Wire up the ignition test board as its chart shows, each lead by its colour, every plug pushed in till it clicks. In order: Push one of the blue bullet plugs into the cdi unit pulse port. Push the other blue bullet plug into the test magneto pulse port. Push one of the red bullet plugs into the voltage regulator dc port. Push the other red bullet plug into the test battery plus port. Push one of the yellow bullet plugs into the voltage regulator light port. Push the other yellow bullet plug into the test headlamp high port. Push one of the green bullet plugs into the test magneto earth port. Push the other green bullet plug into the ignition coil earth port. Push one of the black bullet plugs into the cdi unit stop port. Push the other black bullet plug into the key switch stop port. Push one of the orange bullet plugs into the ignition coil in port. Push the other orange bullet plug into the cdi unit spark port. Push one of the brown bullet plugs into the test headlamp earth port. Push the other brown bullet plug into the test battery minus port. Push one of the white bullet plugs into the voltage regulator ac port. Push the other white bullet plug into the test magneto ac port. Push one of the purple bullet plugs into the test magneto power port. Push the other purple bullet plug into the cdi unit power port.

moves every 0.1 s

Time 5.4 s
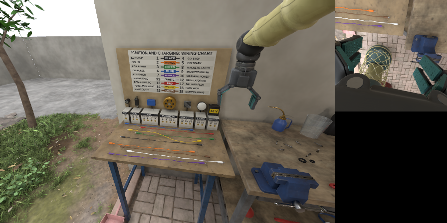C527 R570556372500600501594500466112e567462257 E520527

hold
R500498500
R500493500e500493500
R500486500e500485500
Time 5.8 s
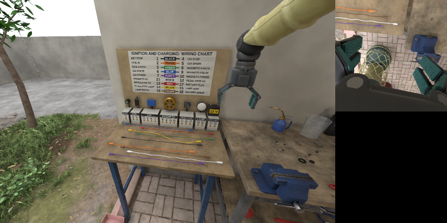C527 R570555372500600501594500466112e567463257 E520527

R499480500e500480500
R499476499e500479499
R500475500e500479499
R500476500e500479499
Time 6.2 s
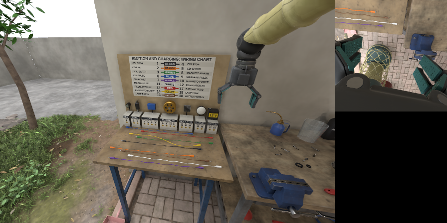C527 R570554372500600501594500466112e567463257 E520527

R500479500e500480500
R500481500e500480500
R499480500e500480500
R499479500e500480500
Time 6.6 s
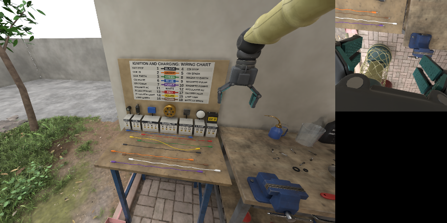C527 R570554372500600501594500466112e567463256 E520527

R500480500e500480500
R500480500e500480500
R500481500e500480500
R500481500e500480500
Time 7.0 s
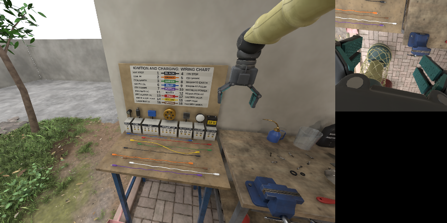C527 R570554372500600501594500466112e567463256 E520527

R499481500e500480501
R499485500e500480502
R500491500e500486502
hold
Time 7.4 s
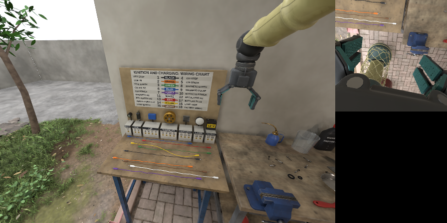C527 R570556372500600501594500466112e567462257 E520527

hold
hold
hold
hold
B501500502
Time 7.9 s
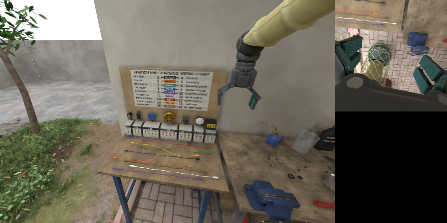C527 R570556372500600501594500466112e567462257 E520527

B503500509
B507500519
R498501502 B511500530
B515501541
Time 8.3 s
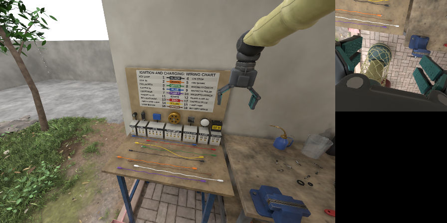C527 R570555372500600501594500466112e567462258 E520527

B519501550
R498500501 B522501557
B524501564
B526502570
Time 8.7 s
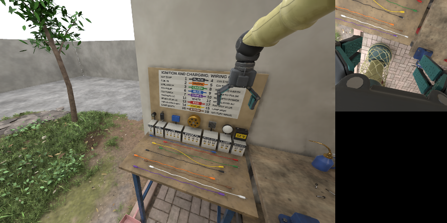C527 R569556372500600501594500466112e567462257 E520527

B528502574
R498500502 B529502575
B529502576
B529502576
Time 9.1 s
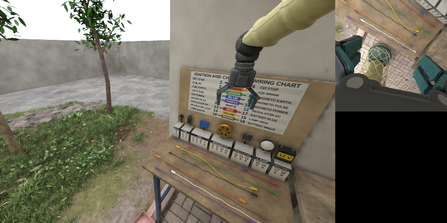C527 R569556373500600501594500466112e567462257 E520527

B528502573
B527502570
B525502564
B522501558
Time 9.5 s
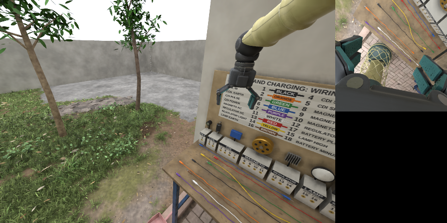C527 R569556373500600501594500466112e567462257 E520527

R500499498 B519501549
B516501541
B512501532
B508501522
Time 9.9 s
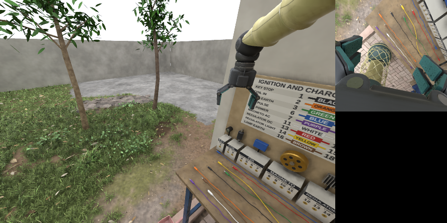C527 R569556372500600501594500466112e567462257 E520527

R501499498 B504500510
hold
hold
hold
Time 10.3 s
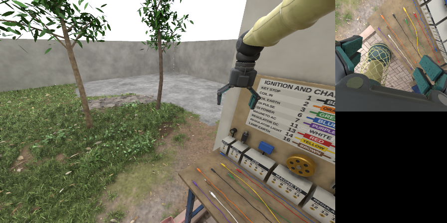C527 R570555372500600501594500466112e567462257 E520527

hold
hold
hold
hold
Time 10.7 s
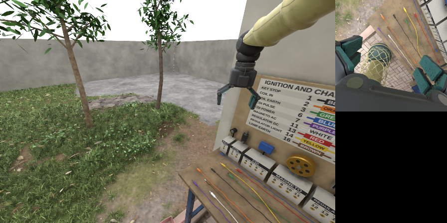C527 R570556372500600501594500466112e567462257 E520527

hold
hold
hold
E489502
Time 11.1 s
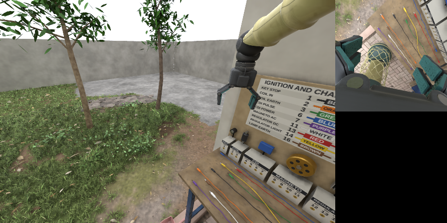C527 R570556372500600501594500466112e567462257 E520527

E465507
E432514
E400521
E376526
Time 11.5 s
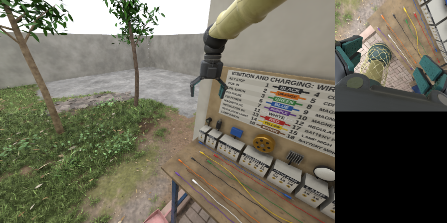C530 R532554385500600501599500489112e558461273 E506530

E364529
E365529
E380525
E408519
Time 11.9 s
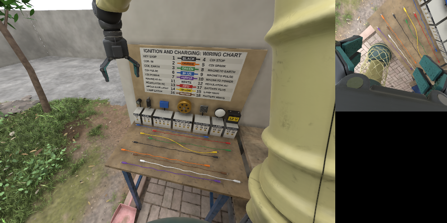C537 R440552378500600501589500546112e523458298 E473537

E444512
hold
hold
hold
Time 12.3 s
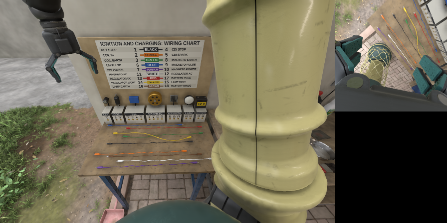C540 R412551364499600501578500562112e509457302 E462540

hold
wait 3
R500501500
R499503502
R498506505e499503509
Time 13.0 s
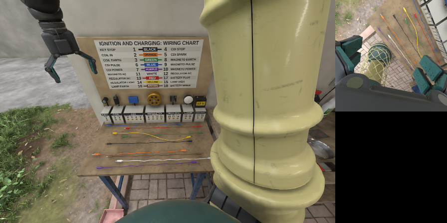C540 R411552365499600501578500562112e508457303 E462540

R498510507500500499500e498505514
R497514510e497507518
R496518512500499499500e497509522
R495521514e496511525
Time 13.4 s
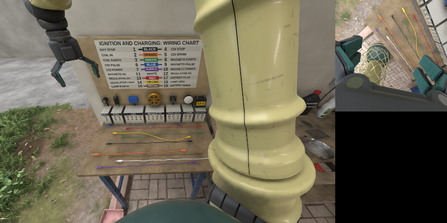C540 R410558370501600500578499563112e507460310 E462540

R495524517e496512528
R495528518500500499500e496515532
R496532519500499499500e495518534
R495534521e496520535
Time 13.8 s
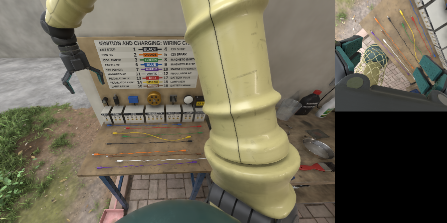C540 R408572378503600500577498563112e505467324 E462540

R495536522500500500500e496523538
R496538522e497525538
R497541522500500500500e497527538
R497543522e498529538
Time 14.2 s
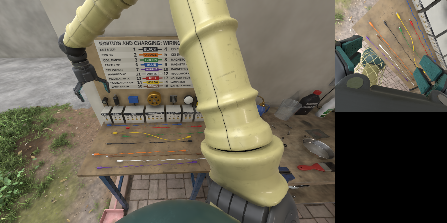C540 R406589388503600499577498563112e503479341 E462540

R498544522e499531537
R499543521500501501500e501532535
R500544520e502533533
R501543520501501501500e502533531
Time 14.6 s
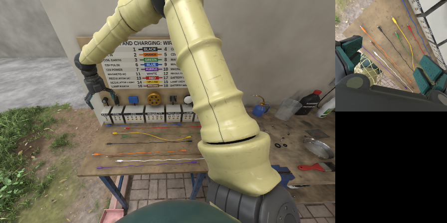C540 R405609398503600499578499563112e503493357 E462540

R502542519501502501500e503532529
R503541517e504531527
R504539515500501501500e505530524
R505536514501502501500e506528521
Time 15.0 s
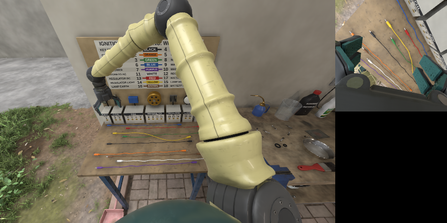C540 R407627406502600499580499560112e504508369 E462540

R505532512e506526518
R505528510500501501500e505522515
R504524508500501501500e504519512
R504520507501501501500e504516510
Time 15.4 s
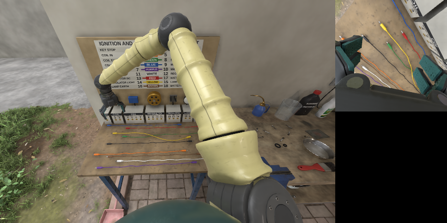C540 R409639410501600500581500559112e506518376 E462540

R503516505e504512507
R502511503e502508505
R501506501
R500502500500501500500
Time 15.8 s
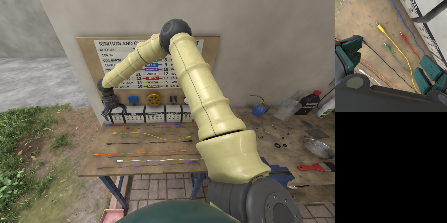C540 R410644412500600500581500559112e506522379 E462540

R500500500
hold
hold
R498502500501497500460
R494506501502494500460
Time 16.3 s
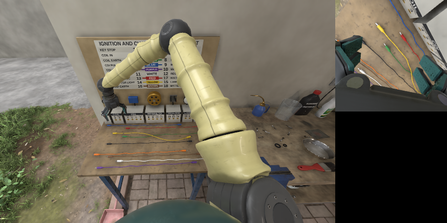C540 R409644412500600500580500560112e506523379 E462540

R489511503503490500460
R485514505504486500460
R483516506505485500460
R483517506506484499500e483514500
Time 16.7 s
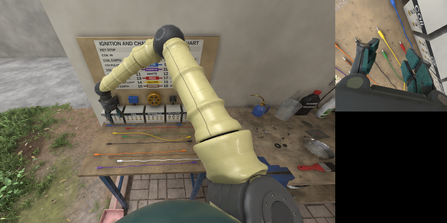C540 R404650414500600506568496573048e500527379 E462540

R483516507506484499500
R483517507506484499500
R483516508506484498500
R483517507505484498500
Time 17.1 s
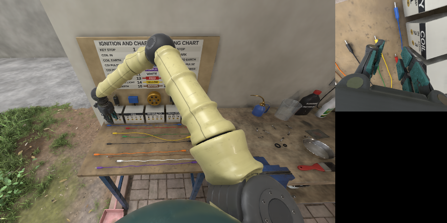C540 R396658418500599515547487587039e491534378 E462540

R483516508506484498500
R484517508506484497500
R484516509506484497500e484517498
R484516509506484497500
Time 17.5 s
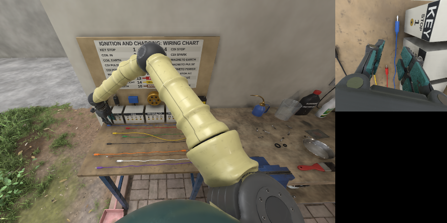C540 R389665422500597523523478595039e483541378 E462540

R484515509505485497500
R485514509505486497500
R488511507504489497500
R493507504503493498500
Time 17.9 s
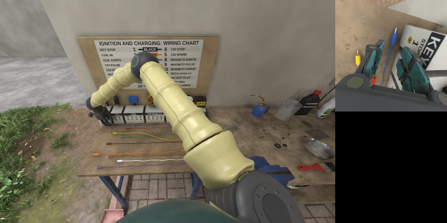C540 R383671426500596529502471596039e476548376 E462540

R497503502
R500500500501499500500
hold
hold
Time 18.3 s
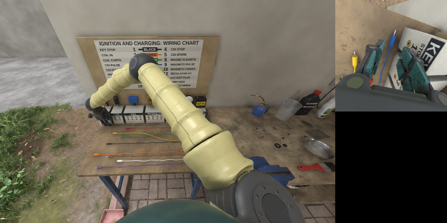C540 R382672426500595531499469595039e475549375 E462540

R500505502498500500479
R500511505495500500500
R500517508492499500500
R500519509491499500500
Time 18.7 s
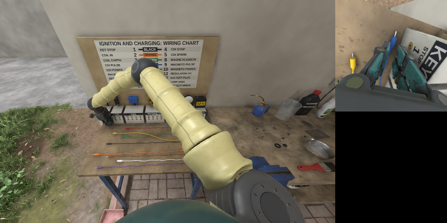C540 R382676428500597524498476597018e476555378 E462540

R500517505493499500500
R500512502e502517504
R500509500499500501500
R501509500
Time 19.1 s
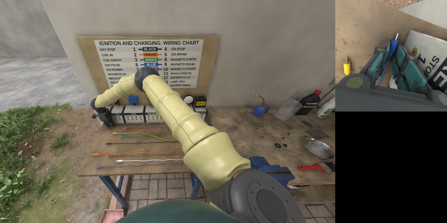C540 R382683430500599517498483599018e477564380 E462540

R500505500
hold
hold
R500501500500500500483
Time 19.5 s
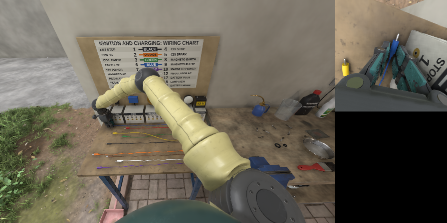C540 R382684430499599517498483599017e477565380 E462540

hold
hold
hold
hold
hold
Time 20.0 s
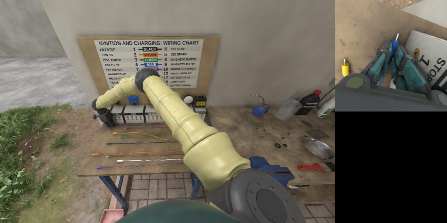C540 R382684430499599517498483599011e477565380 E462540

R500492498
R501483495500502500500
R507476492500507500500
R515475490499513501500
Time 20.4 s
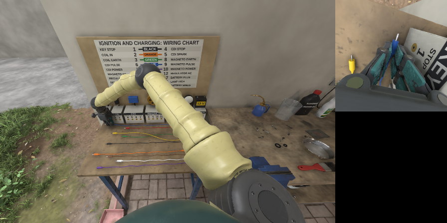C540 R383678428500599517503483598011e479558379 E462540

R519480490498517502500e518477505
R520487492497518503500e518481505
R520491493497518502500e516484504
R520491493497518502500
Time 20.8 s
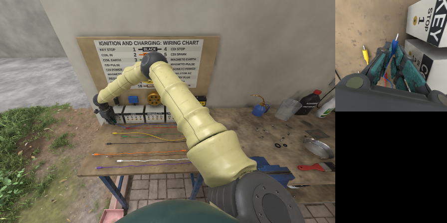C540 R392671424500599514529487595011e486548381 E462540

R520493494498517502500
R520493495498517502500
R522495496497518501500
R522496496497518501500
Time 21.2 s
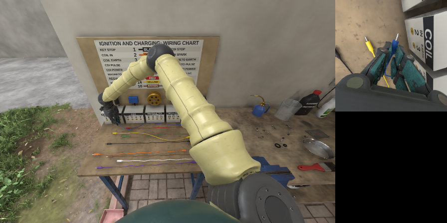C540 R401669422500599511554491584011e493541382 E462540

R522497496498518501500
R522497497498518501500e516491503
R522499498498517501500
R523500499498517501500
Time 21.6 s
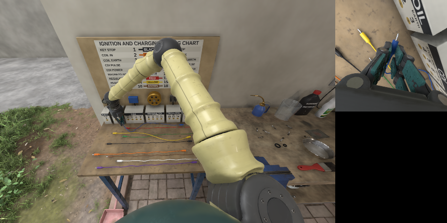C540 R411668421500600508575495566011e500536383 E462540

R523501500498518501500
R523502499498518500500
R521502499498517500500
R522504500498518500500e514498503
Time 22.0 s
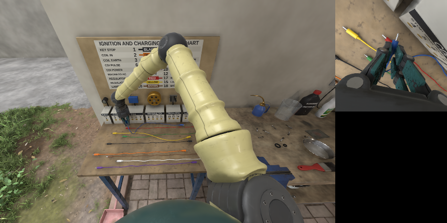C540 R421669421500600505590498543011e505533383 E462540

R522505501498518501500e514498503
R522507501498517500500e511498502
R520506500498517500500
R519507500498517500500
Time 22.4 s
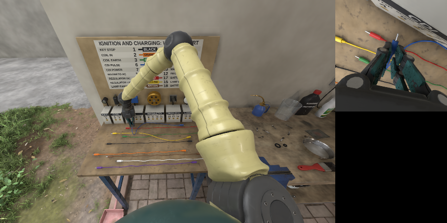C540 R431672421500600501599499517011e510532384 E462540

R515506501498513500500
R510505501499508499500
hold
R500500499500501500500
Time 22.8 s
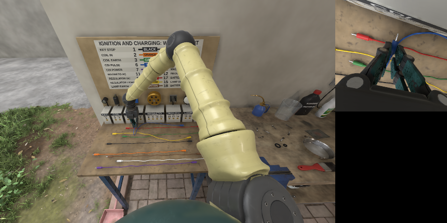C540 R436674421501600499600499503011e512531384 E462540

hold
hold
hold
hold
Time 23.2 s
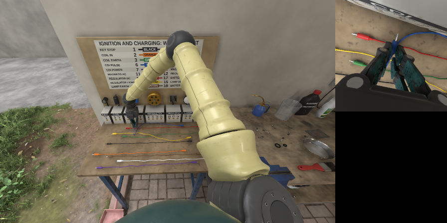C540 R435674421501600499600499503011e512531384 E462540

hold
hold
hold
R499500502
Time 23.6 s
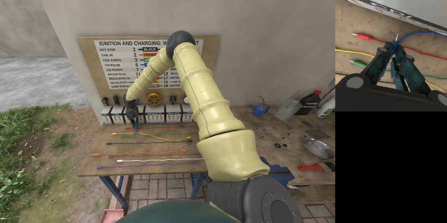C540 R435674421501600499600499503011e512531384 E462540

R499500504
R499500504
R498500504501500501500
R498500504
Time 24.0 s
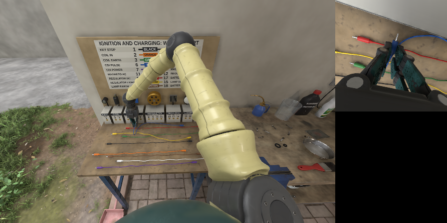C540 R435674423500600500600500503011e512532385 E462540

R499500504
R499500505
R499500505
R499500505
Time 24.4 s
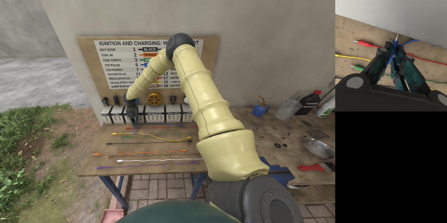C540 R435674426500600500600500503011e512533385 E462540

R499500504
R499499504
R500499505
R500500505
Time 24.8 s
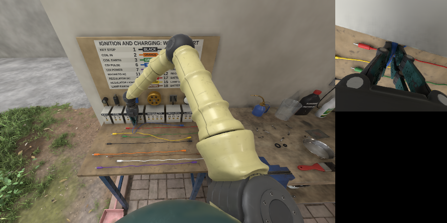C540 R434674428500600500600500503011e512535386 E462540

R500500506
R499499507
R499499506
R499499506
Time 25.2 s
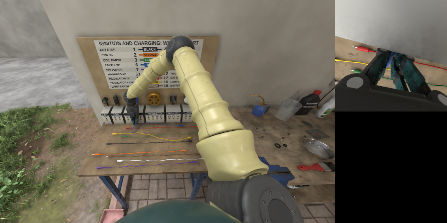C540 R434674430500600499600500503011e512536386 E462540

R499499507
R499499508
R499499507
R499499503
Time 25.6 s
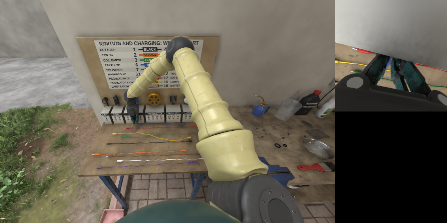C540 R434674431500600499600500503011e512537386 E462540

R499499500e503499500
R499499498
hold
hold
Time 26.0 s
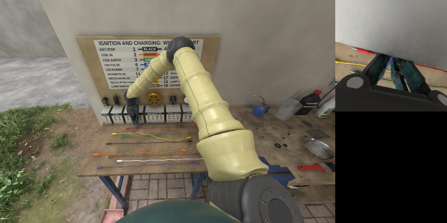C540 R434674430500600500600500503011e512536386 E462540

R500498498500500500514
R500498498500499500507
hold
R500500499500500500500
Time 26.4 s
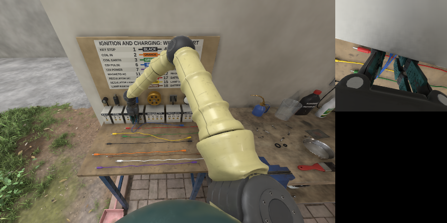C540 R434674430500600500600500504025e513536386 E462540

hold
hold
hold
hold
hold
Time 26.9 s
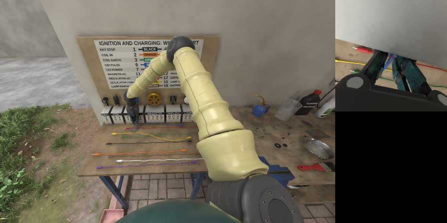C540 R434674430500600500600500504018e513536386 E462540

hold
R500491498
R502483495500502500500
R513482489501508500500
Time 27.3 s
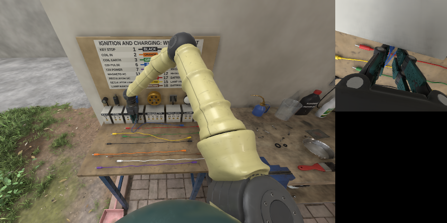C540 R435670428500600500600500501018e514533385 E462540

R526487485501514500520
R532492485500517500500e518476493
R534496487500518500500e518480494
R535499489500519500500e515481493
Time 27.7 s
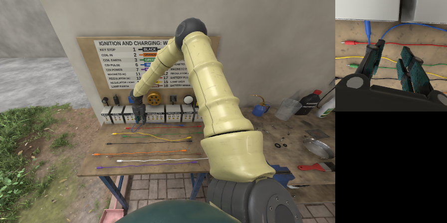C540 R450667423499600502597501475038e520522382 E462540

R535499490500518500500e513481492
R534498491500518499500e512483493
R535498493500518499500e512484493
R536499495501518500500e511485493
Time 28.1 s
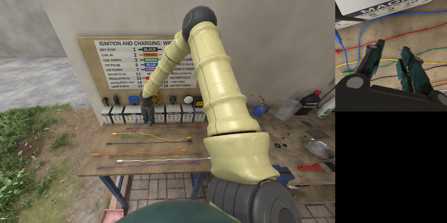C540 R466666420499600502586502449038e526514379 E462540

R536499497501518500500
R536499498500518500500
R536500499500518500500
R536500501500518500500
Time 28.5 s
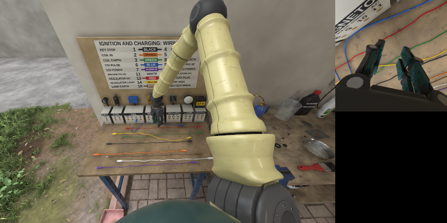C540 R482667419499600503568503427038e532508376 E462540

R536500503500518500500e512493496
R535501504501518500500e512495497
R535503505501518499500e511497498
R534503506501518500500
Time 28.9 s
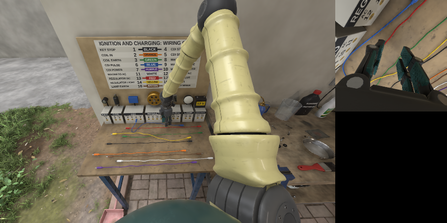C540 R498667421500600504545504411038e537506374 E462540

R534504508501518500500
R534505509500517500500
R533506511500517500500
R532507511501518500500
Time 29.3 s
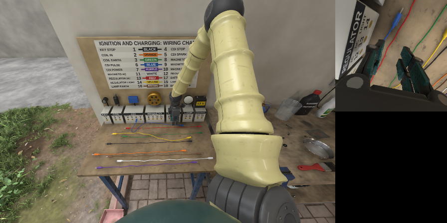C540 R513670426500600505519504402038e543507374 E462540

R530507511501517500500e512506503
R523505510501513500500
R515503507501508500500
R507501502500504500500
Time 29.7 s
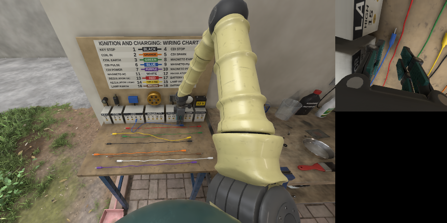C540 R522672430500600505502505400038e547509375 E462540

hold
hold
hold
hold
R500505501500500500482
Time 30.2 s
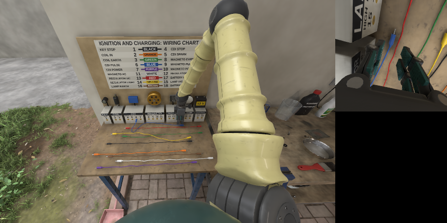C540 R522672430500600505501505400038e548509376 E462540

R500511502
R501516502499500500500
R501517503
R501514501
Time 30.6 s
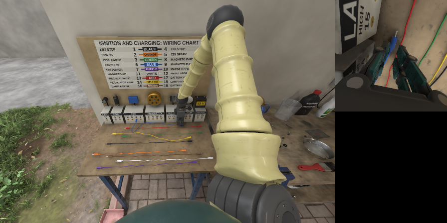C540 R523679431500600504501504400020e547514379 E462540

R500510500
R499508499
R499507499
hold
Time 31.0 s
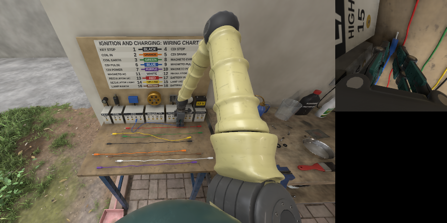C540 R523683431500600504501504400020e546518381 E462540

hold
hold
hold
hold
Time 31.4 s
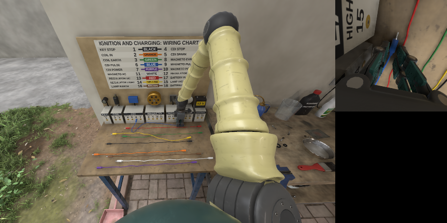C540 R523683431500600504501504400020e546518381 E462540

hold
hold
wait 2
R499500499500500500480
hold
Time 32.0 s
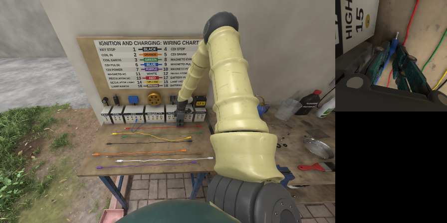C540 R523683431500600504501504400012e546518381 E462540

hold
hold
hold
hold
R500491499500499500500
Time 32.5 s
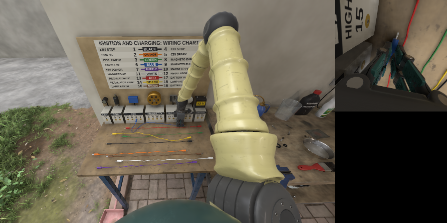C540 R523683431500600504501504400010e546518381 E462540

R498482498500497500500e507487493
R491477495500492500500e507484491
R484477493499486499500e503485491
R481482493499483499500e500489493
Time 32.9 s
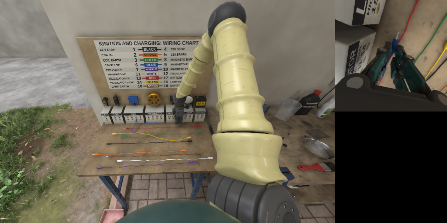C540 R518674429500600504517504402010e548512378 E462540

R480488493499482499500e500493496
R479491494500482500500e501495497
R480492494500482500500
R480493494499482500500
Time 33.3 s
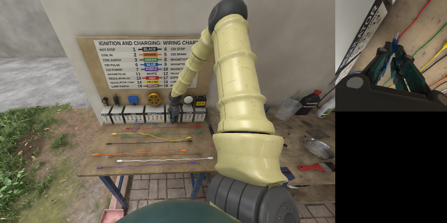C540 R509670426500600503544503410010e547509376 E462540

R479493494499482500500
R478495495499482500500
R478496496499482500500e498504503
R478497497499483500500e499505503
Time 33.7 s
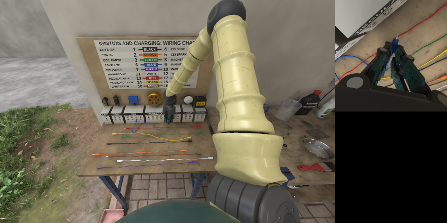C540 R500668424500600502567502426010e547510376 E462540

R477498498500482500500e498506504
R477499498500482500500e498508505
R477500499500482500500e497509505
R477502499500482500500e496510506
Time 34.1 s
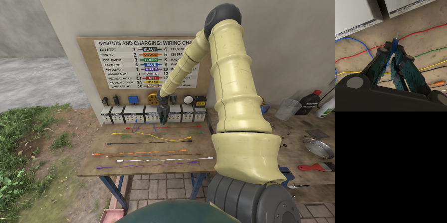C540 R489668424500600502585501447010e545513378 E462540

R477502499500482500500e496510506
R478503499499482500500
R479504499499482500500
R478505500500482501500
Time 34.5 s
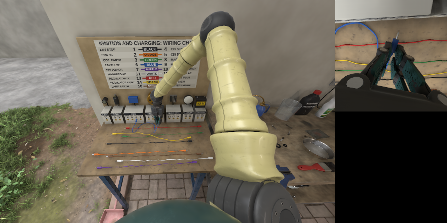C540 R480669424500600501596500473010e543518381 E462540

R478507499500483501500
R479507500500483500500
R481507500500483500500e494515507
R485506500500487500500
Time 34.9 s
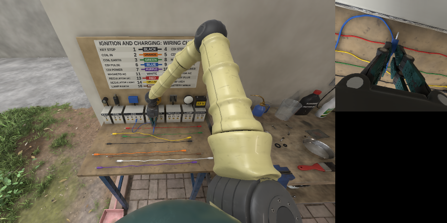C540 R471673424500600500600500498010e539523384 E462540

R491504500500492501500
R495502499500496501500
hold
hold
R500499500
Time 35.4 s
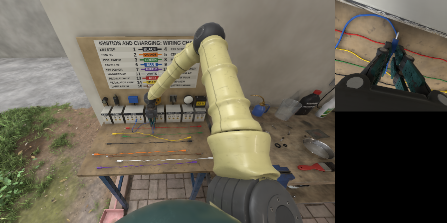C540 R469674424500600500600500503010e538525385 E462540

hold
hold
R499499500
R499499502500500499500
R499499503
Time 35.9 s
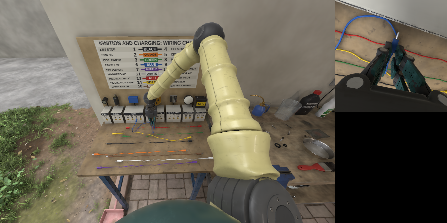C540 R469674425500600500600500503010e538526385 E462540

R498500504
R498499505
R499499505
R499499504
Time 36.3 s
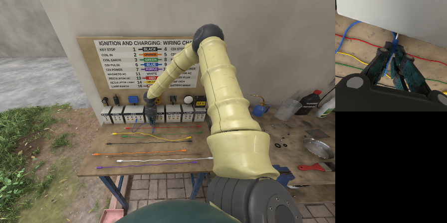C540 R469674427500600500600500503010e538527385 E462540

R499499504
R499499505
R499500505
R500500505
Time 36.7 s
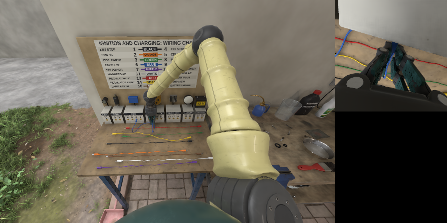C540 R468673429500600500600500503010e538528386 E462540

R500500504
R500500505
R500500506
R500500506
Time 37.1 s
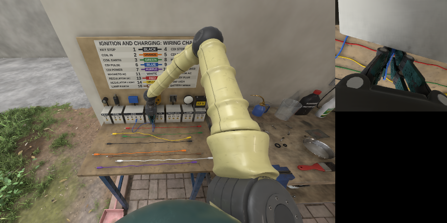C540 R468673431500600499600500504010e538529387 E462540

R500500507
R500500509
R500500509
R500500506
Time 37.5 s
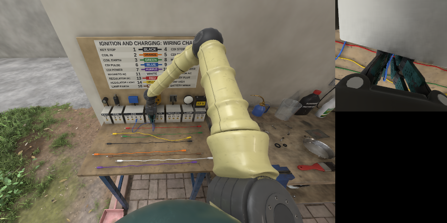C540 R468673432500600499600500504010e538530387 E462540

R500500503
R500500501
R500500500e501499500
hold
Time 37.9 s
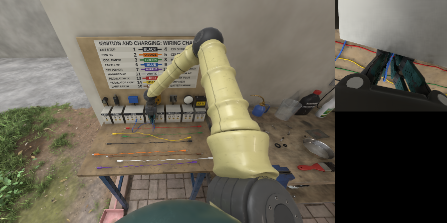C540 R468674431500600500600500503010e539529387 E462540

R500500500
hold
hold
R500500500500500500514
R500500500500500500507
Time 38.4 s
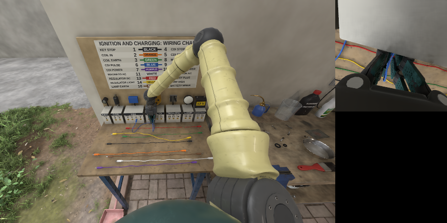C540 R468674432500600500600500504015e539529387 E462540

hold
hold
hold
hold
R500491496
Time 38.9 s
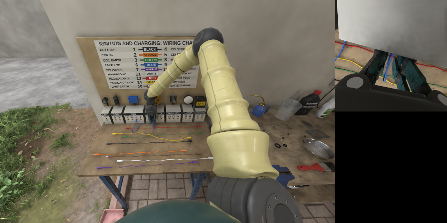C540 R468673431500600500600500503017e539529387 E462540

R502483493500501500500
R513482488500507500500
R525486484500513499500
R531492485500517499500e519482490
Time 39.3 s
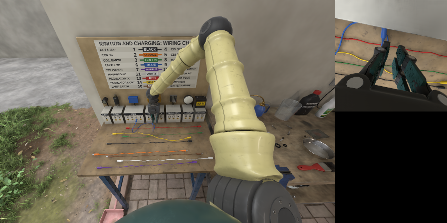C540 R476667426501600500599499490017e543521383 E462540

R533497487499518500521e520486492
R535500489499518500500e518486492
R535499491500518499500e515486491
R535499491500518499500
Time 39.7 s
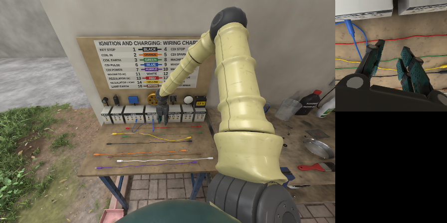C540 R491666422500600500593500462038e551515379 E462540

R535499493500518500500
R536499495500518500500
R536500497500518499500e515491493
R536500498499518499500
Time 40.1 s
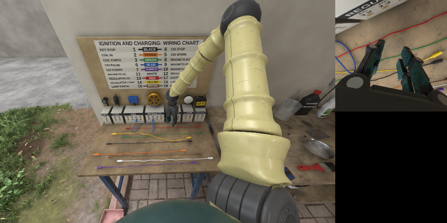C540 R508667420500600500579500438038e558510375 E462540

R537500499499518499500
R536500500500518499500
R536500502501518499500e514495493
R536502502500518499500e516498494
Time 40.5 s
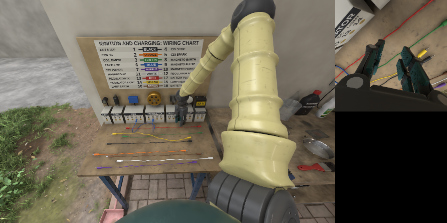C540 R524667421500600500558500419038e565508372 E462540

R536503503500518500500
R535504505500518500500
R534505506500518499500
R534506506500518499500e513504499
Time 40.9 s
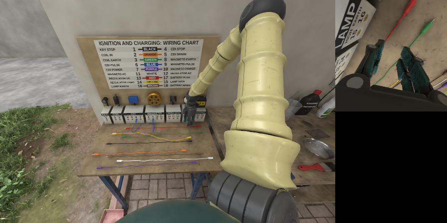C540 R540669423500600499533500406038e571508370 E462540

R534507507500517499500
R535508508500517499500
R531508508500517500500
R523506506500513500500
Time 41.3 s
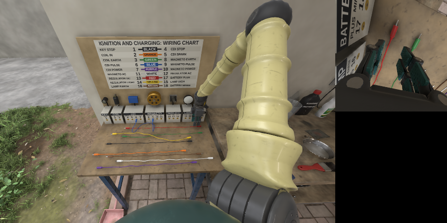C540 R555672427499600499508499400038e578511370 E462540

R515504503501508499500e506504501
R507502502501504499500e502502501
Re499501501
hold
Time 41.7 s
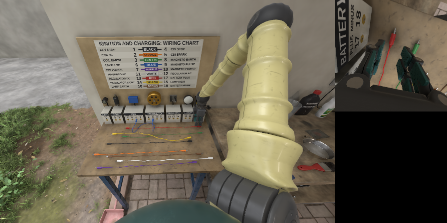C540 R558674428500600500503500400038e580513371 E462540

hold
R501505500500500500482
R502511500500499500500
R502515501
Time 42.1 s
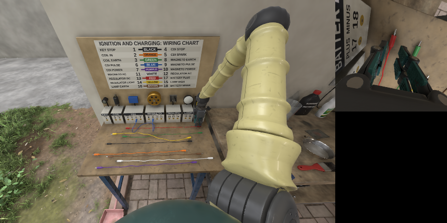C540 R558677428500600500503500400020e580514372 E462540

R502516502
R501513500
R500509499501499500500
R500508499
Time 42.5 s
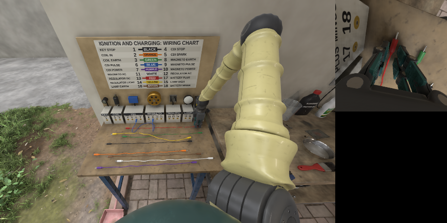C540 R559683428500600500504500400020e578519375 E462540

R500507499500500500500
R499504500
hold
hold
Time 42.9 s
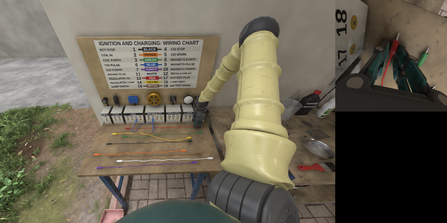C540 R558685428500600500504500400020e578521376 E462540

hold
hold
R500499499500500500480
hold
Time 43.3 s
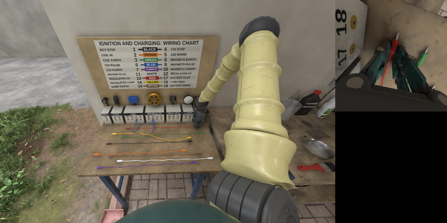C540 R559684428500600500504500400011e578520376 E462540

hold
hold
R499498499
R499491500
R498483500500498500500
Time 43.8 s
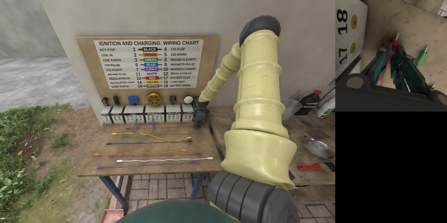C540 R558683428500600500504500400010e578519375 E462540

R493476498500493500500e505485489
R487474496500487500500e503484489
R483479496500483500500e502487492
R482486497500482500500e502493495
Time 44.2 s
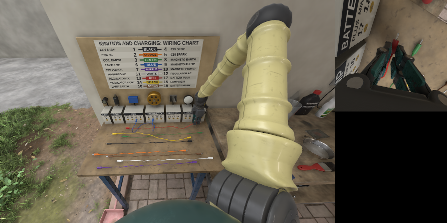C540 R554673427500600500522500402010e580513371 E462540

R482491498500482500500e502497497
R482492497500482500500e502498498
R482492497500483500500e501498499
R480493497500483500500e501500499
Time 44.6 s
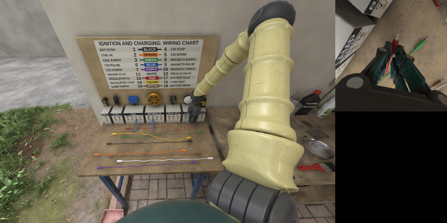C540 R546670426500600500548500412010e580511370 E462540

R480495497500482500500e501501500
R481496498500482501500
R481497498500482501500
R480499498500483500500
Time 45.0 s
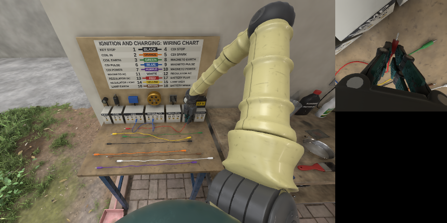C540 R537668425500600500570500429011e580512370 E462540

R479499499500483500500
R479500499500482501500e500507504
R480502499500482501500e500509505
R481503499500482500500e498509506
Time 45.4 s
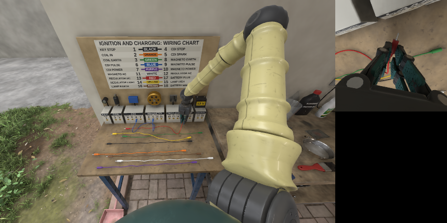C540 R528668425500600500587500450011e578514372 E462540

R480504500500482500500e497509507
R480505499500483501500e496510507
R481505499500483501500e496510507
R482506499501483500500e495511507
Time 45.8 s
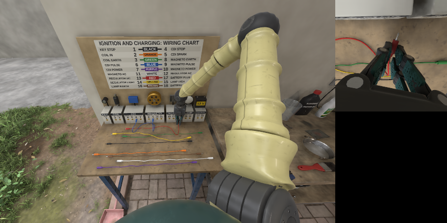C540 R520670425500600500597500476011e576519376 E462540

R482507500501483500500e494511508
R483508500500483501500
R487506500500487501500
R492504499500492500500
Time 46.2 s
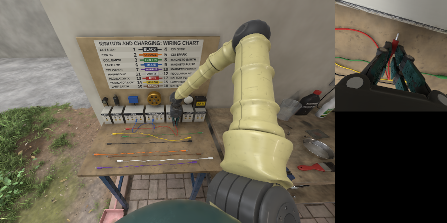C540 R513674425500600500600500500011e574523379 E462540

hold
R499500500500499500500
hold
hold
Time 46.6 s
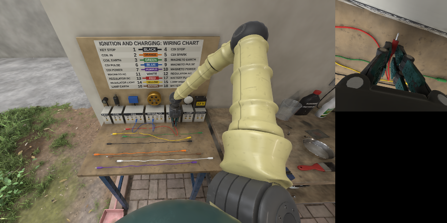C540 R512675425500600500600500503011e573524379 E462540

hold
R499499501
R498499503
R498500504
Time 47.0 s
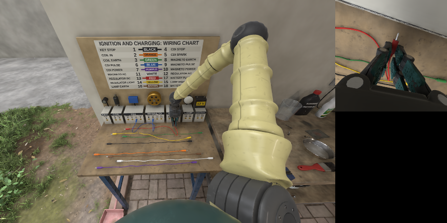C540 R511675426500600500600500503011e573524380 E462540

R499500505
R499500504
R498499504
R498499505
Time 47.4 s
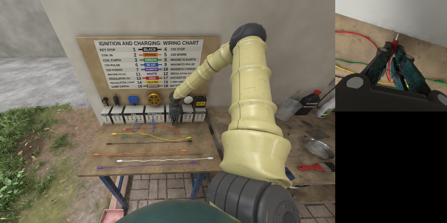C540 R511675428500600500600500503010e572525380 E462540

R499499505
R500500505
R500500504
R499500504
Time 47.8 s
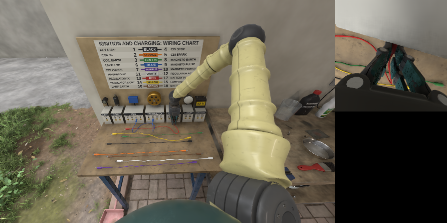C540 R511675431500600500600500503011e572526381 E462540

R500500505
R500500506
R500500507
R500500507
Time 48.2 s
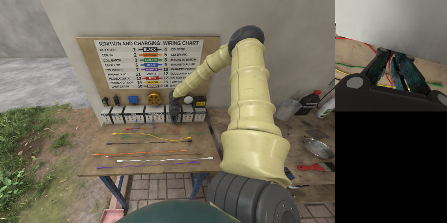C540 R511675433500600499600500503010e572527381 E462540

R499500508
R499500508e500503501
R499500507e500502501
R500500505e499502501
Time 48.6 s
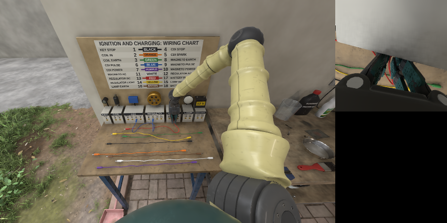C540 R511675434500600499600500503010e572528382 E462540

R500500502e499498499
R500500500e499497499
Re499499500
hold
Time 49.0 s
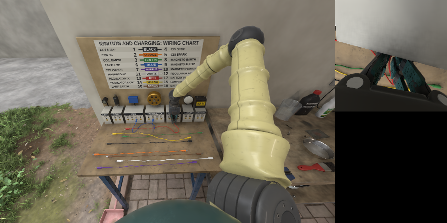C540 R511675433500600500600500503010e572528381 E462540

hold
hold
R500500500500500500515
R500500500500500500507
hold
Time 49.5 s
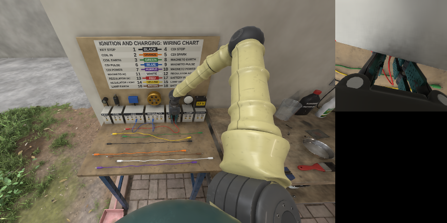C540 R511675433500600500600500503018e572528381 E462540

R499499499
hold
hold
hold
R500492497
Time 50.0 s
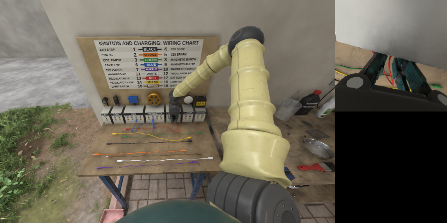C540 R511674433500600500600500503018e572528381 E462540

R498485494501499500500
R488482488501494500500e499489495
R478484483500488499500e494491497
R472490484500485499500e488493500
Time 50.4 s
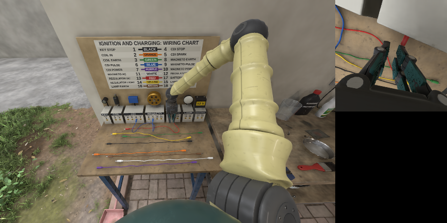C540 R504667428500600501599500516018e572523379 E462540

R470496486500484500520e485498503
R469499486499483500500e483501505
R469498488500482500500e483502505
R468498490500483501500
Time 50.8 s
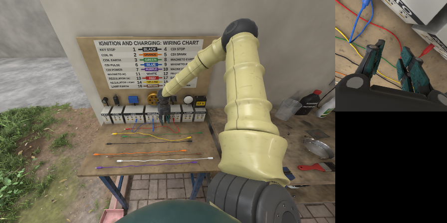C540 R491667422500600501591499541038e564522381 E462540

R467498491500483501500
R468499492500483500500
R467500493500483500500
R466499495500483501500e482508506
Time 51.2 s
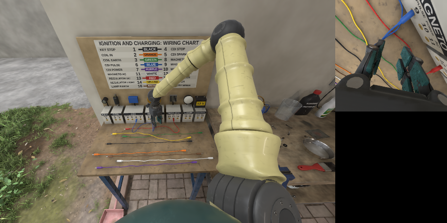C540 R476666419500600501577499564038e554523383 E462540

R466499496500483501500e483509506
R467500497500483500500e480509506
R466500498500483500500
R465501499500483501500
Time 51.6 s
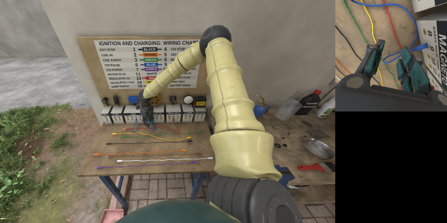C540 R461667418500600501558499582038e545527386 E462540

R465501500500483501500
R467502500500483500500
R467503501500483500500
R466505501500483501500e479515505
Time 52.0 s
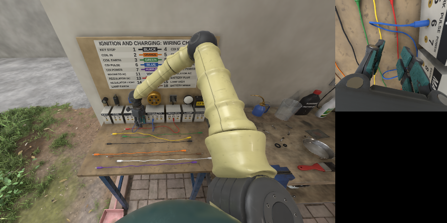C540 R445668419500600500534500594038e534532387 E462540

R467505501500483501500e480517505
R468506502501483501500e477515503
R467507503501484501500e476515502
R468508503500484500500e476519503
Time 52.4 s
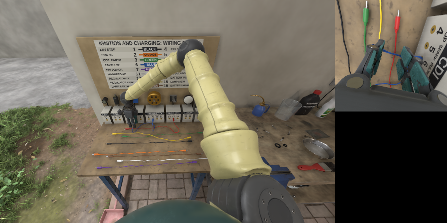C540 R431671420500600500509500600038e523539389 E462540

R470508503500485500500
R477507503500488501500
R486504501500492501500
R493501500
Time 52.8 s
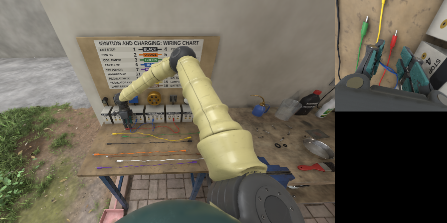C540 R422673421500600500493500600038e516546390 E462540

hold
R500500500501500500500
hold
R500501499500500500482
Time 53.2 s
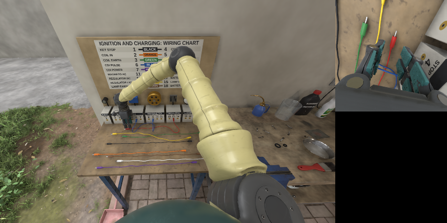C540 R422674421499600501493499600037e515546390 E462540

R501508500
R501517501
R500519501
R500516501
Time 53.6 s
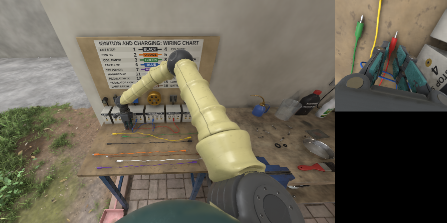C540 R422681421500600500493500600020e513549390 E462540

R500513500e498510502
R500510499e498510502
R500505499
R501502499
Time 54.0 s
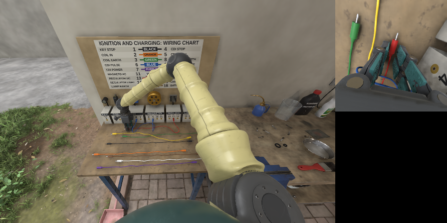C540 R422684421500600500493500600020e512552391 E462540

hold
hold
R499500500500499500480
R499500500
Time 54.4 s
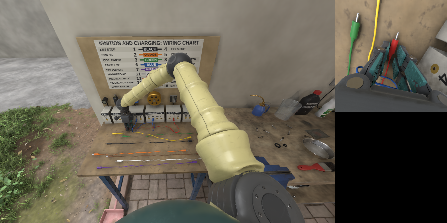C540 R422684421499600500492500600012e513552391 E462540

hold
hold
R500498499
R500491499
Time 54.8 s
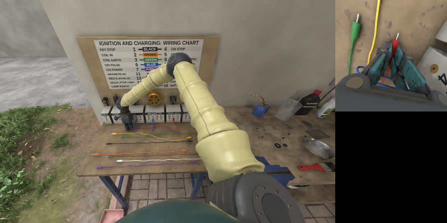C540 R422684421499600500492500600010e513552391 E462540

R503483498500501500500
R513476489500506499500
R524473479500511499500e524469496
R534476472500514500500e530468496
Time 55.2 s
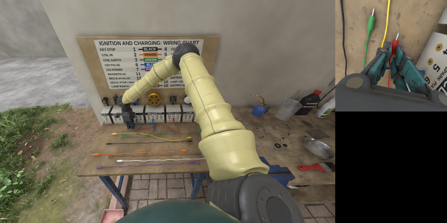C540 R430674415500600501504499600010e519542389 E462540

R539483469499515500500e531469494
R542487471499516499500e531472493
R544489475499517499500e533475493
R548490481499516499500e535476492
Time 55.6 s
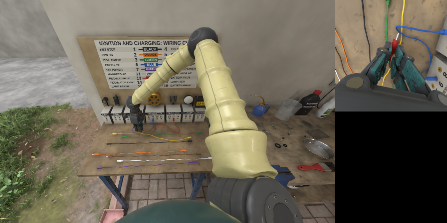C540 R449668403499600501528499596010e534529386 E462540

R551492486499516499500e537481492
R552494492499516499500e540487493
R552497497499515499500e541490493
R552499502499514499500e542493492
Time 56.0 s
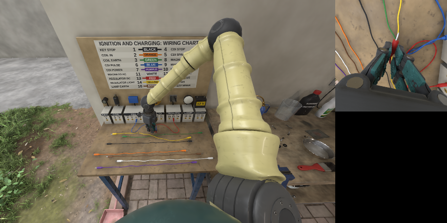C540 R472666401499600500549500587010e551522383 E462540

R552500505500513499500e543496491
R552500506500513499500e543497490
R552500507500513499500e543498489
R552500507500514499500e543499488
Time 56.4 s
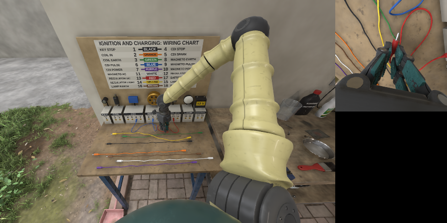C540 R495666404499600500566501575010e571521378 E462540

R552500509500514499500e541500486
R552500510500514499500e540501485
R551501511500515499500e538502484
R550502514500516499500e534503485
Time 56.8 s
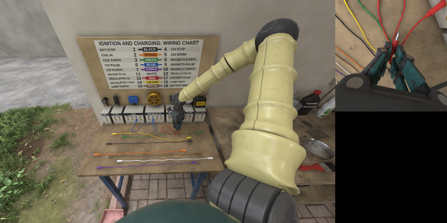C540 R518666408499600500581501559010e591522371 E462540

R550502516500517499500e532503485
R550502518500518499500e528503485
R549503519500518498500e524504487
R547505520500518498500e520504489
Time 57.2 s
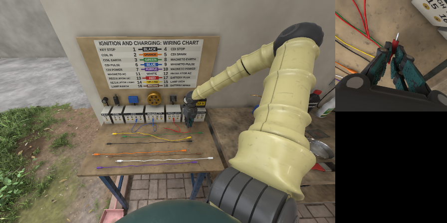C540 R540668416499600499594501535010e604524364 E462540

R546507521500518499500e516505492
R545511521500518499500e515508494
R541513520501517499500e503504500
R531512515501513499500e491497505
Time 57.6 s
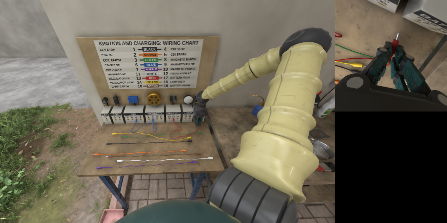C540 R558673425499600499600501509010e610527362 E462540

R519508510500509499500e491497505
R508504504e496500503
R501500500501501499500e499501501
hold
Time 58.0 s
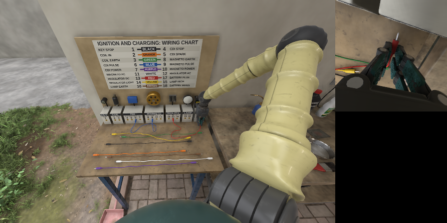C540 R561675426500600500600500504010e606526362 E462540

hold
hold
hold
R498499498
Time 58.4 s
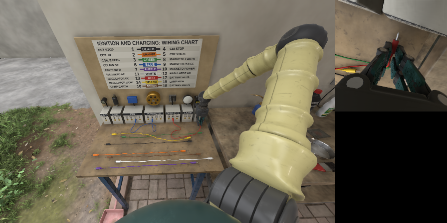C540 R560675426500600500600500504010e605525361 E462540

R498499499
hold
hold
hold
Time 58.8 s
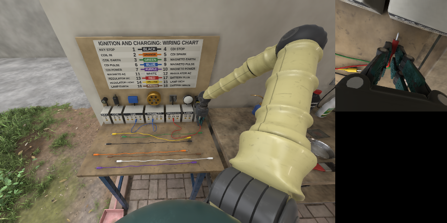C540 R561674427500600500600500504010e607525363 E462540

R501501500
hold
R501501501
R500501503
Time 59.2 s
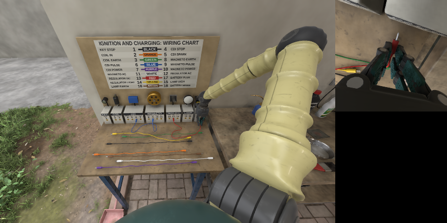C540 R562675427500600500600500504010e608526363 E462540

R500500503
R499500503
R499499504499501500500
R499499504
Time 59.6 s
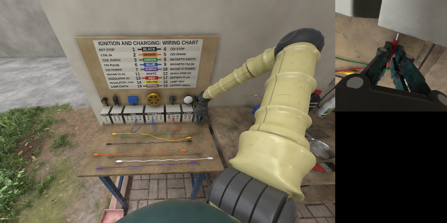C540 R561675429500600498600500503010e607527363 E462540

R499499504
R499500504
R499500504
R499499504
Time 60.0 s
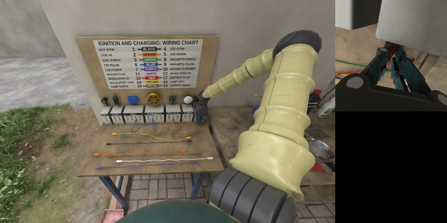C540 R561675431500600498600500503010e607529364 E462540

R499499505
R499499506
R499499508
R500499510
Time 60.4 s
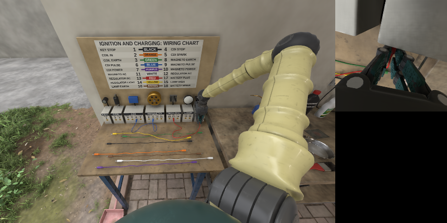C540 R562675434500600498600500503010e608530366 E462540

R501501510501500501500
R501501507
R500501507
R500501508
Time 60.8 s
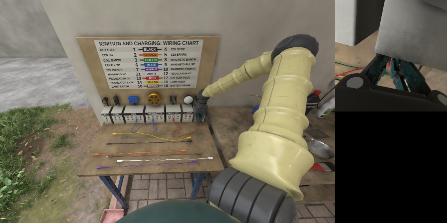C540 R562675436499600498600501503010e609532366 E462540

R500501505e501503501
R500501501500500500500
hold
hold
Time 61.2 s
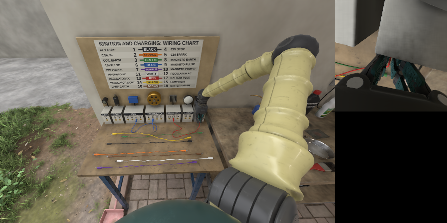C540 R562675435499600498600501503010e609532366 E462540

hold
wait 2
R500500500
hold
hold
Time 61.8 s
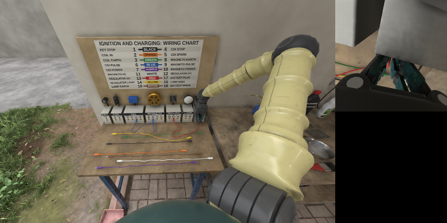C540 R562675435499600498600501503010e609532366 E462540

hold
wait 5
R500499500500500500514
R500499500500500500507
hold
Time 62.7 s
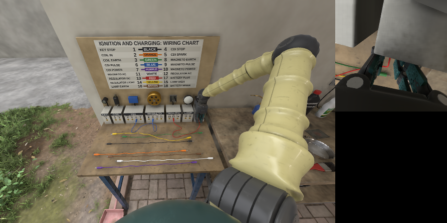C540 R562675435499600498600501503020e609532365 E462540

R499500499
hold
hold
hold
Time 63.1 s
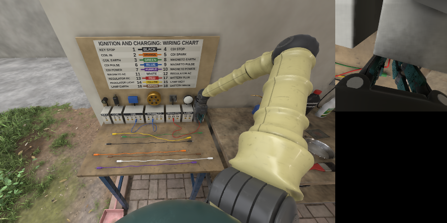C540 R561675435499600498600501503018e608532365 E462540

hold
R500491496501500499500
R497484493
R481482489501495500500e497487496
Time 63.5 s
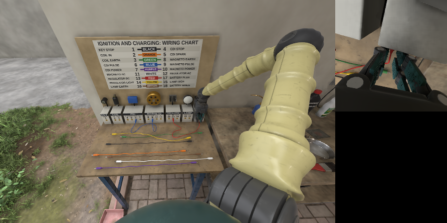C540 R559671432500600499600500504018e606528363 E462540

R465485483501490500500e492490500
R455489482500487500500e485493506
R450494483500486500520e482497510
R448497483500485500500e481502513
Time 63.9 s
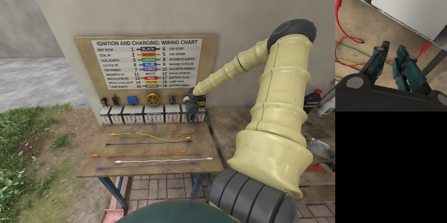C540 R538668424500600499597500525027e597522364 E462540

R449498484500485500500e481504513
R449498486500485501500e478505514
R450499489500485501500e477505514
R450500492500485501500e474505514
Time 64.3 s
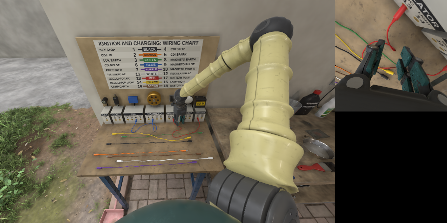C540 R518666420501600500589499547038e587521373 E462540

R451501494500485502500e471505514
R452501497500486502500e469504513
R451501497500486501500e467504513
R449499496500485501500e465505512
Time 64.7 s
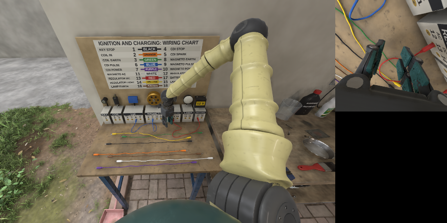C540 R495667418500600499576500565038e571522378 E462540

R447498496501485501500e464505511
R447499495501485501500e464506510
R448499497500485501500e463506509
R449500498500486501500e463507508
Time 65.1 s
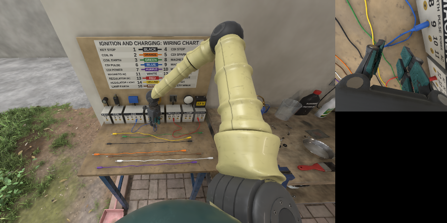C540 R472666417500600500559500581038e554524383 E462540

R449500497501486501500e464508507
R448500496501485501500
R448500496500485501500
R449502495500485501500
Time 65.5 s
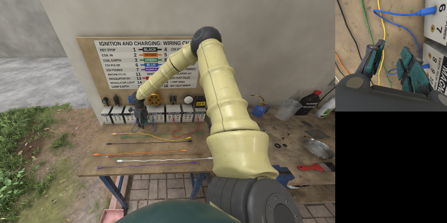C540 R449667415500600500539500592038e537528386 E462540

R449504495501485501500e463514503
R449505494501485501500e463516502
R449505494500485501500e462516501
R449506493500486501500e461517500
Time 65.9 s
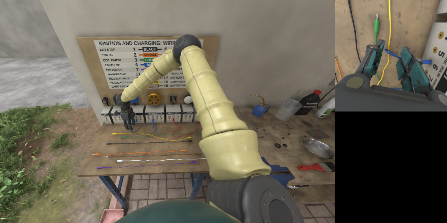C540 R426669412499600500516500599038e519535387 E462540

R449508493501486500500e461519498
R450509493501485500500e462521497
R453508493501486501500
R464505495501490501500
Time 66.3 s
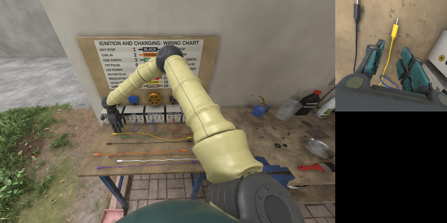C540 R405673409499600500495500600038e502544386 E462540

R478503496500494501500
R490501498500497501500
hold
hold
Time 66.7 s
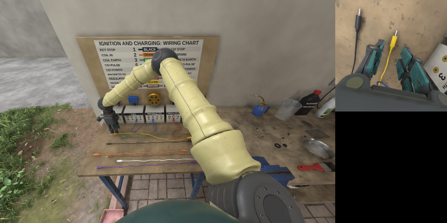C540 R401674408499600500491500600038e497546385 E462540

R500500500
hold
hold
R501500501
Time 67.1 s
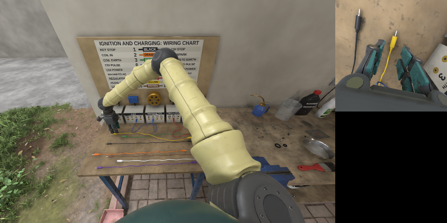C540 R401674408499600500491499600038e497546385 E462540

R502500501
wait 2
R500500500
hold
R500503500500499500483
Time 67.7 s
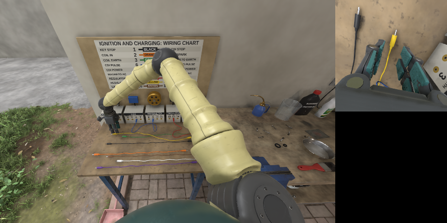C540 R401674409499600500491499600038e497546385 E462540

R499511500500499499500
R499517499500499499500
R498518499500499499500e495513501
R498514500
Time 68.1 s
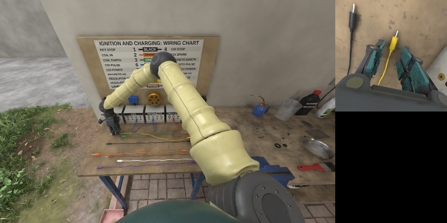C540 R401680409500600500489500599038e495551385 E462540

R500512500
R500509500
R500505499
hold
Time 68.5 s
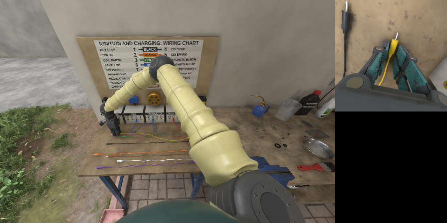C540 R401685409500600500489500599021e493554385 E462540

hold
R500499499500500500479
hold
hold
hold
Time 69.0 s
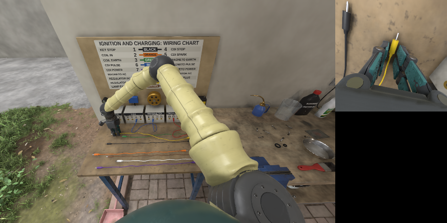C540 R401684408500600500489500599018e494553385 E462540

hold
hold
hold
R500493500
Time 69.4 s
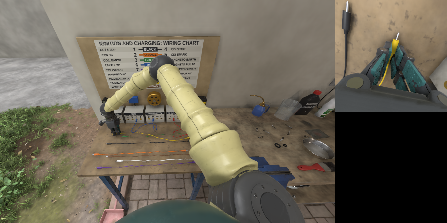C540 R401684408500600500489500599010e494553385 E462540

R501485500
R511476501500504500500
R524471503500510500500e526475503
R535474505500514500500e534475504
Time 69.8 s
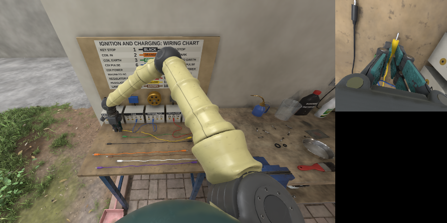C540 R408674410500600501500499600010e500545386 E462540

R542482506499517500500
R544488506499518499500
R544490506499518499500
R544493505500517499500e533484501
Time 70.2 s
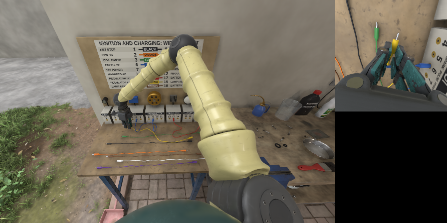C540 R427668412499600500526500596010e515535386 E462540

R545495505500517499500
R546498505500518500500
R545499505500518500500
R545499504500517499500e532490498
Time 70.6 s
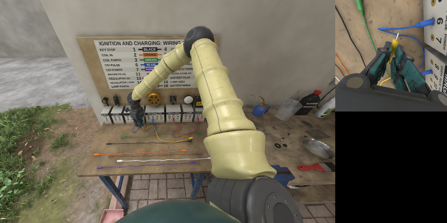C540 R448667415499600501551500586010e529528386 E462540

R545499504499517499500
R546500504499517499500
R546500505500518499500
R545500505500518499500e530491495
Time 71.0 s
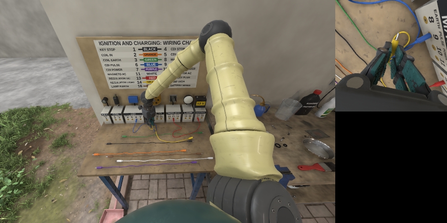C540 R468667417499600500573500569010e543524384 E462540

R544499504500517499500e532494495
R545500504500517499500e530493494
R546500504500517500500e529493493
R545500505500517500500e529493492
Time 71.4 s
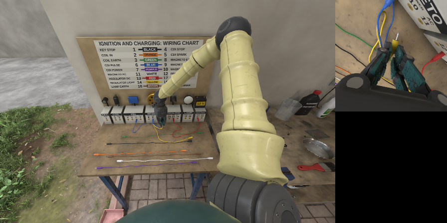C540 R489668419499600500588501547010e558521381 E462540

R544500504500517499500e527495492
R544502506500518499500e525497492
R543505507500518499500e523498493
R541509508500517499500e520502496
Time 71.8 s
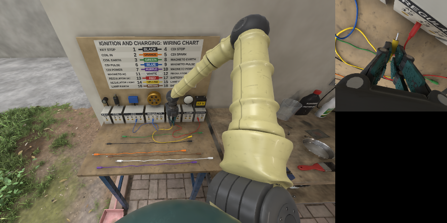C540 R508669422499600500598501521010e571520378 E462540

R538512510500516499500e517505498
R529512508500513499500
R519509506500509499500
R509504503
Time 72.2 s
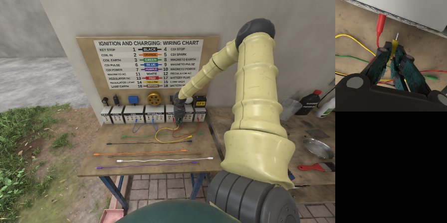C540 R520674426500600499600500504010e576522377 E462540

R502501500501501500500
hold
hold
hold
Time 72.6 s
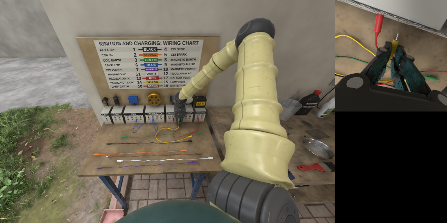C540 R520675426500600500600500504010e576522377 E462540

hold
R499499500
hold
R499499499
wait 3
R499499501
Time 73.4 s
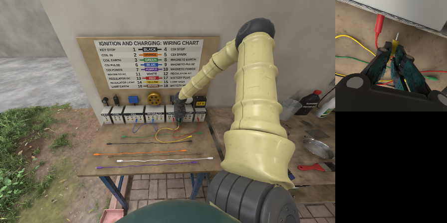C540 R520674426500600500600500504010e576522377 E462540

R499500503
R499500504
R498500504
R498499504500501500500
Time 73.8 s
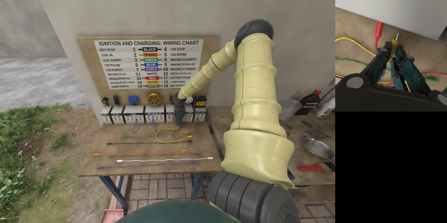C540 R520675428500600500600500503010e576523378 E462540

R498499504
R499499505500500500500
R499500505
R499500505
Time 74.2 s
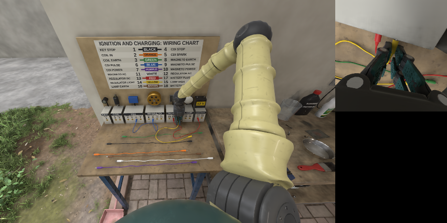C540 R519675430500600500600500503010e575524378 E462540

R500499504
R500499504
R499499505
R499499505
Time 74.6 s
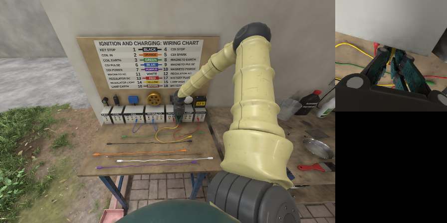C540 R519675432500600499600500503010e575525379 E462540

R499499506e503504501
R499499506
R500499507
R499500508
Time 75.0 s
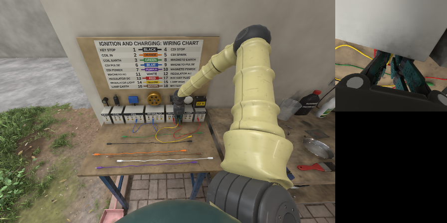C540 R519675434500600499600500503010e577527380 E462540

R499500508
R499499504
R500499502
R500499499
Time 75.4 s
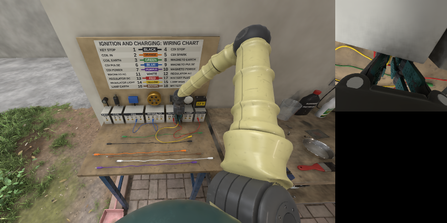C540 R519675434500600499600500503010e576526379 E462540

hold
hold
hold
R499499499500500500514
R499499499500500500507
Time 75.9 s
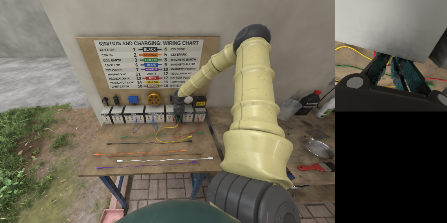C540 R519675434500600500600500503012e576526379 E462540

hold
hold
hold
hold
R500492497
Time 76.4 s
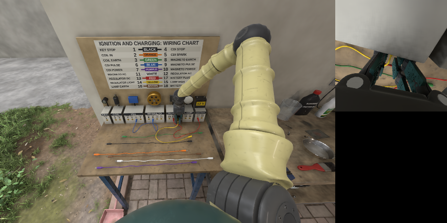C540 R519675433500600500600500503018e576526379 E462540

R501485494500501500500
R504483488500507500500
R506485483500513499500e503481489
R507491482500516499500
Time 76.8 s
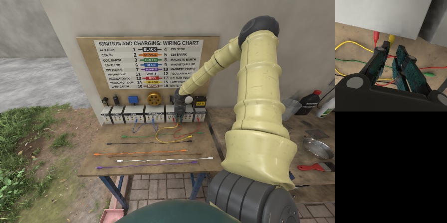C540 R521668429500600500600500493018e578519375 E462540

R508496483500517500520
R508499484500517500500
R508500484500517499500
R507500484499517499500e491489496
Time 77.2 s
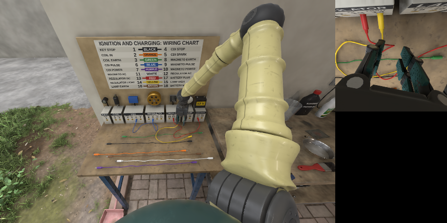C540 R524668422500600500594500467038e574512372 E462540

R507501484499517500500e493490496
R508502484500517500500e490489496
R508502484500517499500e488489496
R507502484500517499500e487490497
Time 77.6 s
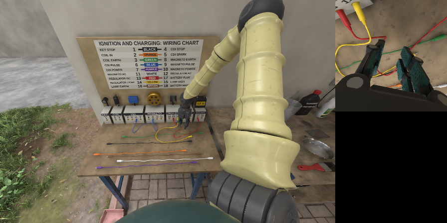C540 R528668415500600500582500443038e570507370 E462540

R507502484500517500500
R508503484500517500500
R508504484500517500500
R507505485500517499500
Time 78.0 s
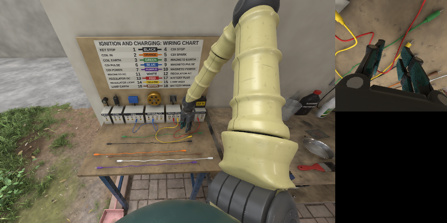C540 R532670408500600500564500423038e563503369 E462540

R507505485500517499500
R507505485500517500500
R507505486500515500500
R506504490500511500500
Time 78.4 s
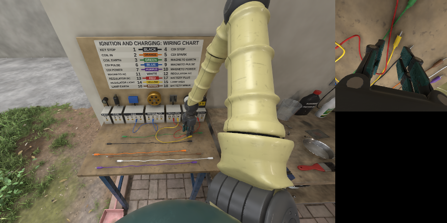C540 R535673402500600500543500410038e555501370 E462540

R503502493500508500500
R501501496
hold
hold
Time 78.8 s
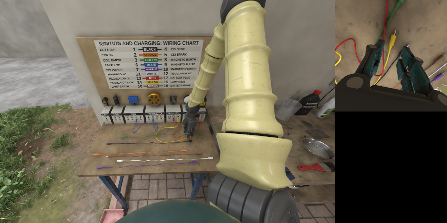C540 R536674400500600500536500407038e554501370 E462540

hold
R500503500502500501482
R500507500505500502500
R500512499507500502500
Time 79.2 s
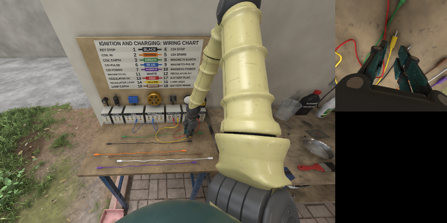C540 R536676400498600505536505407019e551502370 E462540

R500515499508500502500
R499514499507500502500
R500511499
R501509499501500501500
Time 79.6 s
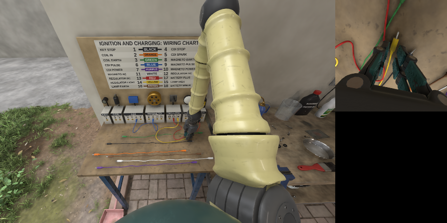C540 R536682400496599512536513408020e539506374 E462540

R501508500
R500505500
hold
hold
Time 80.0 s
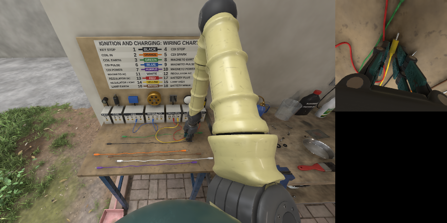C540 R536684400495599512536513408020e539508375 E462540

hold
hold
hold
hold
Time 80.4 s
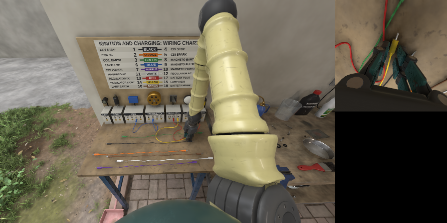C540 R536684400495599512536513408020e539508375 E462540

R499501500
hold
R500501499
R500501499
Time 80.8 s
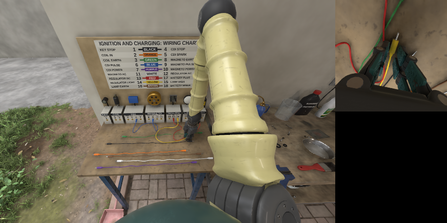C540 R536685400495599512536513408019e538508376 E462540

R500501500
R500499500
hold
hold
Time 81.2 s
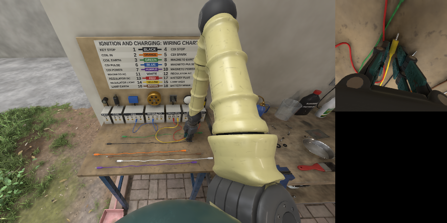C540 R536685400495599512536513408020e539508376 E462540

R499500499
hold
hold
hold
R500500500500500500480
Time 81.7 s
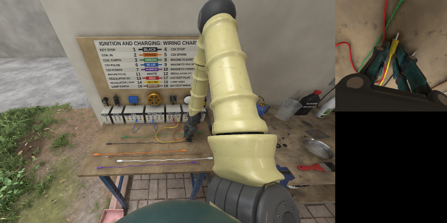C540 R536685400495599512536513408020e538508376 E462540

hold
hold
hold
hold
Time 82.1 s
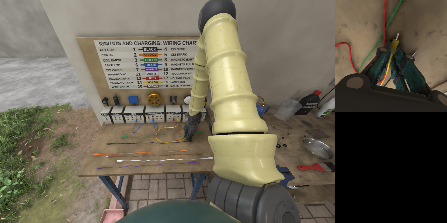C540 R536685400495599512536513408011e539509376 E462540

hold
R500492498
R501483498500499500500
R501478502500493499500
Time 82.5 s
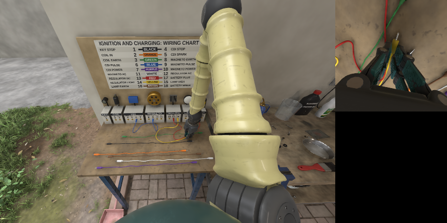C540 R537680399495599512538513408011e540505373 E462540

R501478507500487498500
R500484511499484497500
R500490514499483497500
R500494515499483498500
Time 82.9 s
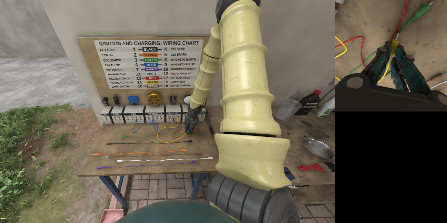C540 R537673405496599510560510421011e550500369 E462540

R500495514499483498500
R500495513499483498500e533506499
R499495513499483498500
R500496514499483498500
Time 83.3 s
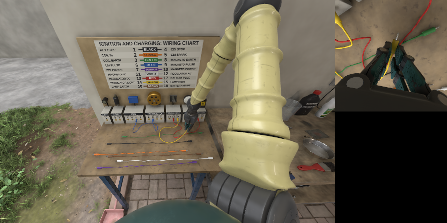C540 R537672411497600508579507439011e564503369 E462540

R500497513499483498500
R500498513499483499500
R499499513499483499500
R500500513498483499500e526517502
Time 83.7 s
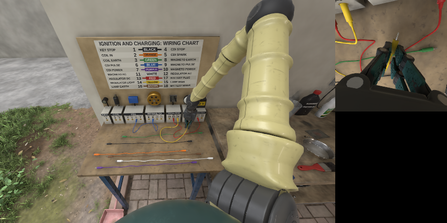C540 R537671417498600505592504462011e576508369 E462540

R499501513499483499500e525518502
R500502512499483499500
R500503512499483499500
R499504512499483499500
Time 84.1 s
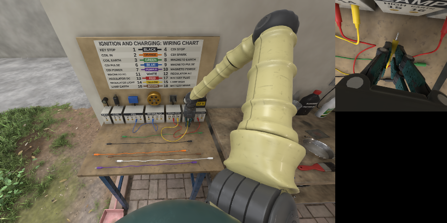C540 R537672423499600502599502487011e586516370 E462540

R499505511499485499500
R499505508499489499500e509515504
R500503505499492500500e508511502
R500501502500496500500e503505501
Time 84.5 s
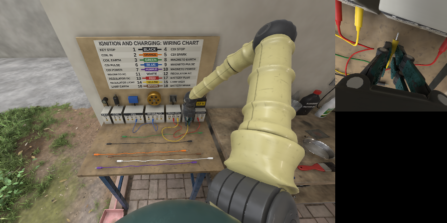C540 R537674426499600500600501503011e590523372 E462540

Re501501500
R499499499
hold
hold
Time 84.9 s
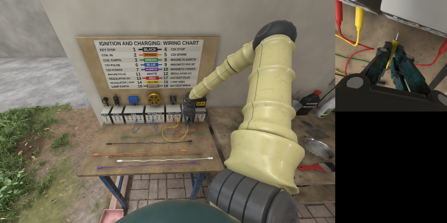C540 R537674426500600501600500503011e590523372 E462540

R499500501
R498499503
R498499504
R498499504
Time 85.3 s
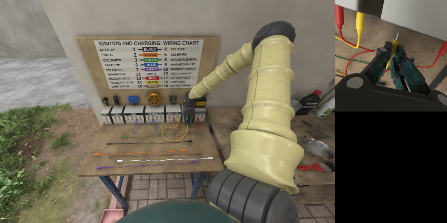C540 R537674428500600500600500503011e590523372 E462540

R498499504
R499499505499500499500
R499499505
R499500504
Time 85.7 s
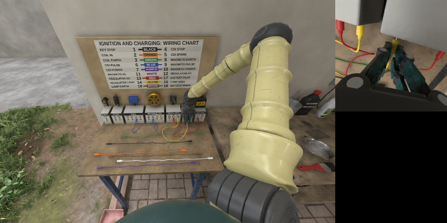C540 R536674430500600499600500503011e589525373 E462540

R499500504
R499499504
R500499505
R500499505
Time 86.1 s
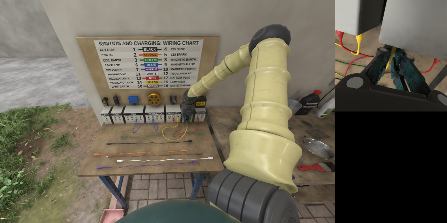C540 R536674432500600499600500503011e589526374 E462540

R499499505501500500500
R499499506
R499499506
R499499507
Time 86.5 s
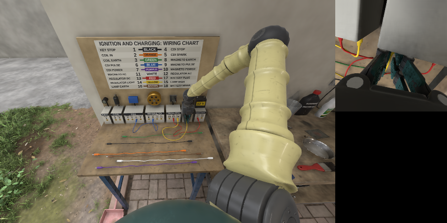C540 R536674434500600499600500503011e589527375 E462540

R499499508
R500499508
R500499504
R500499501
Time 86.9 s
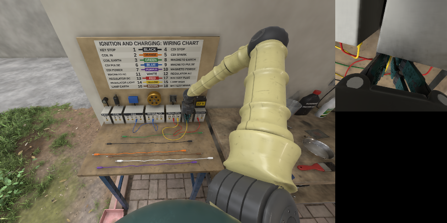C540 R536674435500600499600500503011e589527375 E462540

R500499499
hold
hold
R499498499
R499498499500500500514
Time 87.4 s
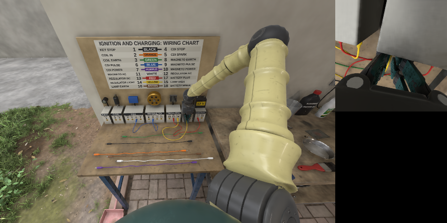C540 R536674434500600500600500503011e588526375 E462540

R499498499500500500507
hold
hold
R500500499
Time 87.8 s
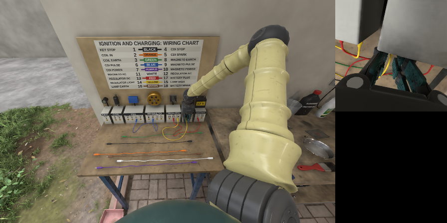C540 R536674434500600499600500503018e589526375 E462540

hold
hold
hold
R500491497e506495495
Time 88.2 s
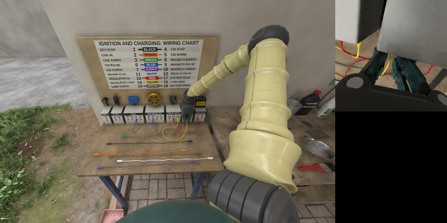C540 R536674434500600499600500503018e589526374 E462540

R500484494501501500500e508489491
R503483491501508500500
R506487488500514500500
R507492489500517500500
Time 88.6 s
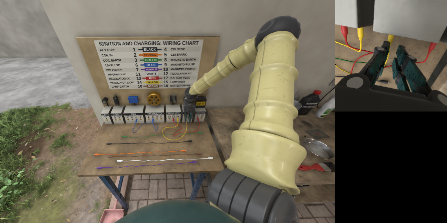C540 R538667430500600501599500489018e590520371 E462540

R508497490499518499520
R509499491499517499500e495490496
R508499490500517500500e497491496
R508500490500518500500e495490497
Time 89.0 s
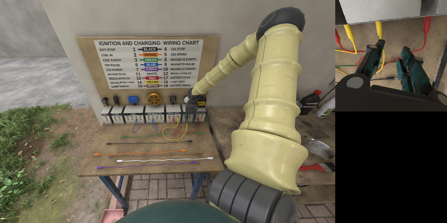C540 R542667426500600500593500462038e588515368 E462540

R508500490500518499500e492490498
R508501491500517499500
R507501491500517500500
R508501491500518500500
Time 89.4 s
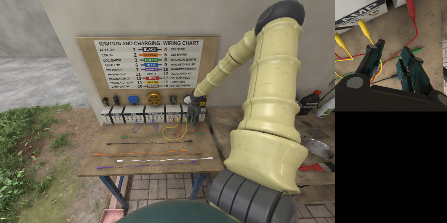C540 R546668422500600500579500438038e585511367 E462540

R508501491500518500500
R508502491500517499500e492494499
R508502491500517499500e491494499
R508503491500517500500e490494500
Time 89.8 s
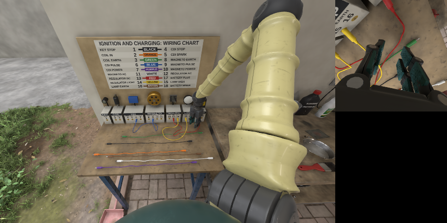C540 R549669418500600500559500419038e580507367 E462540

R508503491500518500500e490495500
R508503491500518500500e490496500
R507504491500517500500e490496501
R508504492500517499500e491497502
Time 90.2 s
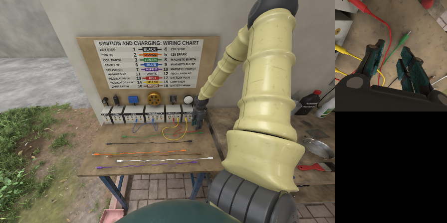C540 R553671415500600500535500406038e576505367 E462540

R508504492500517499500
R507504491500517500500
R506504492500516500500
R505503494500513500500
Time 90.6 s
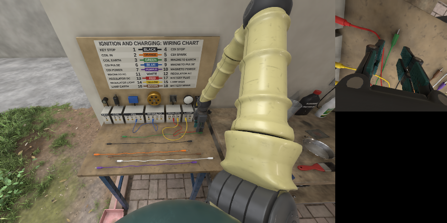C540 R556673411500600500511500401038e572505368 E462540

R504502496500508500500
hold
R500499499500501500500
hold
hold
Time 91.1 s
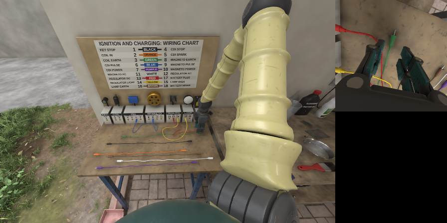C540 R557674411500600500505500400038e572505368 E462540

R500504500503500500482
R500509500506500500500
R500512499508500500500
R500514499509500500500
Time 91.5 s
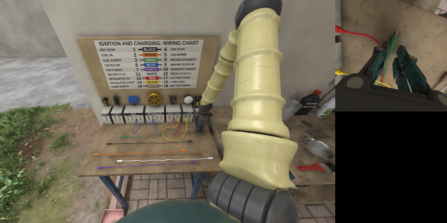C540 R557677411500600507505507400020e565505370 E462540

R500514499507500500500
R501512498504500500500
R501510499
R500509500
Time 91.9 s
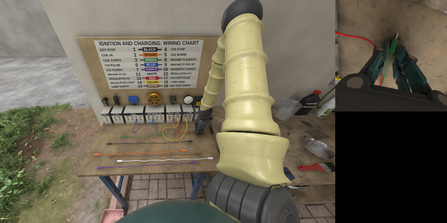C540 R557683411500599514505514401020e558509375 E462540

R499505500
hold
hold
R500499499500500500480
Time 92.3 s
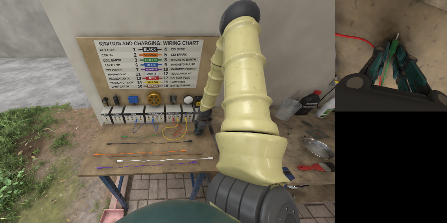C540 R557685411500599514505514401020e557510376 E462540

hold
hold
hold
hold
hold
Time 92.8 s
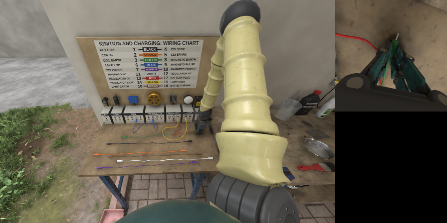C540 R557684411500599514505514401011e557510375 E462540

R500492498
R499483495500499500500
R491476485499495499500
R483473475497491498500
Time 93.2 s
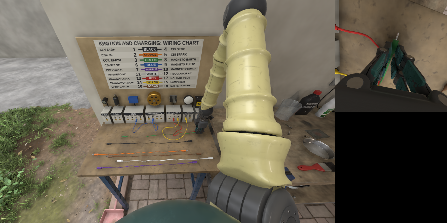C540 R556678407499599513509513401011e557504371 E462540

R476476468495487498500
R471483465494485499500
R468487467494484499500e486485489
R465489471495483499500e485487491
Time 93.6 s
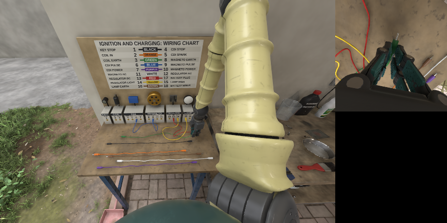C540 R544670393500600506530506405011e549495365 E462540

R460490475496483499500e482490493
R456492480496483500500e479493495
R454494486497483500500e478496497
R451496491498484500500e477499498
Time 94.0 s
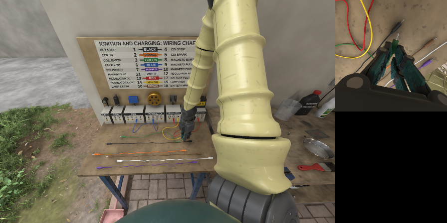C540 R525666384501600501554501416011e538491363 E462540

R450499496499485501500e475501500
R450500499499485501500e476504501
R450500502500484501500e480505503
R450500505500483501500e484507505
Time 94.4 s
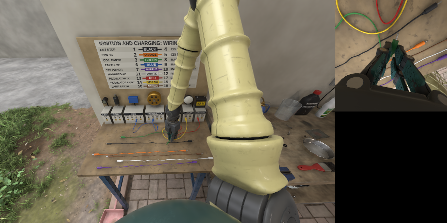C540 R503666383501600501572500431011e526492363 E462540

R452501511500483501500e491510508
R455502517500483501500e498514511
R461502523500483501500
R465502529500483501500
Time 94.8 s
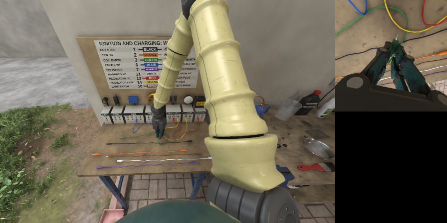C540 R483667390501600500588500453011e524498367 E462540

R469503534500483501500
R472504538500483501500e516528521
R475506540500483501500e515531522
R477508540500483501500e509532521
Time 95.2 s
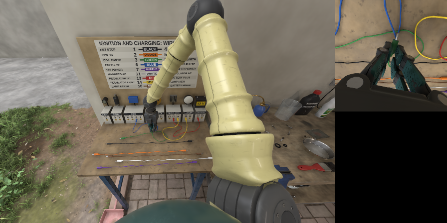C540 R471668407500600500597500478011e530510377 E462540

R478510538501484501500e503532519
R479512535501484500500e500531516
R485511527501488500500e498525512
R491508517501493501500
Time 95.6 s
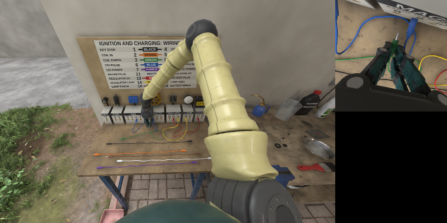C540 R462673422500600499600500500011e531524384 E462540

R496503508501496501500
hold
hold
hold
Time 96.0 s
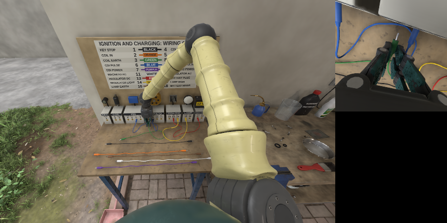C540 R461674424500600500600500504011e530526385 E462540

hold
hold
hold
hold
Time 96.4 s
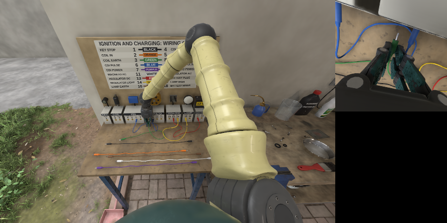C540 R461674424500600500600500503011e530526385 E462540

hold
hold
hold
R499500501
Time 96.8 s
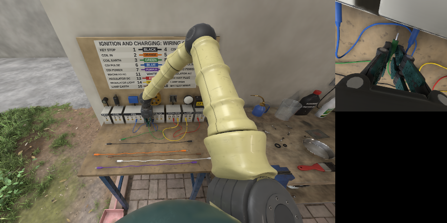C540 R461674424500600500600500503011e530526385 E462540

R497500502
R497500504
R497499505
R498499504500501500500
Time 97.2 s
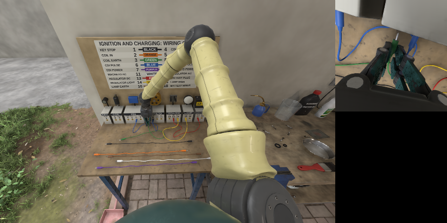C540 R460674426500600500600500503011e530527385 E462540

R499500504
R499500505
R499499505
R500499505
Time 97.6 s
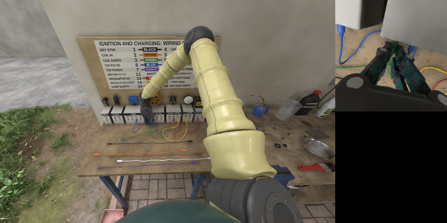C540 R460674428500600500600500503011e530528386 E462540

R500500505
R499499506
R499499506
R499500506
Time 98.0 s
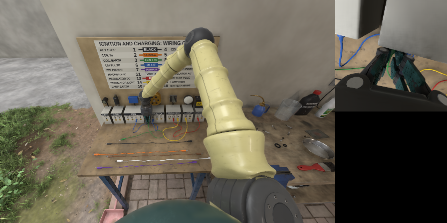C540 R460674430500600499600500502011e530529386 E462540

R499500507
R499500508
R499500509
R499500505
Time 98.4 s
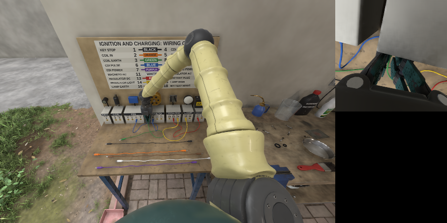C540 R460674432500600499600500502011e530530387 E462540

R499500502
R499500500
R499499499
hold
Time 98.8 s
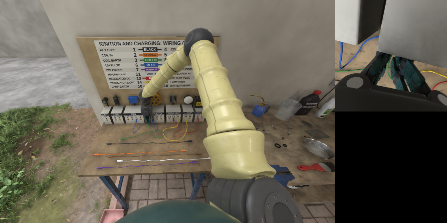C540 R460674431500600500600500502011e530530386 E462540

R500499499
hold
R500499499500500500514
R499499499500500499507
hold
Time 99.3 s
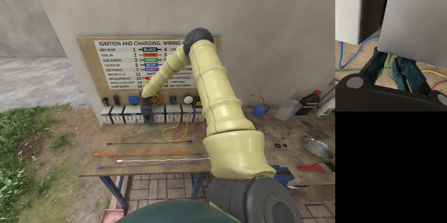C540 R459674431500600500600500503018e529529386 E462540

hold
hold
hold
hold
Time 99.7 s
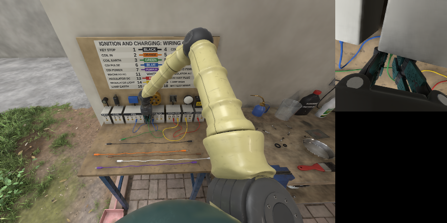C540 R459674431500600500600500503018e529529386 E462540

R500498499
R500492497500500501500e508496499
R500486494500498501500e511492497
R496484490500492501500e507490496
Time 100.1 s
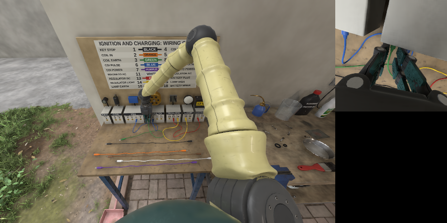C540 R459670429499600500600501506018e531527385 E462540

R491486487500487501500e504492497
R489492485500484500500e502497499
R489497487500483500520e500501500
R489499488500483500500e498503501
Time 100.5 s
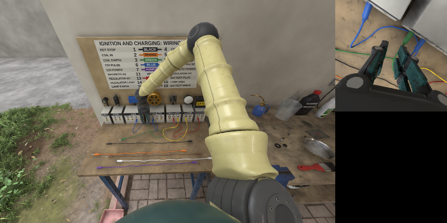C540 R455667424499600500595501530034e532525385 E462540

R489499488500483500500
R488499488500483500500
R487499488500482500500
R487499488500483500500
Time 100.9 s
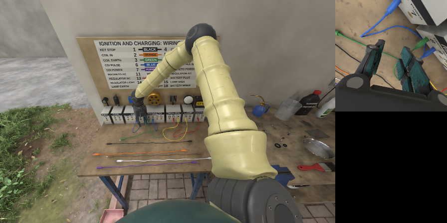C540 R450667419499600500584501554038e531526385 E462540

R487499489500483500500e498505502
R487499489500483500500
R487500489500483500500
R486500490500483500500
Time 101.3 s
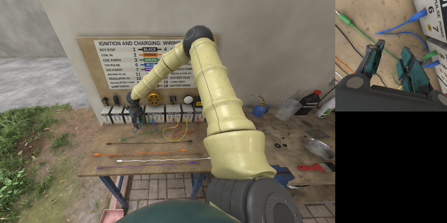C540 R444667414500600500567500575038e528528385 E462540

R486500490499483500500
R486499490499483500500
R487500491500483501500e496506502
R486500491500483501500e496506502
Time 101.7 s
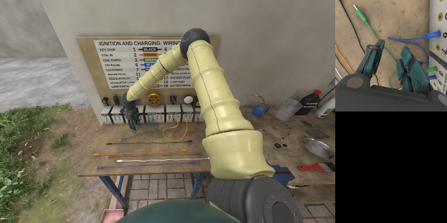C540 R438667410499600500545501589038e526530386 E462540

R487502490500483500500e494507502
R486502490500483500500e493507502
R487503490500483500500e493507502
R487503491500482500500
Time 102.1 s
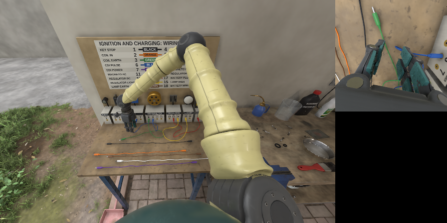C540 R432668406500600500519500598038e523533387 E462540

R488504491500482500500
R487505490500483501500
R487505490500483501500
R489506491500483500500e493509502
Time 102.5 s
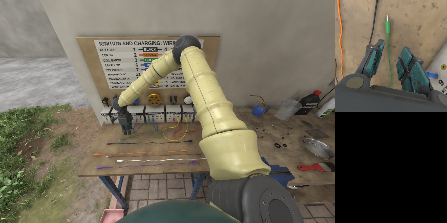C540 R426670402500600500492500600038e519536387 E462540

R489506491500483500500e493510502
R488506491500484500500e492508501
R489506491500484500500e491508501
R492505493500488500500e494507501
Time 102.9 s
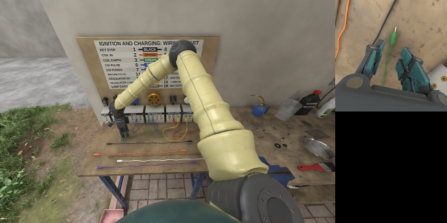C540 R421673398500600499468501595038e515540388 E462540

R495504495500493500500
R498502498500496500500
hold
hold
hold
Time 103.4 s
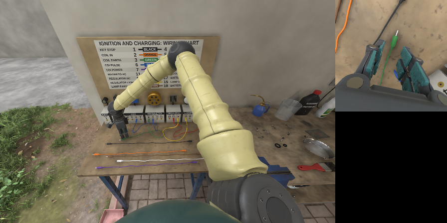C540 R421674397500600499463501593038e514541388 E462540

R499508500500501501482
R499517501
R499520501
R499516501
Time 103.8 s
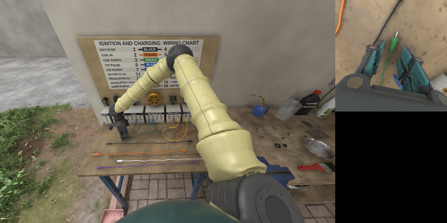C540 R420680397500600499464501593038e512544388 E462540

R500513500501500500500
R500510499
R500505499
R500501500
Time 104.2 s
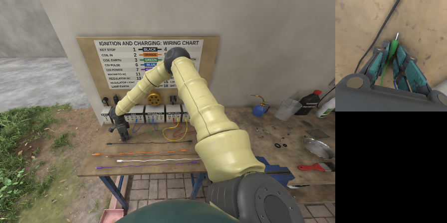C540 R420684398500600500464500593020e510546389 E462540

hold
hold
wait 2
R500500499
R500501499
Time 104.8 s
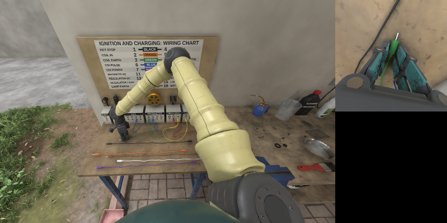C540 R420684397500600500464500593020e510546389 E462540

R500502500e503505502
Re502505502
R500500500
hold
hold
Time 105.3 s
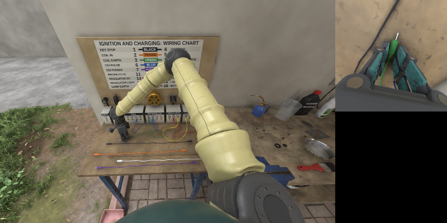C540 R420685398499600500464500593020e510547389 E462540

hold
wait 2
R500500500500500500480
hold
hold
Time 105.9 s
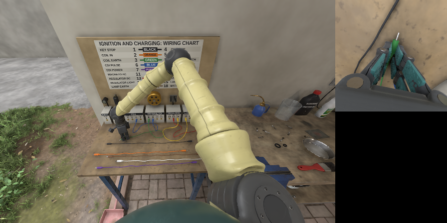C540 R420685398499600500464500593011e510548389 E462540

hold
R499498499
R499491499
R499484500500502500500
R497480503500508500500
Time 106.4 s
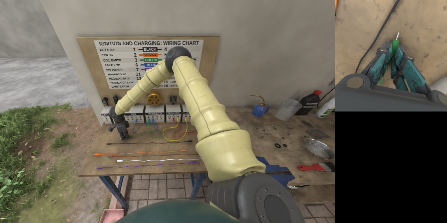C540 R420681398499600500465500594010e511545389 E462540

R495480506500513500500
R494486508500516499500
R493491508500517499500
R493495507500517500500
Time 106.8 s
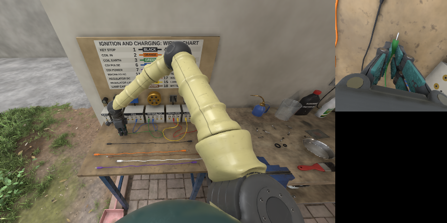C540 R418675401500600500487500599010e509541387 E462540

R493496507500517500500
R494496507500517500500
R494496508500517500500e495499498
R493496508500518500500e495499498
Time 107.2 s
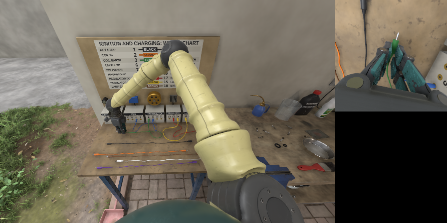C540 R415673404500600500514500599010e506539386 E462540

R494496508501517500500e493497497
R494496508501517500500e492498497
R493497507500517500500
R493498507500517500500
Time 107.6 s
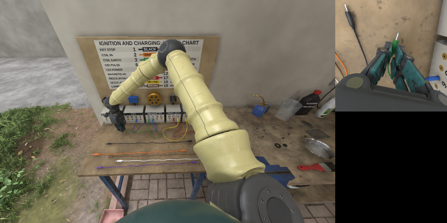C540 R412671408500600500540500592010e503539385 E462540

R494498508500517500500
R494498507500517500500
R494498507501517500500
R494498507501517500500e492500498
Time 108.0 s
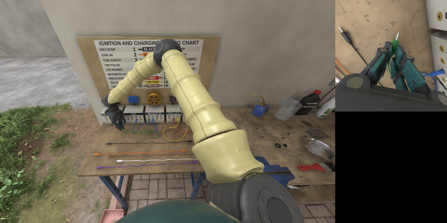C540 R409671411500600500563500578010e499538383 E462540

R494499507500517500500
R495500507500517500500
R495501507500517500500
R494501507500517500500
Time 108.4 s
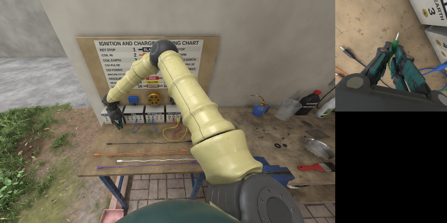C540 R407671414499600500581501559010e495538382 E462540

R494501507500517500500
R495502507501517500500e491502497
R495503507501517499500e490504497
R495504507500517500500
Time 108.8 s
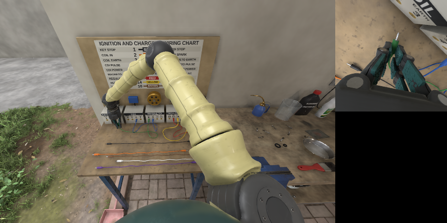C540 R404672418500600500594500535010e491540380 E462540

R495504507500517500500
R495504506500517500500
R495504506501515500500
R497503505501511500500
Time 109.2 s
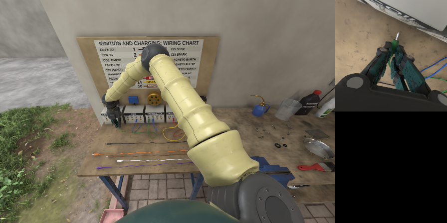C540 R402674421500600500599500511010e487541379 E462540

R498502503500507500500
R499501501500504500500
hold
hold
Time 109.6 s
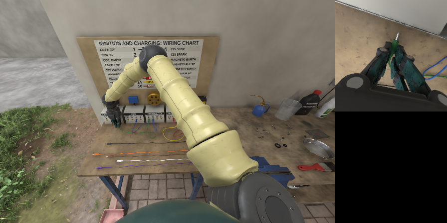C540 R402675422500600500600500503010e485542379 E462540

hold
R500500501
R499500503
R498500505
R498499505
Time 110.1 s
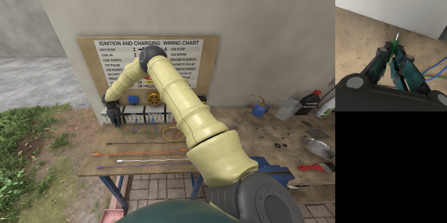C540 R401675423500600500600500503010e485543379 E462540

R499499505
R500500505
R500500505
R499500505
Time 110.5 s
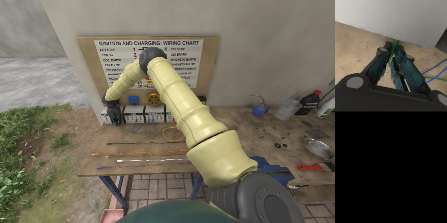C540 R401675425500600500600500503010e485544379 E462540

R499499505
R500499505
R500499506
R500500507e501506503
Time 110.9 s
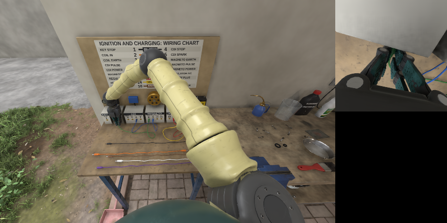C540 R401675428500600499600500503010e485546380 E462540

R500500507
R500500508
R500500509
R500500507
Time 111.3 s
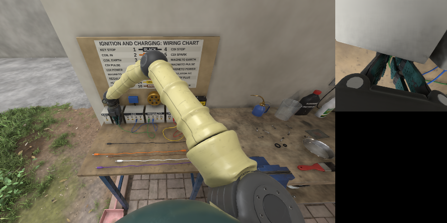C540 R401675429500600499600500503010e485547381 E462540

R500500504
R500500501
R500500499
hold
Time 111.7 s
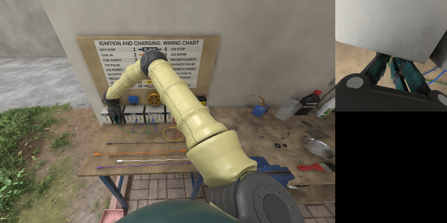C540 R401675429500600500600500503010e486547380 E462540

hold
hold
R501499499500500500515
R501499499500500500507
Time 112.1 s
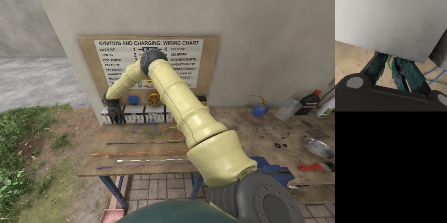C540 R401675429500600500600500504024e486546380 E462540

hold
R499500499
hold
hold
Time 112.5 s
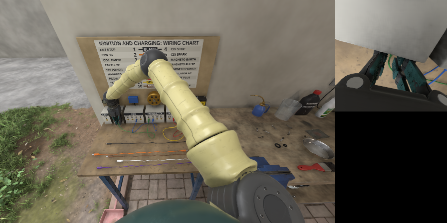C540 R401675429500600500600500503018e486546380 E462540

hold
hold
R500492498
R500484494500499500500
R499482488500493500500
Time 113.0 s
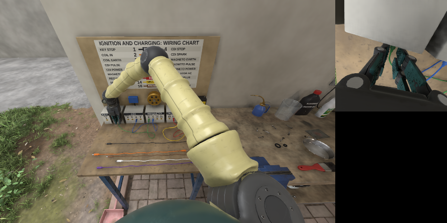C540 R401670427500600500600500506018e486543379 E462540

R499485483500487500500
R499492482500484499500e505492500
R498497483500482499520
R499500483499482500500
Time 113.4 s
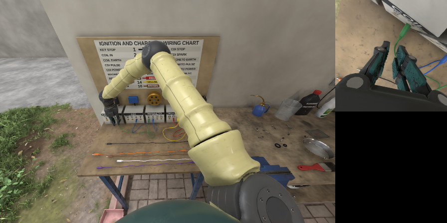C540 R400668419500600500595500531024e488539379 E462540

R499500483499483500500
R499500483500483500500
R499500482500483500500
R499500482500483500500
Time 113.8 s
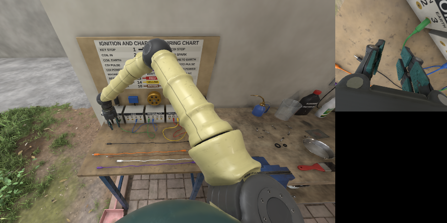C540 R400668412500600500584500555038e489537379 E462540

R499501483500483500500e505500502
R499501483500482500500
R499502484499483500500
R498502483499483500500
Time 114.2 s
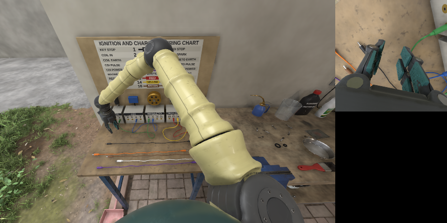C540 R399669404500600500566500575038e491537379 E462540

R499503482500483500500
R499503483500483500500
R499503484500483500500e502503502
R499504484500483500500
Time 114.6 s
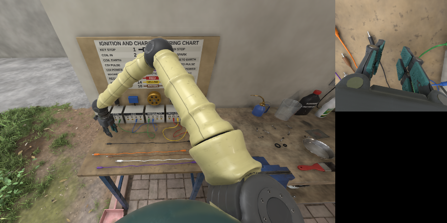C540 R399670397500600501544499590038e491537380 E462540

R499504483499482500500
R499504483499482500500
R499504484500483500500
R499505483500484500500
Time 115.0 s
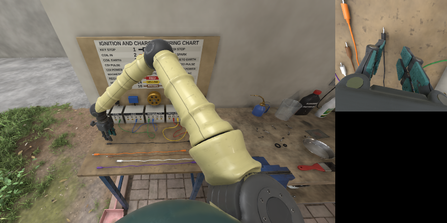C540 R399672390500600500518500598038e491538380 E462540

R499504485500484500500e500505502
R499503489500488500500
R500503492500493500500
hold
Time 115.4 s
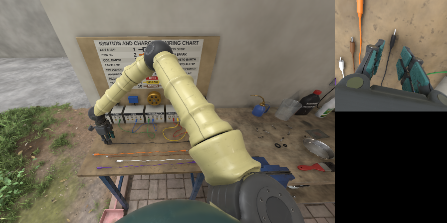C540 R398674385500600501502499600038e490539380 E462540

R499500499500499500500
hold
hold
hold
hold
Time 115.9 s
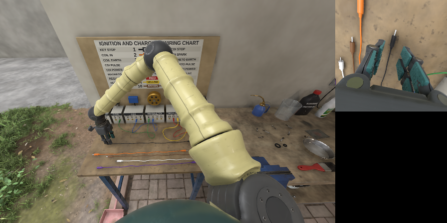C540 R398674385500600501502499600038e490539380 E462540

R500505500499499500482
R500511500499497500500
R500516500500496500500
R500516500500496500500
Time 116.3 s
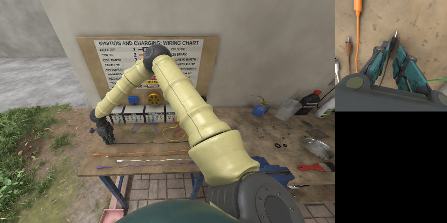C540 R398679385500600500497500600020e489542380 E462540

R500514500
R500511500
R500509500
R500507500
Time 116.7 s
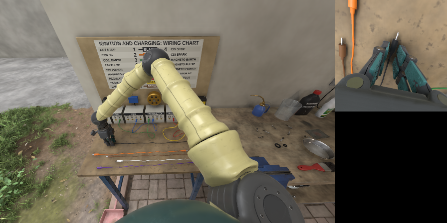C540 R398684385500600500496500600020e488546381 E462540

R500504500e502505502
hold
hold
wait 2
R500500499
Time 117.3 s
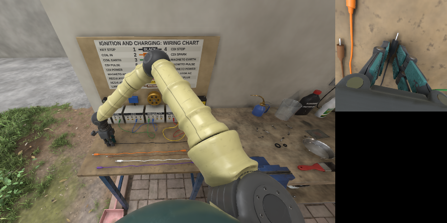C540 R398684385500600500496500600020e488547381 E462540

R500501499
R500502500
hold
R500500500
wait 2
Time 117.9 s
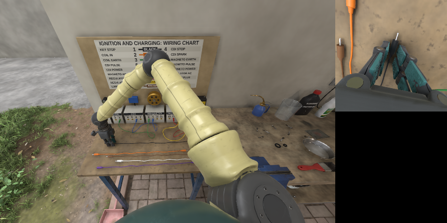C540 R398684386500600500496500600020e488547381 E462540

hold
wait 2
R500500499500500500480
hold
hold
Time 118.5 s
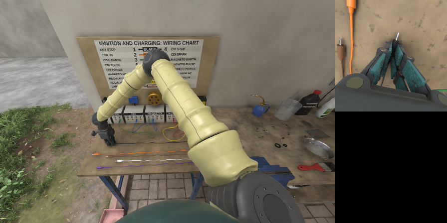C540 R398685385500600500496500600010e488547381 E462540

hold
R500498500
R500491500
R500483501500501500500
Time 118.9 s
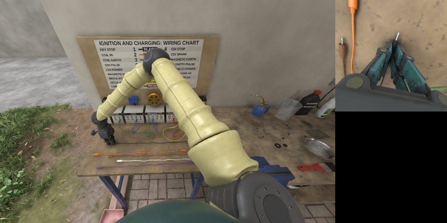C540 R398682385500600500497500600010e488546381 E462540

R503479506500507500500
R507479511500514500500
R509485514500517500500e512488501
R509492515500518500500e510494502
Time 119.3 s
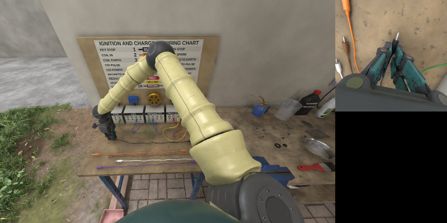C540 R401674391500600500518500598010e492539381 E462540

R508495515500518500500
R508495514500518500500
R509495514500518500500
R509495514500518500500
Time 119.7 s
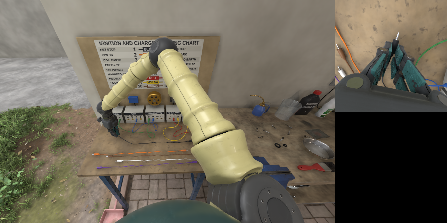C540 R405672397499600500544501590010e495537381 E462540

R509495515500518499500e505495500
R509496515500518499500e504496500
R508496514501517500500e505496500
R508497513501517500500
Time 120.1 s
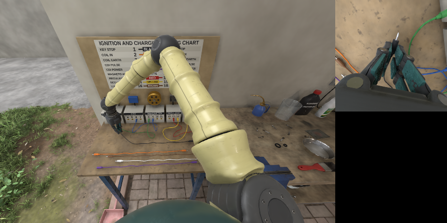C540 R409670404499600500567500574010e498534381 E462540

R508498514500518500500
R508498514500518500500
R508500514500518499500
R507501514501518499500
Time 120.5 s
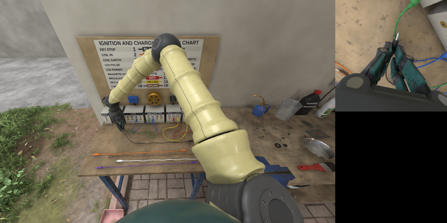C540 R413670410500600500585500553010e498533381 E462540

R507502514501517500500e502500501
R508502514500517500500
R508503514500518500500
R507505514501518500500
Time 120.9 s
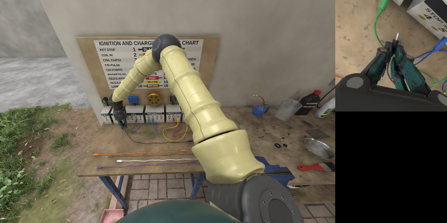C540 R416672417500600500596500527010e498534381 E462540

R506506513501518500500
R506505512500516500500
R505504510500512500500
R503504507500508500500
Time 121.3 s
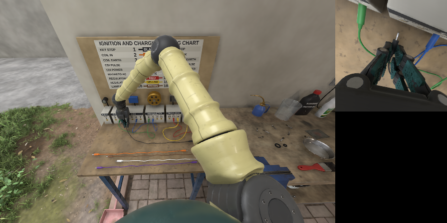C540 R418674422500600500600500506010e497535381 E462540

R501502503501504500500
hold
hold
R500499499500500500500
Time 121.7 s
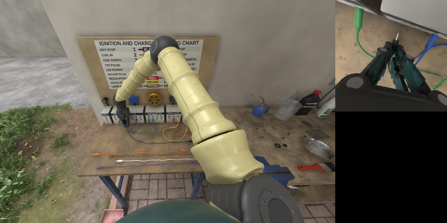C540 R419675422500600501600500504010e496535381 E462540

R500500500
R499500502499501500500e504504503
R498499503e503505503
R498499504e501504502
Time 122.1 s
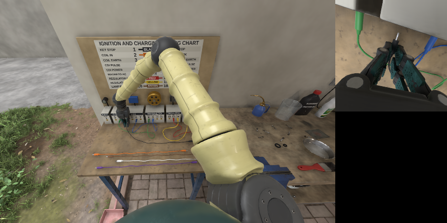C540 R418675423500600500600500503010e497536382 E462540

R498500504
R498500505
R499499505
R500499505
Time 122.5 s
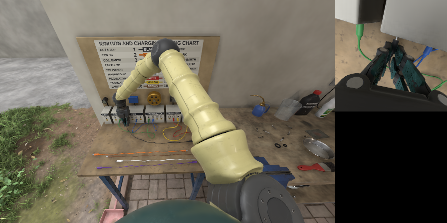C540 R418675425500600500600500503010e497538382 E462540

R500499505
R499500505
R499500505
R499499507
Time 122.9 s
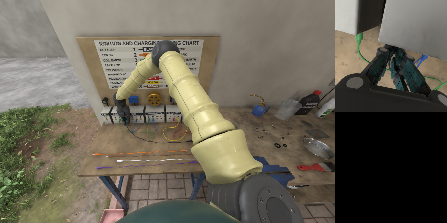C540 R418675428500600499600500503010e497539383 E462540

R500499507
R500499506
R499499507
R499499508
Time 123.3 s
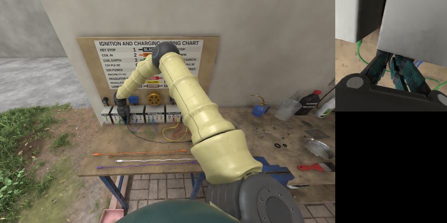C540 R417675430500600499600500503010e497540384 E462540

R499499508501500500500
R500499504
R500499501
R500499499
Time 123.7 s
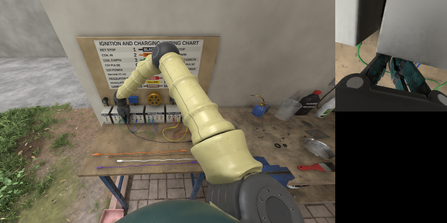C540 R418675430500600499600500503010e497541383 E462540

hold
R500499499
hold
hold
R500499499500500500515
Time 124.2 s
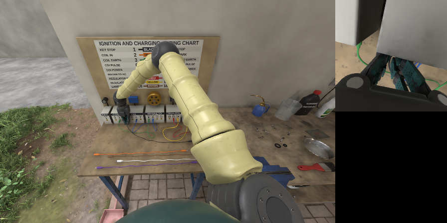C540 R417675429500600499600500503011e497540383 E462540

R500499499500500500507
R500499499
hold
hold
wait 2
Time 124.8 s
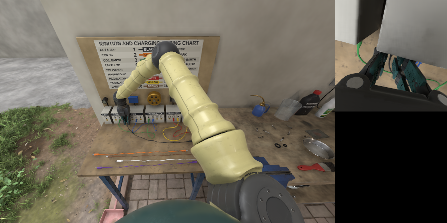C540 R417675429500600499600500503017e497540383 E462540

hold
R500492497
R503484494500501500500
R517482490500507500500e515478497
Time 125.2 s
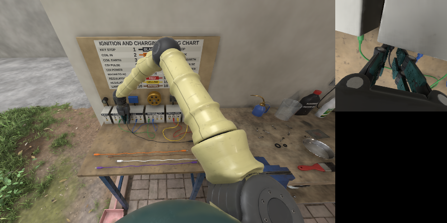C540 R419670428500600500600500501017e498537382 E462540

R532485485500512500500e523472496
R542490484500515500500e525470495
R546495484500517500521e524471494
R546498484500517499500e522474493
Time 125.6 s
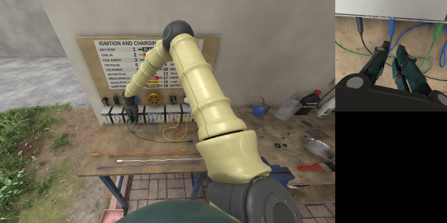C540 R438667421499600500597501477022e509523380 E462540

R546498484499517499500
R547498484499518499500
R548498484500518499500
R547498484500517499500e517478491
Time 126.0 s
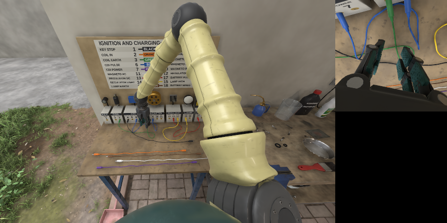C540 R459666414499600500588501452038e517512376 E462540

R546498484500517499500e518481492
R547499485500517499500
R548500485499517499500
R547500485499518499500
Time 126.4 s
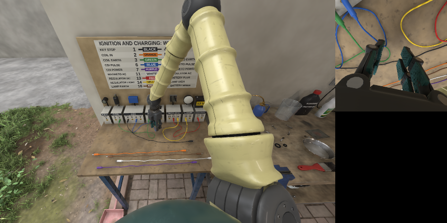C540 R480666407500600500572500430038e524504372 E462540

R547500484500518499500
R547501484500517499500e513487492
R546502485500517499500e515491494
R546503485500517499500
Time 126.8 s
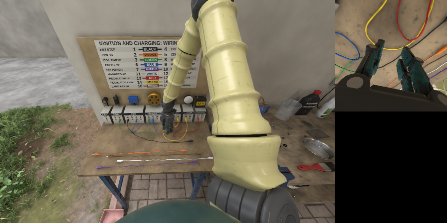C540 R501667401500600500551500414038e531498368 E462540

R546505485500517499500
R546506485500517499500
R546508484500517499500
R544509485500517500500
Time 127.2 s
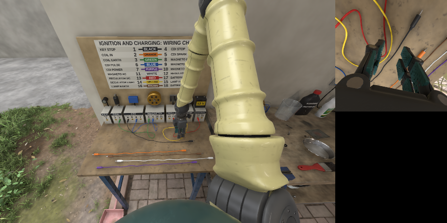C540 R522670394500600500526500403038e536496367 E462540

R541509486500516500500
R532507489500512499500
R520504493500507499500
R509502496500503499500
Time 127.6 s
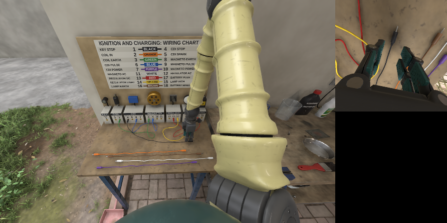C540 R534673390500600500510500401038e542498368 E462540

hold
hold
hold
R501505500499500500482
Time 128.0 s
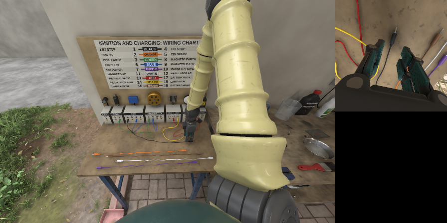C540 R534674390500600500510500401038e541498368 E462540

R503511501
R504516502
R504518501500499500500
R502515500
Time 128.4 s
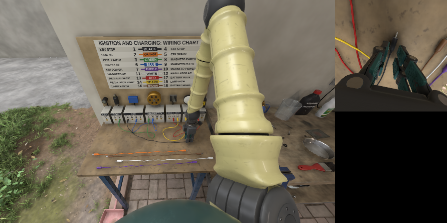C540 R536681391500600499511499401020e542504372 E462540

R501511500
R500509500
R500508499
hold
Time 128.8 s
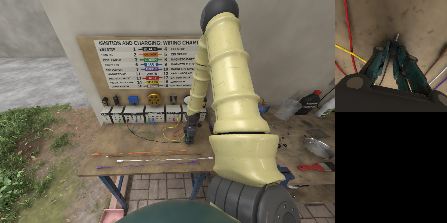C540 R536685391500600499511499401020e540508375 E462540

hold
hold
hold
R500500500500500500480
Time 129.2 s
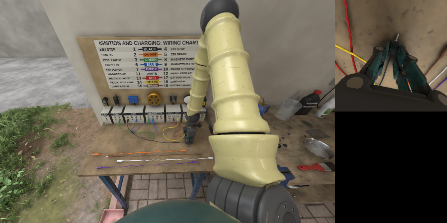C540 R536685391500600500511500401020e540508376 E462540

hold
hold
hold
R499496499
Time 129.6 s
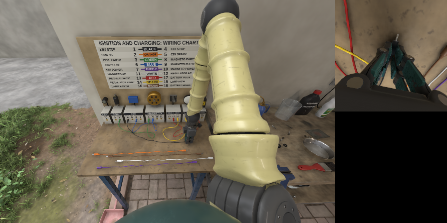C540 R536685391500600499511499401010e541508376 E462540

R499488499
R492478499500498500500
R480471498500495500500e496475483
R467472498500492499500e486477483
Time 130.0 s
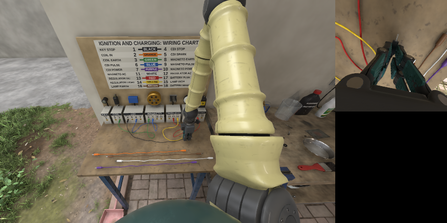C540 R530675391500600500516500401011e540501370 E462540

R457478499500490499500e477483486
R452485499500488500500e474489490
R450488500500488501500e475492492
R451491501500488501500
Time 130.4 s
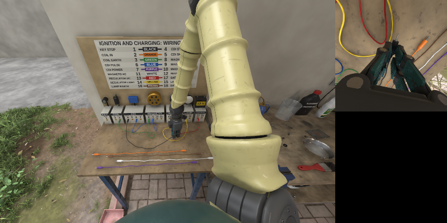C540 R509668390501600500534500406011e528495365 E462540

R450493502500488501500
R449495503500488501500
R449498504500488501500
R450499504500489500500e479507501
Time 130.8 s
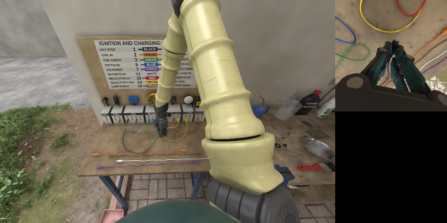C540 R486667392501600500550500414010e516495364 E462540

R450500504500489500500e481509502
R449500504500488501500e481509502
R449500503500488501500
R450500504500488501500
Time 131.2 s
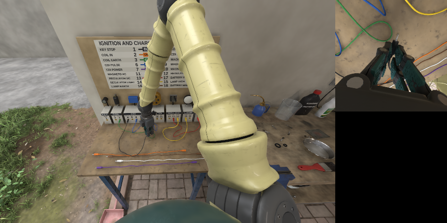C540 R464666393501600500565500424010e506499364 E462540

R450500504500488501500
R449500504500489501500
R449500504500489501500e482515505
R449500504500488501500e483516505
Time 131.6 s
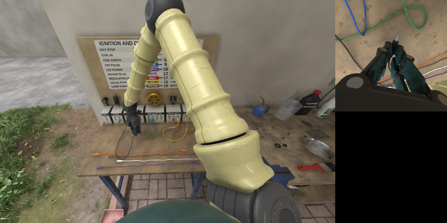C540 R441667395500600500578500437010e497506365 E462540

R450500504500488500500e481517504
R450500505500489500500e481518503
R449500506500488501500e481520504
R450501508500487501500e481523505
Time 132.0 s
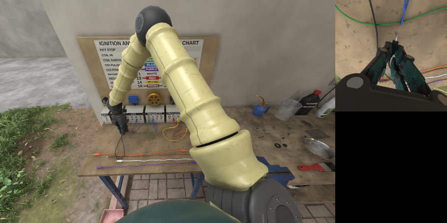C540 R419667398501600500588499453010e488514367 E462540

R451501511501487501500e481525505
R452501515501486501500
R453502519500486501500
R455503523500485501500
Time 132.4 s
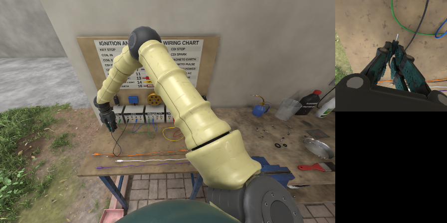C540 R397667405501600499596499472010e480527370 E462540

R457506527501484501500e484539508
R459509528501484501500
R462514528500484501500
R469515524501487501500
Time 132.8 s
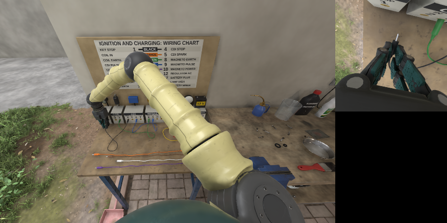C540 R380672417501600499600499496010e471547372 E462540

R479512517501491501500
R488507509501495501500
hold
hold
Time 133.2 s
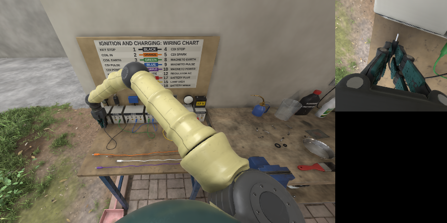C540 R376675421500600500600500503010e467556372 E462540

hold
hold
R500500501
R499499503500499500500
R498499504
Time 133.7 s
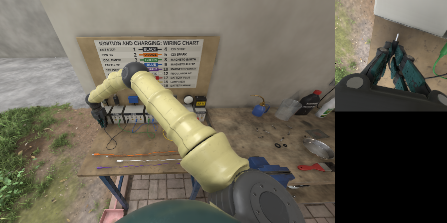C540 R375675421500600500600500503010e467556372 E462540

R498499505
R499499504
R499499504
R499499505
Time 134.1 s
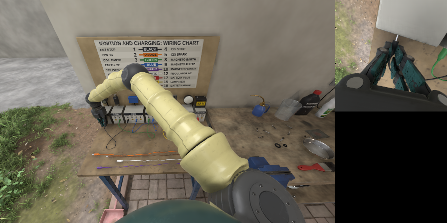C540 R375674424500600500600500503010e467558372 E462540

R499500505
R500500505
R500500505
R500499506501500500500
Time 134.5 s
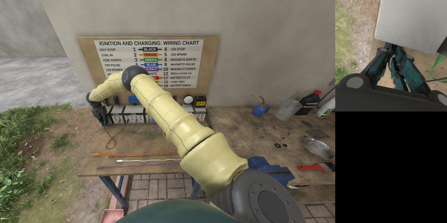C540 R375675426500600499600500503010e466560372 E462540

R499498508
R499498507
R500498507
R500498508
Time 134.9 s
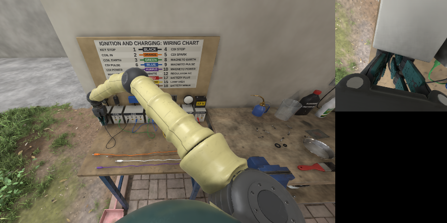C540 R375675428500600499600500503010e466562372 E462540

R499498509
hold
R500498502
R500498500
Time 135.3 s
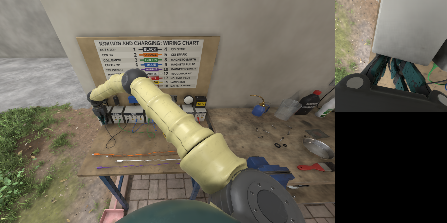C540 R375675429500600499600500503010e466562372 E462540

R500498498
hold
hold
R500499499
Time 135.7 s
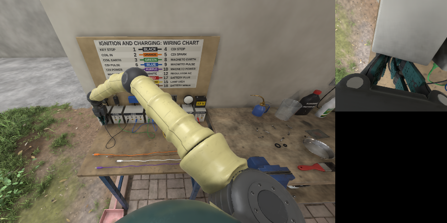C540 R375675428500600500600500504010e466561372 E462540

hold
R500499499500500500500
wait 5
R500500499500500500515
R500500499500500500507
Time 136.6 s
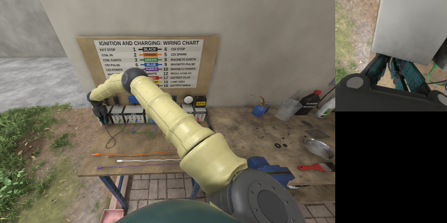C540 R375675428500600500600500504011e466562372 E462540

hold
R500499500
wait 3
R500500500
hold
R501500500
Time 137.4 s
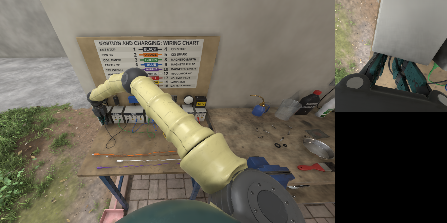C540 R375675428500600500600500504018e466562372 E462540

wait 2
R500500500
hold
R500498499
R500490496
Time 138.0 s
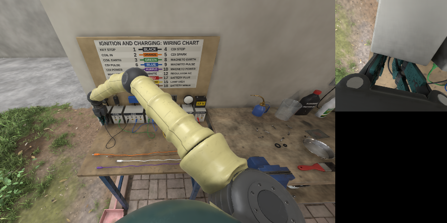C540 R375675428500600500600500504018e466561372 E462540

R500483492500498500500
R501481484500492500500
R503485477500486500520
R504491474500483500500
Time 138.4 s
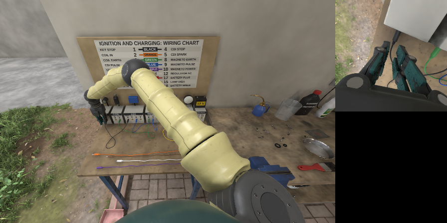C540 R375668422500600500599500515020e468551372 E462540

R505495474500482499500
R504497474500482499500e509487502
R504498474499482500500e509488502
R505499475499482500500e507489501
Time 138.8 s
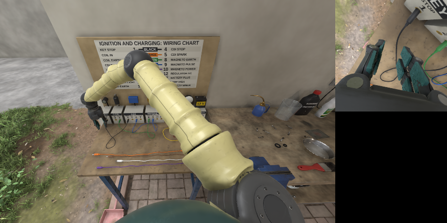C540 R377666410500600501591500542038e472544372 E462540

R504499474499482500500
R504498475499483500500
R505499475500483500500
R505500474500482500500
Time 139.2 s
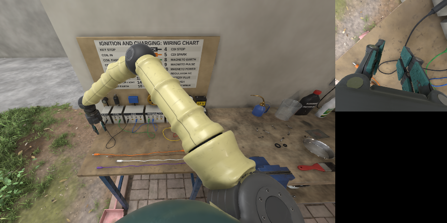C540 R379666399500600501576500565038e474539372 E462540

R504500474499482499500
R504500475499482499500e505496501
R504501474500482500500e505496502
R505502475500482500500
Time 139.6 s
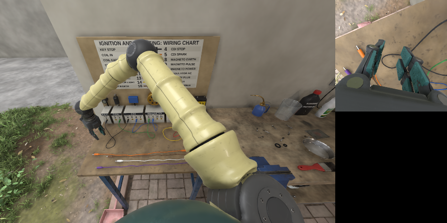C540 R381666388500600501555499584038e476536372 E462540

R505503475499482500500
R504505475499482500500
R504505476500482500500
R504506476500482500500
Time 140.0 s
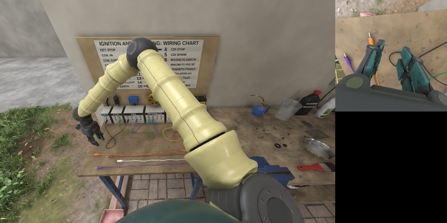C540 R383669377500600501529499596038e476535371 E462540

R504507476499482500500e500503501
R504508476499483500500e501504502
R504508478500484500500e500503501
R503506483500487500500e498503500
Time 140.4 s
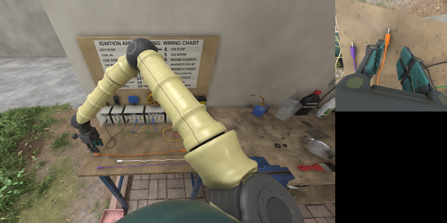C540 R385672366499600501503499600038e476535371 E462540

R502504489500491500500
R501502495
hold
hold
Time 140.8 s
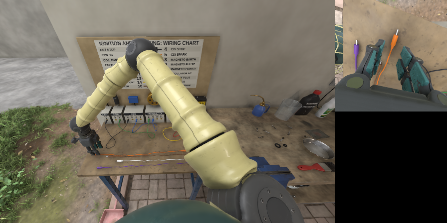C540 R386673363499600501495499600038e476535371 E462540

hold
R499506500500500499482
R499512501
R498517501499499500500
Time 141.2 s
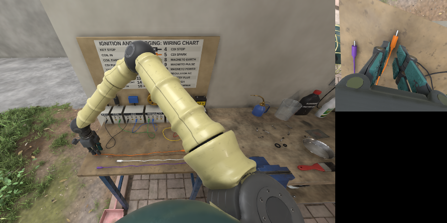C540 R385677364500600500495500600020e474537371 E462540

R498518502
R499515501
R500511500
R500509499
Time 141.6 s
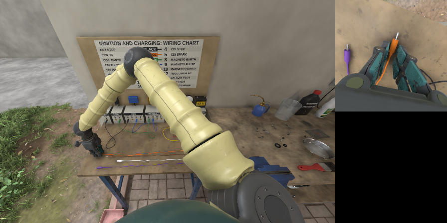C540 R385683364500600500494500600020e472542372 E462540

R500508500e499507502
hold
hold
hold
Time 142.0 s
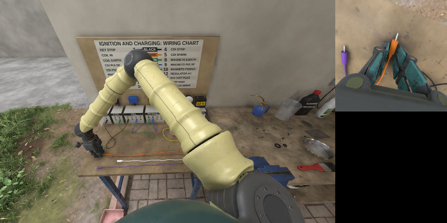C540 R385685364500600500494500600020e472544372 E462540

hold
hold
R500500500500500500480
hold
hold
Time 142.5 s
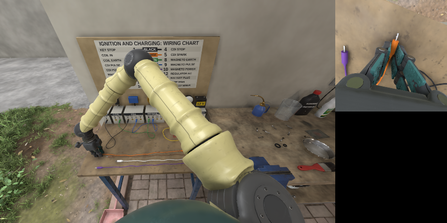C540 R385685364500600500494500600011e472544372 E462540

hold
R500499499
R500491500
R500482501500501500500
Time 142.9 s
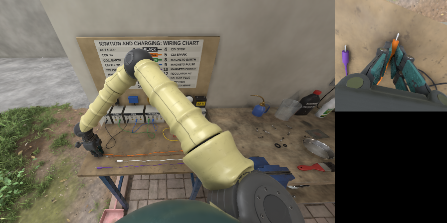C540 R385684364500600500494500600010e472543372 E462540

R501476508500507499500
R502475516500514499500
R502480521500517500500e512490503
R503487522500518500500
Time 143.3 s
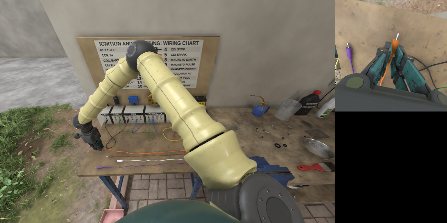C540 R386673371500600500512500599010e477537372 E462540

R504491521500518500500
R503491522500518500500
R503493522500518500500
R503494522501518500500e504498502
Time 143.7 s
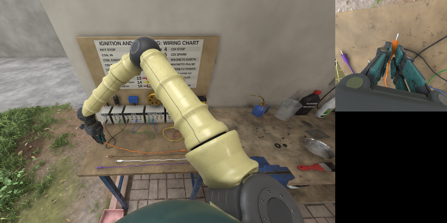C540 R387669380500600499539501592010e479535373 E462540

R503496523501518500500
R503497523500519500500
R504498522500518499500
R503498523501518499500
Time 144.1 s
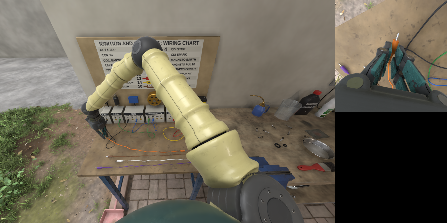C540 R389668391500600499564500577010e480535374 E462540

R503500524501518500500
R503501523500518500500
R504502523500518500500e503507504
R504503523501518500500
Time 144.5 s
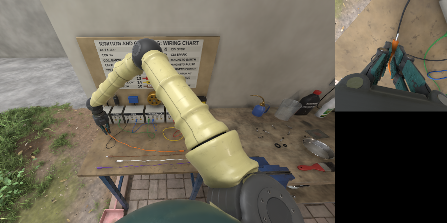C540 R390669401500600499583500556010e481537375 E462540

R503504523501518500500
R503504522501518500500
R503506522500518500500
R503507522500518500500
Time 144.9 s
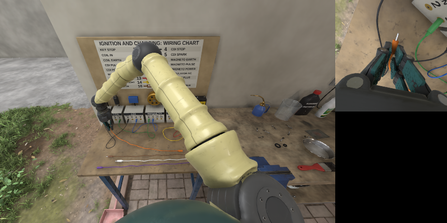C540 R392671412500600499595500531010e480540375 E462540

R504508522501518500500
R503508520501517500500e499511503
R502507514501513500500
R502505510501508500500
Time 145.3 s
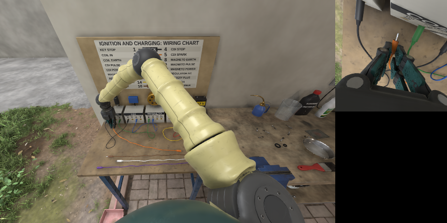C540 R393674420500600500600500507010e479545376 E462540

R500501505500504501500
hold
hold
hold
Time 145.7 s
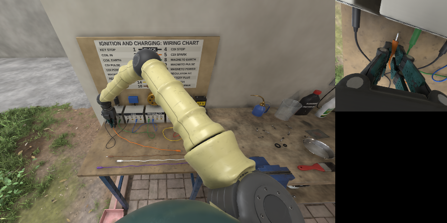C540 R393675421499600499600501503010e479545377 E462540

hold
R500500501500500499500
R499500503
R498500505
R498500505501500500500
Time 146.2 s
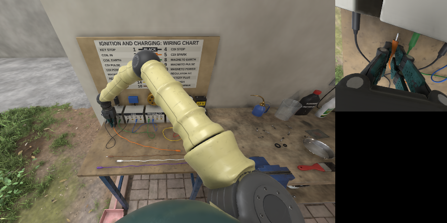C540 R393675423500600499600500503010e478546377 E462540

R499499505
R499499505
R499500505
R500500505
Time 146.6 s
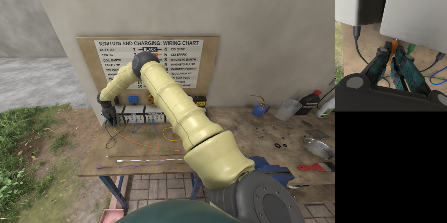C540 R392675425500600500600500503010e478548377 E462540

R500499505
R500499505
R500500506
R500500507
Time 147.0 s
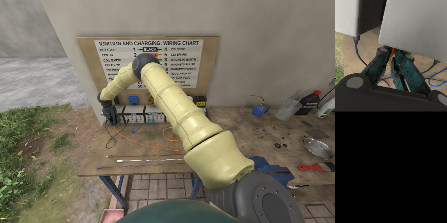C540 R392675427500600500600500503010e478549377 E462540

R500500507
R500500507
R500500508
R500500508
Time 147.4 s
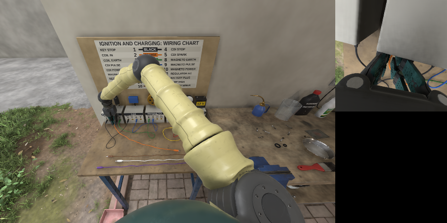C540 R392675429500600499600500503010e478551378 E462540

R500500504
R500500501
R500500499
hold
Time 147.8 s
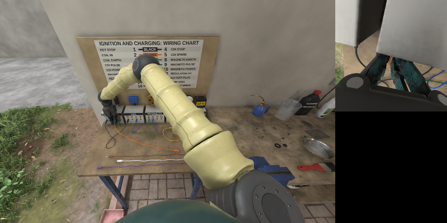C540 R392675429500600500600500503010e478550377 E462540

hold
R501500499500500500514
R501500499500500500507
hold
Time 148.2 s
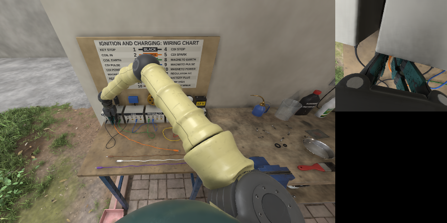C540 R393675429500600500600500503019e478550377 E462540

hold
R499499499
hold
hold
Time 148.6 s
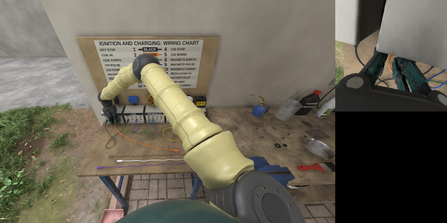C540 R392675429500600500600500503017e478550377 E462540

hold
R500492498
R502485495500501500500
R515482489500507500500
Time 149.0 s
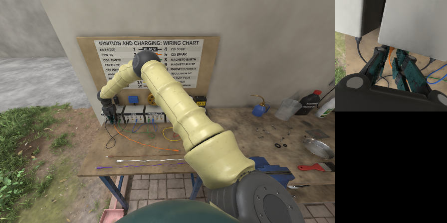C540 R394671427500600500600500501017e479546376 E462540

R528485483500513499500e519467499
R536490481500516499500
R539495481500517500521
R540497481499517500500
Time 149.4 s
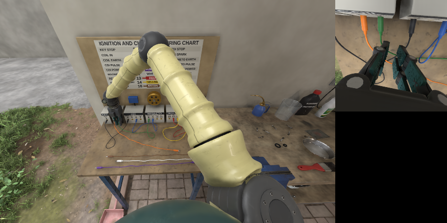C540 R409667419500600501597500477027e487531375 E462540

R540498481499517499500
R540498481500518499500e516473494
R540498480500518500500
R540498481499517500500
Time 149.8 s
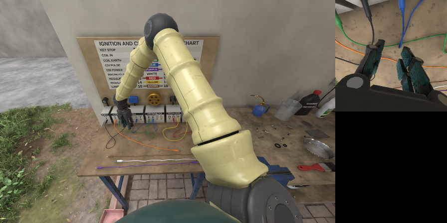C540 R427667410500600500588500452038e494518372 E462540

R540499481499517499500
R539499481500517499500
R539499481500517499500e509480490
R540499481500517499500
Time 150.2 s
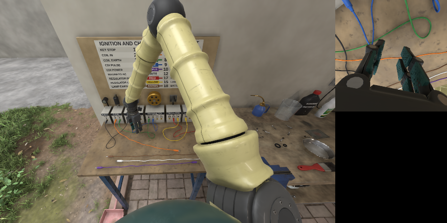C540 R445667402500600500572500430038e498508368 E462540

R540499481499517499500
R539499481499518499500
R539500481500518499500
R539500481500517500500
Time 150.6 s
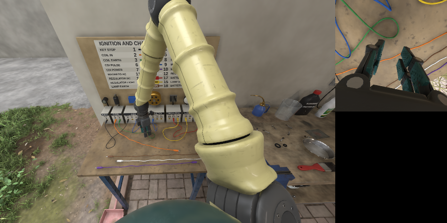C540 R463667394500600500550500414038e501500363 E462540

R540501481500517500500e509489494
R539502482500517499500e507491495
R539504481500517499500
R538504481500517499500
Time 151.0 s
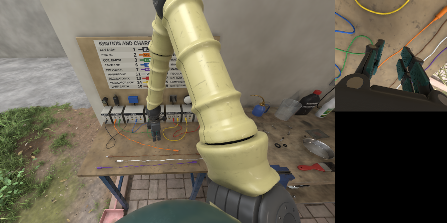C540 R480668385500600500526500403038e504496360 E462540

R538505480499517499500
R539506480499517500500
R539508481500517500500
R538508482500517499500
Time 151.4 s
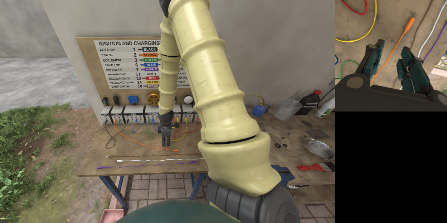C540 R498671377499600500499500400038e508495361 E462540

R535508483500516499500
R526506486500512499500
R517504491500508499500
R508502496
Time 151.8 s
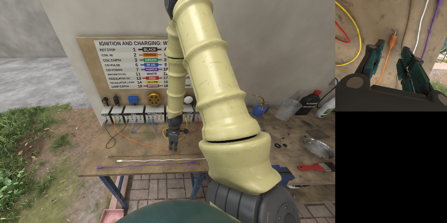C540 R508674372500600500483500402038e511496363 E462540

R502500498500501500500
hold
hold
R499506501500499500482
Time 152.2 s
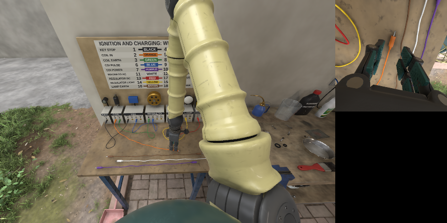C540 R508674372500600500482500402038e512496363 E462540

R499512501
R499516501
R499517501500499500500
R499515500
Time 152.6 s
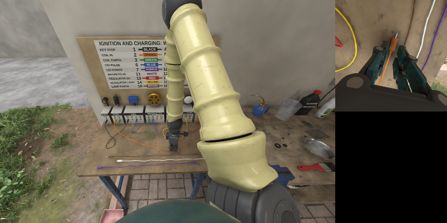C540 R508681373500600500484500401020e509503368 E462540

R500511499
R500508499
R500507500
R500505500
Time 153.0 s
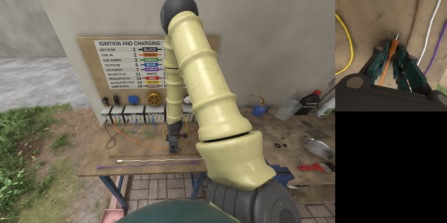C540 R508685373500600500484500401020e508507370 E462540

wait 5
R500501500
hold
R500500500
hold
hold
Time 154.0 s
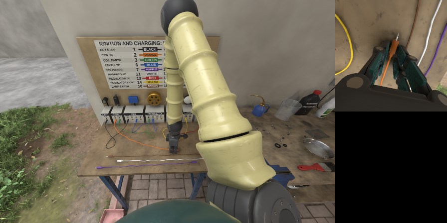C540 R508685373500600500484500401020e508507371 E462540

hold
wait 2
R500500500500500499480
hold
R499500499500500500500
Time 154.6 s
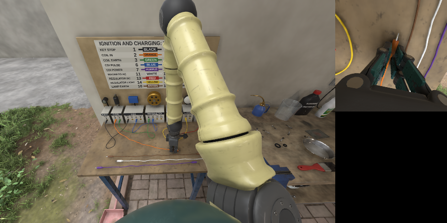C540 R508685373500600500484500401011e507508370 E462540

hold
R500498500
R500492500
R498484500500499500500
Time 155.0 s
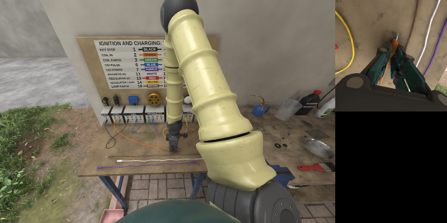C540 R508683373500600500484500401010e508506369 E462540

R491475504500494500500
R483472510500489500500
R477478514500486500500
R473486516500483500500
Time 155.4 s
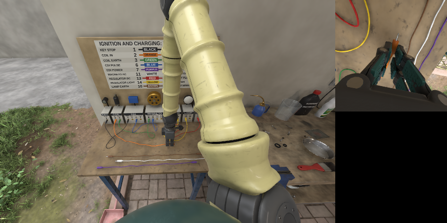C540 R500673378500600500502500400010e508497363 E462540

R472490517500482500500
R472491516500483500500
R472492515500483500500
R471494515500483500500e500502501
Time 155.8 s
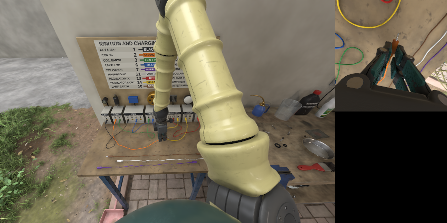C540 R487669385501600500529500404010e505495360 E462540

R471496516500483501500e501504504
R471497516500483501500e500505505
R470498515500482501500e499507506
R470499514500483500500e498509506
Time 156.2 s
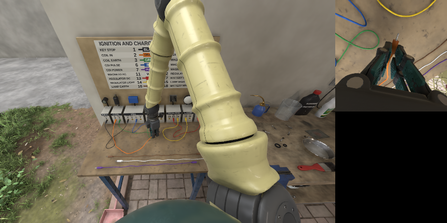C540 R474668392500600500553500415010e505497362 E462540

R469500514501483500500e498510507
R469500515501483501500e498511508
R470500515500483501500
R470500515500482501500
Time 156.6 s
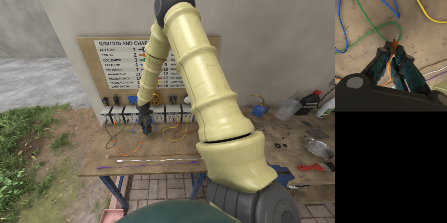C540 R460668398500600500574500432010e504502365 E462540

R470501515500482500500
R469501515500483500500
R470501515500483501500e499516511
R471502516501483501500e500518512
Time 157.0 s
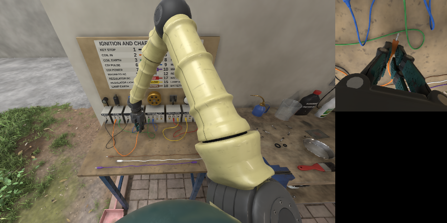C540 R447668405500600500589500455010e503509370 E462540

R473503517501483501500
R474505518500483500500
R474507519500483500500
R475508520500483501500
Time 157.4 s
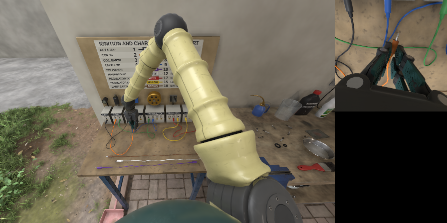C540 R435671414500600500598500480010e502519376 E462540

R477509521501483501500e499527513
R480509521501484501500
R485508516500488501500
R491505510500492500500
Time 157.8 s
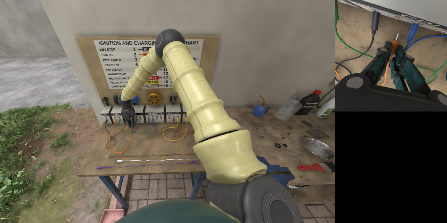C540 R428674422500600500600500501010e502530380 E462540

R496502504501496500500
hold
hold
hold
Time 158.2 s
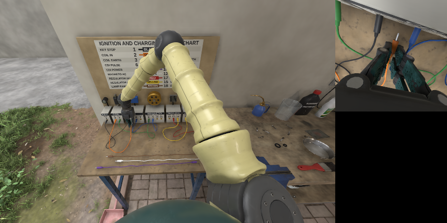C540 R427675422499600501600500503010e501531381 E462540

hold
hold
R499499499
hold
R499499499
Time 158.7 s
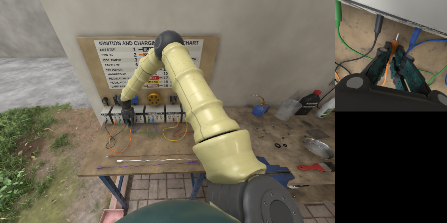C540 R427674422500600501600500503010e501531381 E462540

hold
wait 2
R499500502
R499500504
R499500504
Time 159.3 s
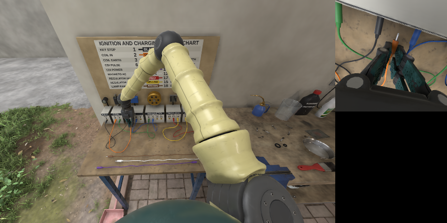C540 R427675423500600501600500503010e501531381 E462540

R498500504499500500500
R498500504
R498500504
R499499505
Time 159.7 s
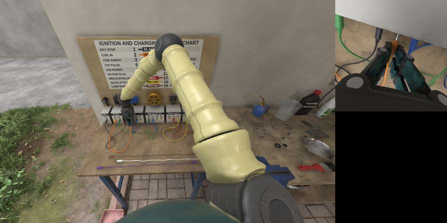C540 R426675425500600500600500503010e501533382 E462540

R500499505
R500500504
R500500504
R500500505
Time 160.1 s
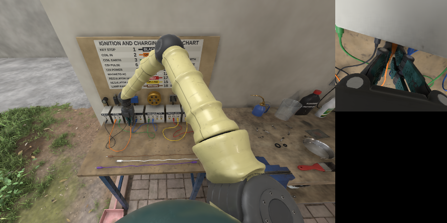C540 R426675427500600500600500503010e501534382 E462540

R499500506
R499500506
R499500506
R500500507
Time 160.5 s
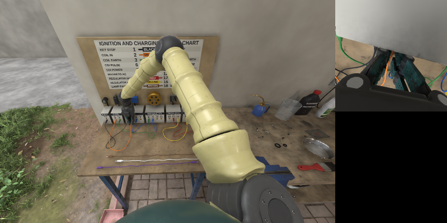C540 R426675429500600499600500503010e501535383 E462540

R500500508
R499500509
R499500507
R499500504
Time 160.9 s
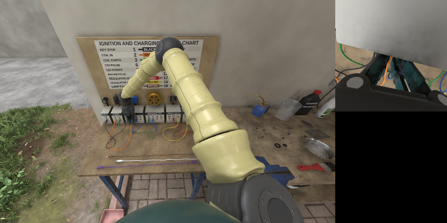C540 R426674431500600499600500503010e501537384 E462540

R500500502
R500500500
R500500499
hold
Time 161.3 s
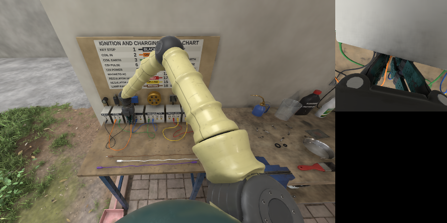C540 R426675430500600500600500503010e501535383 E462540

hold
R500500499500500499514
R500500499500500499507
hold
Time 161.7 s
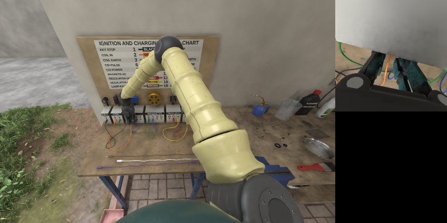C540 R426675430500600500600500503021e500535383 E462540

hold
R500499500
hold
hold
R499492497500500501500e506496501
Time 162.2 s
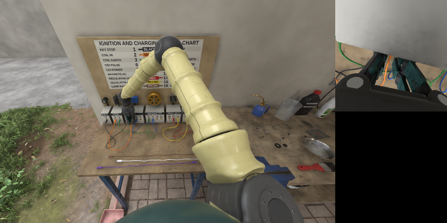C540 R426675430500600500600500503018e500535383 E462540

R502484494500501501500
R516482487500506501500
R530486480500511500500
R538490477500514500500e521469492
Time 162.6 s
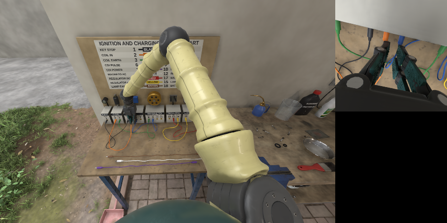C540 R433668425499600500600501494018e506526380 E462540

R542495476500516500520e521471491
R544498476499517500500e518473490
R544498476499517499500e515474489
R545498475500517499500e513475488
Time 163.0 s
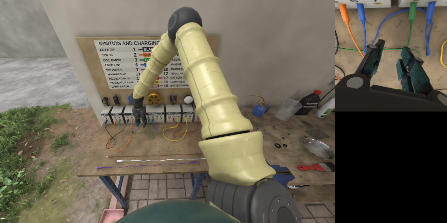C540 R452667414499600500595501470038e514513376 E462540

R545498475500517499500e511476487
R544498476499517499500e509478487
R543499477499516499500e508480488
R544500476499516499500
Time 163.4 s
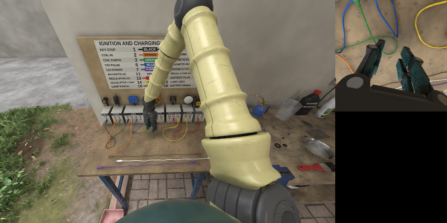C540 R472666404499600501584501446038e519503370 E462540

R544499476500517499500
R544499476500517499500
R544499476500517499500
R544500476499517500500
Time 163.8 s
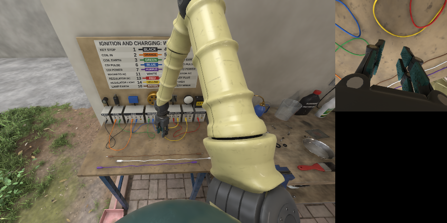C540 R492666393499600501567501426038e521495365 E462540

R544501476499516500500
R544501476500516499500
R544502476500517499500
R542504476500517499500
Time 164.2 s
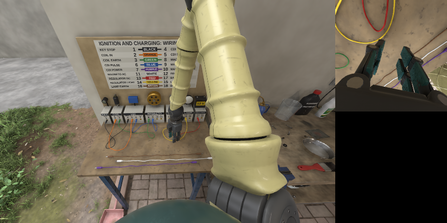C540 R512667383499600501546501411038e525492362 E462540

R543505476500516499500
R544507477499516499500
R543508477499517499500
R542509477500517499500
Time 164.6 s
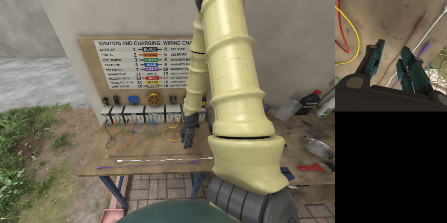C540 R531670373499600500522500402038e533493364 E462540

R539508478500515499500
R530506483500511499500e513507506
R519504490500507499500e505505504
R508502495500504499500e501503503
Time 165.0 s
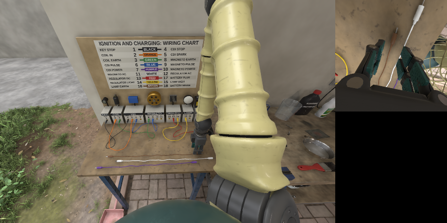C540 R545673365500600501504501400038e540496366 E462540

R501500498e498501501
Re497500500
hold
R500501500500500500482
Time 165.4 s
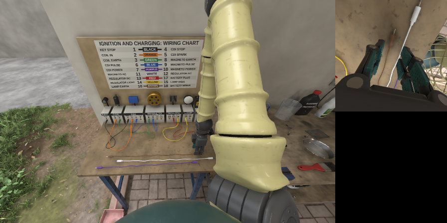C540 R545674365500600501503501400038e540496367 E462540

R500506500
R500511501500499500500
R500516502499499500500
R500518502499499500500
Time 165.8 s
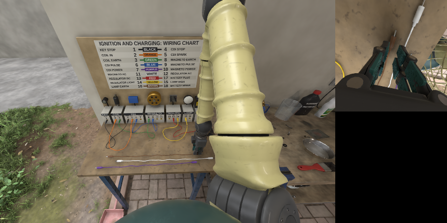C540 R546678365500600500504500400020e539501371 E462540

R501515501e493517512
R500511500e493513509
R499509499
R500507500
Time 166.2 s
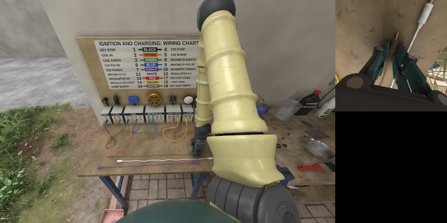C540 R546684366500600499504499400020e537507375 E462540

R500504500
hold
hold
R500500499
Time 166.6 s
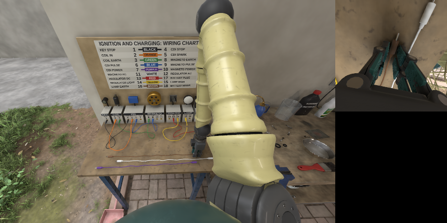C540 R546686366500600500504500400020e536508376 E462540

hold
R500501500
R500502500
R500500500
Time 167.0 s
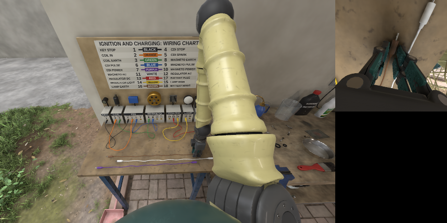C540 R546686366500600500504500400019e537509376 E462540

hold
hold
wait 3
R500500500500500500481
hold
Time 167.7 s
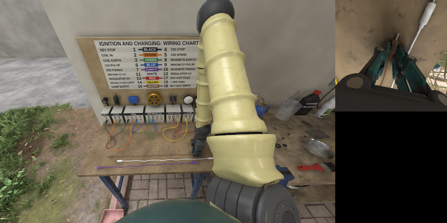C540 R546686366500600500504500400011e537509376 E462540

hold
hold
R499497499
R499490499
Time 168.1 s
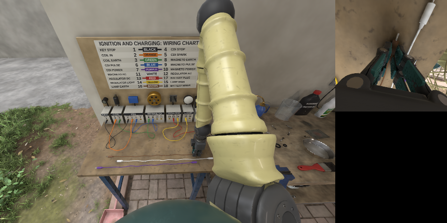C540 R546685366500600500504500400010e537508375 E462540

R500482502500499500500
R500475509500493500500
R500473516500487500500
R500480520500484500500
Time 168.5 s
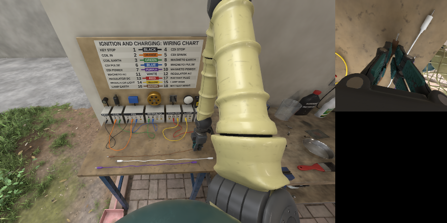C540 R546674371500600500518500402010e542498368 E462540

R499487523500482500500
R500491524500482500500
R500492525500482500500
R499493524500482500500
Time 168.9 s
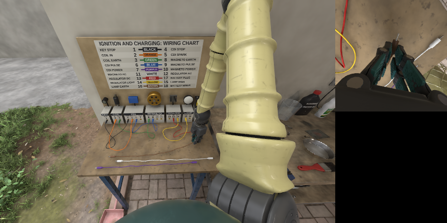C540 R546670382500600500545500411010e551494364 E462540

R499494524501482500500
R500496524501483500500e525503498
R500497524500483500500e529506499
R500498525500482500500e528508500
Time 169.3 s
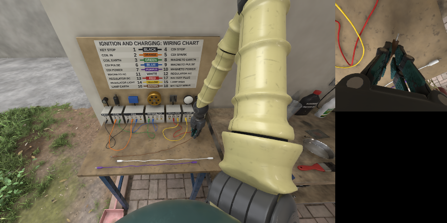C540 R546668393500600500567500426010e562495363 E462540

R499499525500482500500e527510502
R499500525501482500500e526512503
R499500526501482500500e525514503
R500502525500482500500e524516503
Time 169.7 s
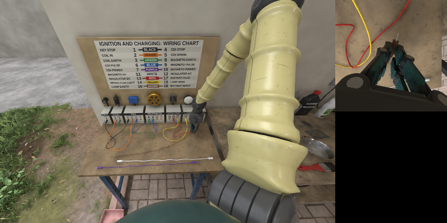C540 R546668404500600500585500447010e575501364 E462540

R500503524500482501500
R500504524500482500500
R499505524501482500500
R499506524501482500500
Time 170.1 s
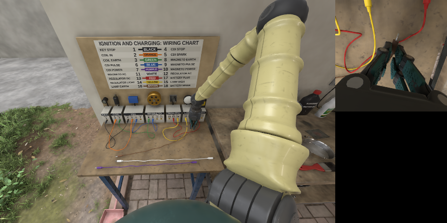C540 R546670415500600500596500473010e584509366 E462540

R499507523501483500500e519523507
R500508523500483500500e519525507
R500509521500484501500
R499507515501488501500
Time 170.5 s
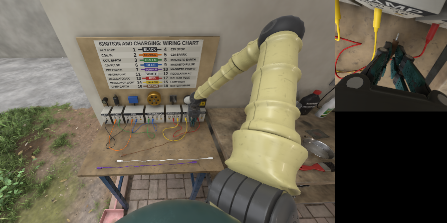C540 R546674425499600499600501498010e592520369 E462540

R499504510501492500500
hold
hold
hold
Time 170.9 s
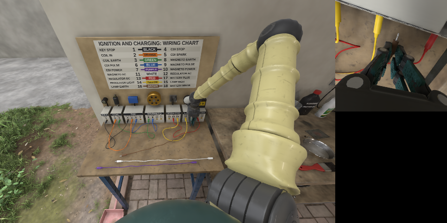C540 R545675427500600500600500503010e592522370 E462540

hold
hold
hold
hold
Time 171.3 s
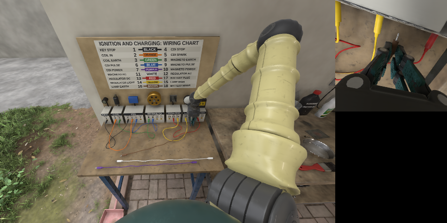C540 R546675427500600500600500503010e593522370 E462540

R499499502500499500500
R498499503
R498499504
R498499504
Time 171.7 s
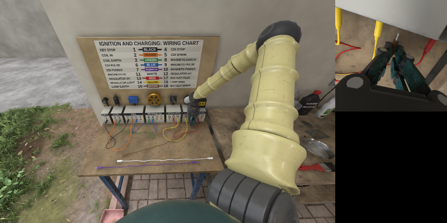C540 R545675429500600500600500504010e593523371 E462540

R498500505
R499500505
R499499504
R499499504
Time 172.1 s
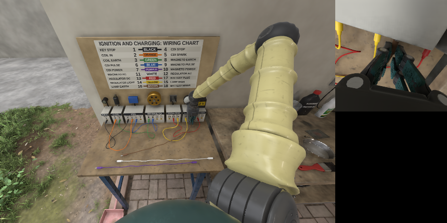C540 R545675431500600500600500504010e593524371 E462540

R500499504
R500500504
R499500505
R500499505
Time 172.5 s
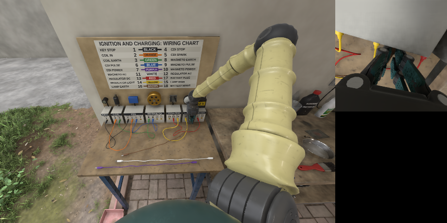C540 R545675433500600500600500504010e593525372 E462540

R500500506
R500500506e500504502
R500500507e500504502
R500500508e500504502
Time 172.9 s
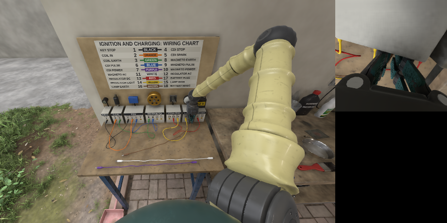C540 R545675435500600499600500504010e593527373 E462540

R500500509e499503502
Re498502502
R500500500500500500500
hold
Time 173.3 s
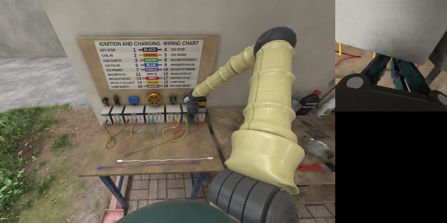C540 R545675435499600499600501504010e594527373 E462540

hold
hold
hold
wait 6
R500500500500500500514
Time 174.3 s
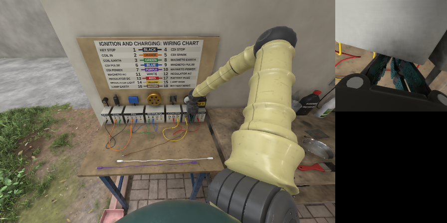C540 R545675435499600499600501504010e594527373 E462540

R500500500500500500507
hold
R499499499
hold
hold
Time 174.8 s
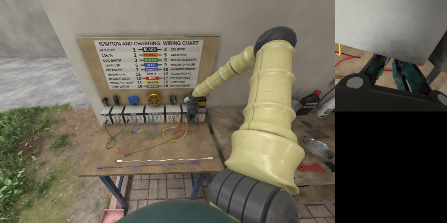C540 R545675435499600499600501504017e594527373 E462540

hold
hold
R500491497501500499500
R497483493501499499500
R485481486500494500500
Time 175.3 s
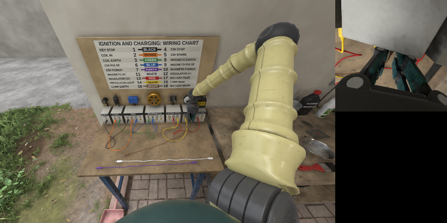C540 R544672433500600500600500505017e592523370 E462540

R472485478500488500500e493488497
R464490476500484500500e488490500
R462495476500482500521e484494504
R463498477500482500500e483496505
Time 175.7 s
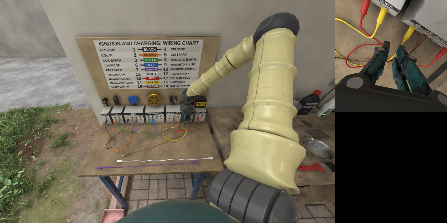C540 R530667424500600500596500527018e587518371 E462540

R463498477500482500500e482496506
R463499477500482501500e481497506
R463499477500482501500e480497506
R462498476500482500500e478497506
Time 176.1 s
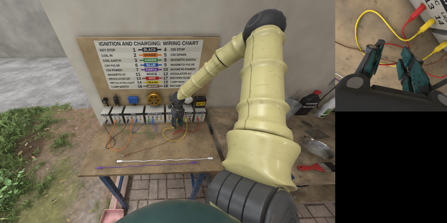C540 R514667414500600501585499553038e577516373 E462540

R462498476500482500500
R462499477499482501500
R463499477499482501500e476500506
R463499477500482501500e475499505
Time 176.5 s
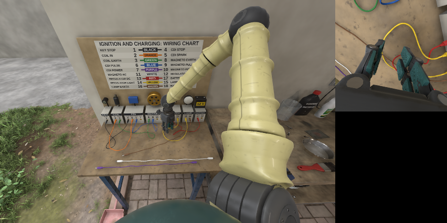C540 R497667403500600500567499574038e565514376 E462540

R463500477500482501500e474500505
R462500476500482501500e472500505
R462499477500482501500e471500504
R463500477500483500500e470501504
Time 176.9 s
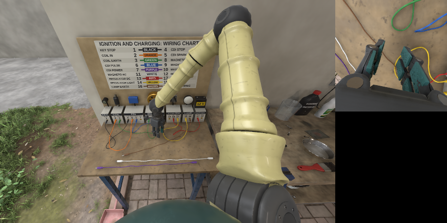C540 R480667393500600501544499590038e552514378 E462540

R463501477500483500500e469503504
R463502477500482501500
R463503477499482501500
R463504477499482500500e468507503
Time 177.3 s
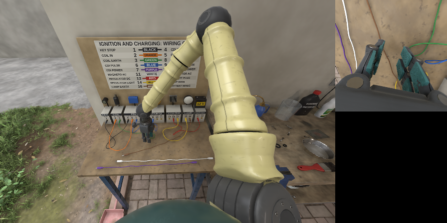C540 R463668383500600501517500598038e537515380 E462540

R463505478500482500500e467508502
R463507478500482501500e466508501
R463508477500482501500e466510501
R464508478500483501500
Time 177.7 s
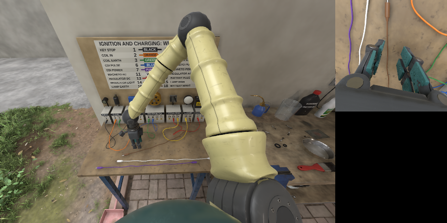C540 R447671373500600501489499599038e521519380 E462540

R466508479500484501500
R474506484500487501500
R483504489500491500500
R492501495e496506502
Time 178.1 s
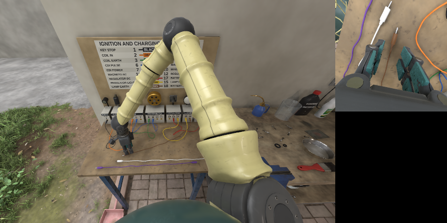C540 R435674365500600501470499595038e508522379 E462540

Re503503502
hold
hold
R500506500500500500482
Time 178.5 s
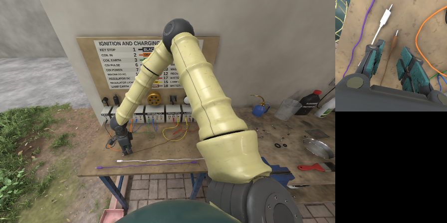C540 R434674365499600501469499595038e509522379 E462540

R500512501
R500516502499499500500
R499517502
R499515501500500500500
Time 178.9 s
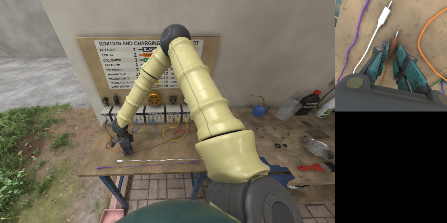C540 R434680366500600499468500595020e506527381 E462540

R500511500
R500508499
R500507499
R500505500e499505502
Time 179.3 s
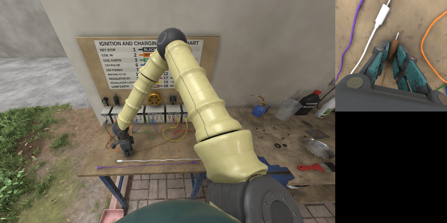C540 R434685366500600500469500595020e503529381 E462540

hold
hold
hold
R500500499500500500480
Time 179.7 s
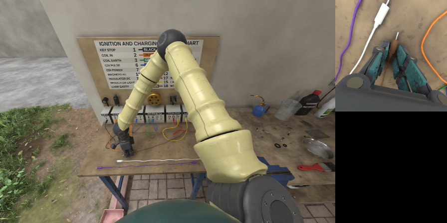C540 R434685366500600500469500595021e503530382 E462540

hold
hold
hold
R499495500
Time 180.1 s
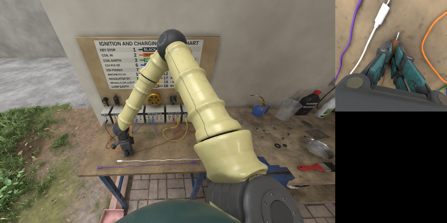C540 R434685366500600500469500595010e503530381 E462540

R499488500
R506479502500503500500
R518472507500507500500e529480499
R529472513500511500500e540480500
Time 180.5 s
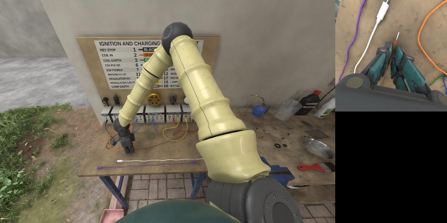C540 R438677368499600500474500596010e511524381 E462540

R538479516500515499500e542482500
R542486518500517499500
R543489518500517499500
R544492517500517499500e542490498
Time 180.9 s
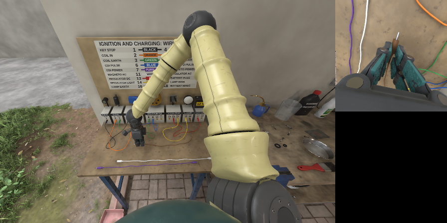C540 R456670375499600500498500600010e529516380 E462540

R546495517500517499500e543493498
R547498517500517499500e540494497
R546499517500517499500e538496496
R546500516500517499500e538497495
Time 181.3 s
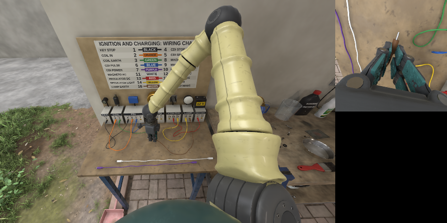C540 R476668383499600500524501597010e548514379 E462540

R546500516500517499500e538496493
R546500516500517499500e537497492
R546500516500517499500e537498491
R546500517501517499500e536498490
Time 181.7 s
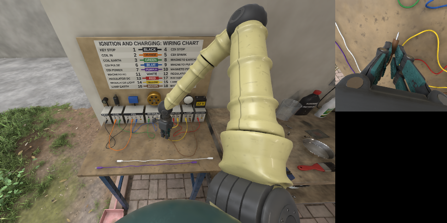C540 R497668390499600499549501587010e566513375 E462540

R546500517501518499500e536499489
R546500516500518499500e534499488
R546500516500517499500e533499487
R546500517500517499500e531500487
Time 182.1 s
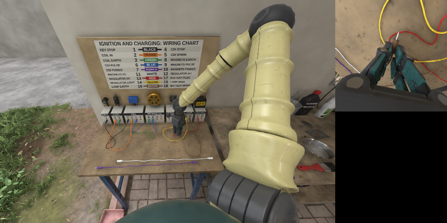C540 R518668398499600500570501571010e584513370 E462540

R546499517500517499500e529500487
R547499517500517499500e527500486
R546500517501517499500e524500487
R545500518501517498500e522501488
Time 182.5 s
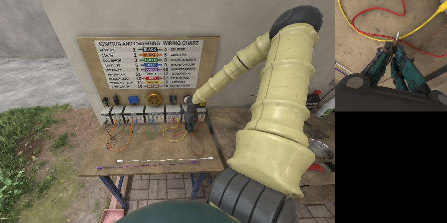C540 R539668406499600500586501550010e597514363 E462540

R545501518500517499500e516500490
R544503520500517499500e501495495
R540505524500517499500e499499500
R536508527500517499500e506509502
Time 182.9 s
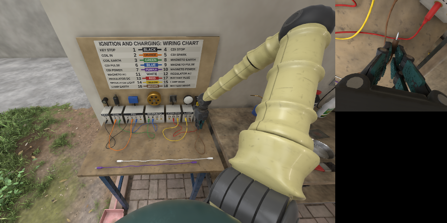C540 R559670415499600499597501526010e602514360 E462540

R532511529501516499500e510517504
R526512526501514499500
R517508520501510499500
R508504511500505499500
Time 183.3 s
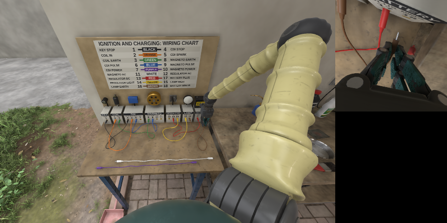C540 R570675426500600499600500505010e605521362 E462540

hold
R498498498
R497497497501500500500
hold
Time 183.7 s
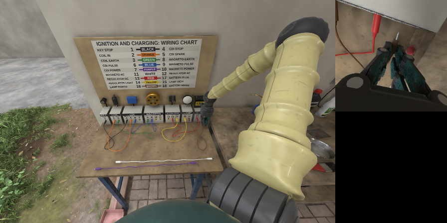C540 R568676425500600499600500503010e601520360 E462540

hold
hold
hold
R497499498
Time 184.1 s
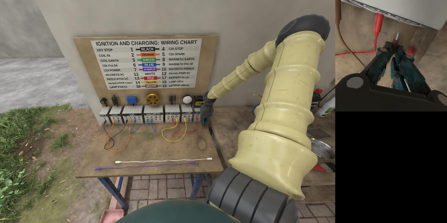C540 R568675424500600500600500503010e600519360 E462540

R497499499
hold
R500501500
hold
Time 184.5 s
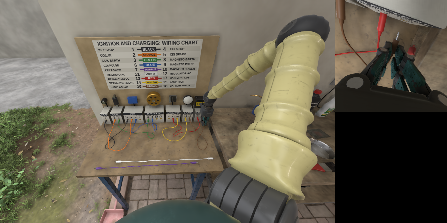C540 R568674425500600500600500504010e602520361 E462540

hold
R502503502
R502503504
R502503506
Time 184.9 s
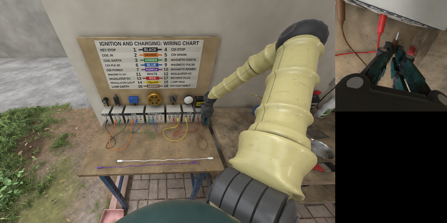C540 R570675428500600500600500503010e606522363 E462540

R501502506
R499500504
R498499503
R497498503501501499500
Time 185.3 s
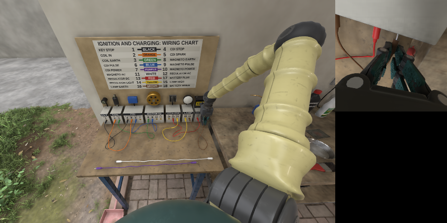C540 R569676429500600500600500503010e603523362 E462540

R497498503
R497498503
R498499503e511513500
R498499505e512514500
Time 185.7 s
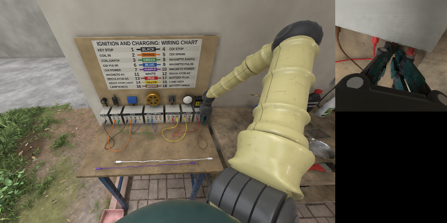C540 R568676430501600499600499502010e602523362 E462540

R499499507e507512502
R499500509e505510502
R499500511e505509502
R500501501500500500500e504505500
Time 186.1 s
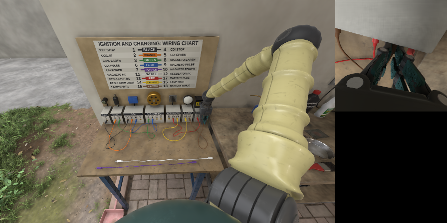C540 R570676433501600498600499502010e605526366 E462540

R501501501501499501500e503500498
Re502500498
hold
R500500502
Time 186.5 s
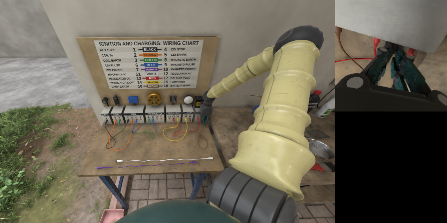C540 R570676432500600499600500503010e606526365 E462540

R501500502
R500499502502500500500
hold
hold
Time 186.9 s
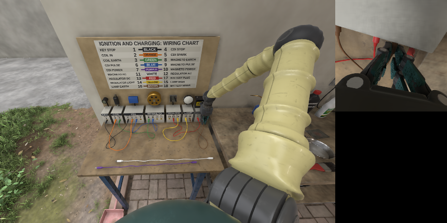C540 R571676432500600500600500503010e606525364 E462540

R499499503
hold
R498499502
hold
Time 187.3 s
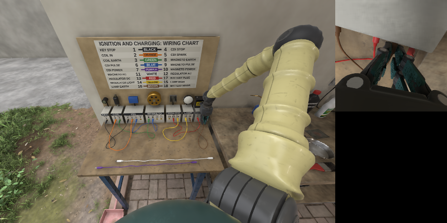C540 R570676432501600499600499503010e605525365 E462540

R499498502
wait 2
R500499502
R500500503
R499500502
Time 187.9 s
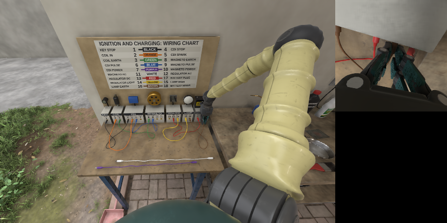C540 R571676432500600499600500503010e606525365 E462540

R499501502
R499502502
R498502502
R497501502
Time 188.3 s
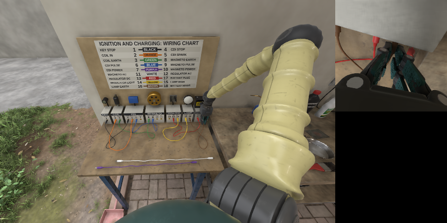C540 R571676432501600500600499502010e605525365 E462540

hold
hold
R497499502
hold
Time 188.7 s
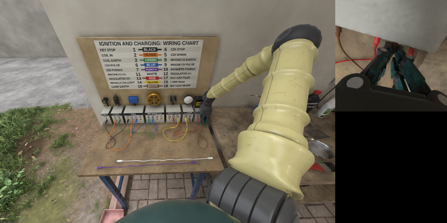C540 R570676432501600500600499502010e605525365 E462540

R499498502
R500497502
hold
R500497503
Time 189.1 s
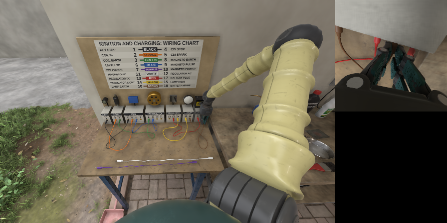C540 R570675432500600499600500503010e605525365 E462540

R501498502
R500500501
hold
R501500501
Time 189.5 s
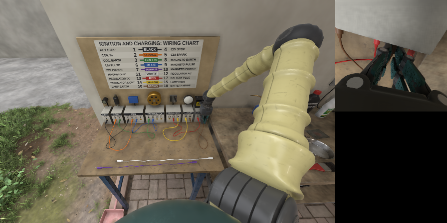C540 R570675433500600500600500503010e605525365 E462540

hold
R500500502
R499500503
R499500503
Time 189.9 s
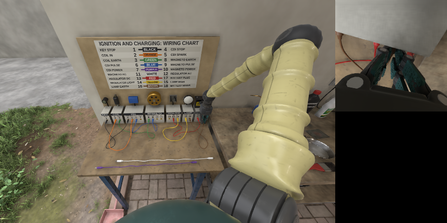C540 R570675434500600500600500503010e605525365 E462540

R500500503
R500500504
R500500505501500500500
R500500505
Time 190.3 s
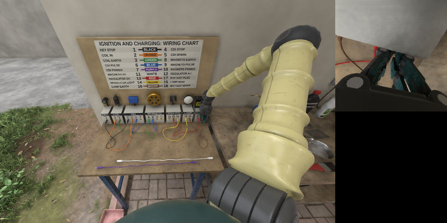C540 R570675435500600500600500503010e605526365 E462540

R500499505
R500499506
R500499507
hold
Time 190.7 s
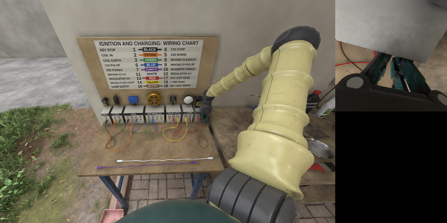C540 R570675435500600500600500503010e605526366 E462540

R499499505
R499499506500500500500
hold
R499500507
R499500507501500500500
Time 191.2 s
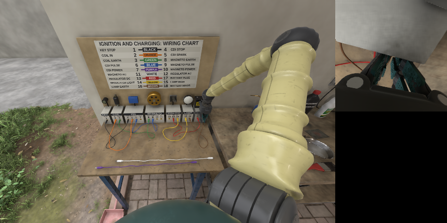C540 R570675436500600499600500503010e605527366 E462540

R499499508500500500500
hold
hold
R500499508501501500500
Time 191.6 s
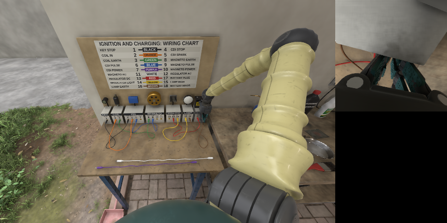C540 R570675436500600497600500503010e605528367 E462540

R499501501500500500500
hold
hold
R499500501
hold
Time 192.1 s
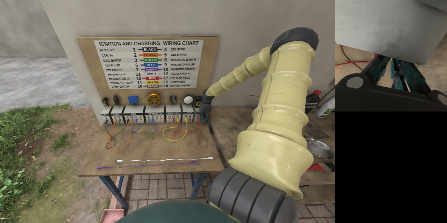C540 R570675436501600497600499503010e605527366 E462540

R499500500500500500500
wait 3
R499499499
hold
hold
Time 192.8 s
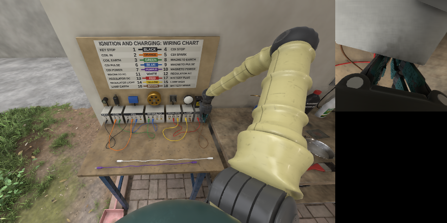C540 R570675435501600497600499503010e605527366 E462540

hold
R499499499500500500515
R499499499500500500507
hold
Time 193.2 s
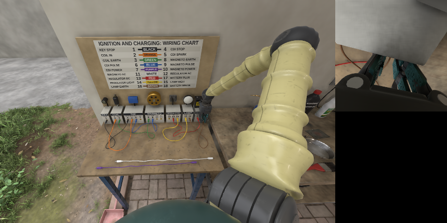C540 R569675435501600497600500503026e604526365 E462540

R499499499
hold
hold
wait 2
R500500499
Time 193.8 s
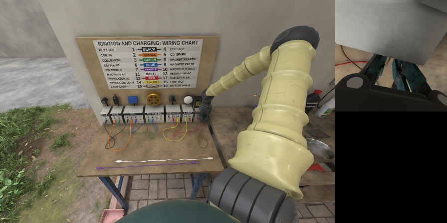C540 R569675434501600497600500503018e603526365 E462540

R501500499
hold
hold
R499492498
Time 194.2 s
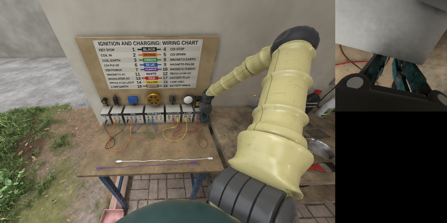C540 R569675434501600497600500503018e603526365 E462540

R498485494500501500500
R497482483500507500500
R496485472500513499520e494477490
R495489468500516499500
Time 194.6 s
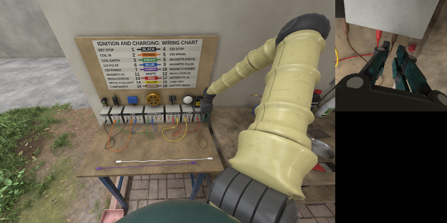C540 R568669427500600497600499493022e600517360 E462540

R495494467500518499500
R495497468500518499500
R495498468500518499500
R496498468500518499500e489488497
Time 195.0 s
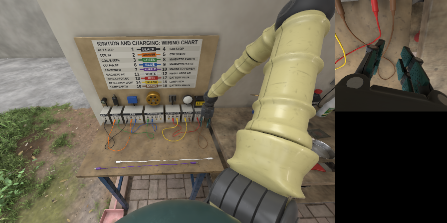C540 R566667413501600498594499465038e590505357 E462540

R497499468500517500500e490489497
R498500469500517500500e486489498
R499501470500518500500e483489499
R500501472500518500500e481488499
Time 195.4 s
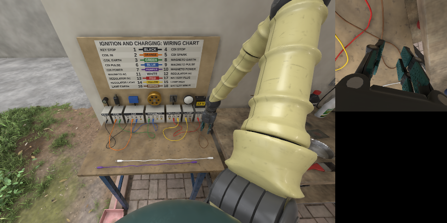C540 R567666401500600499581499441038e585498359 E462540

R499502471500518500500e479488500
R497501469500518500500
R495499467500518500500
R495500468500517499500
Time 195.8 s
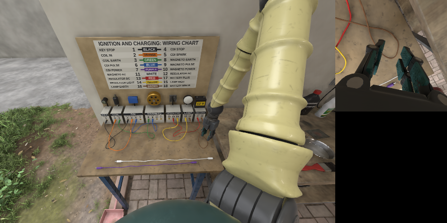C540 R565668387500600499561500421038e573493358 E462540

R496502469500517499500
R497504470500518500500
R498506470500518500500
R498506470500517500500
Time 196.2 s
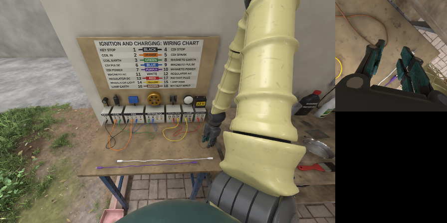C540 R564670374500600500537500407038e563492360 E462540

R497506470500517500500
R496507470500518500500
R497508472500516500500
R498507479500512500500
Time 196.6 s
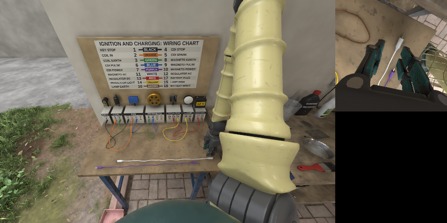C540 R563673361500600500512500401038e559495364 E462540

R499504486500508500500
R499501493500504500500
R499500497
hold
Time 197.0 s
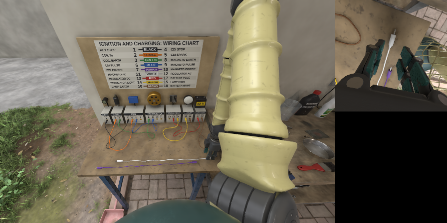C540 R563674357500600500504500400038e558497366 E462540

hold
hold
hold
hold
R500500500
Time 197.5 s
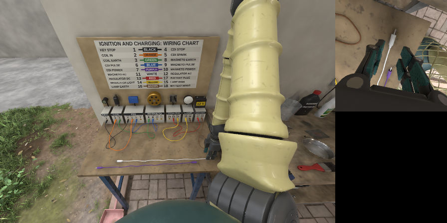C540 R563674358500600500504500400038e559497366 E462540

hold
hold
hold
R500506500500500500483
R500512500
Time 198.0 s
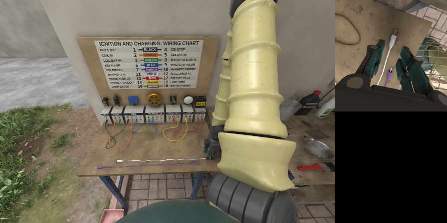C540 R563676358500600500504500400028e559498367 E462540

R501516501
R501517502
R500515501500501500500
R500511500e495513510
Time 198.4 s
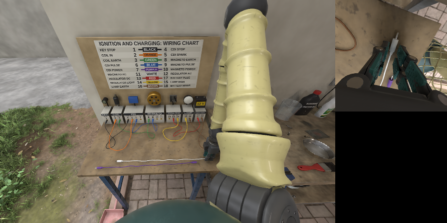C540 R563683358500600500503500400021e558506372 E462540

R500508499501500500500e495510507
R499507499
R499504500
hold
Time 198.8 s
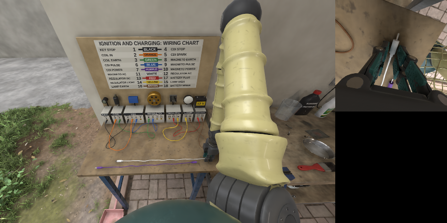C540 R563685358500600500504500400021e557509375 E462540

hold
hold
R500500499500500500479
hold
hold
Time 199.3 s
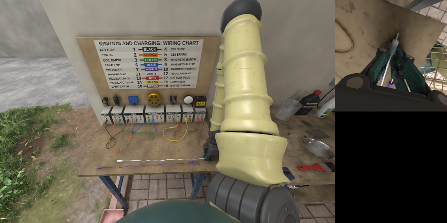C540 R563686358500600500504500400010e557509375 E462540

hold
R500495500
R500487500
R495478504500497500500
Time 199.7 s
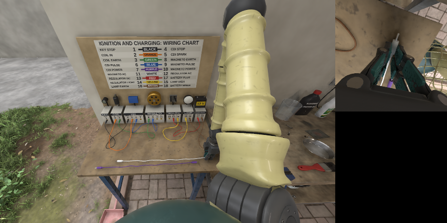C540 R563682358500600500504500400010e558506372 E462540

R487471512500491500500
R481473520500486499500
R478481524500483499500
R477488526499482500500
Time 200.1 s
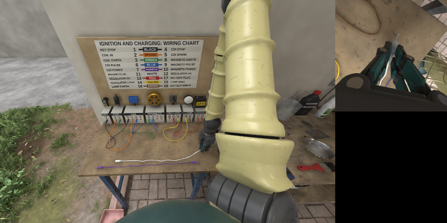C540 R555672368501600500527500404010e551495365 E462540

R477491527500482501500
R477493527500482501500
R476494527500482500500
R475495527500482500500
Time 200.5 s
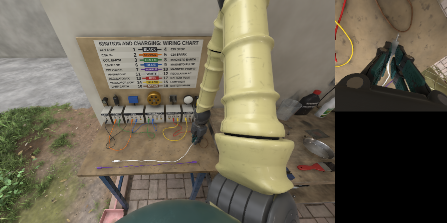C540 R544668380501600500552500415010e547492363 E462540

R475497527500482501500
R476499527500482501500
R476500527501482500500e502506506
R475500528501482500500e504507507
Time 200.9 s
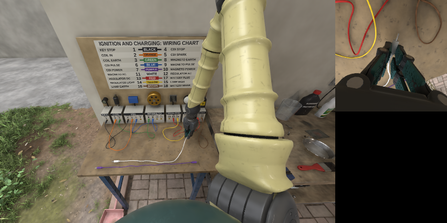C540 R533668392501600500574500433010e547494365 E462540

R475500528500482501500e504509507
R475500527500482501500e505511508
R475500527500482500500e507512509
R475502527500482500500
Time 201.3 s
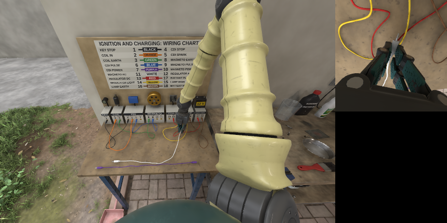C540 R522668405501600500590499456010e549499368 E462540

R476504527501482501500
R476505527501482501500
R476507526500482500500
R477509526500483500500e504523515
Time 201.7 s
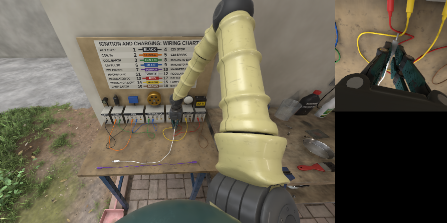C540 R511671417501600500598499483010e550507374 E462540

R477510526501483501500e505525515
R481509522501485501500
R487507514500489501500
R492503507500494500500
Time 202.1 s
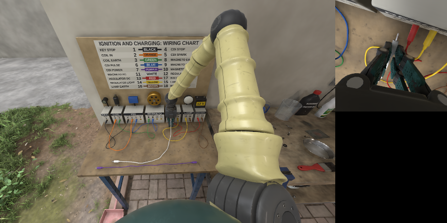C540 R504675425500600500600500502010e552516379 E462540

R496500503501498500500
hold
hold
hold
R500500500
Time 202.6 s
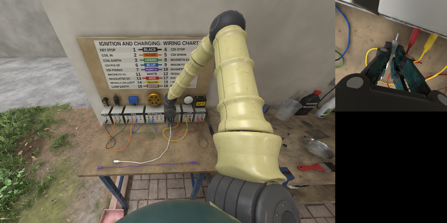C540 R503675426500600500600500503010e551517380 E462540

R498500502
R497499503
R498499504499500500500
R498499505
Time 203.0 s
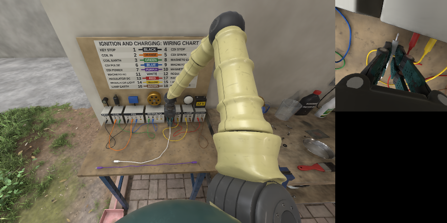C540 R503675427500600500600500503010e551518381 E462540

R498499505
R499499504
R499499505
R499499505
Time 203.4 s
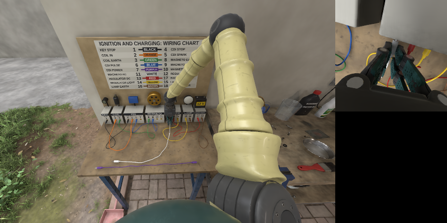C540 R502675429500600499600500503010e552519381 E462540

R500500505
R500500505
R500499506
R500499506
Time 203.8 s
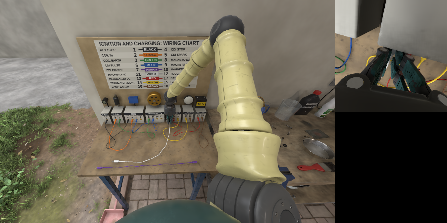C540 R502675432500600499600500503010e553521382 E462540

R500499506
R500500507
R499500508
hold
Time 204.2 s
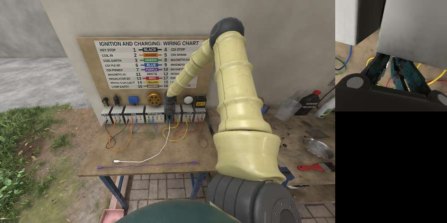C540 R502675433500600499600500503010e553522383 E462540

R500499502
R500499499
R500499498
hold
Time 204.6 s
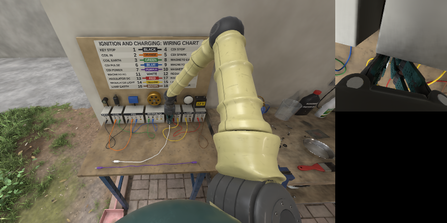C540 R502675433500600499600500503010e552521382 E462540

R500499498
hold
hold
R500499499
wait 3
R500499499500500500514
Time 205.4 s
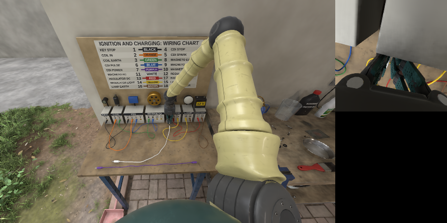C540 R502675433500600499600500503010e552521382 E462540

R500499499500500500507
hold
hold
hold
hold
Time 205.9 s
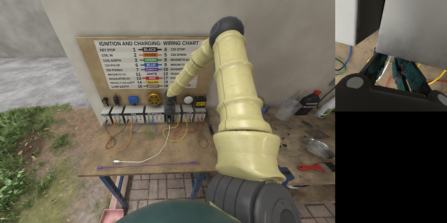C540 R502675433500600499600500503017e552521382 E462540

R499492496
R497484492500499500500
R488482482500493500500
R477485473500488500521
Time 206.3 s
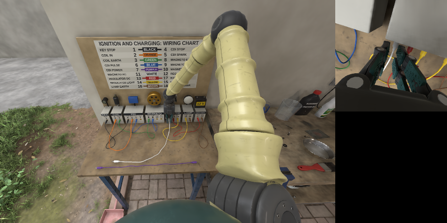C540 R500670429500600499600500508017e552516379 E462540

R470490469501485500500e484487494
R467495468500483500500
R468498468500482500500
R468498468500482500500
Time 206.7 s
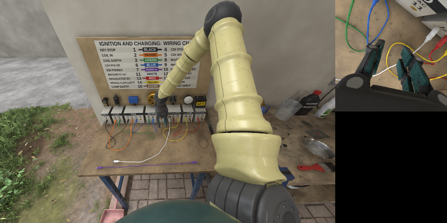C540 R486667415500600500595500533038e543511377 E462540

R467498467499482500500e479495497
R467498467499483500500e480497498
R468498468500483501500e478497497
R467499468500482501500e476497496
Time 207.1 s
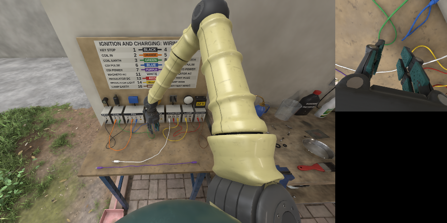C540 R472667401500600500582500557038e532508375 E462540

R467499468500482500500e475498496
R468499468500483500500
R468500468499483500500
R468501467499483500500e474501496
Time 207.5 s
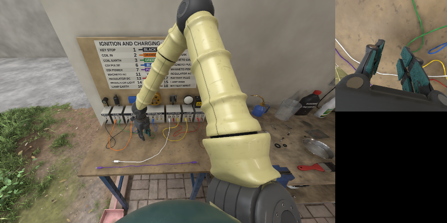C540 R457667386500600500564500577038e519507373 E462540

R468501469500483501500e475503496
R468502469500482501500
R468504468500482500500
R468505468500483500500e470506495
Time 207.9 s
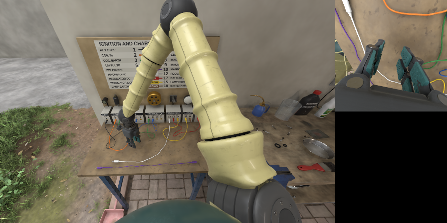C540 R443668372500600501540499592038e505508370 E462540

R468506468499483501500e473509496
R469508469499483501500e471510495
R470509470500483500500e470511494
R471509471500484500500
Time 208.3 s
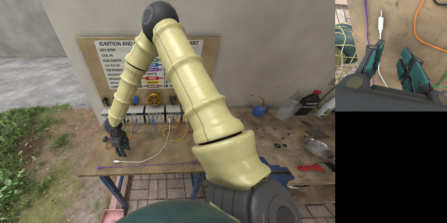C540 R429672358500600501515499599038e492512368 E462540

R477507478500487501500
R486505486500492501500
R494502493
R499500498499499500500
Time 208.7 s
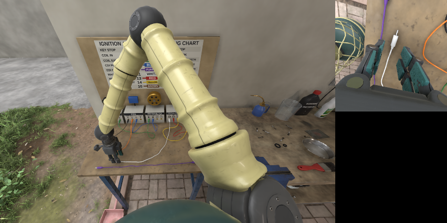C540 R422674351500600501502499600038e484514365 E462540

hold
hold
R499505501500500501482
R499512501
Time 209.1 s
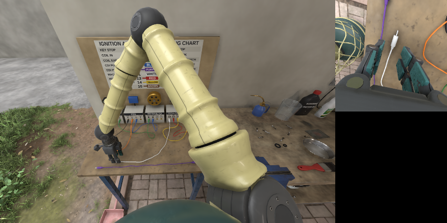C540 R421675351499600500501500600034e484515366 E462540

R499517502
R499518502e491513503
R500514501
R501511500
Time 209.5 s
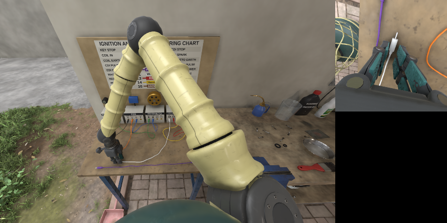C540 R421682352499600500501500600020e481521367 E462540

R500509500
R499507500
R500504500
hold
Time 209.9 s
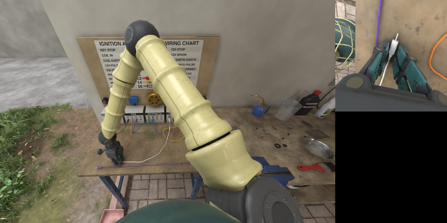C540 R421685352499600500501500600020e479523367 E462540

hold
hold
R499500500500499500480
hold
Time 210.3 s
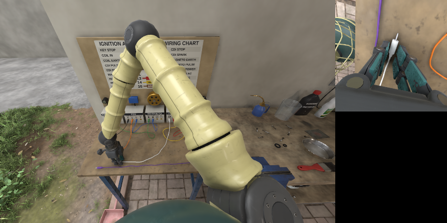C540 R421685352499600500500500600014e479523367 E462540

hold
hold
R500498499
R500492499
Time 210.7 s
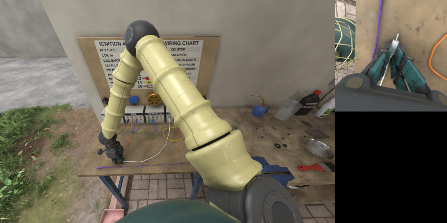C540 R421685352499600500500500600010e479522367 E462540

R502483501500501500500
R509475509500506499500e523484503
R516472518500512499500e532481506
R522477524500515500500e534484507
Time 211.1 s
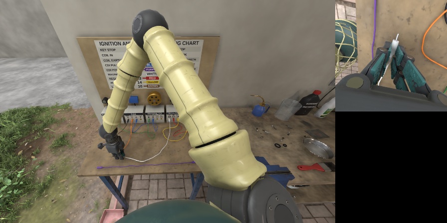C540 R425675356500600500510500600012e488515368 E462540

R525485527500517500500e531487507
R525490528500518499500e528491506
R525491528500518499500e527492505
R526493528500518499500e526493505
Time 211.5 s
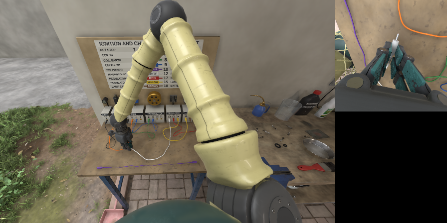C540 R436669369500600500536500593010e502510370 E462540

R527495528500517500500e525494505
R527496529500517500500e524496505
R527498529500518499500e523498505
R527500529500518499500e521499505
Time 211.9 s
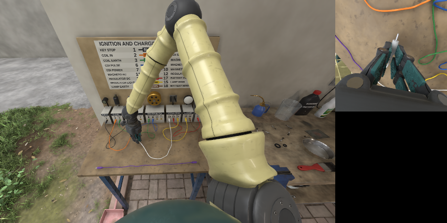C540 R449668382500600499560501580010e513509373 E462540

R527500529501517499500e522500505
R527500529501517499500e521500504
R528500528500518500500
R527500528500518500500
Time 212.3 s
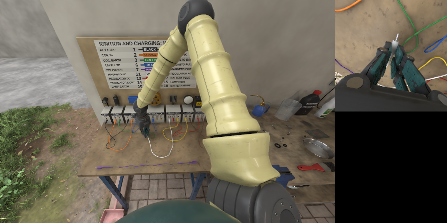C540 R461668395500600499580501561010e523509375 E462540

R526501529501517499500
R526502529501517499500e517504504
R526503529500518499500
R526505529500518500500
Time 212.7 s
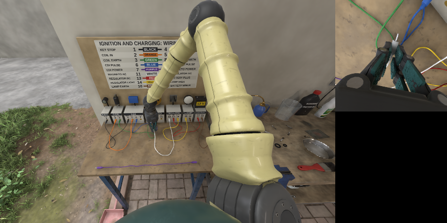C540 R473669408500600499593500537010e532511377 E462540

R525508529501518500500
R523510528501517499500e510511507
R521510527501516499500e510513508
R516508521500512500500e506510506
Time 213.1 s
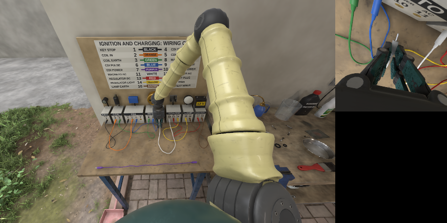C540 R484673421501600499599500511010e538516380 E462540

R510505513500508500500e502506503
R505502506
hold
hold
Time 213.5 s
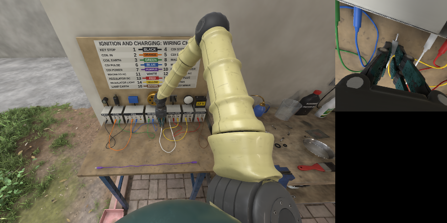C540 R486675425500600499600500504010e539518381 E462540

hold
hold
R499500501
R498500503501501500500
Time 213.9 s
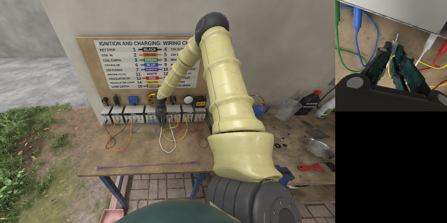C540 R486675425500600499600500504010e538518381 E462540

R497500504
R497499505
R498499505
R499500505
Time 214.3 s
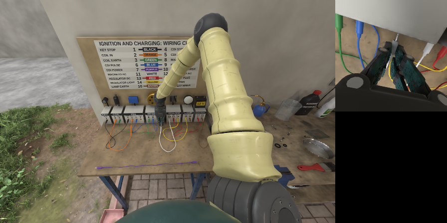C540 R485675427500600500600500503010e537519382 E462540

R499500505
R499499505
R500499505
R500499505
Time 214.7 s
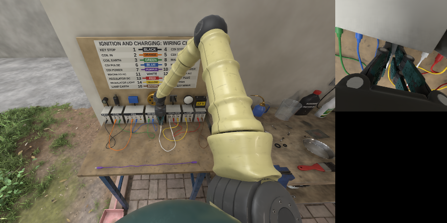C540 R485675430501600500600499503010e538520382 E462540

R499499506
R499499506
R499499506
R499499507
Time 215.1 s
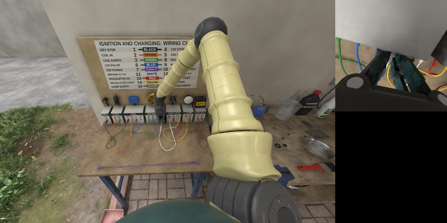C540 R485675432501600499600499503010e539522383 E462540

R499499508
R499499508
R499499504
R499499501
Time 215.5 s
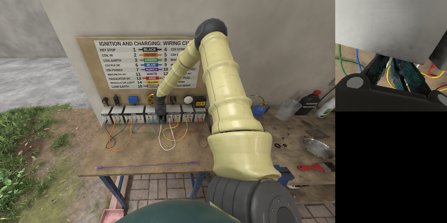C540 R485675433500600499600500503010e539522384 E462540

R499499498
hold
hold
R500498498500500500514
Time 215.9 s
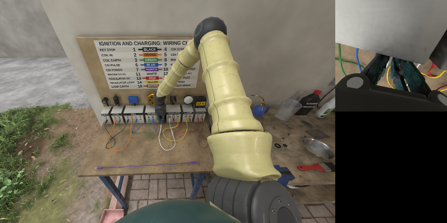C540 R485675432500600500600500503010e538521383 E462540

R500498498500500501507
hold
hold
hold
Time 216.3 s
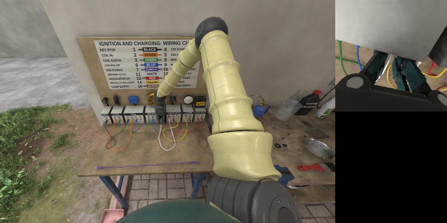C540 R485675432499600500600501503018e539521383 E462540

hold
R499498499
R499492499e501493501
R500483499e501485501
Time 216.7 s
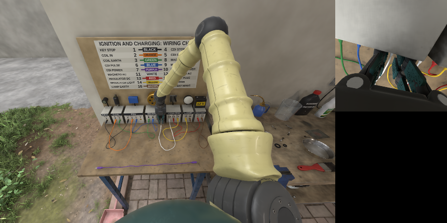C540 R485675432500600500600500503018e539521383 E462540

R500477500e500478500
R500474499e501476499
R499473499e501475499
R500476500e500477499
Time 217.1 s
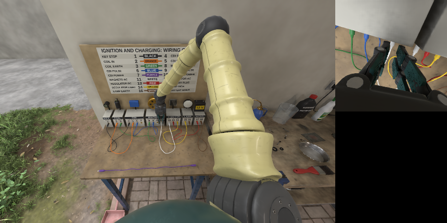C540 R485673432500600500600500503018e540520383 E462540

R500480500e499480500
R499485500e498484502
Re498492502
hold
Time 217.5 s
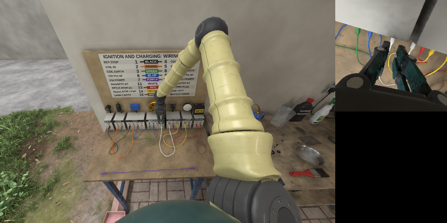C540 R485675432499600500600501503018e539521383 E462540

hold
hold
hold
R503500494500503499500
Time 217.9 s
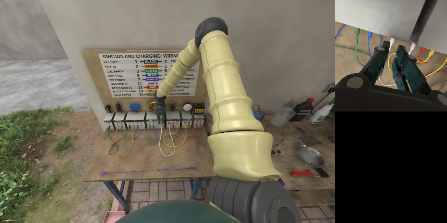C540 R485675432500600500600500503018e539521383 E462540

R507501487500506499500
R512503479500510500500e498489495
R516504473500515500500e497486493
R519505469500517500500e491485492
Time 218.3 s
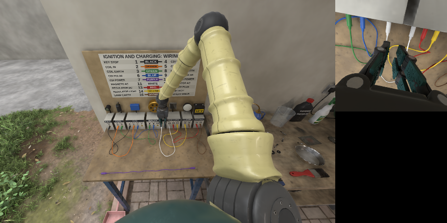C540 R490677424500600500599500487018e537517381 E462540

R519505468500517500500e488485491
R519504468500517499500e486486491
R519505467500517499500
R519505468500517500500
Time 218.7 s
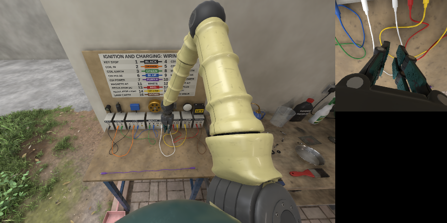C540 R499679410500600500592500462018e531510377 E462540

R519504468500517500500
R519504468499517499500
R519504467499517499520
R519504467500517500500
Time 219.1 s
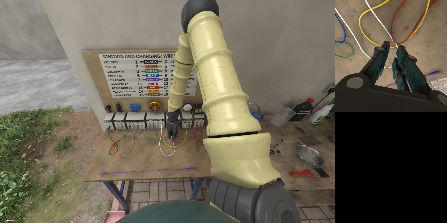C540 R508682395500600500579500439021e523507373 E462540

R520504467500517500500
R519505468500516499500
R519505468499517499500
R519505468499517500500
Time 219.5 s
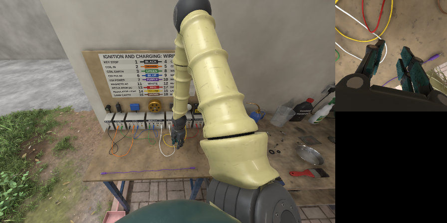C540 R517684381500600500560500420038e518506372 E462540

R519506468500517500500
R520507468500517499500
R518507469500517499500e497510506
R518508469500517500500e500512508
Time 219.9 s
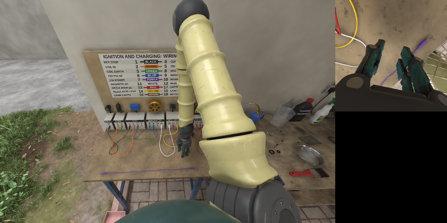C540 R525687367500600500537500407038e517510375 E462540

R519508468500517500500
R519509469500516500500
R517508471500515500500
R513506478499512500500
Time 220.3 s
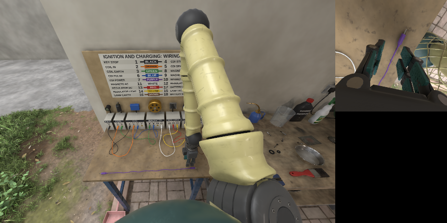C540 R533691354500600500513500401038e521517379 E462540

R508504486499508499500
R503502493
hold
R500500499
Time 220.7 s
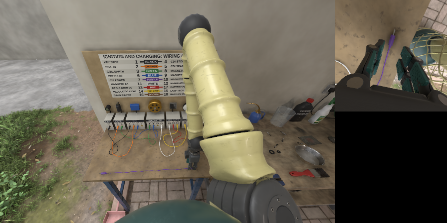C540 R535692350500600499506499400038e523519381 E462540

hold
hold
hold
R499505501501500500482
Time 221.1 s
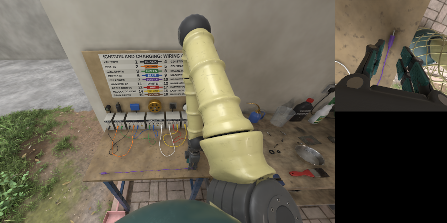C540 R536693350500600499506499400038e523519381 E462540

R499512501
R500517501
R500519502500499501500
R500516502
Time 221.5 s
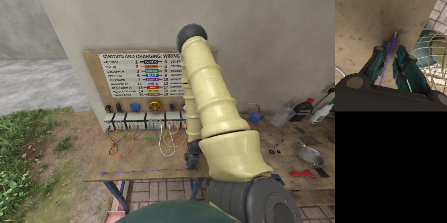C540 R536700351500600500506500400020e522527384 E462540

R500511500
R500509499e495511504
R500507499e494510503
R499504500e498505502
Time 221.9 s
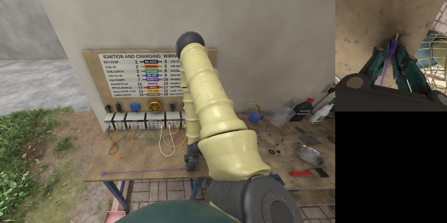C540 R536704351500600500507500400020e521533387 E462540

Re500503500
hold
hold
R499499499500500500480
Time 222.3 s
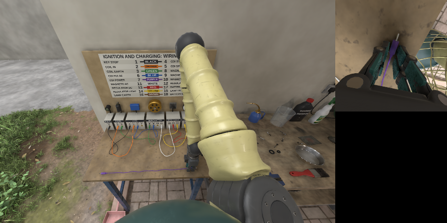C540 R536704351500600500507500400020e521533387 E462540

hold
R500500500
hold
R500498500
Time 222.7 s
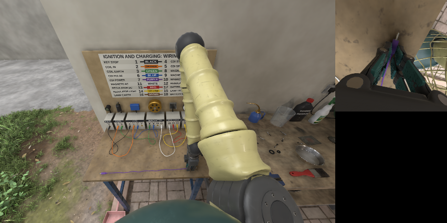C540 R535704351499600500507500400010e521533387 E462540

R500491499
R498483501500499500500
R492475509500495500500
R486471517500489499500
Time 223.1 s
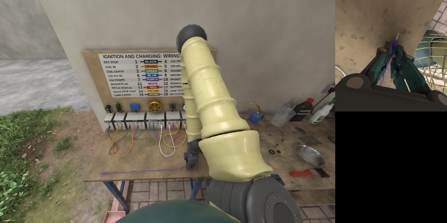C540 R534698353499600500510500401010e521524383 E462540

R481476523500485499500
R477484527500483500500
R477490530500482500500
R478492530500482500500
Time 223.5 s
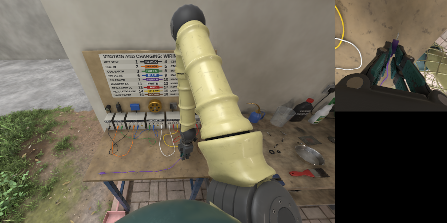C540 R525689364500600500535500406010e515513376 E462540

R477493530500482501500
R476494530501482501500
R477496530501483500500
R476498530500483500500
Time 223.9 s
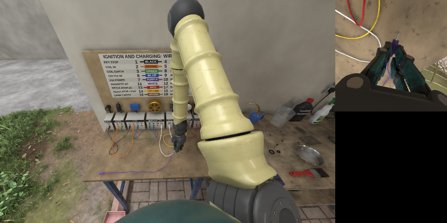C540 R515687378500600500559500419010e513509373 E462540

R476499530500482500500
R477500531501482501500
R477500531501482501500
R477501530500482500500e512507507
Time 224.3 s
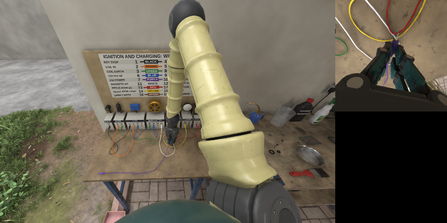C540 R504687391499600501579501439010e515510374 E462540

R477501530500483500500
R476501531500483500500
R476502531500482500500
R476504529501482501500
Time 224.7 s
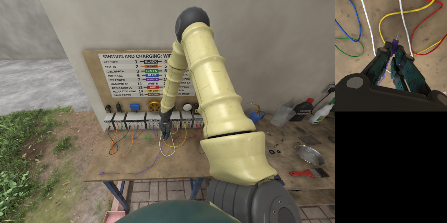C540 R494687405500600500593499462010e521516378 E462540

R476506529501482501500
R476508528500482500500e511523514
R476510527500483500500
R478511526501484501500
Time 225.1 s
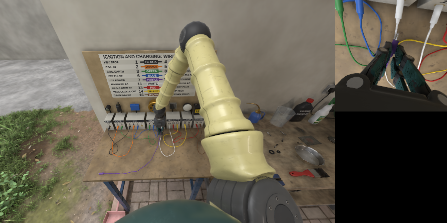C540 R483691418501600500599499489010e525526384 E462540

R483508519501487501500
R489505511500492501500
R495502505
R499500501501499500500
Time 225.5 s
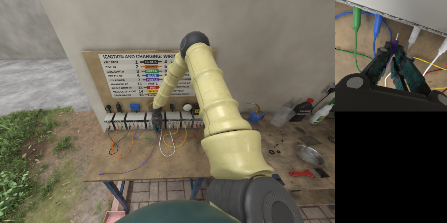C540 R478694424500600500600500502010e526532387 E462540

R499499499
hold
hold
hold
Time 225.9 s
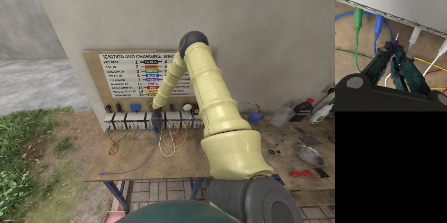C540 R478694424500600501600500503010e525532387 E462540

hold
R499500501
R498500503499500500500
R498500504
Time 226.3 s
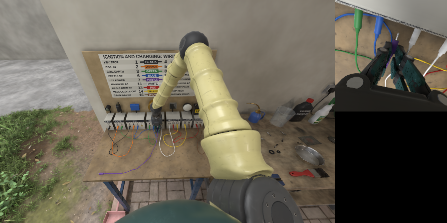C540 R478694425500600500600500503010e526533387 E462540

R499500505
R499500505
R498499504
R498499504500499499500
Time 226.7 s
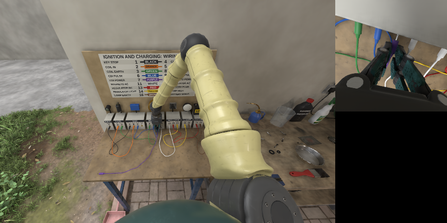C540 R477694427500600500600500503010e526534388 E462540

R499499504
R500500505500500500500
R500500505
R499500504
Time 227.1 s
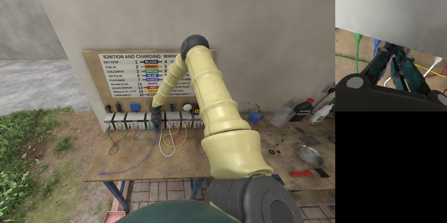C540 R477694429500600500600500504010e527535388 E462540

R500500505
R500500505
R500500506
R500500507
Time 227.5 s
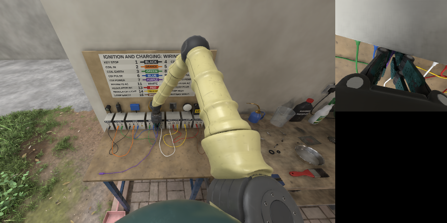C540 R477694431500600499600500504010e527536389 E462540

R500500508e505503501
R499500508e504503501
R500500507
R500500504
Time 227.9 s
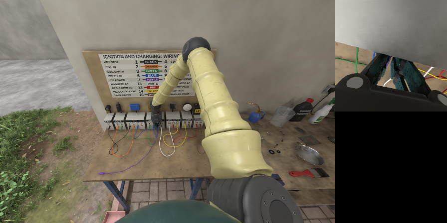C540 R477694432500600499600500504010e529537389 E462540

R500500501
R500500499
hold
R500500499
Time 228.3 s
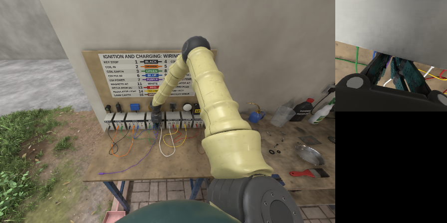C540 R477694432500600500600500504010e528536389 E462540

hold
hold
R500500499500500500514
R500500499500500500507
hold
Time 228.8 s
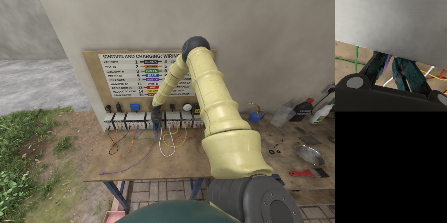C540 R477694432500600500600500504018e528537389 E462540

hold
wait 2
R499491497
R497483493500499500500
R488481482500494500500
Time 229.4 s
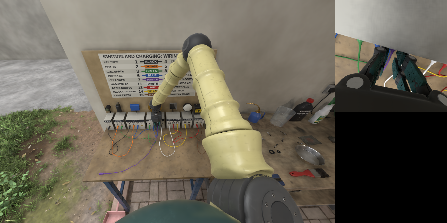C540 R476690430500600500600500504018e528533387 E462540

R477485470500487500520
R470491465500484500500e482488493
R467495464500482500500e480493494
R468498465499482500500
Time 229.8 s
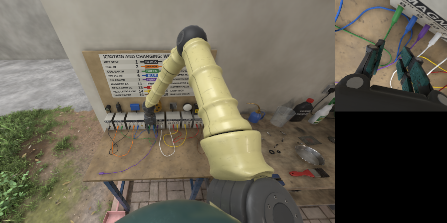C540 R465686416500600500596500527038e521527384 E462540

R468498465499482500500
R468499464500482500500
R467498463500482500500e474496492
R468498463499482500500e476499493
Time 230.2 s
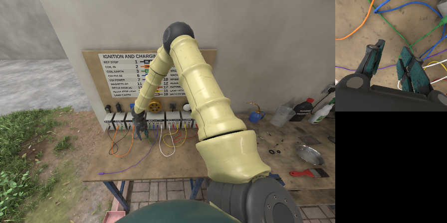C540 R450685400500600500585500553038e508525380 E462540

R468499465500482500500e475499492
R468500465500482500500e473500491
R467500464499482501500e473500490
R467500464499482501500e474501490
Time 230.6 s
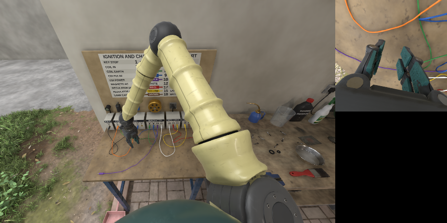C540 R435685384500600500567500574038e496524376 E462540

R468500464500482500500e474502490
R469501464500482500500e474504490
R468503464500482500500e473505489
R468504465500482501500
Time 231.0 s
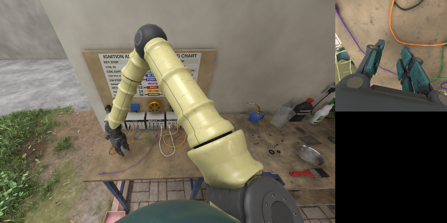C540 R421686368501600500544499590038e483526371 E462540

R468504465499482501500
R468506465499482500500
R469509465500482500500e472514489
R469509466500483501500e474514489
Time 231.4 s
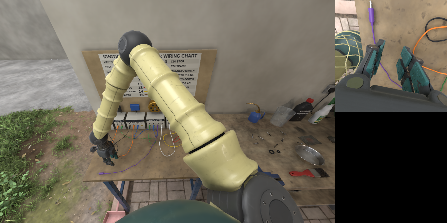C540 R407689353501600500517500598038e471530366 E462540

R470509468500484501500e475514488
R477507475500487500500
R486505483500492500500
R493502492500496501500
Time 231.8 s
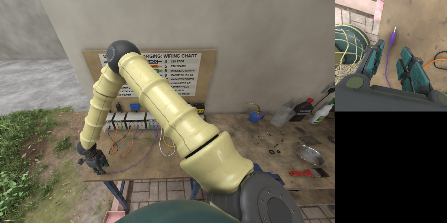C540 R397692342501600500498500600038e462535361 E462540

hold
hold
hold
hold
hold
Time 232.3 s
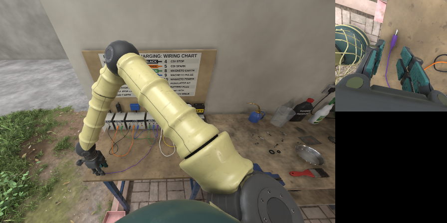C540 R396692341500600500497500600038e461535361 E462540

R501500500
hold
hold
R500500500
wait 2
R499506500500500500483
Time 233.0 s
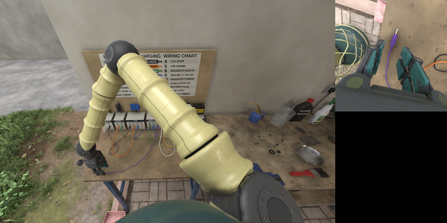C540 R397692341500600500497500600038e461535361 E462540

R499512501
R499516501499499500500
R498517501
R499515500e495513501
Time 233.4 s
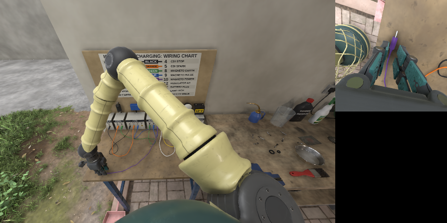C540 R396699342500600499496501600021e459541362 E462540

R500511500e496510501
R500509500e497506500
R500507500e496507499
R500505499
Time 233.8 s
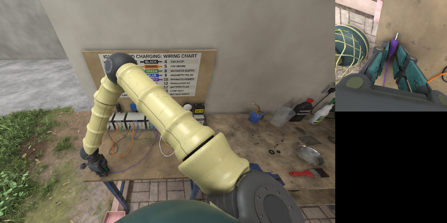C540 R396704342500600499496501600021e458545362 E462540

hold
hold
hold
R500500500
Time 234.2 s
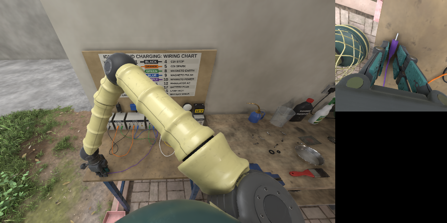C540 R396704342500600500496500600021e458545362 E462540

R500500500500500499479
hold
R500500499500500500500
hold
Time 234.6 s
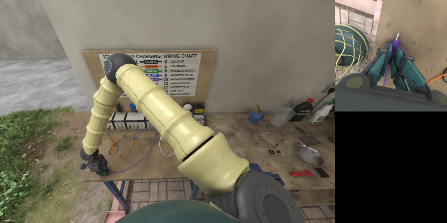C540 R396704342500600500496500600010e457545362 E462540

R500500500
hold
R500495500
R500487500
R503478506500503500500
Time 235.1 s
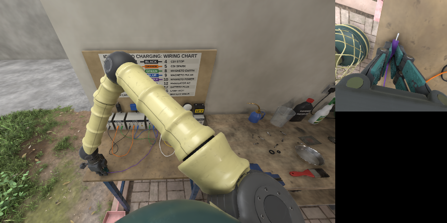C540 R396702342500600500496500600010e458543361 E462540

R510472516500510500500e521478508
R515474525500515500500e526480512
R518482530500517500500
R519488532500518499500
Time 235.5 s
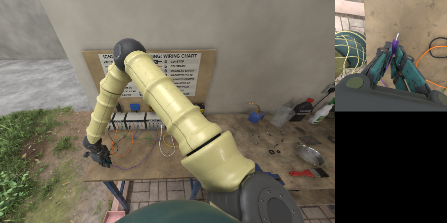C540 R402691352500600500516500599010e468534365 E462540

R518491531500518499500
R518492532500518499500e522493511
R518493533500518500500e523495512
R519496533500518500500e520497511
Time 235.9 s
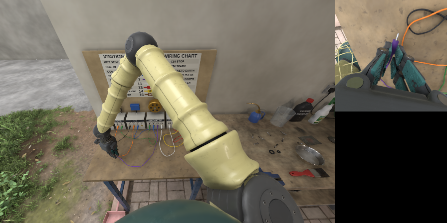C540 R410687366500600499543501590010e478530370 E462540

R519498534501518499500e519498510
R518499534501518499500e518499509
R518500533500518500500
R518500533500518500500
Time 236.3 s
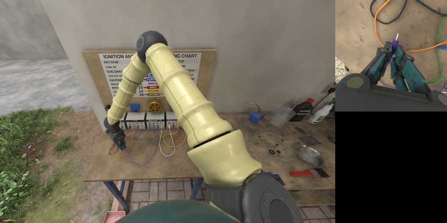C540 R419687381500600499567500575010e487530375 E462540

R518500534501518500500
R518500534501518500500
R518500534501518499500e517504509
R518501533500517499500e518506510
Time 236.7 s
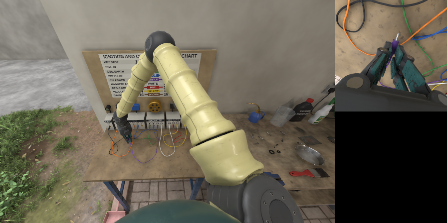C540 R427687397501600500585500553010e494531379 E462540

R520503533500518500500e515506508
R521505532501518500500
R520507531501518500500
R520509529501518500500
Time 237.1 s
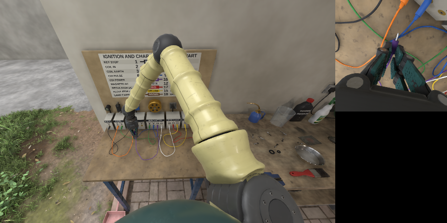C540 R436689411500600499596500528010e500534382 E462540

R520510529501517500500
R518509525500515500500e511512508
R513507517500511500500e510510507
R507505509501506500500
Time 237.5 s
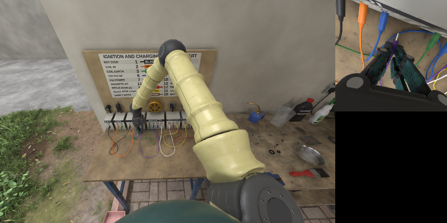C540 R443693422500600499600500505010e504539385 E462540

R502501502
hold
hold
R500500500
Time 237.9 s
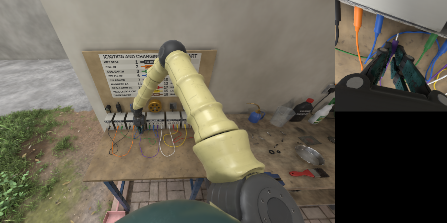C540 R444694423500600500600500504010e504539385 E462540

hold
R499500501
R499499502
R499499503
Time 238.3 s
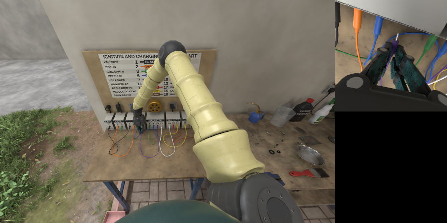C540 R444694424500600500600500504010e504540385 E462540

R498500504500501500500
R498500505
R498500505
R499500504
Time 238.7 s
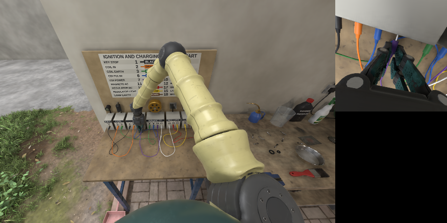C540 R443694426500600500600500503010e504541386 E462540

R500500504
R500500505
R499500505
R500500504
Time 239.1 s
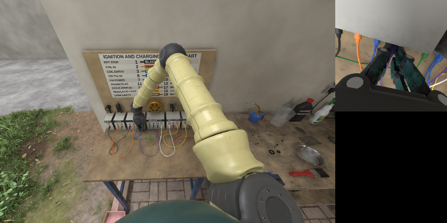C540 R443694428500600500600500503010e505542386 E462540

R500500505
R500500506
R500500506
R500500507
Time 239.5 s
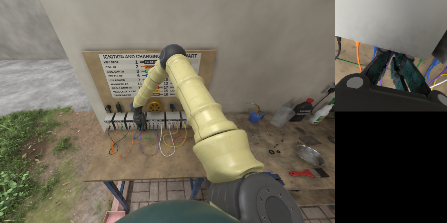C540 R443694430500600499600500503010e505543387 E462540

R500500508
R500500509
R500500508
R500500506
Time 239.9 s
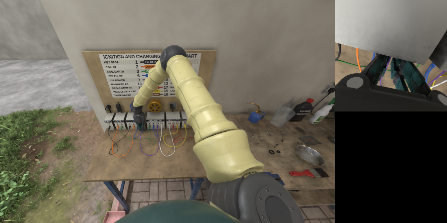C540 R443694431500600499600500503010e506544388 E462540

R500500504
R500500501
R500500500
hold
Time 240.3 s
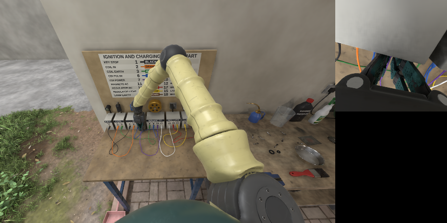C540 R443694431500600500600500503010e505544387 E462540

hold
R500500500500500500514
R500500500500500500507
hold
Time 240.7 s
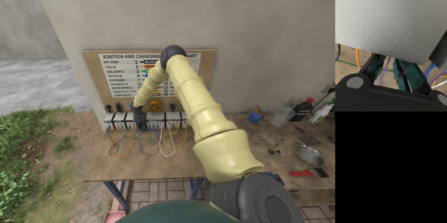C540 R443694431500600499600500503018e505544387 E462540

hold
R500499499
hold
hold
hold
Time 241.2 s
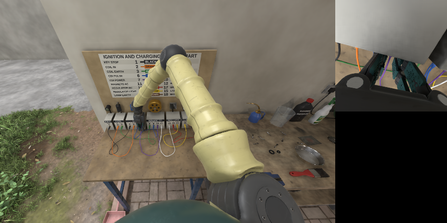C540 R443694431500600499600500503017e505544387 E462540

R500491497
R501482492
R510476480e509472493
R521476468500500499540e514464490
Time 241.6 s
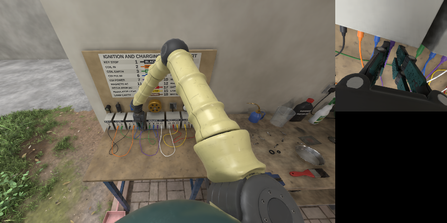C540 R445688426500600500600500503017e508536385 E462540

R528477462500500500540
R531481460500500500540
R532483459499500499531
R532482459499500499500e511466485
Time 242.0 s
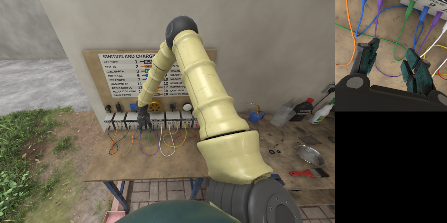C540 R458679410500600500600500503060e512518378 E462540

R532482459e511467484
R532482459e508468482
R531483460e505469480
R529484461e504471480
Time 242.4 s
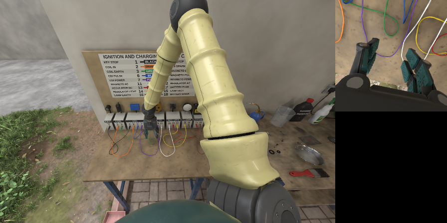C540 R472671392499600500600501503060e515504370 E462540

R523488470e503479485
R515492481
R507496491
hold
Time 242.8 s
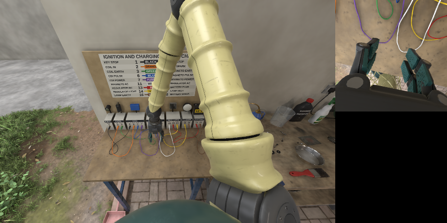C540 R479668383500600500600500503060e515497365 E462540

R500500500
hold
hold
hold
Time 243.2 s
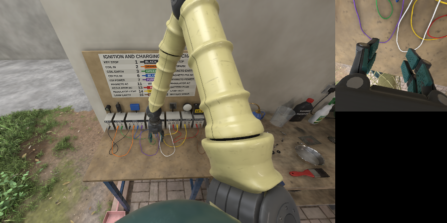C540 R480668383500600500600500503060e516497365 E462540

hold
hold
hold
hold
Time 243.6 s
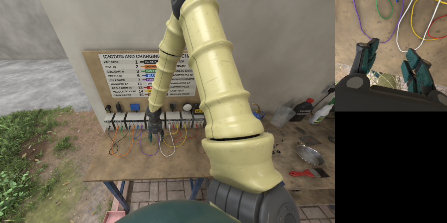C540 R480668383500600500600500503060e516497365 E462540

hold
hold
hold
hold
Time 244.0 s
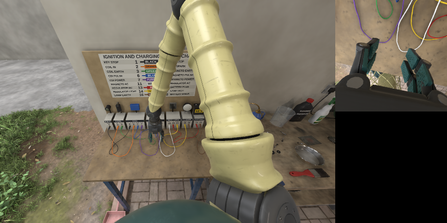C540 R480668383500600500600500503060e516497365 E462540

done
